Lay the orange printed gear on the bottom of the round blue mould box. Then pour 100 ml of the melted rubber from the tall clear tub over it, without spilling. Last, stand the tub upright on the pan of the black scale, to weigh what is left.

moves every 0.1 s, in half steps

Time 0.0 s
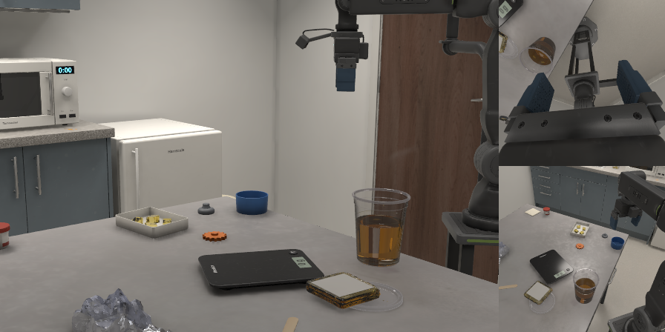C511 R554531619500600500510500599094

R500500500500500500460
R491508498500500500460
R479520497500500500460
R461536495500500500460
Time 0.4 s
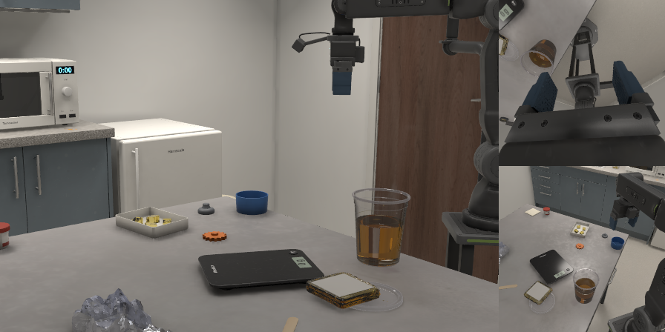C511 R551534618500600500510500599078

R446550492500500500460
R434562489500498500460
R427568488500498500467
R424570488
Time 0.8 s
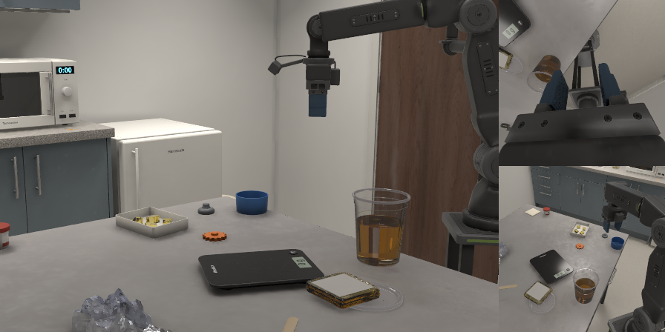C511 R536547616500600500510500600042

R423570487
R424570488
R424572488499498501500
R423572487
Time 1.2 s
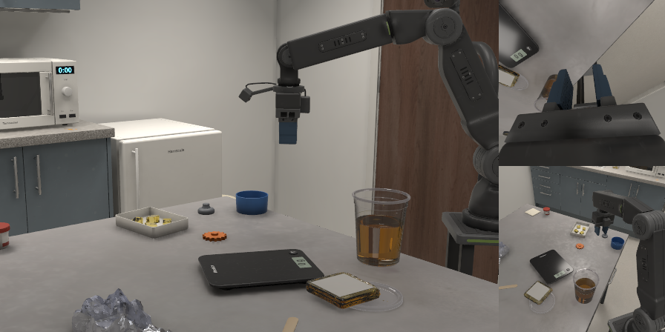C511 R520563613500600500509500600032

R423570487501498501500
R424570488501498501500
R424572488500498500500
R426572487
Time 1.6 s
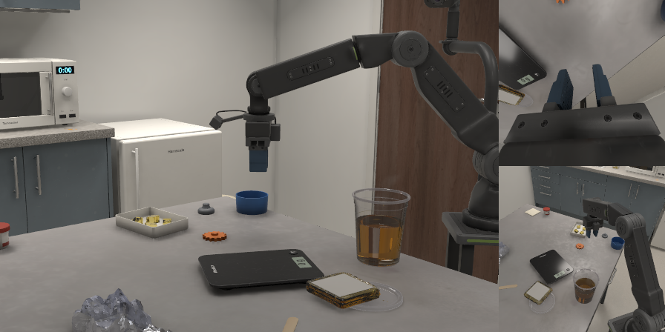C511 R503578611501600500508500600032

R426572487499498501500
R427568488
R433564491
R443556492
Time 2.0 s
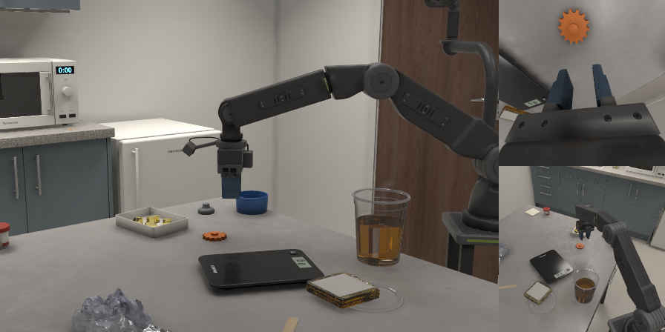C511 R488593608500600500507500600032

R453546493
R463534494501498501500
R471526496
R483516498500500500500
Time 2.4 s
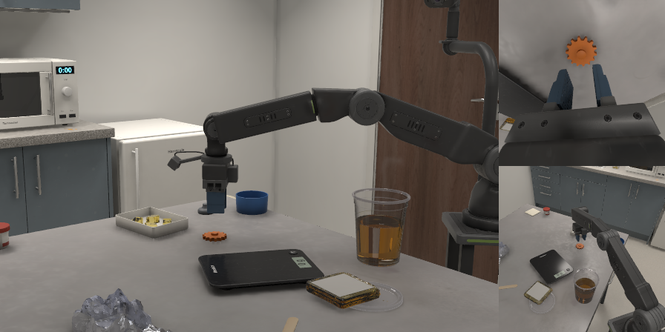C511 R481600607500600500506500600032

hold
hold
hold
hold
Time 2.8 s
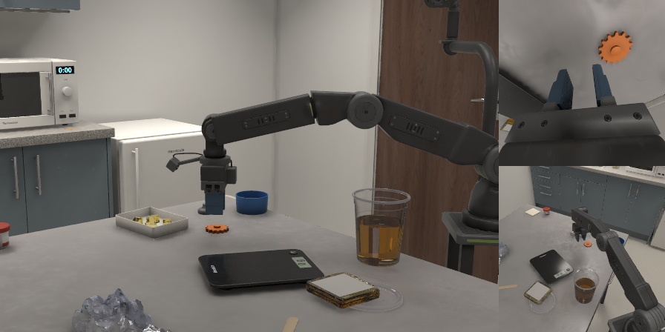C511 R481600607500600500506500600032

hold
R502500513500502500500
R503500527500504500500
R505500539500506500500
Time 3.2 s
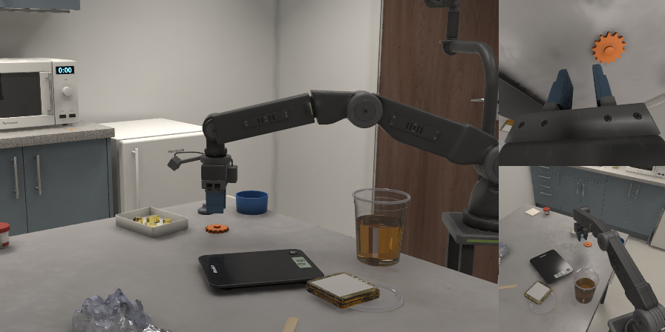C511 R481600610500600500508500600032

R505500548500510500500
R505500548500510500500
R505500542500508500500
R504502531500506500500
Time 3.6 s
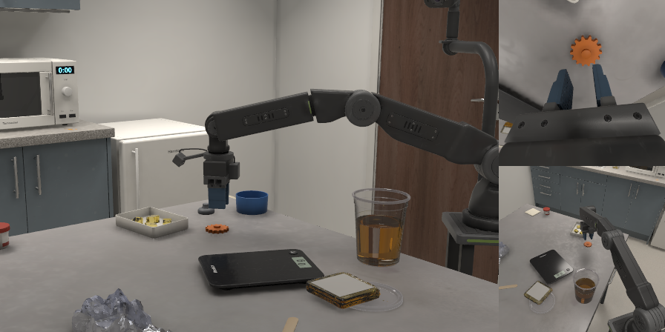C511 R482600620500600500515500599032

R503502521500504500500
R501500511
hold
R500500500
hold
R500502500
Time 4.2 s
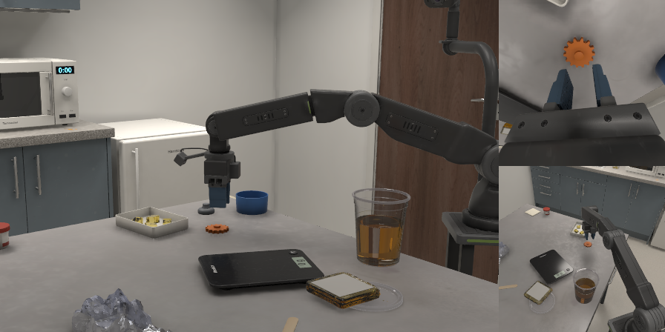C511 R482600622500600500516500599032

R496518499
R493536496
R493548496
R494552497
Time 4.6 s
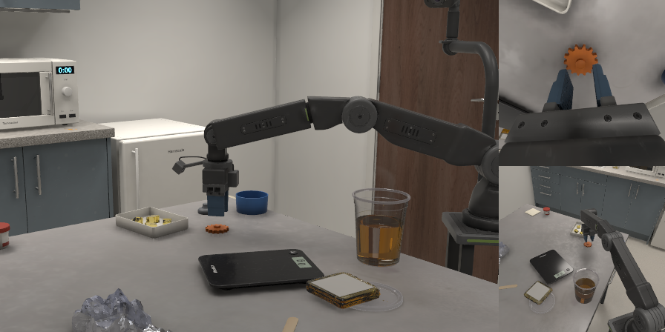C511 R481607622500600500516500599032

R497542500
R497528500
R500516500
hold
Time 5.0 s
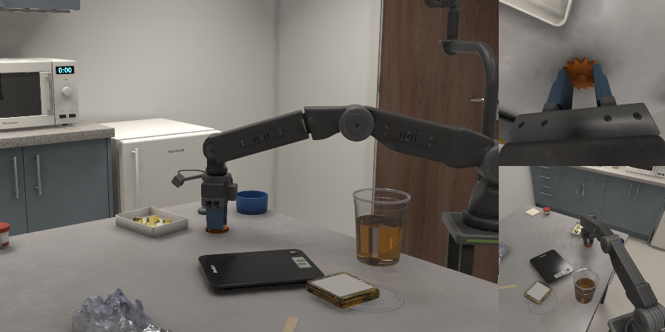C511 R481614622500600500516500599032

hold
hold
R500500500500500500477
hold
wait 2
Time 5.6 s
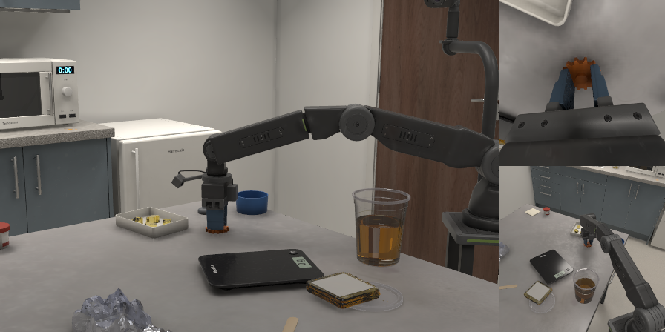C511 R481614622500600500516500599022

hold
hold
hold
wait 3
R503482500
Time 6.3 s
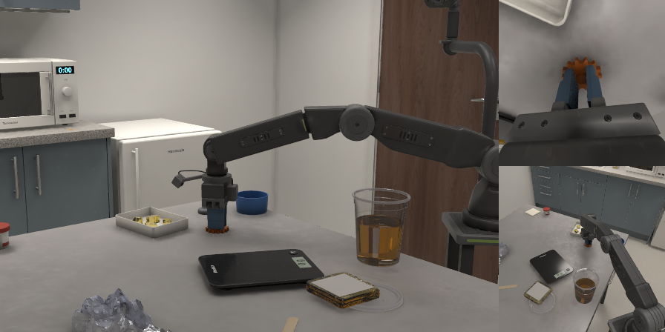C511 R481613622500600500516500599016

R507464501
R514442502500504500500
R520430510500508500500
R529430534500512500500
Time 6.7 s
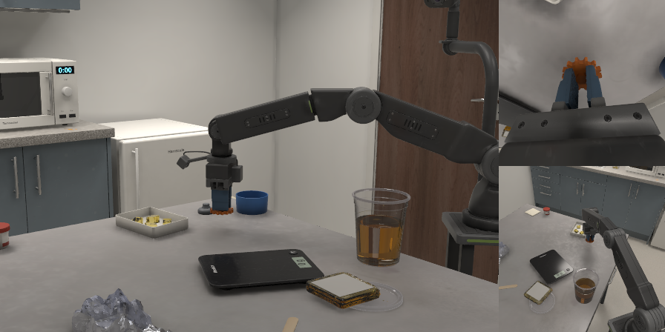C511 R484600623499600500520500598016

R536446562500514500500
R540468581500518500500
R537488590501520499500
R538498593500520497500
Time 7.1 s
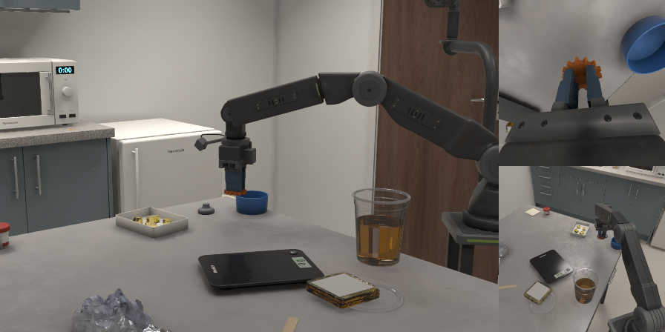C511 R492595641500600500533500595016

R538502593500520500500
R534500587500518500500
R530500578500514500500
R525504565500510500500
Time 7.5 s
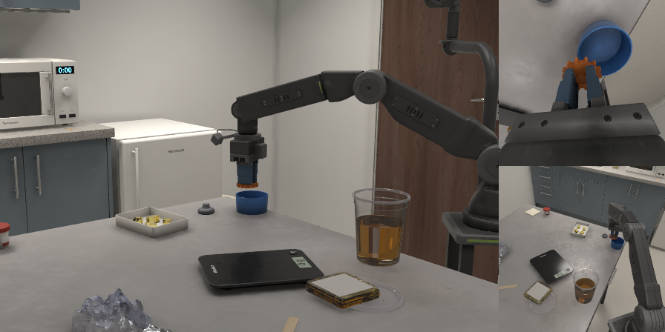C511 R499595659500600500544500590016

R521508551500506500500
R515512535
R508516521
R502512510
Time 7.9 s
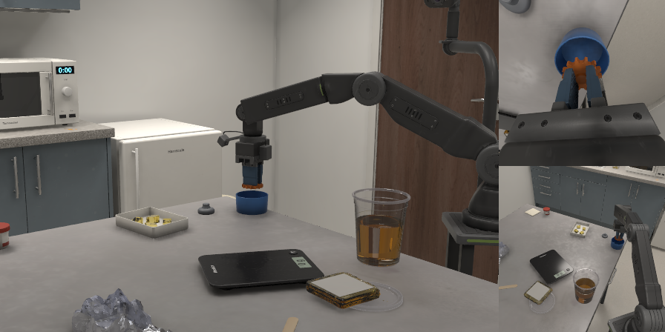C511 R502598666500600500545500589016

hold
hold
hold
R501500499
R500502500
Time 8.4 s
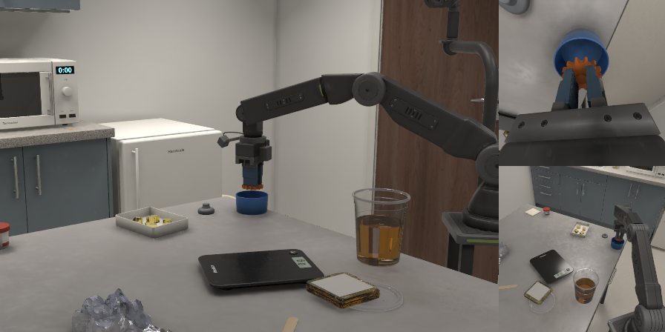C511 R502598666500600500545500589016

R499512501
R497526503
R499540501
R499550501
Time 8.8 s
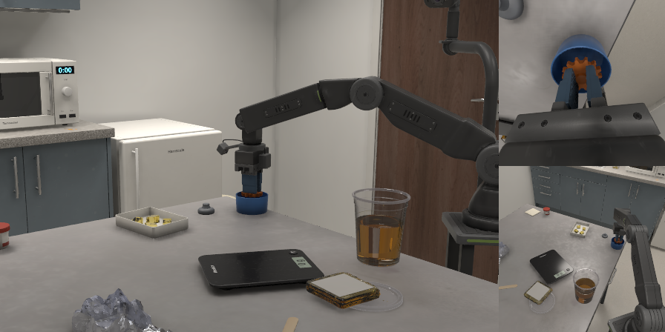C511 R502604666500600500545500589016

R500546500
R500538500
R500528500
R500520500
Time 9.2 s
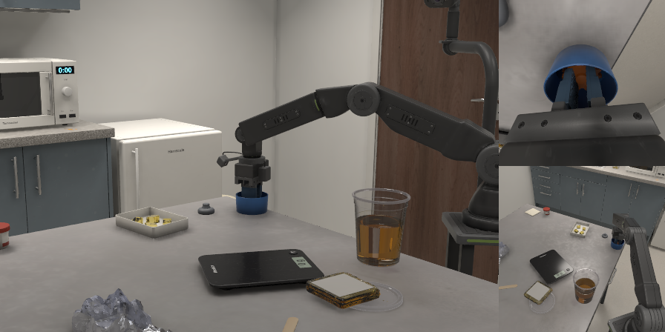C511 R502612666500600500545500589016

hold
R500502500
hold
hold
R500500500500500500517
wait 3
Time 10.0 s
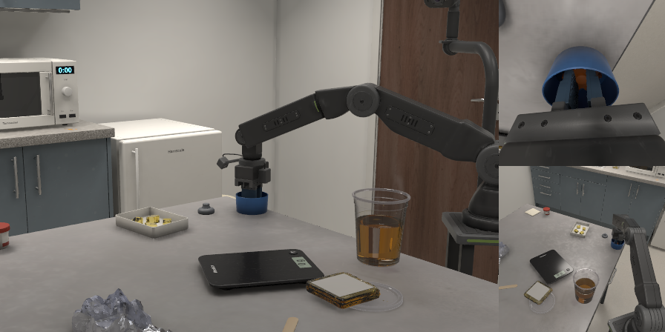C511 R502613666500600500545500589017

hold
hold
hold
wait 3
R500480500
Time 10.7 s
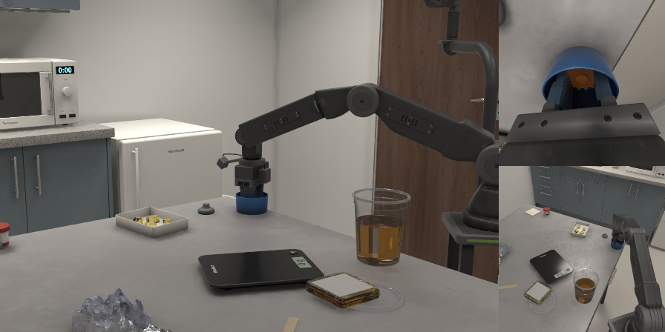C511 R502612666500600500545500589033

R500458500
R500434500
R503418494
R513408479500496500500
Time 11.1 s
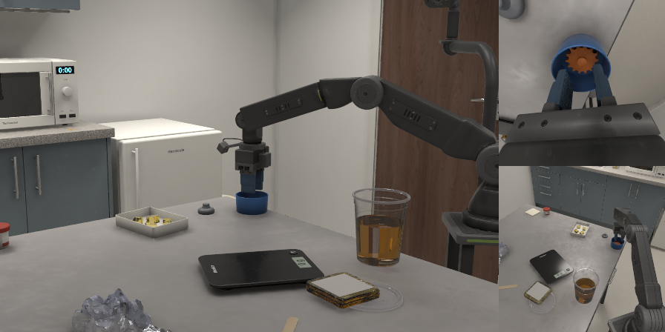C511 R502600666500600500545500589033

R525412460501492499500
R539432441503488500500
R550456427503486500500
R556472416501482499500
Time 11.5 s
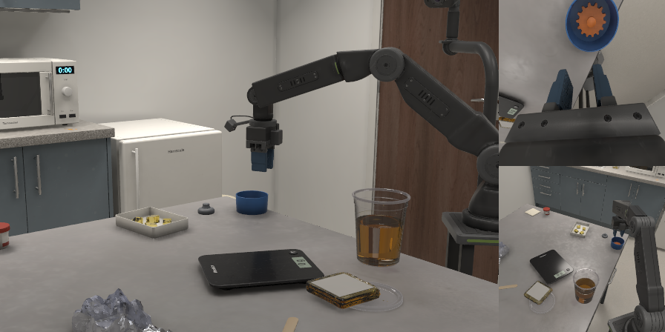C511 R510585654500600501538499593033

R558480412501480499500
R558484412501478499500
R558484412501478499500
R558484412500476500500
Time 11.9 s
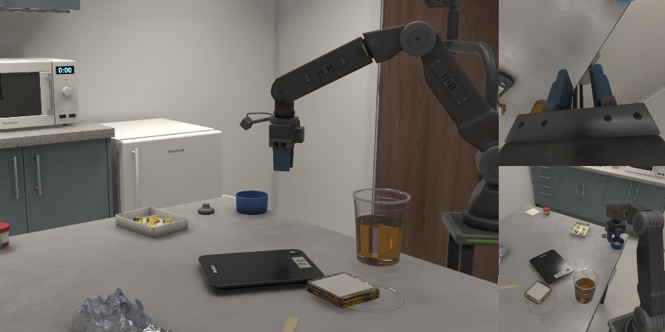C511 R521581638500600503525497597033

R558482412500476500500
R559482413503474500500
R559484413503474500500
R558484412501474499500
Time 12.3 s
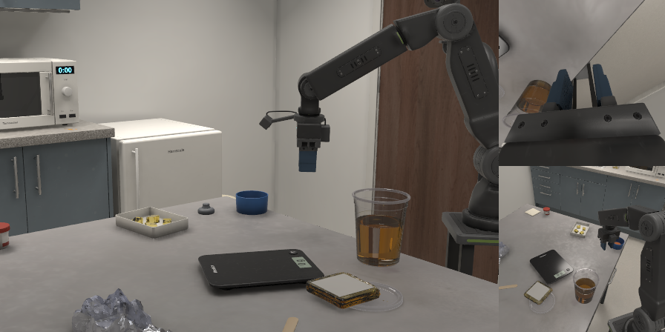C511 R535577616499600505504495600033

R558482412501476499500
R558484412501476499500
R558486412501476499500
R558488412501478499500
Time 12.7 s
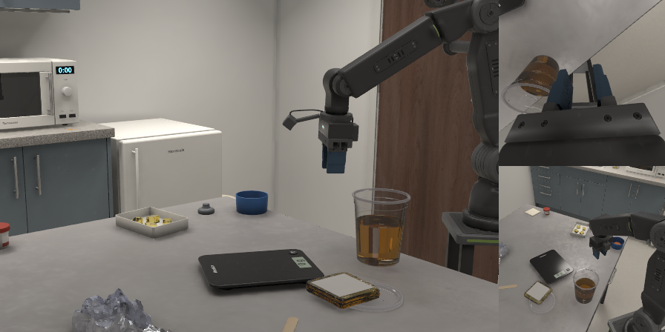C511 R548574597498600506485494599033

R556488411501478499500
R556492411501480499500
R556496411501482499500
R555498415500486500500
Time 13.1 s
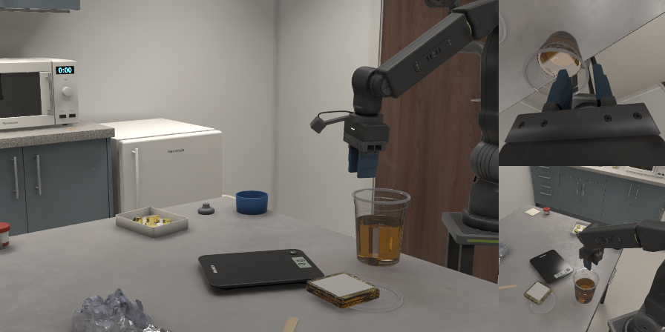C511 R558572581497600507472492596033

R550500421500488500500
R542502433
R534502444499498499500
R526500459
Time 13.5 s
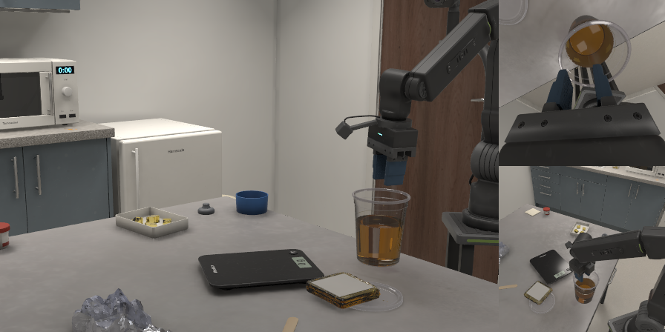C511 R570572564497600508465492593033

R518500471
R509500484
hold
hold
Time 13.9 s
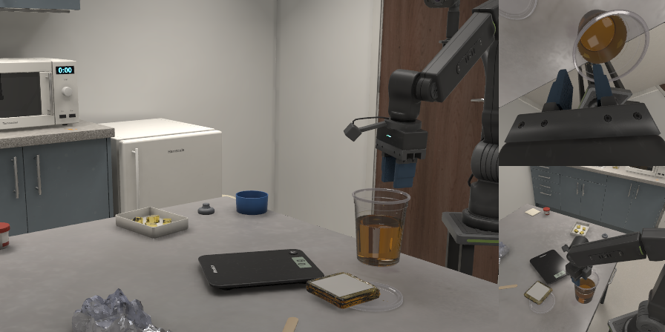C511 R572572560497600507465492593033

hold
R498514496
R498528493
R497544495
R497552497
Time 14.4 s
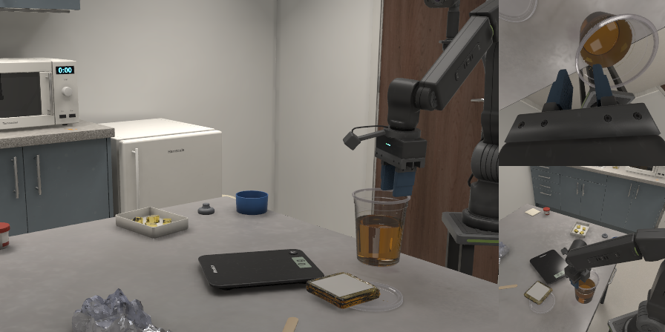C511 R572578559497600507465492593033

R499552501
R499544504500498500500
R499534504
R499524501500500500500
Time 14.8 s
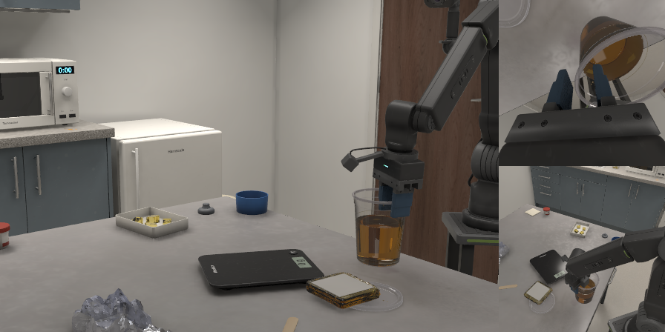C511 R571587560497600507464492593033

R500512500
R500504500
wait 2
R500500500500500500468
hold
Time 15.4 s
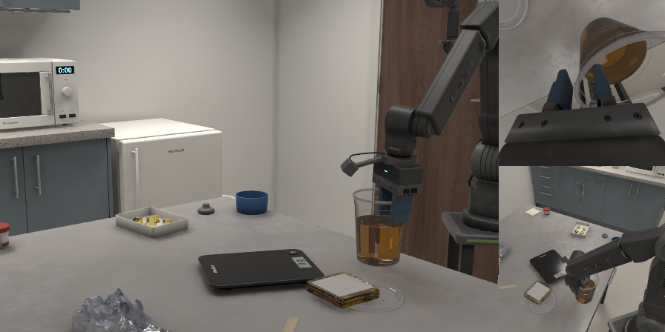C511 R571589560497600507465492593033

hold
hold
hold
hold
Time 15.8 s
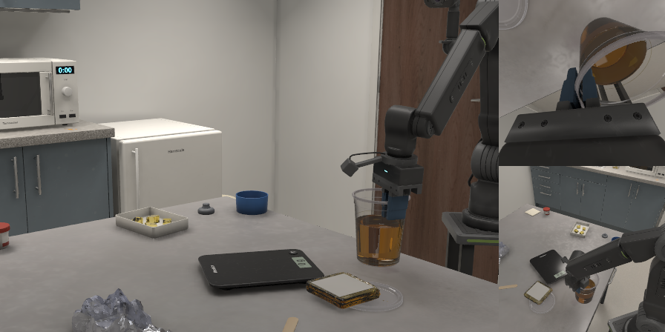C511 R571589560497600507465492593007

hold
hold
hold
hold
R500484500
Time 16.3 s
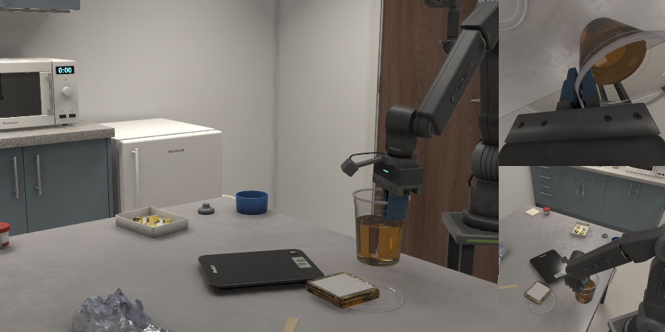C511 R571589560497600508465492593007

R499466501
R486444512
R473434524501502501500
R450448541503510503500
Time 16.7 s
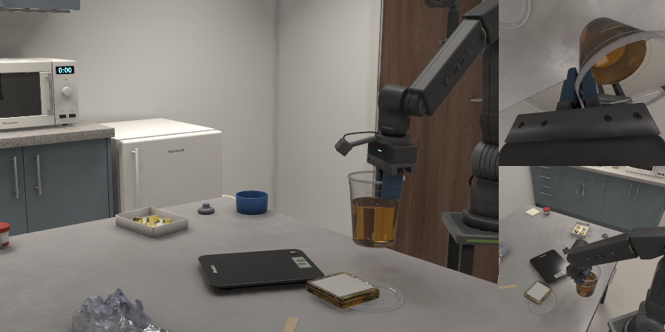C511 R567578563498600506466493594007

R431472556503516503500
R421490567503520500500
R417496568503524500500
R417496568501526501500
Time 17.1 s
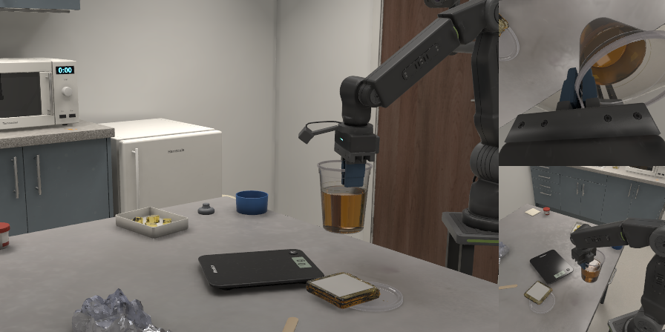C511 R551577577499600507482493598007

R419496567501528501500
R419496567504528501500
R416498567504530501500
R417498568501530501500
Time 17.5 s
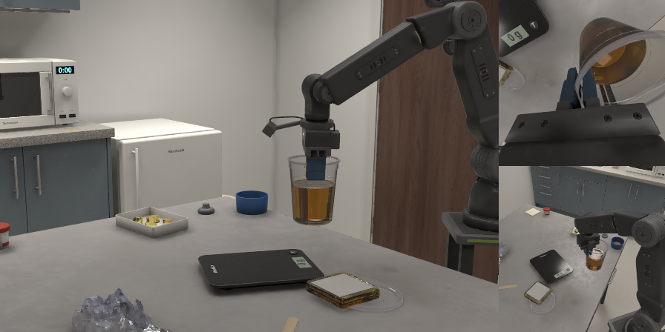C511 R533577591501600507503493600007

R419496567501530501500
R420494568501528501500
R423494568496528502500
R431490567485524505500
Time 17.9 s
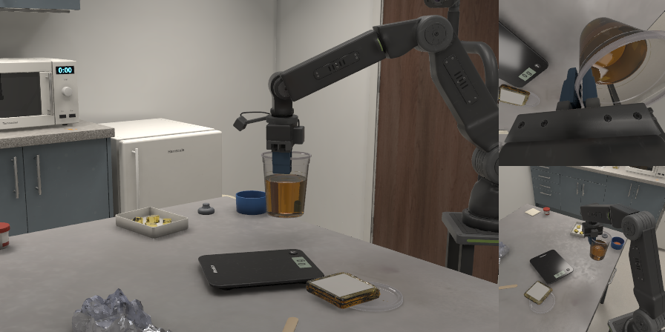C511 R516576606501600502524497597007

R440486564476522508500
R447482562474518511500
R452484559472516510500
R455484559471514511500
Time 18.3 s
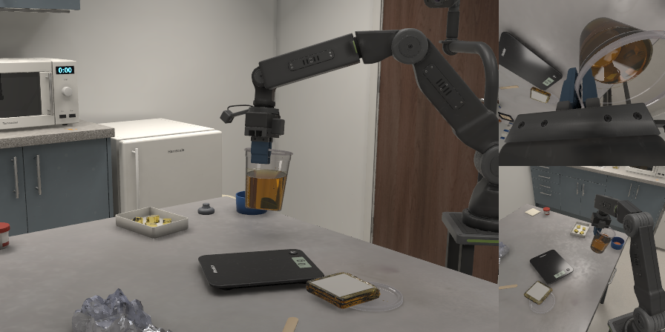C511 R505574619493598480536521591007

R458488559471514514500
R461490559473514516500
R463496556472512513500
R466500553475506513500
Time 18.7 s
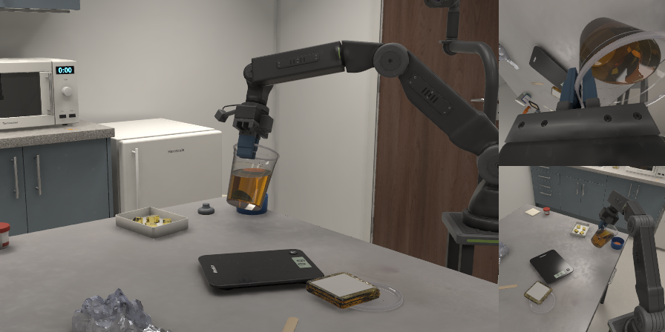C511 R497573631481590460541544580007

R469502550478504513500
R471504544479502511500
R477506538484500509500
R479506529489500506500
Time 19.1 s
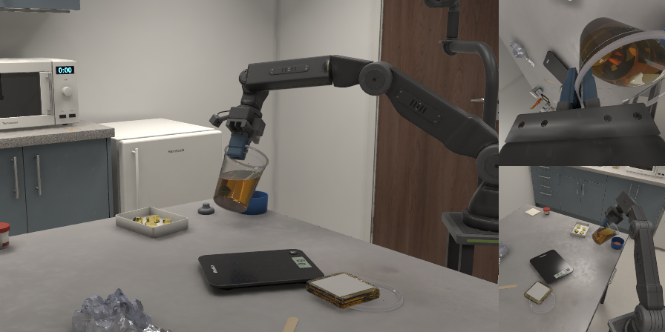C511 R491575639474582449537557573007

R483502522493500505500
R492500512
R499498504499500501500
hold
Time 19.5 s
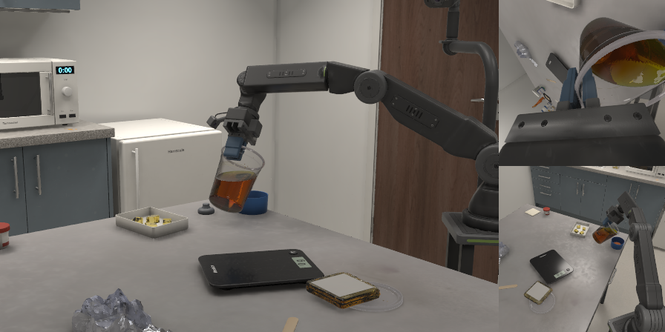C511 R489575642473580447536560571007

hold
hold
hold
hold
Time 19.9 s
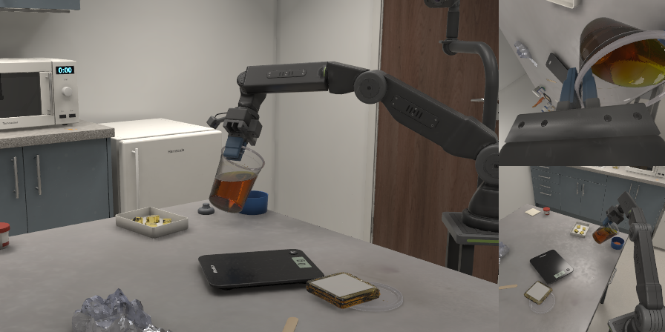C511 R489576642473580447536560571007

hold
hold
hold
hold
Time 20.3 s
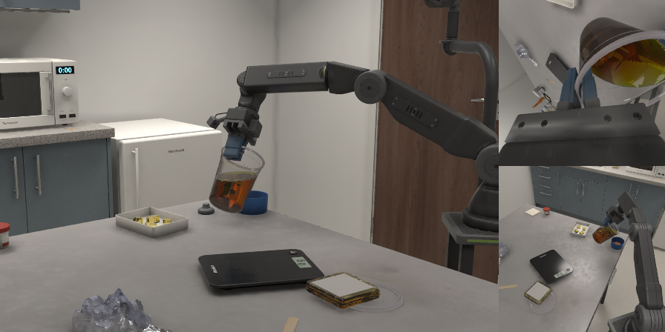C511 R489576642473580447536560571007

hold
hold
hold
R500496503495500503500
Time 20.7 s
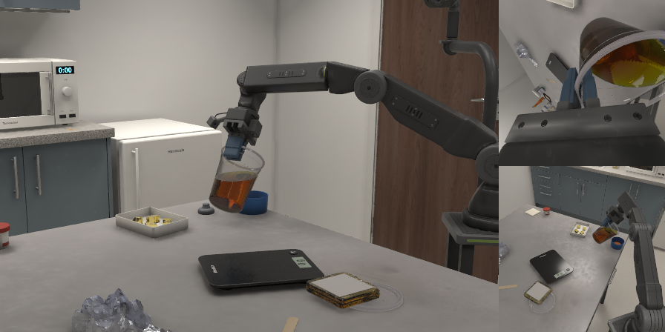C511 R489576642473580446536560571007

R502496504489500506500
R505498507486500506500
R506500508485500508500
R505500510484500509500
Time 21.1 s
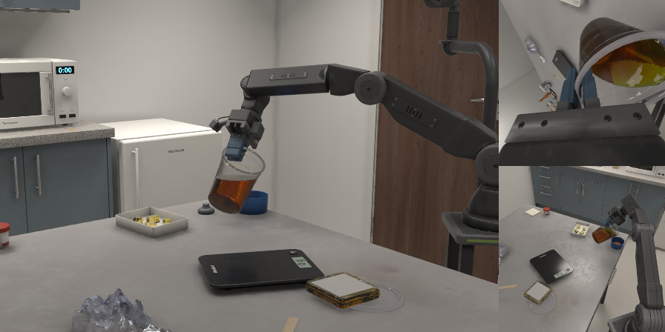C511 R490576643468572438533569564007

R505500510484500509500
R505498510485500508500
R505500507486500506500
R505500507488500505500
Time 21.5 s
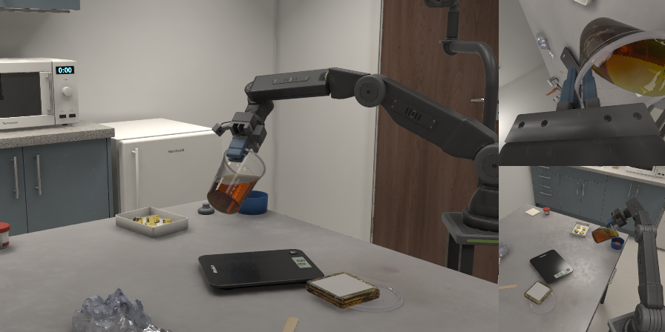C511 R491577645465563431529577556007

R505500507490500505500
R502498504
hold
R500496500499500501500
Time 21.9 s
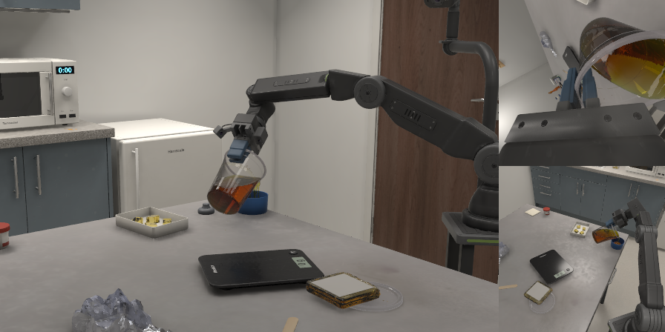C511 R491577645464561429528579554007

hold
hold
hold
hold
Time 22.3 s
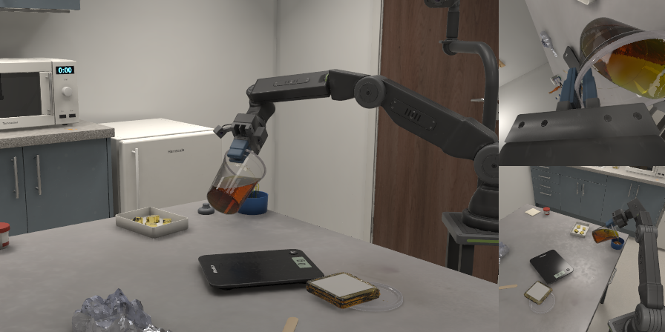C511 R491577645464560429527580554007

hold
hold
hold
hold
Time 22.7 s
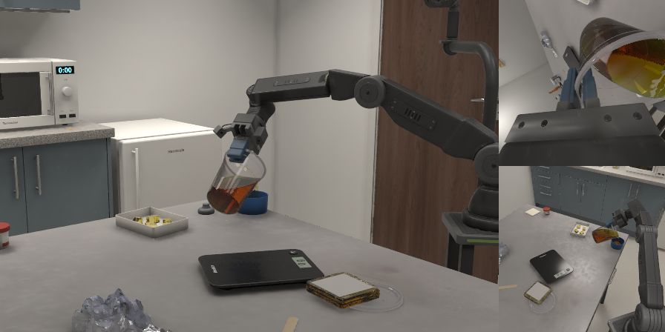C511 R491577645464561429527580554007

hold
hold
hold
hold
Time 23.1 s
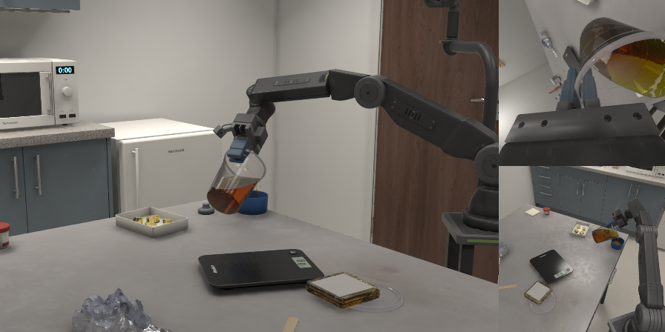C511 R491577645464561429527580554007

hold
hold
hold
hold
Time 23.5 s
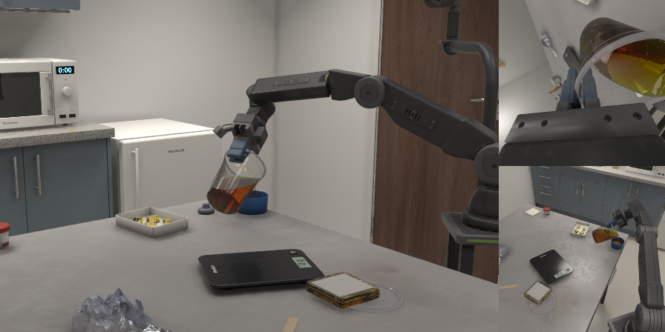C511 R491577645464561429527580554007

hold
hold
hold
hold
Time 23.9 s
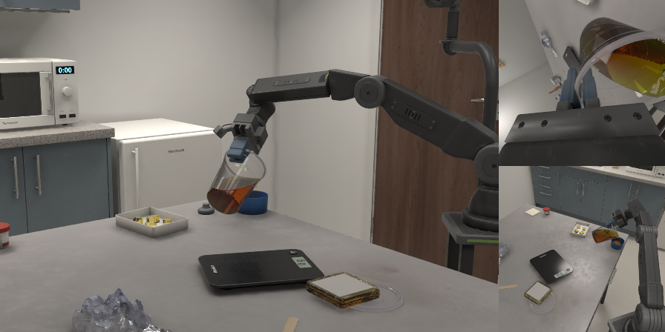C511 R491577645464561429527580554007

hold
hold
hold
R500498500500500500500
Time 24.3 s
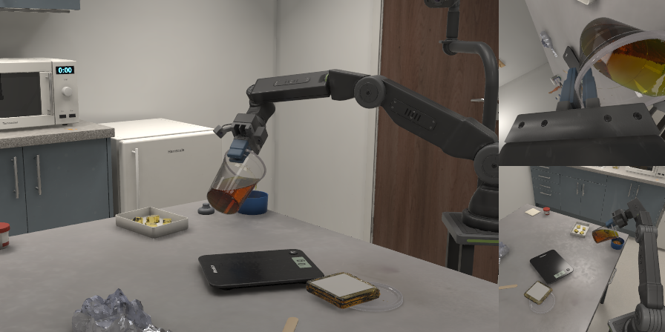C511 R491577645464561429527580554007

R497494495510500495500
R494490486521500489500
R492484476527500484500
R494484468530500484500
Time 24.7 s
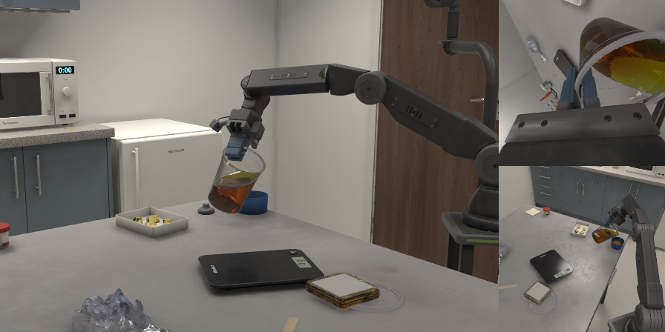C511 R490575642470575441534566567007

R496478448530500484500
R499476432530500484500
R499480426532496486500
R499486429532492486500
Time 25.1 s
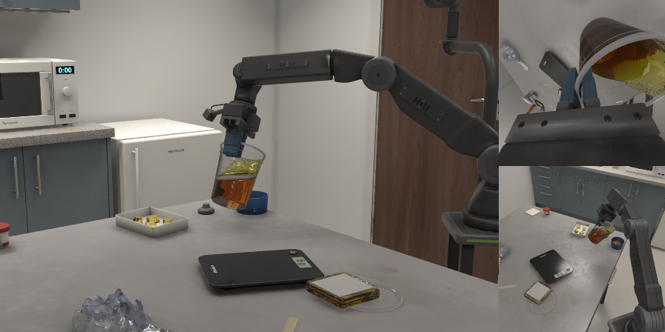C511 R489571628481590461539544581007

R501494433530490484500
R501500436529488486500
R504506436530488487500
R505506435532486488500
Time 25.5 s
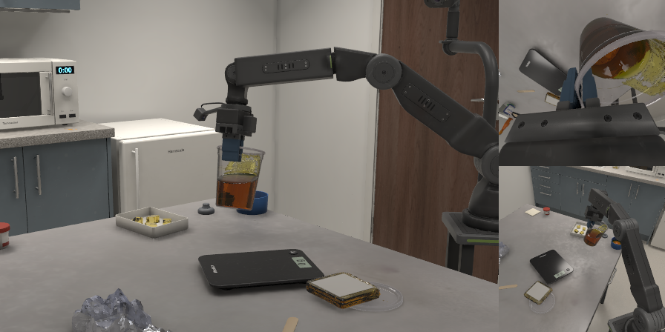C511 R490572615492597479536523590007

R505508435532486488500
R508510432531484490500
R512510424528480490500
R514506419524476494500
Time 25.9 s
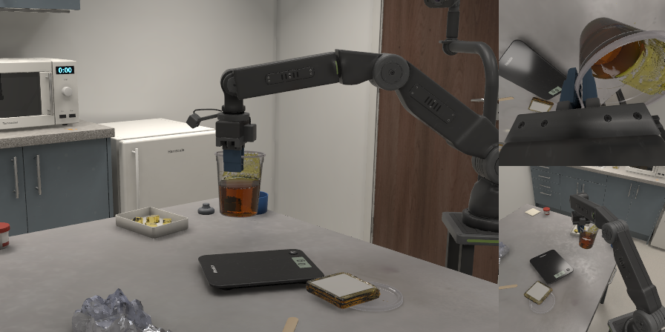C511 R491575600500600501525499597007

R521502411514472496500
R525498404507468498500
R524496401501466499500
R524496401500466500500
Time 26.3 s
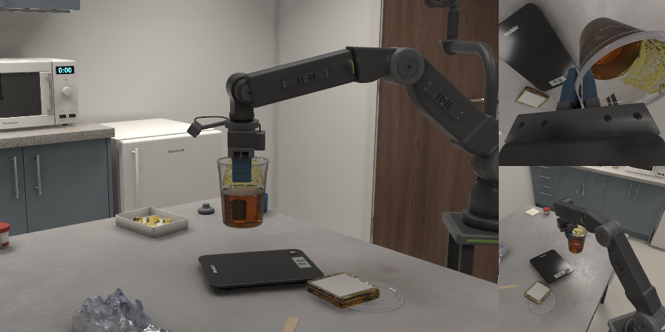C511 R497575577500600507499493600007

R524496401501466501500
R526496399503468500500
R524496401501470499500
R522496404501472499500
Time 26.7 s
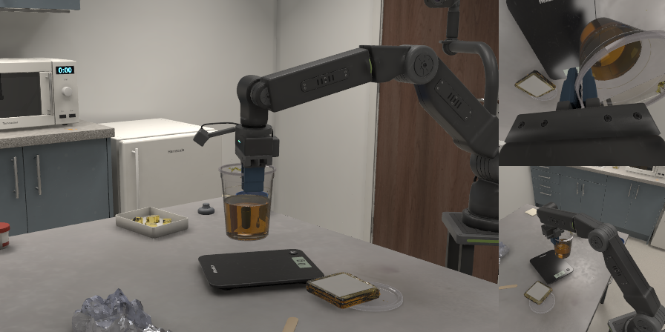C511 R502575556499600507476493597007

R518498411501478501500
R514502421501486501500
R511512440501492501500
R506520454
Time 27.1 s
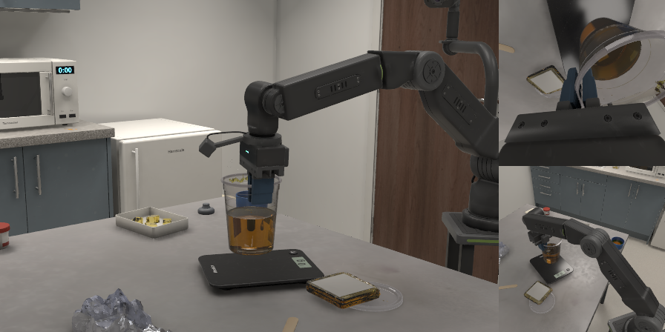C511 R505577540497600506466493594007

R503522473
R501522487503500500500
R501510499
R500502500
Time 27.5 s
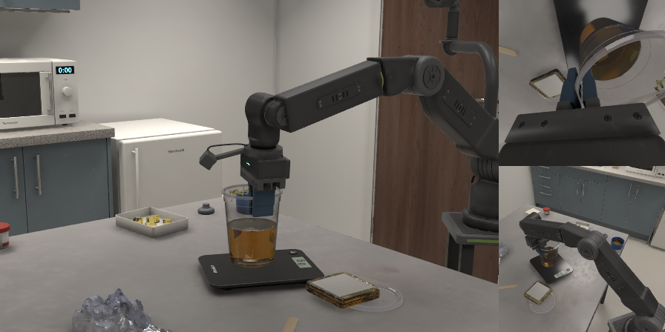C511 R505582538498600507466493594007

hold
hold
hold
hold
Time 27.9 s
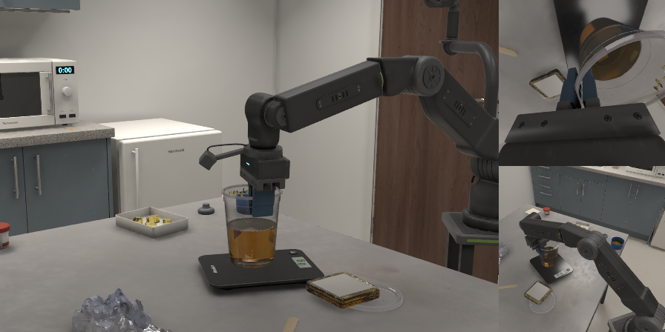C511 R505582538498600507466493594007

hold
hold
hold
hold
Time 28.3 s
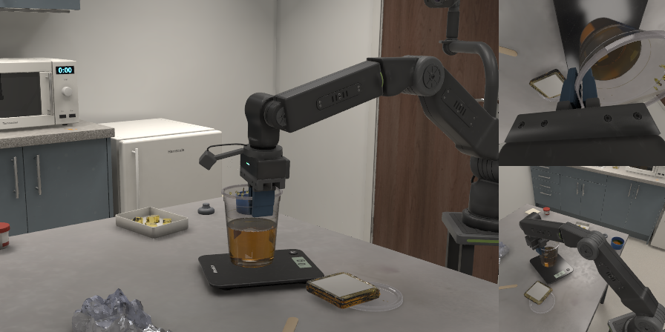C511 R505582538498600507466493594007

hold
hold
hold
hold
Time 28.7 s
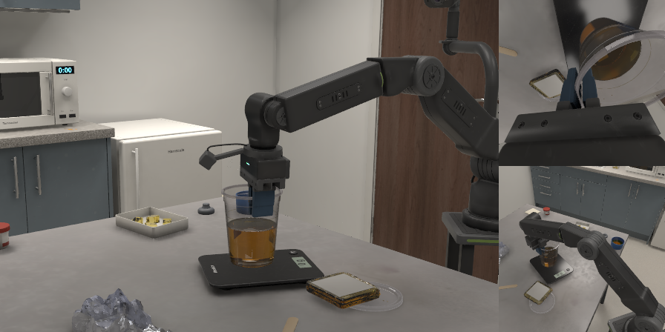C511 R505582538498600507466493594007

hold
hold
hold
hold
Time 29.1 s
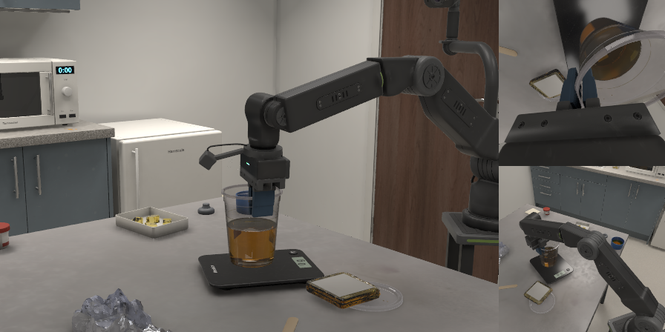C511 R505582538498600507466493594007

hold
hold
hold
hold
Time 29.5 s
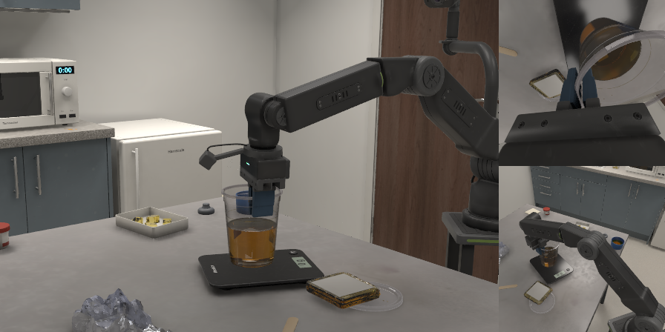C511 R505582538498600507466493594007

hold
R500500500
R500504500
R501508501
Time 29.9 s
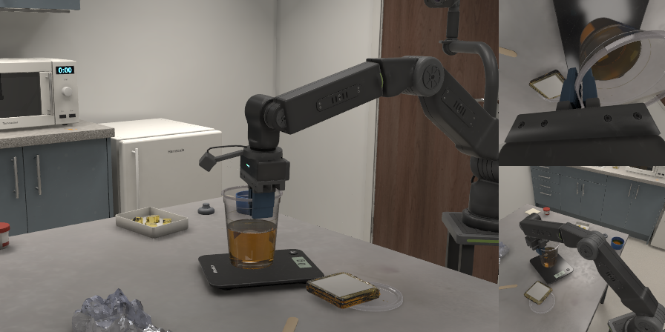C511 R505583538498600507466493594007

R501508501
R500508500
R499508499
R500496500
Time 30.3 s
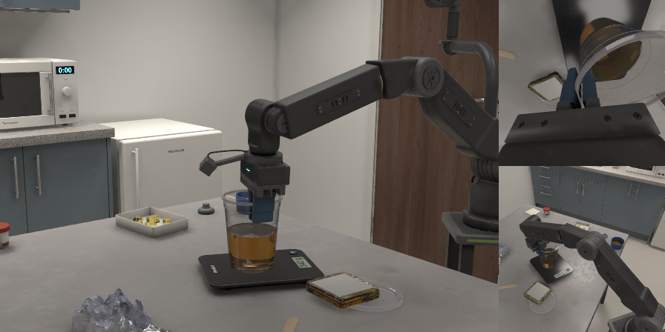C511 R505584538497600508466492594007

hold
hold
hold
hold
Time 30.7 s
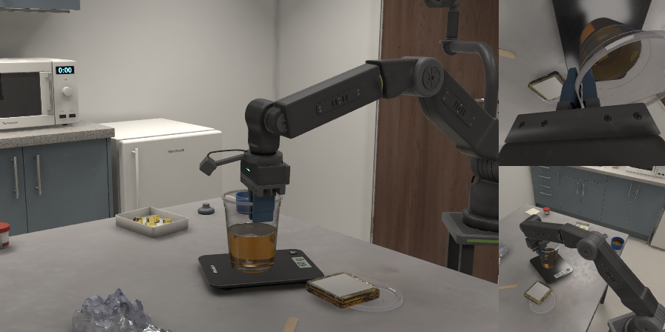C511 R505584538498600507466493594007

hold
hold
hold
hold
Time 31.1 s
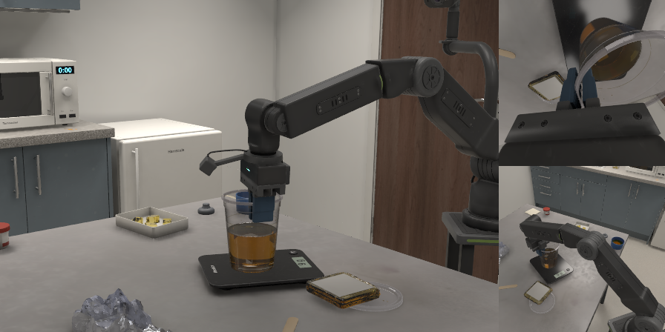C511 R505584538498600507466493594007

hold
hold
hold
hold
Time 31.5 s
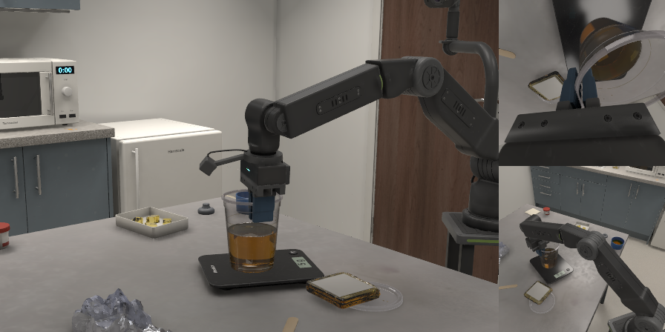C511 R505584538498600507466493594007

hold
hold
hold
hold
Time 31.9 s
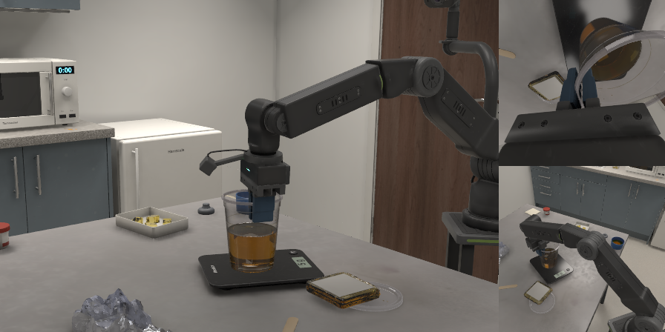C511 R505584538498600507466493594007

hold
hold
hold
hold
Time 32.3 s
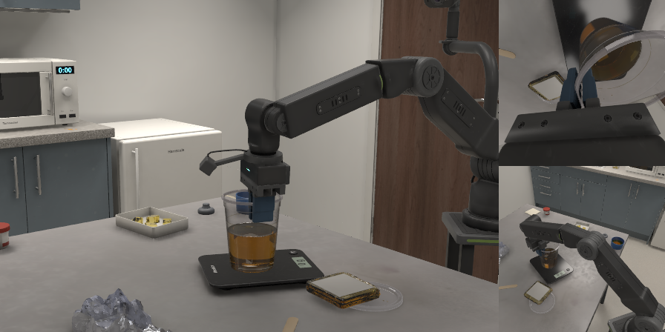C511 R505584538498600507466493594007

hold
hold
R500500500501500501525
hold
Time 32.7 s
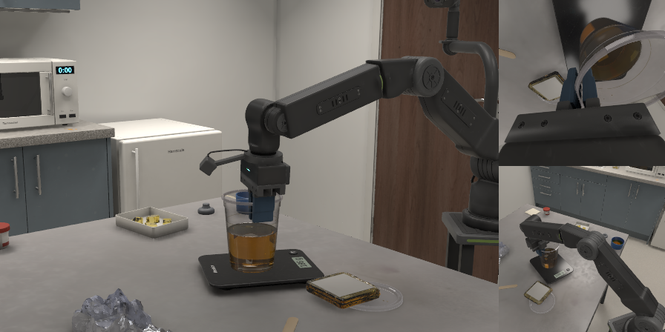C511 R505584538497600507466492594007

hold
hold
hold
hold
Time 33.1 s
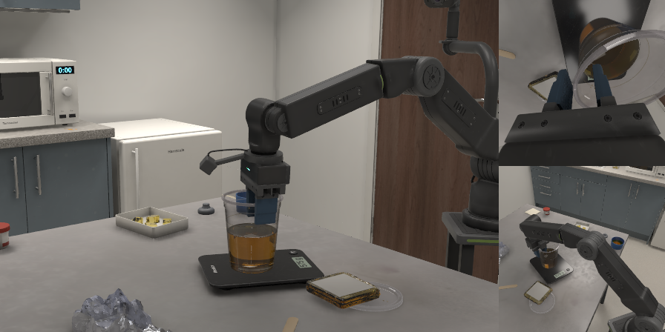C511 R505584538497600507466492594032

hold
hold
hold
hold
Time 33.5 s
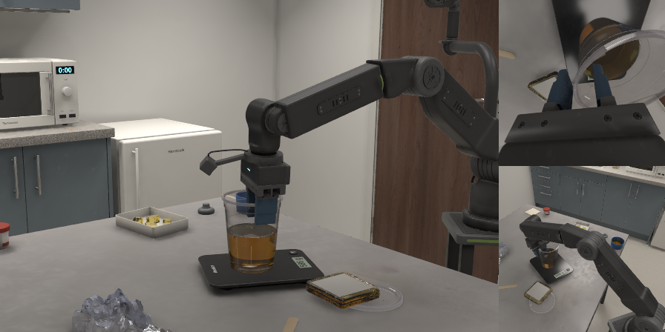C511 R505584538497600508466492594032

hold
hold
hold
R500482500
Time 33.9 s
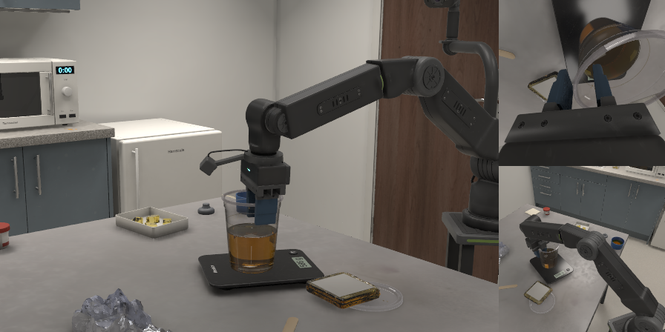C511 R505584538497600508466492594032

R501460499
R504438496
R510428498
R516428503
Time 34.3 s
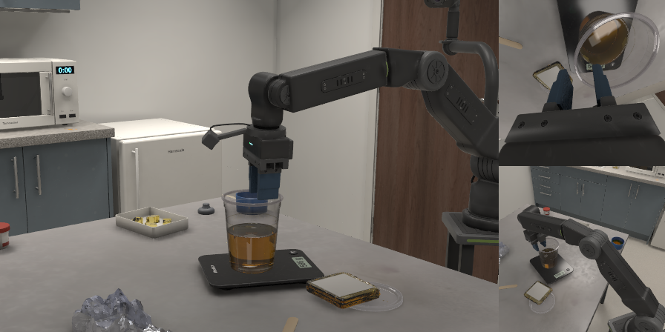C511 R507571537497600508466492594032

R519440506
R517456508
R513472506
R507486504
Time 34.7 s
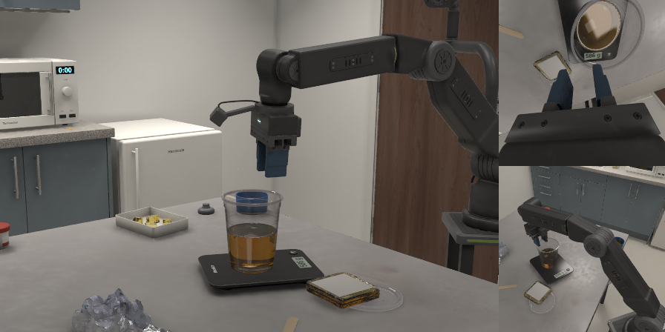C511 R510563539497600507466492594032

hold
hold
hold
hold
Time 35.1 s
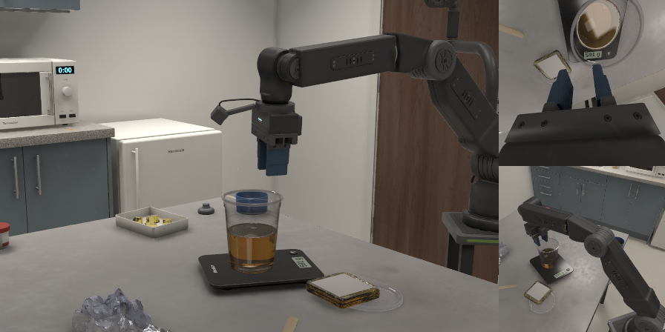C511 R510562539497600508466492594032

hold
hold
hold
hold
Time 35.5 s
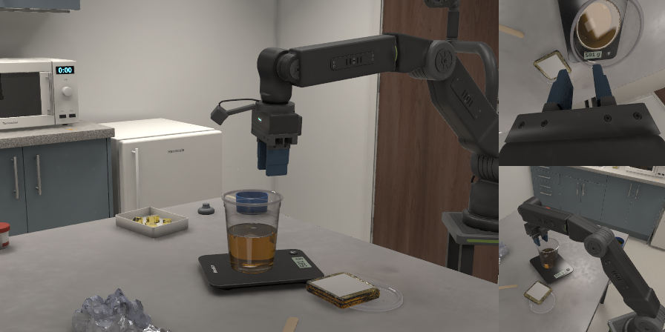C511 R510562539497600508466492594032

hold
hold
hold
hold
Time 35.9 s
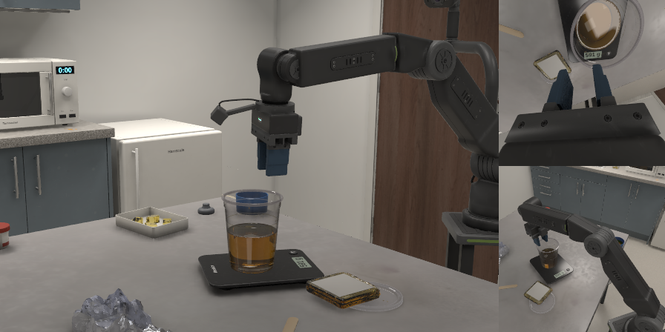C511 R510562539497600508466492594032

hold
hold
hold
hold
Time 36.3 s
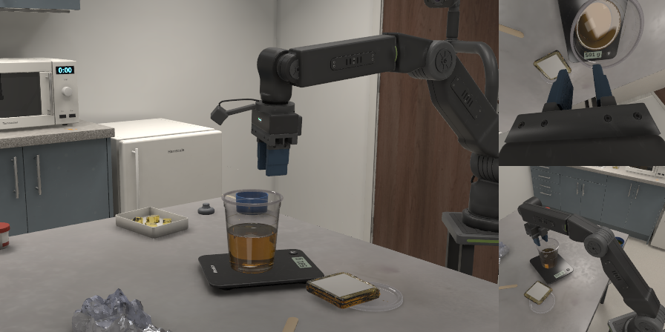C511 R510562539497600508466492594032

hold
hold
hold
hold
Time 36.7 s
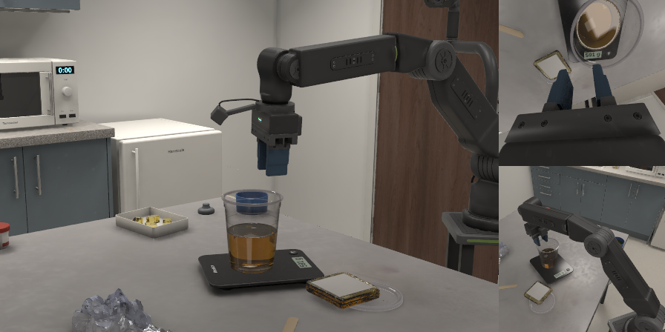C511 R510562539497600508466492594032

hold
hold
hold
hold
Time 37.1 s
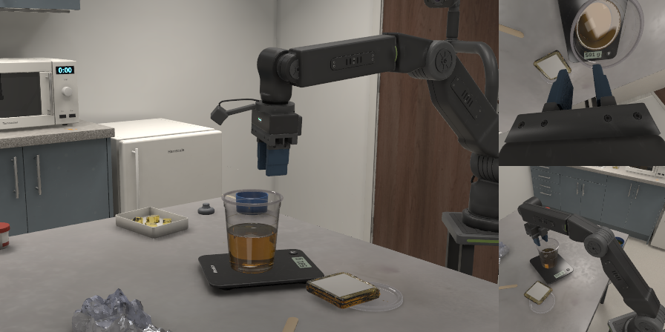C511 R510562539497600508466492594032

hold
hold
hold
hold
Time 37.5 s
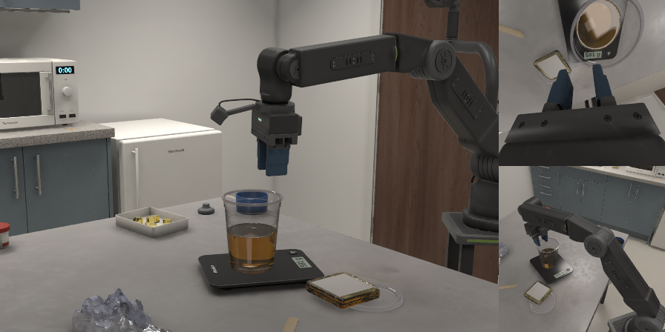C511 R510562539497600508466492594032

hold
hold
hold
hold
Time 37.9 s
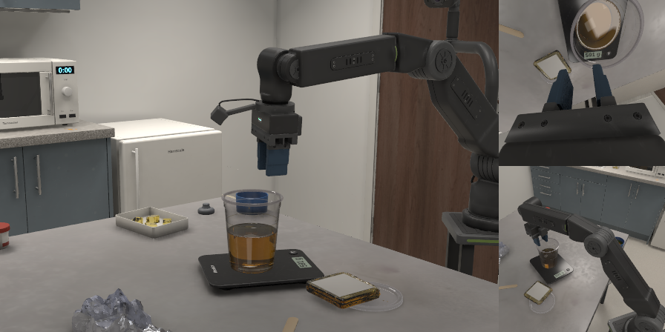C511 R510562539497600508466492594032

hold
hold
hold
hold
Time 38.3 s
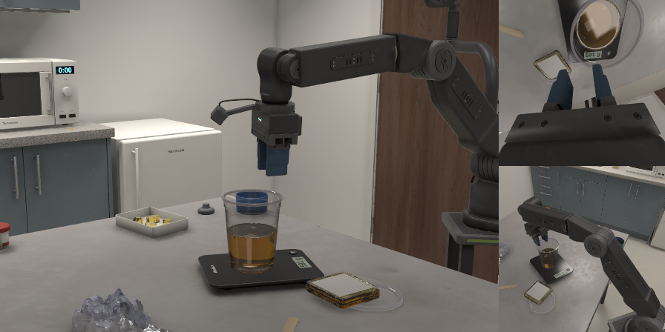C511 R510562539497600508466492594032

hold
hold
hold
hold
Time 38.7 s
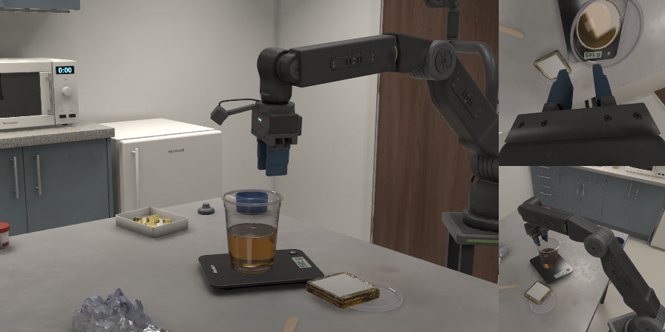C511 R510562539497600508466492594032

hold
hold
hold
hold
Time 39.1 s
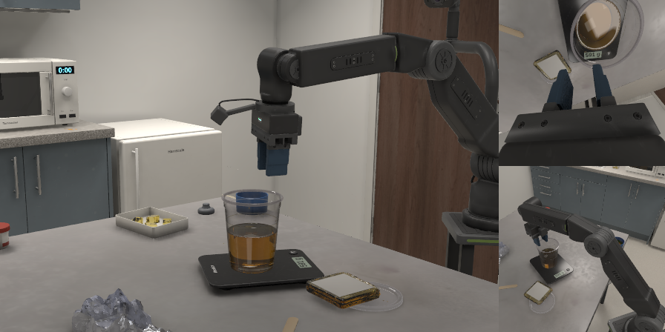C511 R510562539497600508466492594032

hold
hold
hold
hold
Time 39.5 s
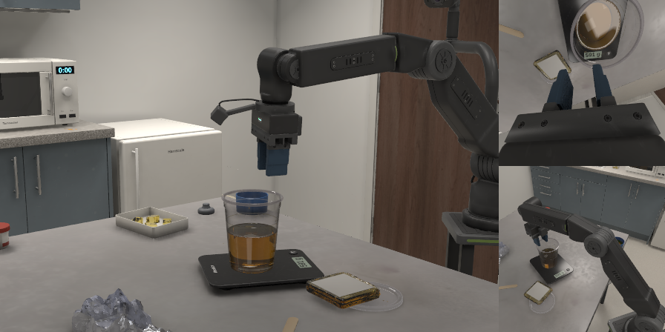C511 R510562539497600508466492594032

hold
hold
hold
hold
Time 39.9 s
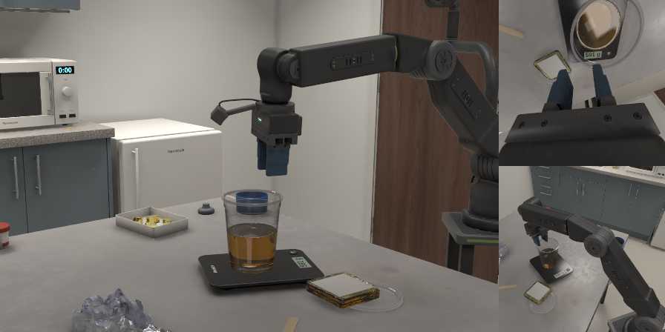C511 R510562539497600508466492594032

hold
hold
hold
hold
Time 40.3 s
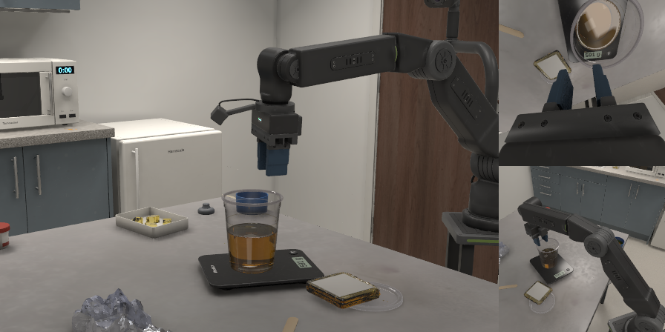C511 R510562539497600508466492594032

hold
hold
hold
hold
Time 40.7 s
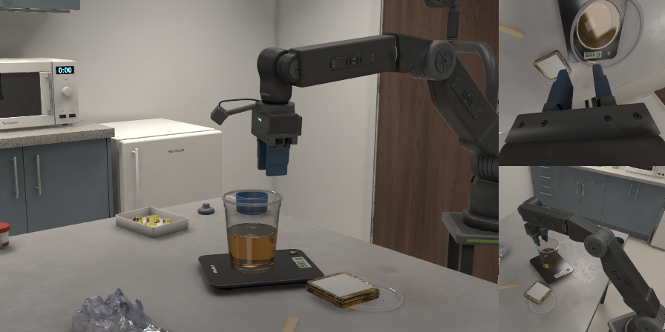C511 R510562539497600508466492594032

hold
hold
hold
hold
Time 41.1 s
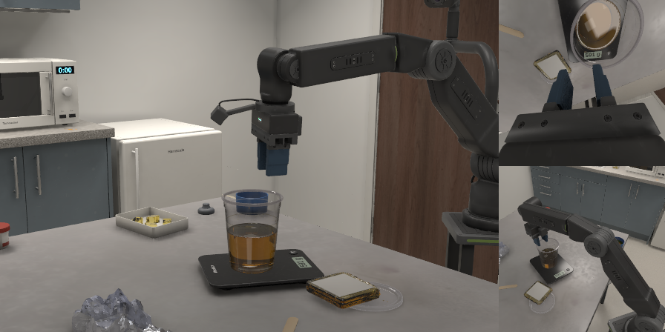C511 R510562539497600508466492594032

hold
hold
hold
hold
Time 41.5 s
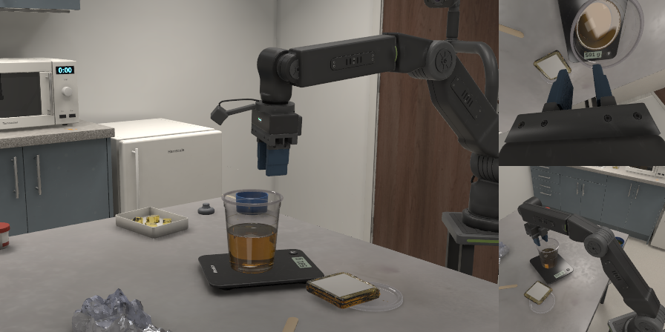C511 R510562539497600508466492594032

hold
hold
hold
hold
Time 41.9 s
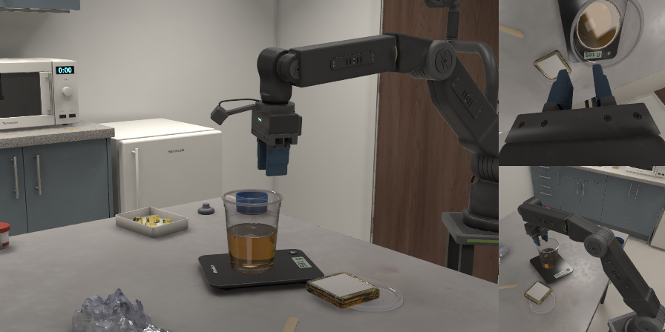C511 R510562539497600508466492594032

hold
hold
hold
hold
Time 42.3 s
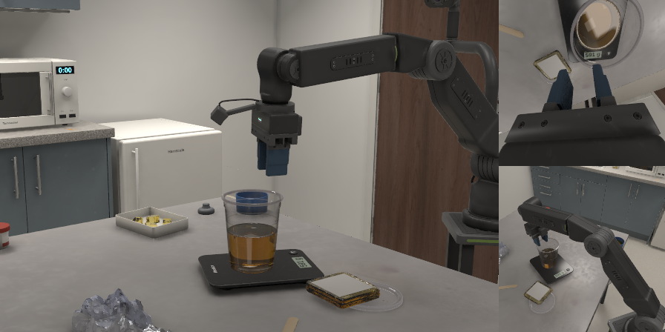C511 R510562539497600508466492594032

hold
hold
hold
hold
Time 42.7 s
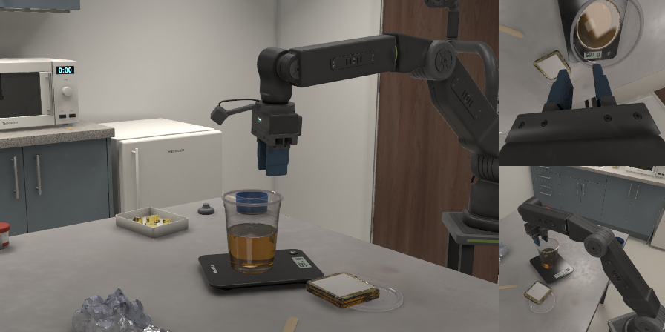C511 R510562539497600508466492594032

hold
hold
hold
hold
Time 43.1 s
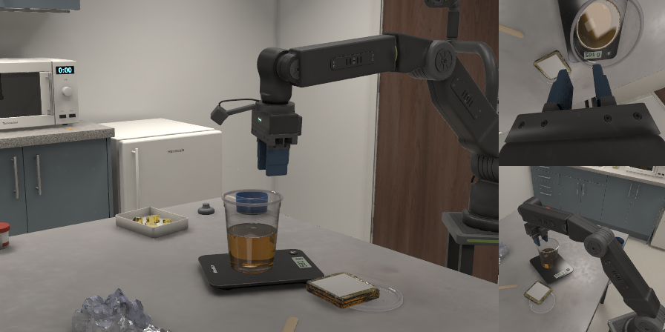C511 R510562539497600508466492594032

hold
hold
hold
hold
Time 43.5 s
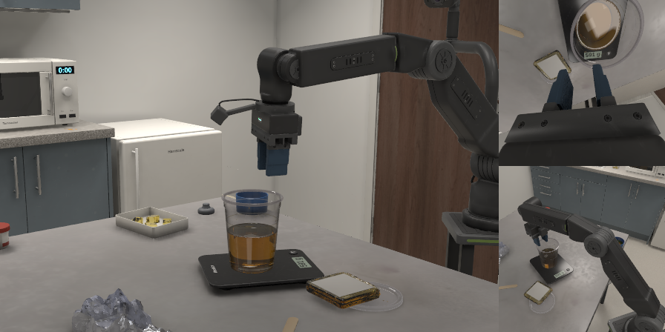C511 R510562539497600508466492594032

hold
hold
hold
hold
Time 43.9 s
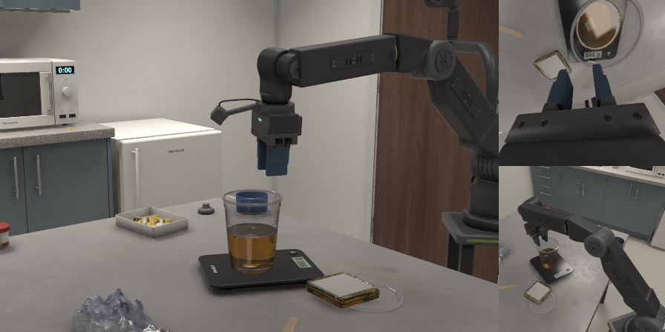C511 R510562539497600508466492594032

hold
hold
hold
hold
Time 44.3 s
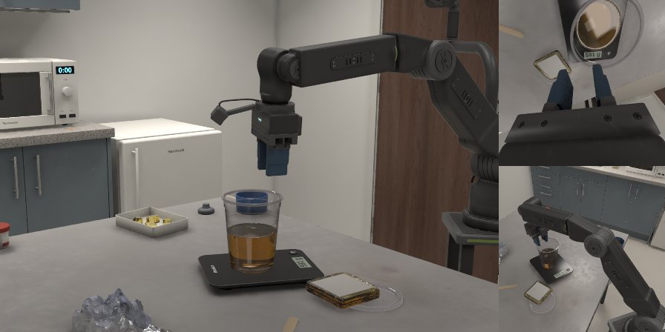C511 R510562539497600508466492594032

hold
hold
hold
hold
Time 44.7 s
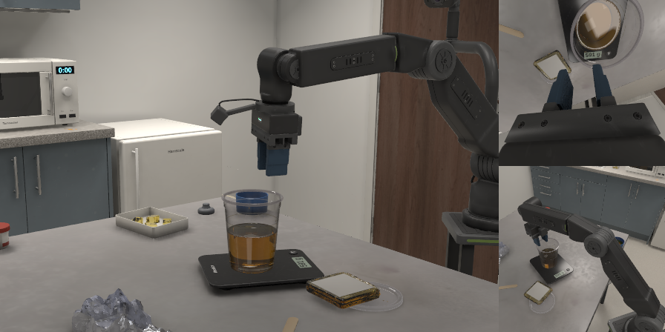C511 R510562539497600508466492594032

hold
hold
hold
hold
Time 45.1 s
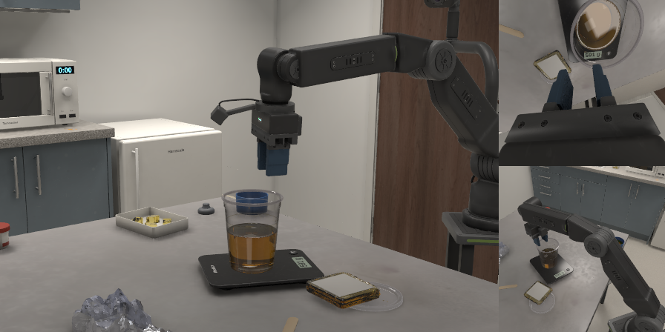C511 R510562539497600508466492594032

hold
hold
hold
hold
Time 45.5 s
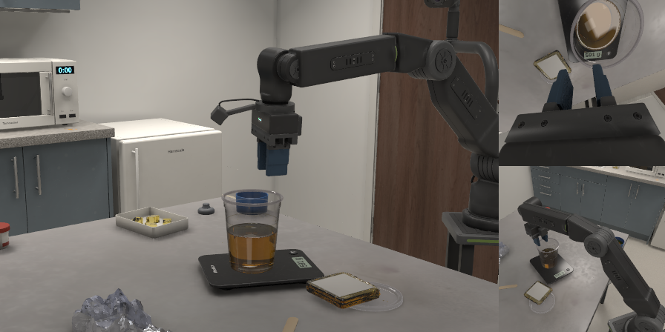C511 R510562539497600508466492594032

hold
hold
hold
hold
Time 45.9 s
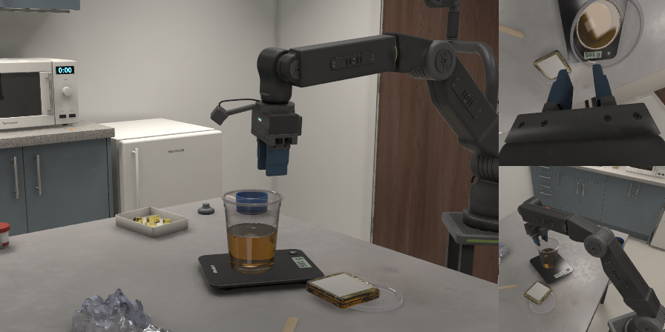C511 R510562539497600508466492594032

hold
hold
hold
hold
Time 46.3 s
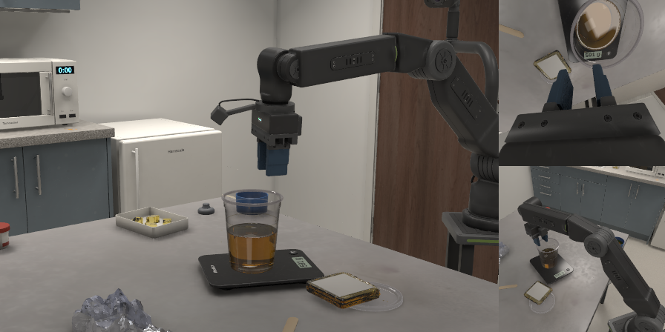C511 R510562539497600508466492594032

hold
hold
hold
hold
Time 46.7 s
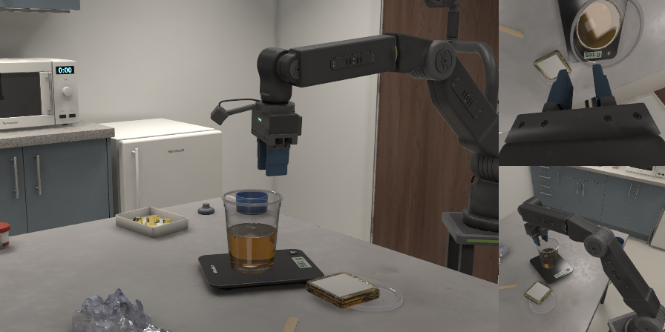C511 R510562539497600508466492594032

hold
hold
hold
hold
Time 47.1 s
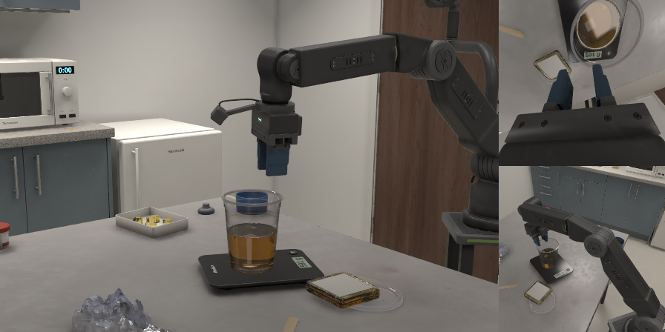C511 R510562539497600508466492594032

hold
hold
hold
hold
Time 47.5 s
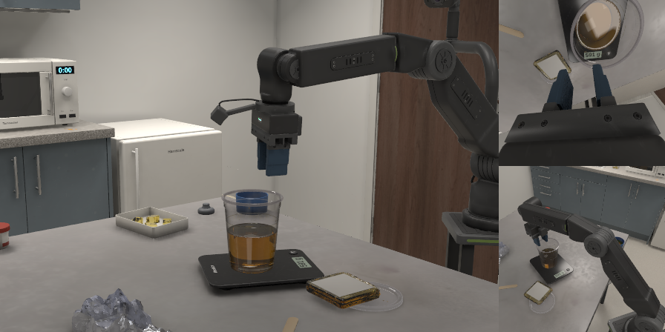C511 R510562539497600508466492594032

hold
hold
hold
hold
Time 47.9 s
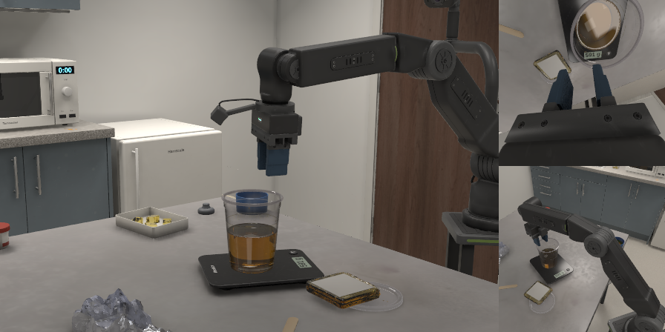C511 R510562539497600508466492594032

hold
hold
hold
hold
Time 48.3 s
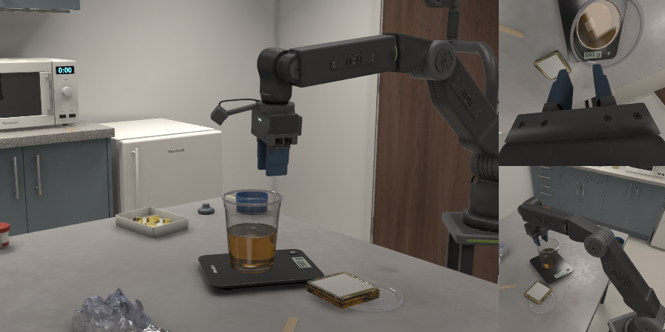C511 R510562539497600508466492594032

hold
hold
hold
hold
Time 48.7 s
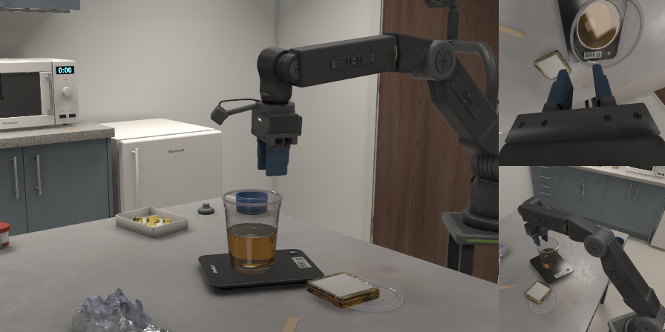C511 R510562539497600508466492594032

hold
hold
hold
hold
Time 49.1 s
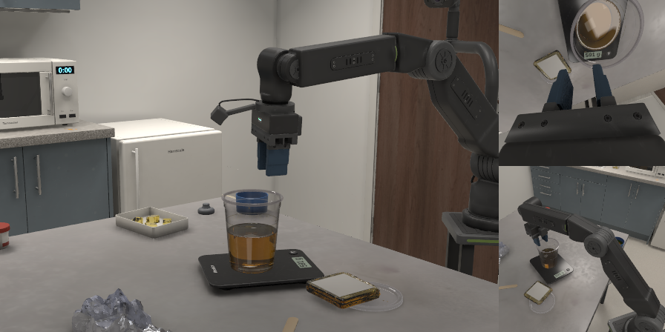C511 R510562539497600508466492594032

hold
hold
hold
hold
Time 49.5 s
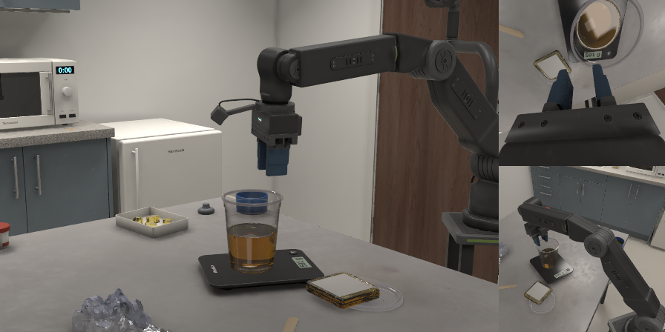C511 R510562539497600508466492594032

hold
hold
hold
hold
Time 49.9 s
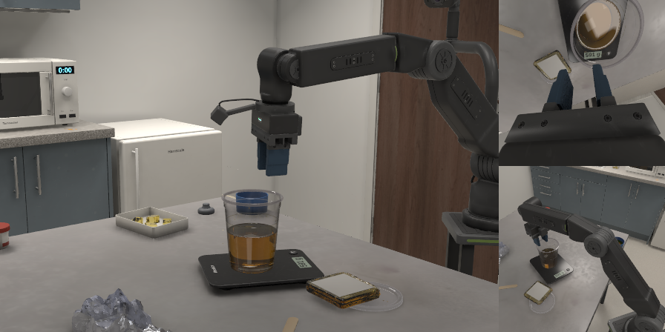C511 R510562539497600508466492594032

hold
hold
hold
hold
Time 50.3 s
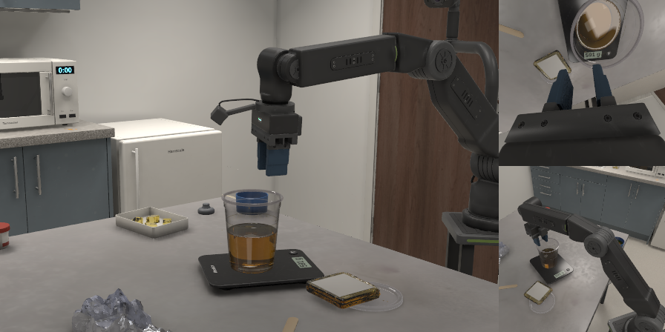C511 R510562539497600508466492594032

hold
hold
hold
hold
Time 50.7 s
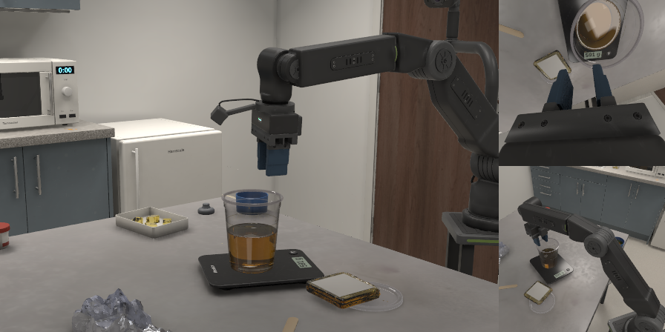C511 R510562539497600508466492594032

hold
hold
hold
hold
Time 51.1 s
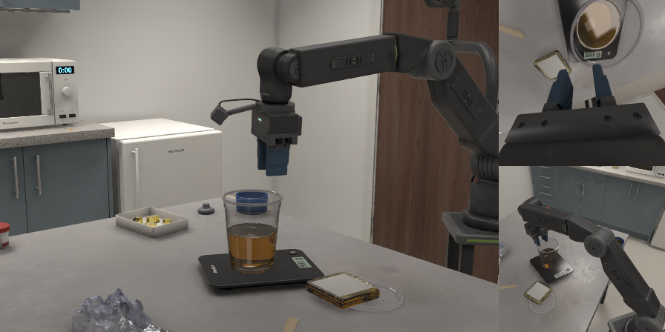C511 R510562539497600508466492594032

hold
hold
hold
hold
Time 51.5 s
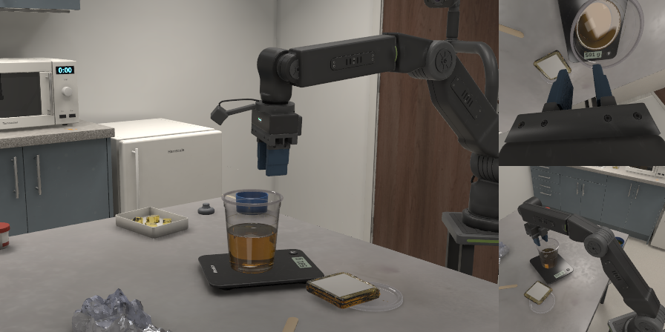C511 R510562539497600508466492594032

hold
hold
hold
hold
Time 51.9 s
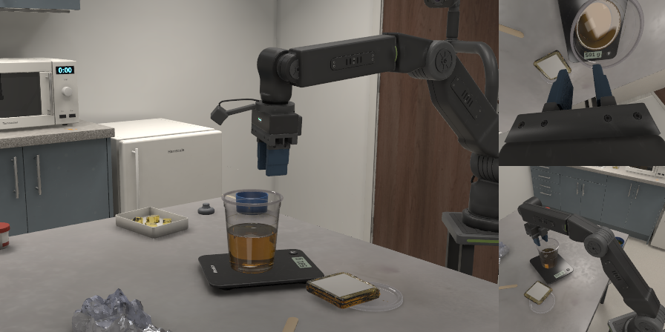C511 R510562539497600508466492594032

hold
hold
hold
hold
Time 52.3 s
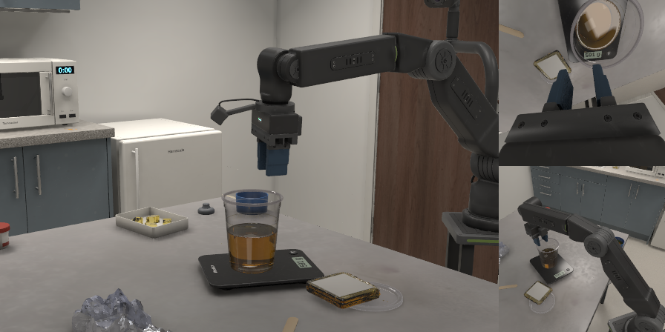C511 R510562539497600508466492594032

hold
hold
hold
hold
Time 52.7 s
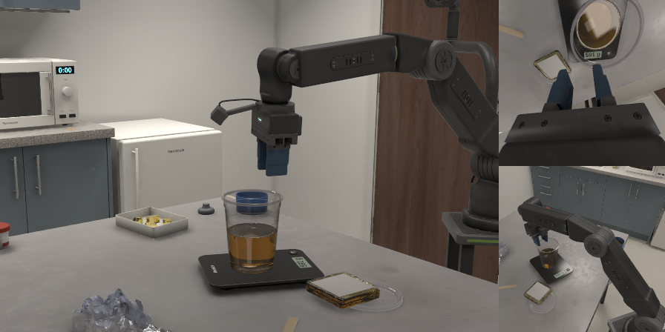C511 R510562539497600508466492594032

hold
hold
hold
hold
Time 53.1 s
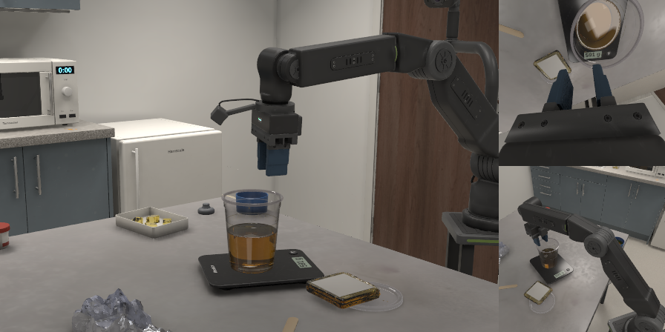C511 R510562539497600508466492594032

hold
hold
hold
hold
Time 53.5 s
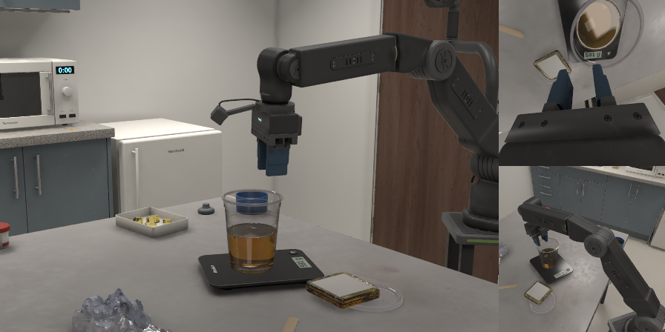C511 R510562539497600508466492594032

hold
hold
hold
hold
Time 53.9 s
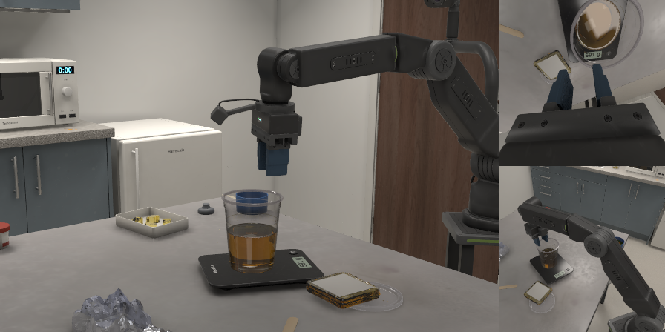C511 R510562539497600508466492594032

hold
hold
hold
hold
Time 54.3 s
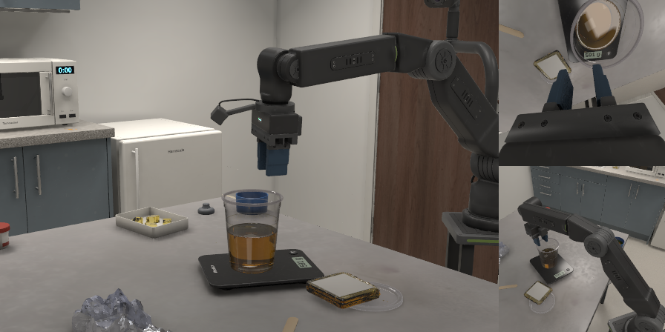C511 R510562539497600508466492594032

hold
hold
hold
hold
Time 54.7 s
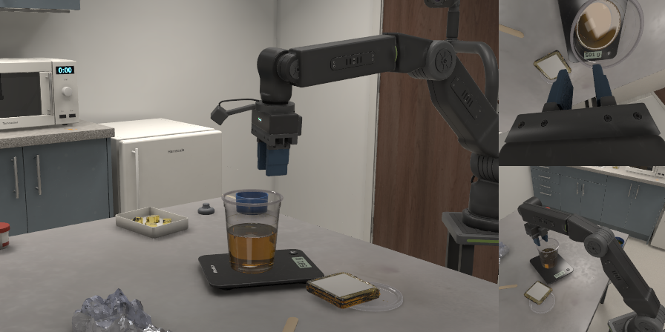C511 R510562539497600508466492594032

hold
hold
hold
hold
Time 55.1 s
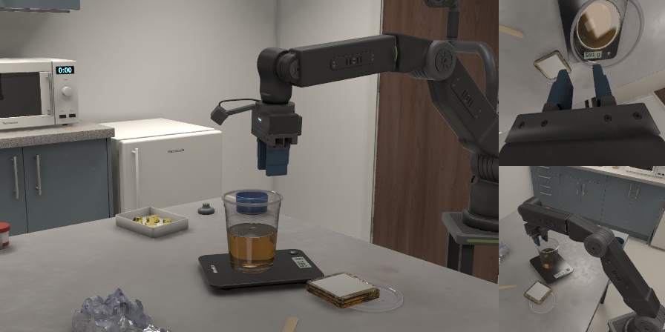C511 R510562539497600508466492594032

hold
hold
hold
hold
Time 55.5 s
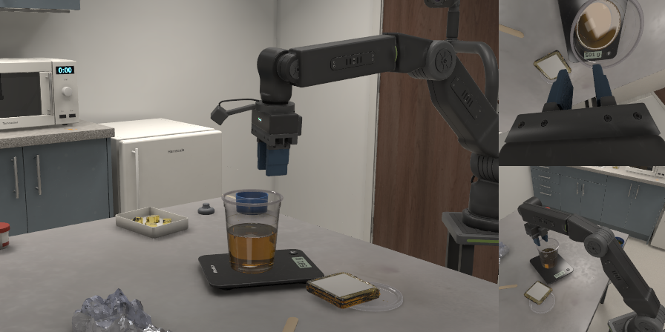C511 R510562539497600508466492594032

hold
hold
hold
hold
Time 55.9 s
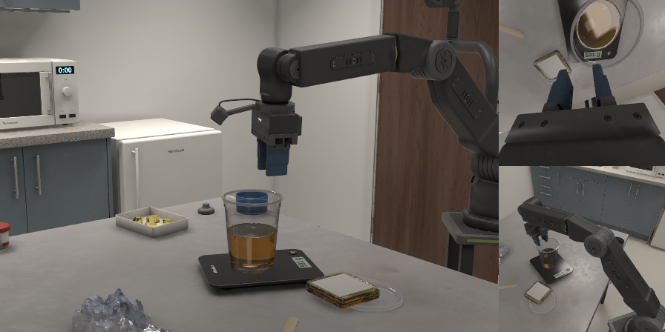C511 R510562539497600508466492594032

hold
hold
hold
hold
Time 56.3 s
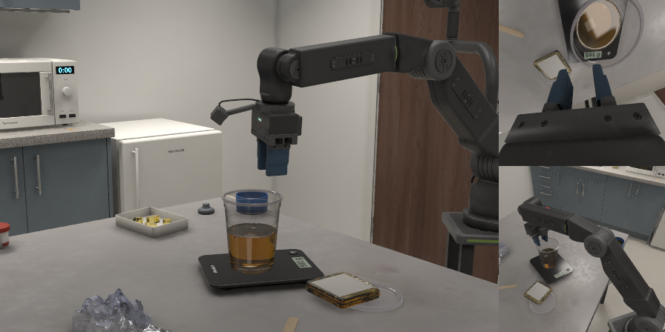C511 R510562539497600508466492594032

hold
hold
hold
hold
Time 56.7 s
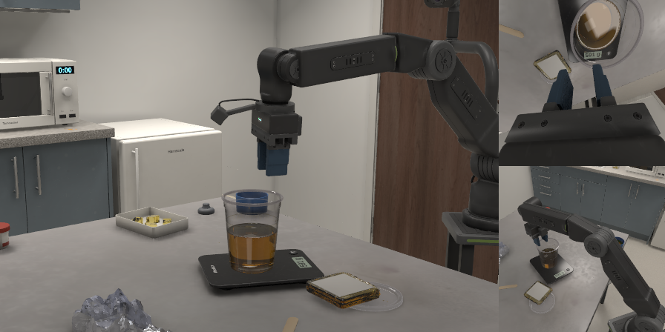C511 R510562539497600508466492594032

hold
R491516495
R482534490
R481556488
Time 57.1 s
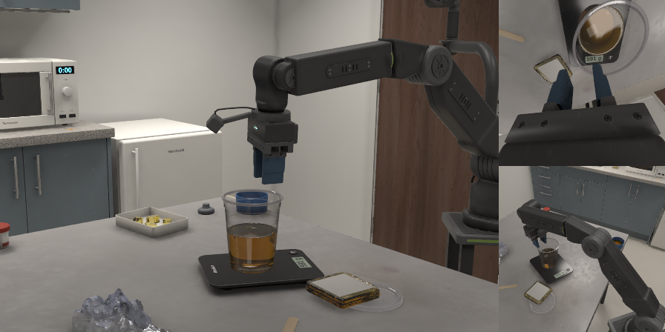C511 R509565538497600508466492594032

R481570491
R487572496
R493562502
R497548503
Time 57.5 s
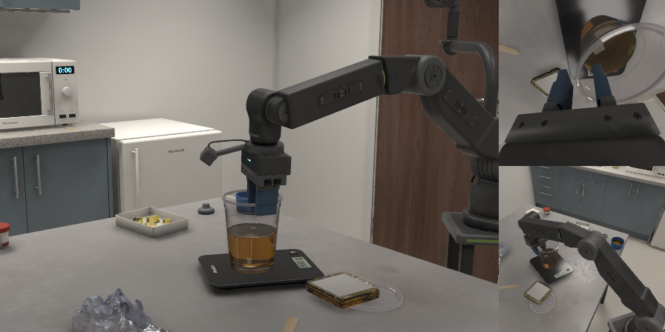C511 R506581537497600508466492594032

R500534503
R500518503
hold
hold
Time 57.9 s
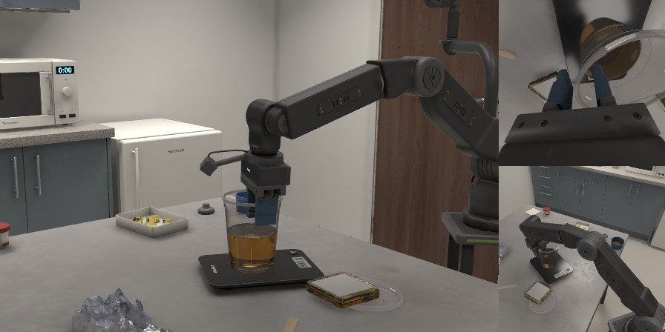C511 R506584537497600508466492594032

hold
hold
hold
hold
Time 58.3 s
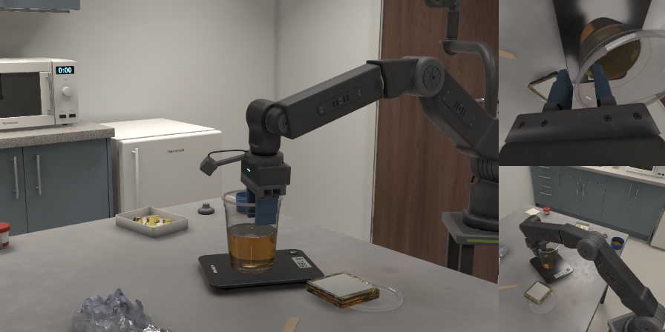C511 R506584537497600508466492594032

hold
hold
hold
R500500500500500500468
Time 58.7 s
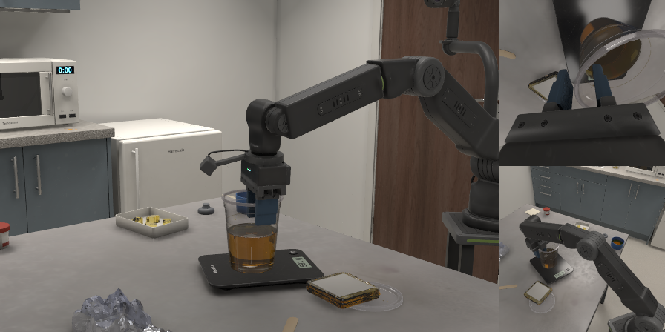C511 R506584537497600508466492594032

hold
hold
hold
hold
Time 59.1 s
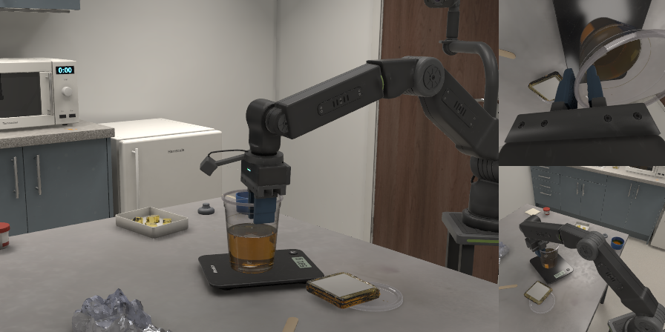C511 R506584537497600508466492594013

hold
hold
hold
hold
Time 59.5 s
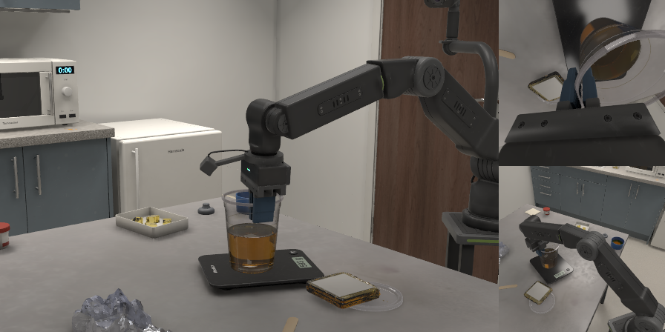C511 R506584537497600508466492594007

hold
hold
hold
hold
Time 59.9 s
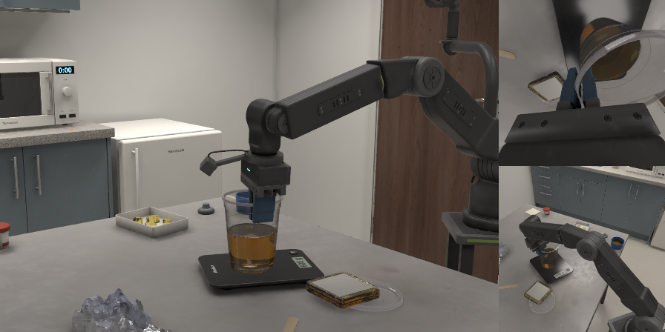C511 R506584537497600508466492594007

hold
R500484500
R500470506
R496452523501502501500
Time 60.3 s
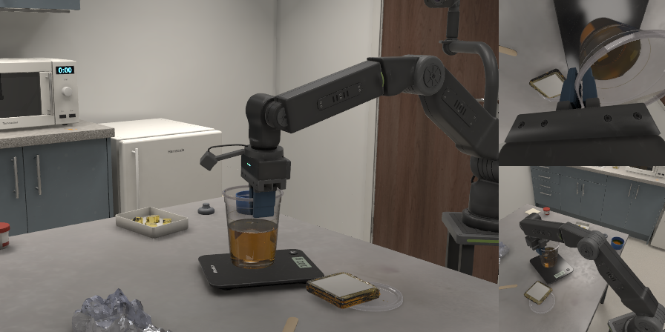C511 R506581538498600507466493594007

R492448544503504503500
R487462569503510503500
R483484587503518500500
R478494599503524500500
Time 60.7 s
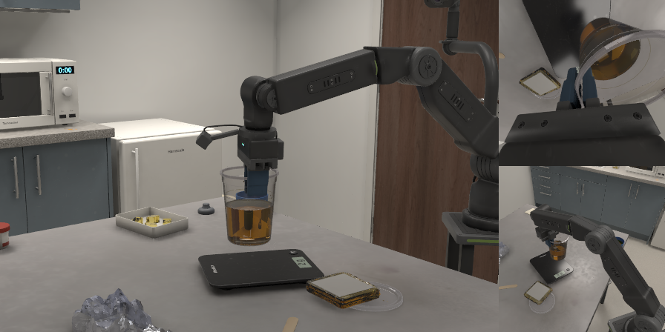C511 R503575554498600508476492597007

R478496599501528501500
R477496598501530501500
R477496598501532501500
R474496598501532501500
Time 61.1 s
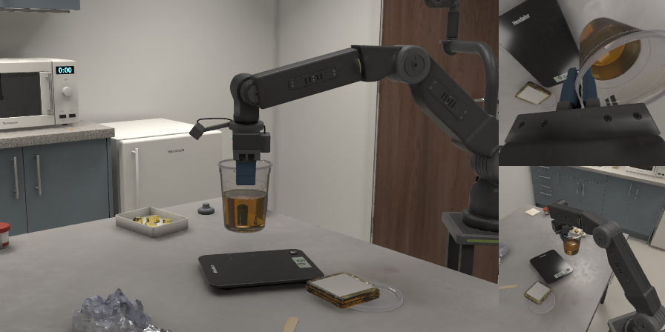C511 R497575575499600508499492600007

R474494598501532501500
R477494595499532501500
R479492592493530502500
R485488583483524504500
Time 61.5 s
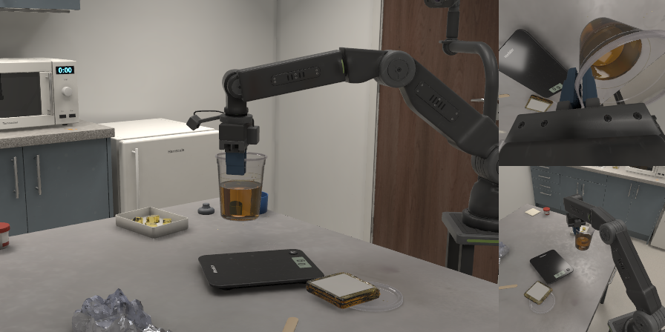C511 R492574595500600502521498598007

R488486576476520506500
R491484570474516509500
R492484568474516509500
R495486565472514510500
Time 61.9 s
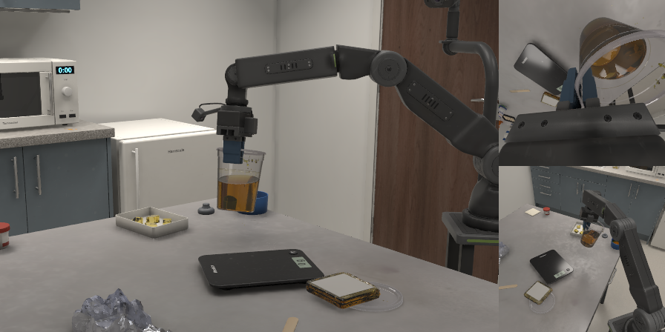C511 R490572610493598481533520592007

R497488567471512511500
R498490565471512511500
R499494567472512513500
R499500564472512513500
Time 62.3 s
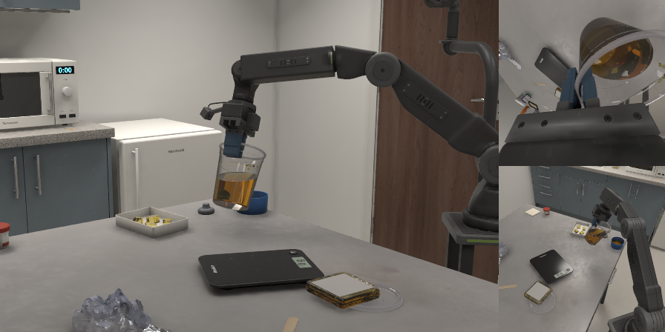C511 R490571622483591463537541583007

R499502564472510513500
R502506558475506513500
R502508555478502513500
R503510548481500510500
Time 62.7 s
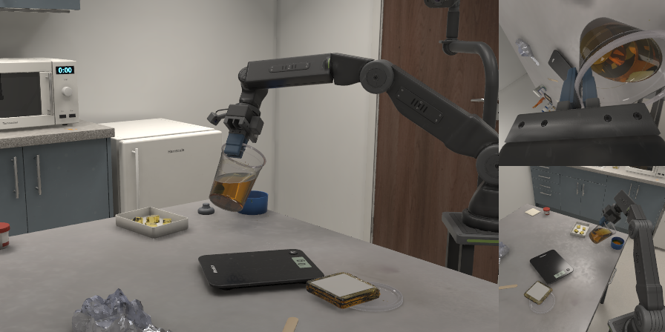C511 R490573636472579446535561571007

R502510542485500508500
R500508533489500506500
R500508524492500503500
R501502514495500503500
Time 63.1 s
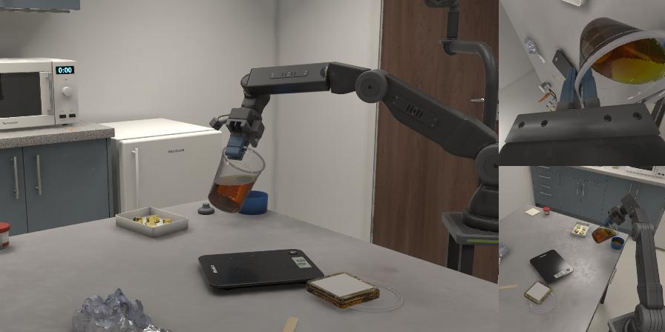C511 R490575643469574440533568566007

hold
hold
hold
hold
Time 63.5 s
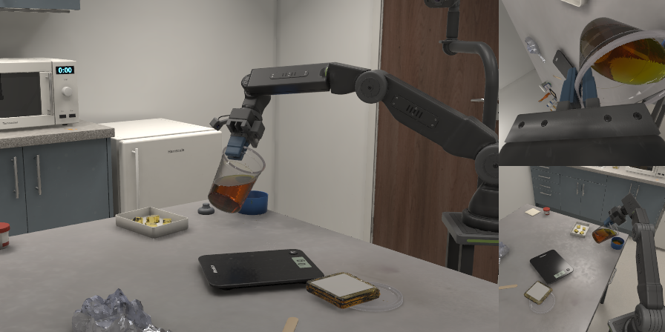C511 R490575643468573440533568565007

hold
R500498500
hold
hold
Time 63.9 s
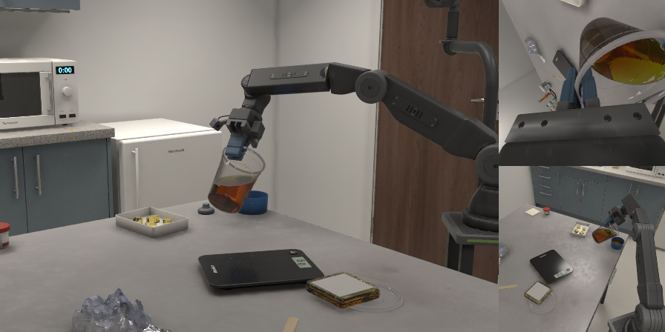C511 R490575643468573440533568565007

hold
hold
hold
hold
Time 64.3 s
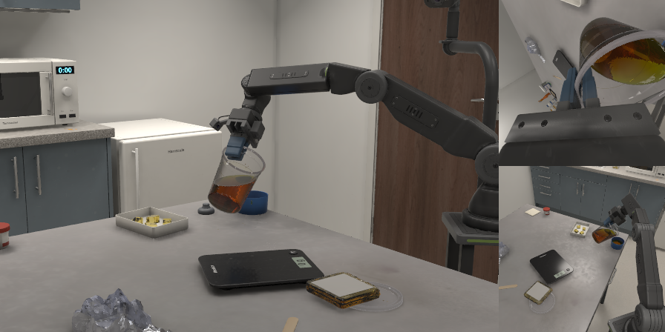C511 R490575643468573440533568565007

hold
hold
hold
hold
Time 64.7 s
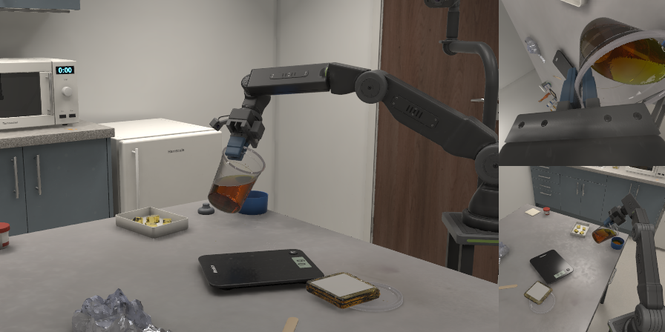C511 R490575643468573440533568565007

hold
hold
hold
hold
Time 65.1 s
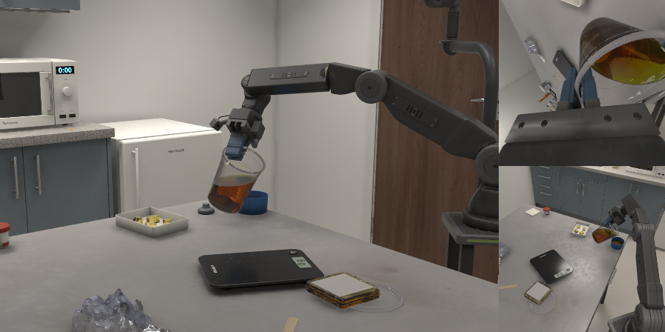C511 R490575643468573440533568565007

hold
hold
hold
hold
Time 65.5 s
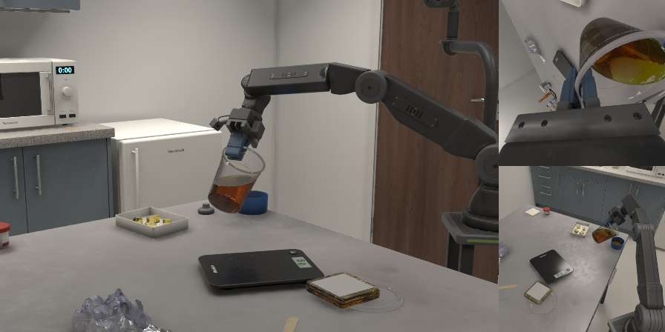C511 R490575643468573440533568565007

hold
hold
hold
hold
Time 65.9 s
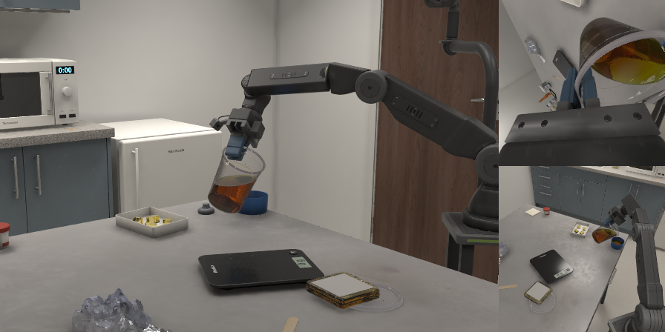C511 R490575643468573440533568565007

hold
hold
hold
hold
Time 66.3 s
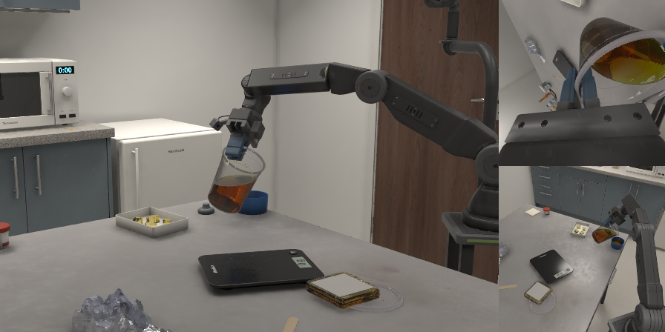C511 R490575643468573440533568565007

hold
hold
hold
hold
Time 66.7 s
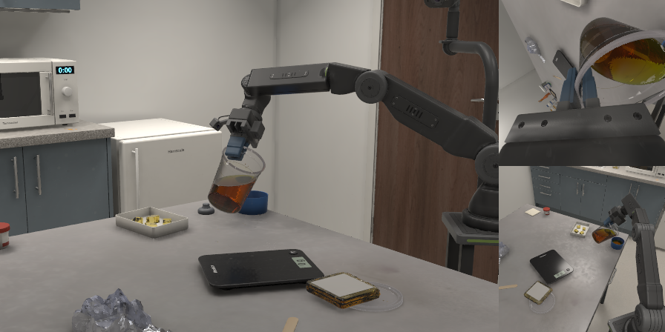C511 R490575643468573440533568565007

hold
hold
hold
hold
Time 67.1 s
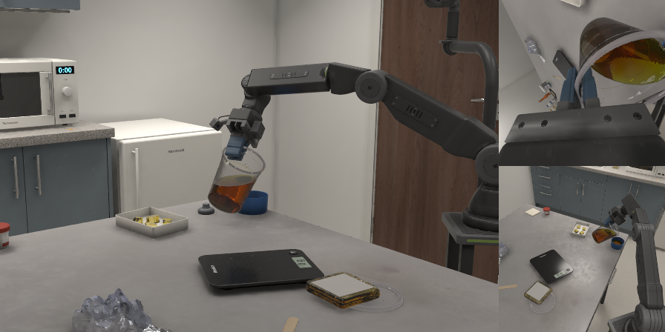C511 R490575643468573440533568565007

hold
hold
R501498501495500503500
R503498505489500506500
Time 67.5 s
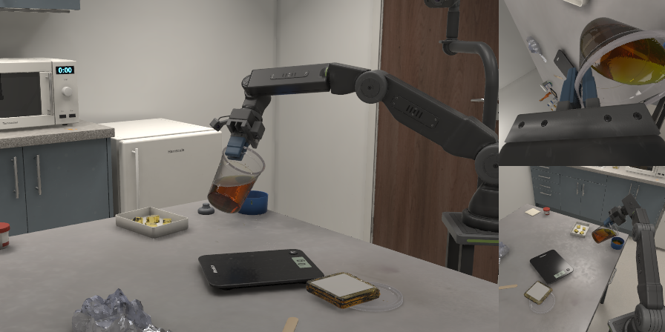C511 R490575643467571438532570564007

R503500508486500506500
R503500508486500506500
R505500507486500506500
R506500508488500508500
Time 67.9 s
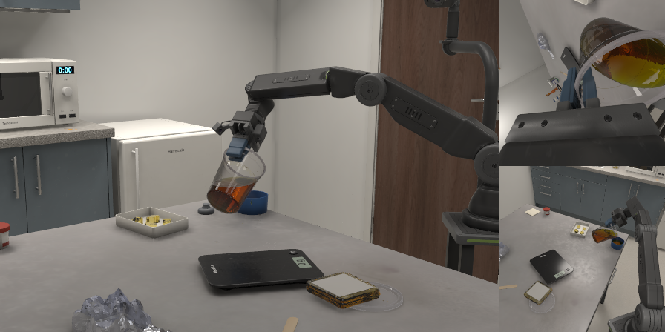C511 R491576645464563431528578556007

R503502505490500505500
R502500504493500502500
R501498501496500502500
hold
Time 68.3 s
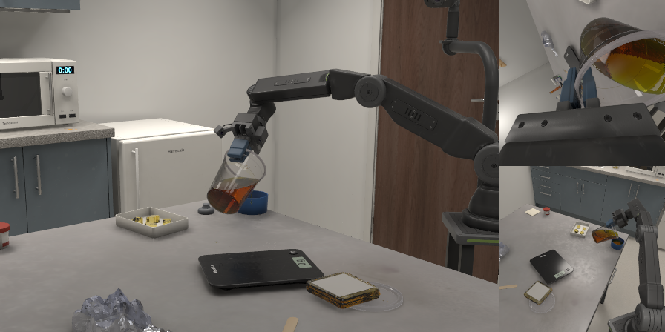C511 R491576645463560429527580553007

hold
hold
hold
hold
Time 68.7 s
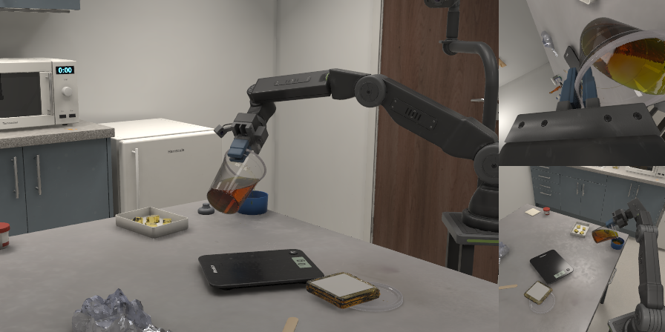C511 R491576645463560429527580553007

hold
hold
hold
hold
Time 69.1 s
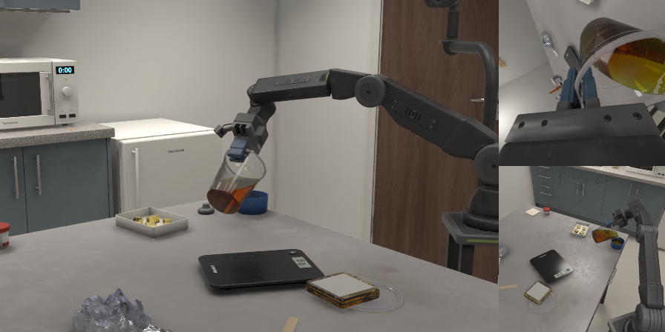C511 R491576645463560429527580554007

hold
hold
hold
hold
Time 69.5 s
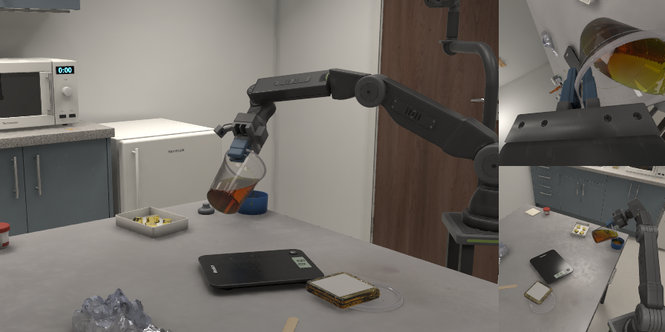C511 R491576645463560429527580554007

hold
hold
hold
hold
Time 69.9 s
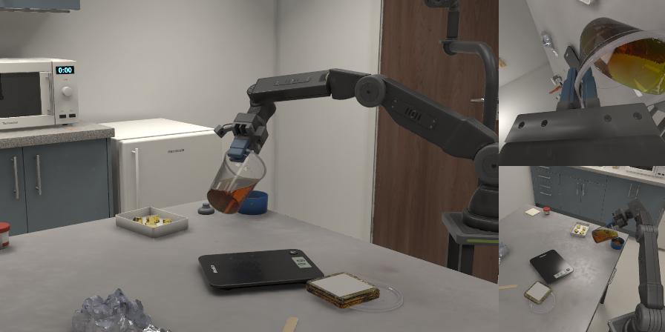C511 R491576645463560429527580554007

hold
hold
R497494495510500495500
R494490486523500489500
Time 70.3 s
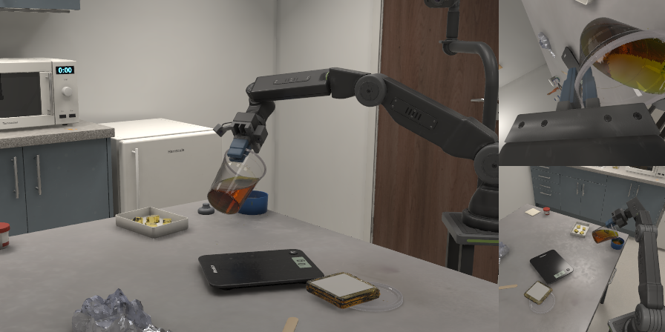C511 R491576644465565433529576558007

R492484476529500486500
R494482468530500484500
R496478448530500484500
R498476431530500484500
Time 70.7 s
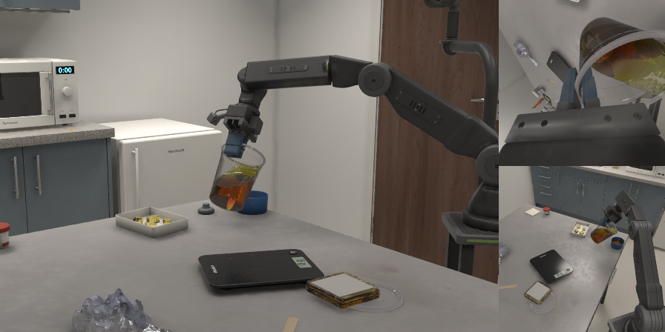C511 R489572635474583451537556574007

R498480428530496484500
R499488432530492484500
R501494433532490486500
R501500433530488487500
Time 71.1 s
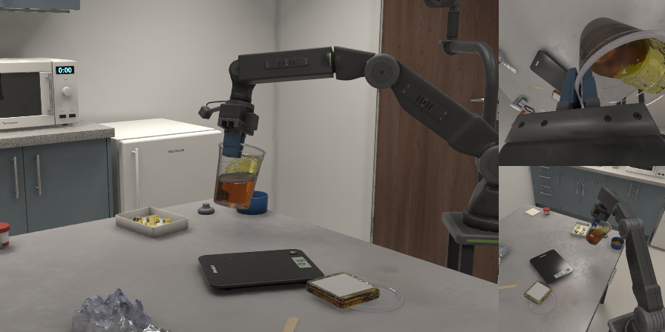C511 R489571620487595471538532587007

R502504435530488487500
R504508436530488487500
R505508435532486488500
R508510432532482488500
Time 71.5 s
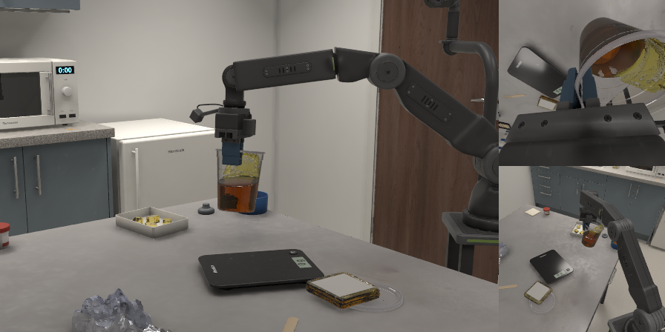C511 R490573606497600494530507595007

R513510426529480491500
R516508420524478494500
R519502410514472496500
R523498402505468497500
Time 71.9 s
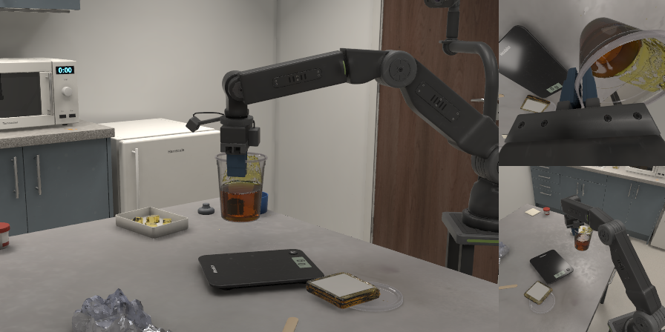C511 R494575588500600507512493599007

R526496402501466499500
R526496402501466501500
R526498399503466500500
R526498399501466499500
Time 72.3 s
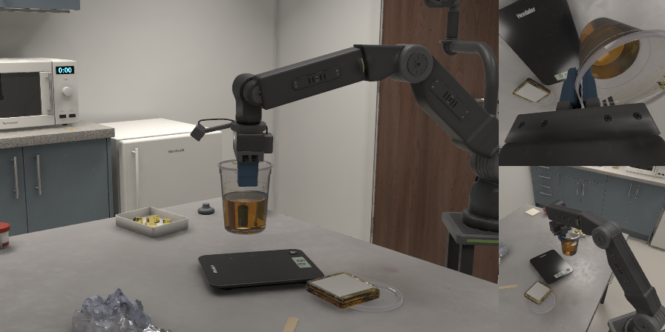C511 R500575566499600508487492599007

R524498401501470499500
R522496404501474501500
R518498411501478501500
R514502421501484501500
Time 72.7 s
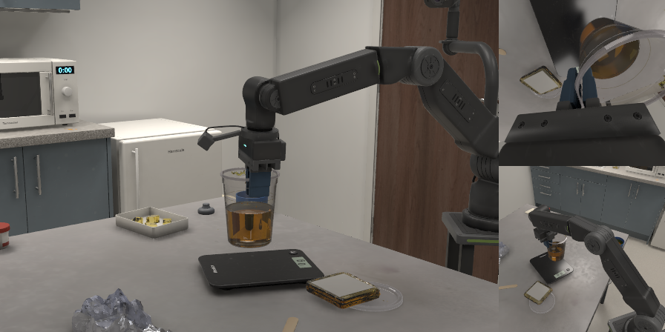C511 R504575547497600507468492595007

R511512437
R507520453503498500500
R503522473
R501522487
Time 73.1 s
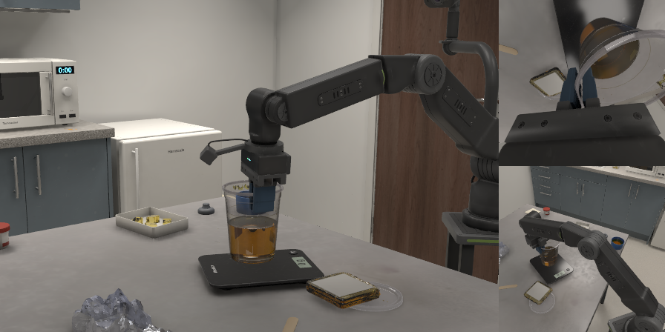C511 R506580538497600508467492594007

R499512499
R500502500
hold
hold
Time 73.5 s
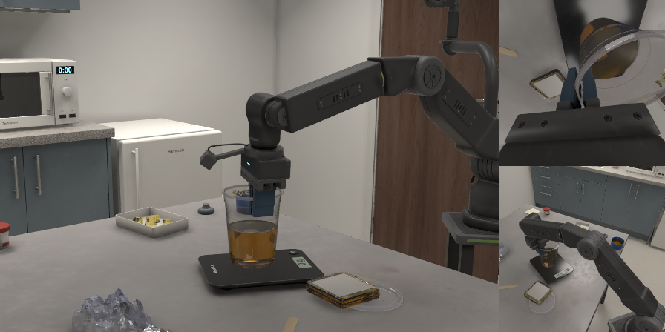C511 R506582537497600507467492594007

hold
hold
hold
hold
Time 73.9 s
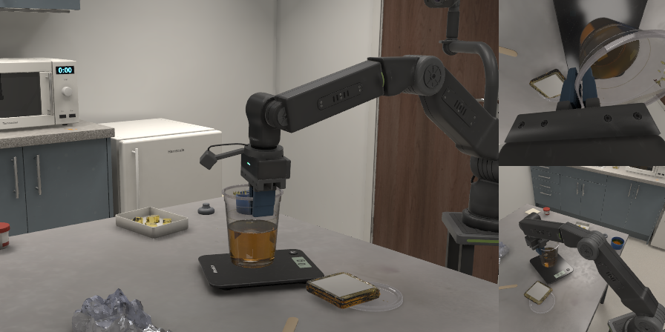C511 R506582537497600507467492594007

hold
hold
hold
hold
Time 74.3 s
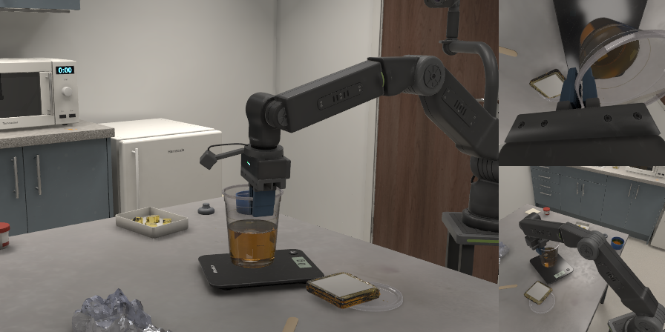C511 R506582537497600507467492594007

hold
hold
hold
hold
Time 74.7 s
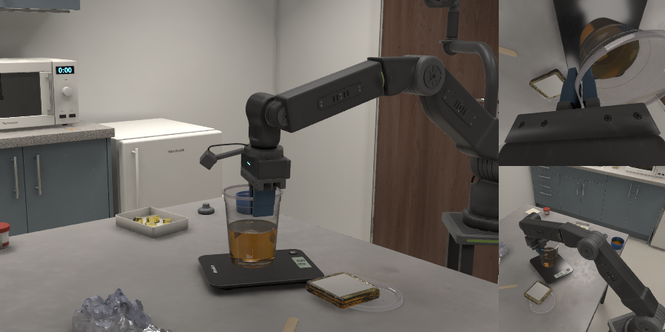C511 R506582537497600507467492594007

hold
hold
hold
hold
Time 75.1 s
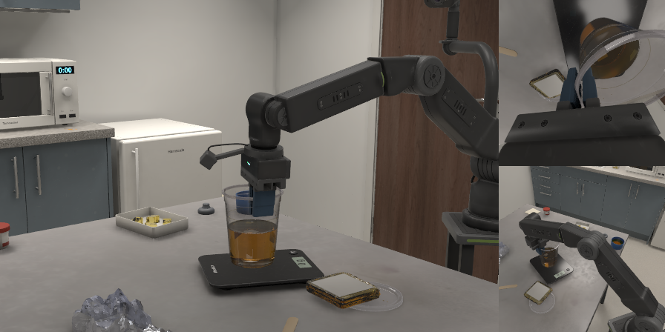C511 R506582537497600507467492594007

hold
hold
hold
R500500500
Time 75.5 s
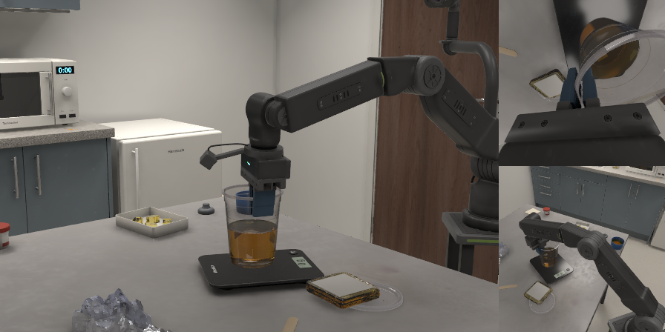C511 R506582537497600507467492594007

R500504500
R500508500
R500508500
R500508500
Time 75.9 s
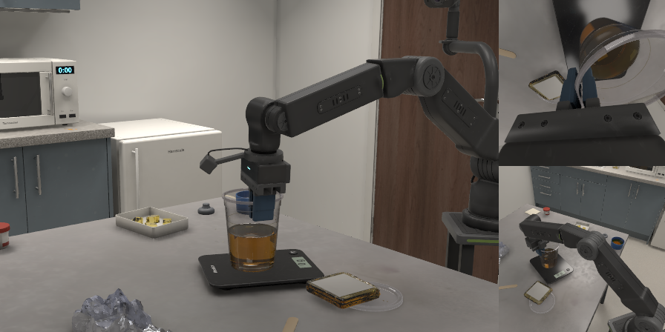C511 R506584537497600507467492594007

R499508501
R499510501
R500496500
hold
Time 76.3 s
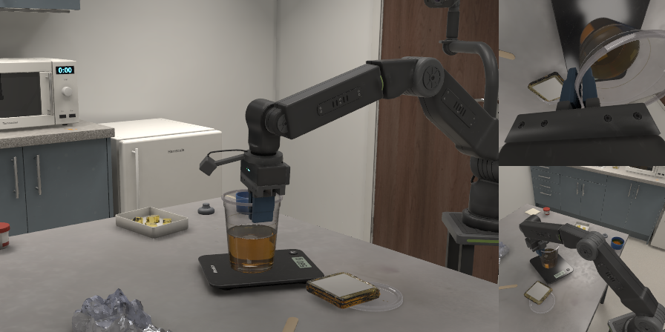C511 R505584537497600508467492594007

hold
R500498500501500501500
hold
hold
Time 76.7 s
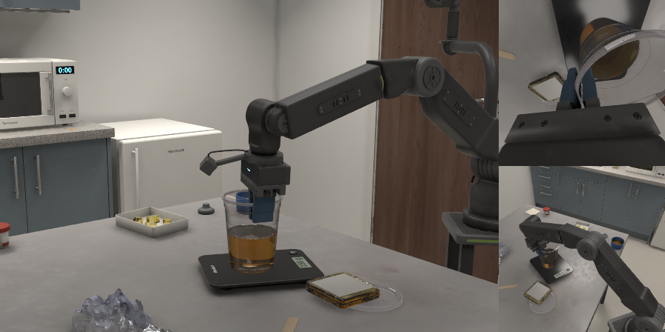C511 R505584537497600508467491594007

R500496500
hold
hold
hold
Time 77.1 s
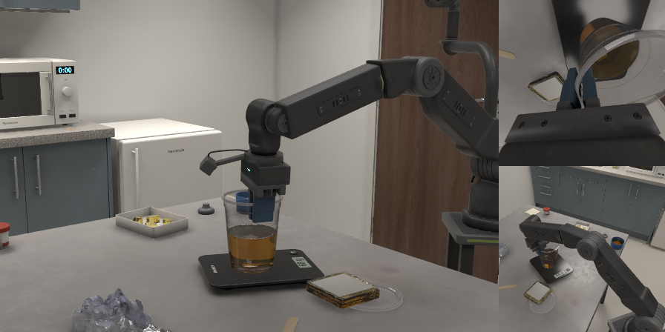C511 R505584537497600508467492594007

hold
hold
hold
hold
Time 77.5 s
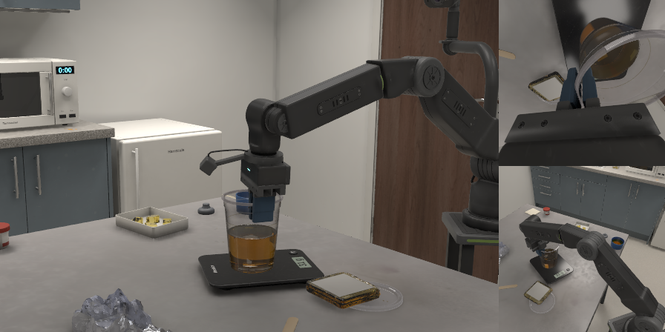C511 R505584537497600508467492594007

hold
hold
hold
hold
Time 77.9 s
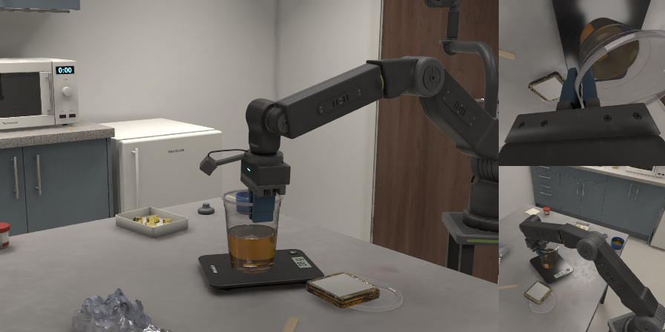C511 R505584537497600508467492594007

hold
hold
hold
hold
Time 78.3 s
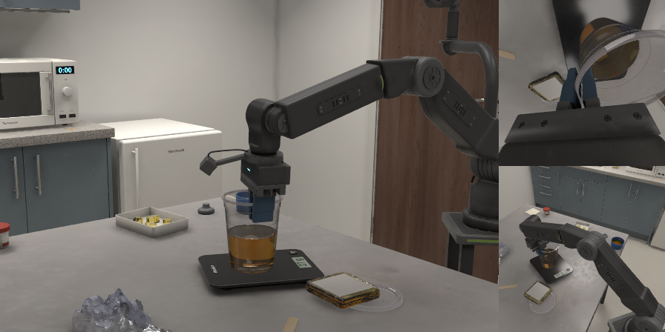C511 R505584537497600508467492594007

hold
R501500501500500500525
hold
hold
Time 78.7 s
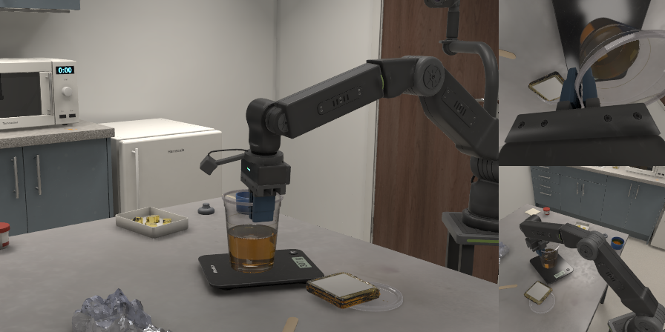C511 R505584538497600507467492594007

hold
hold
hold
hold
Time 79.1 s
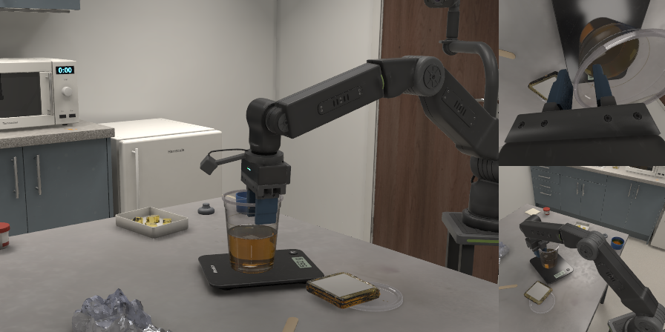C511 R506584538497600508467492594032

hold
hold
hold
R500482497
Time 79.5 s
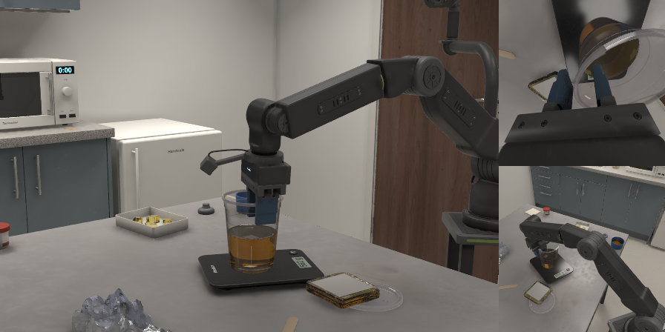C511 R506584538497600508467492594032

R500462497499498499500
R504438498
R508426500
R514428502
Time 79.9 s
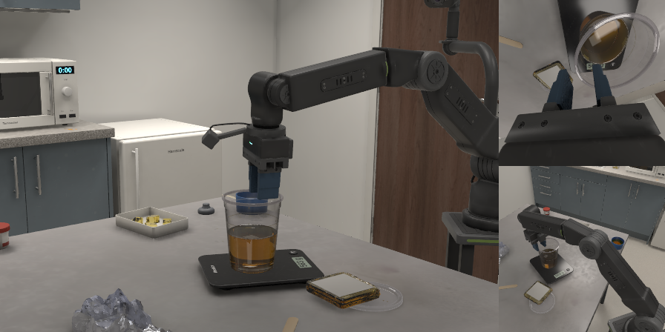C511 R507570537497600507466493594032

R519442506
R519456509
R513470506
R507486504
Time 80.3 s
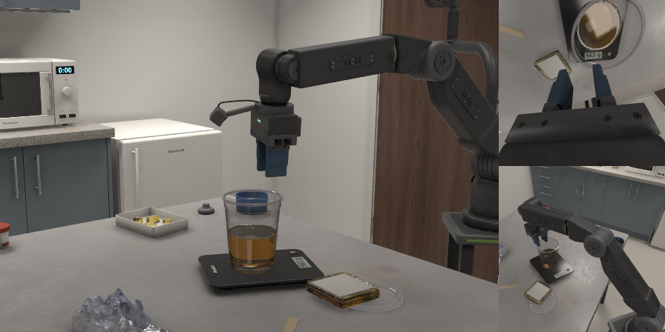C511 R510562539497600507466493594032

hold
R500500500
hold
hold
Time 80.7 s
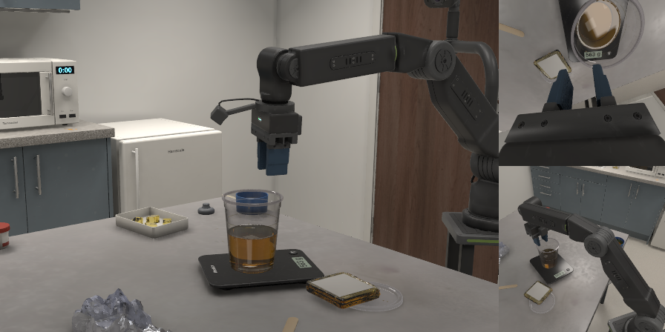C511 R510562539497600507466492594032

hold
hold
hold
hold
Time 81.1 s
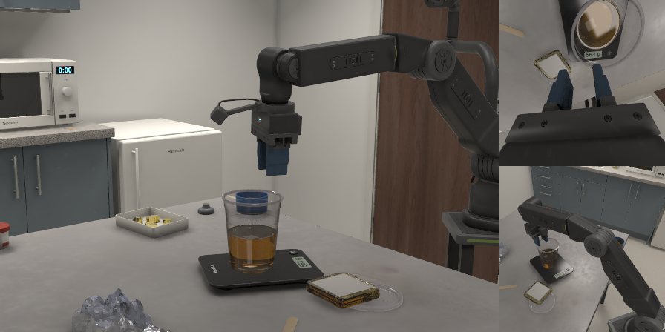C511 R510562539497600507466492594032

hold
hold
hold
hold
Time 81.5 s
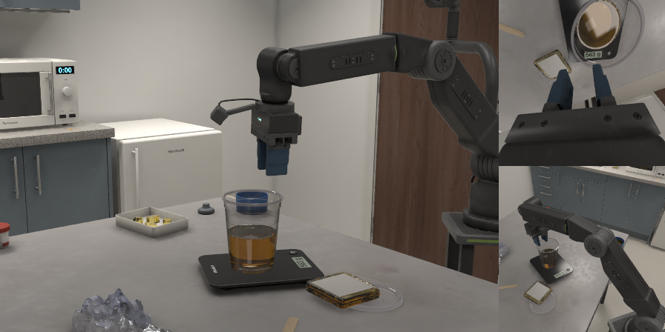C511 R510562539497600507466492594032

hold
hold
hold
hold
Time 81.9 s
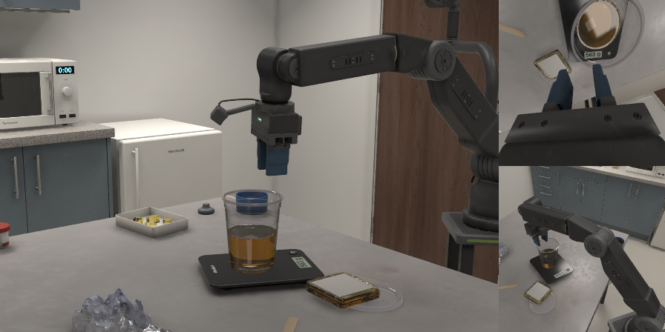C511 R510562539497600507466492594032

done
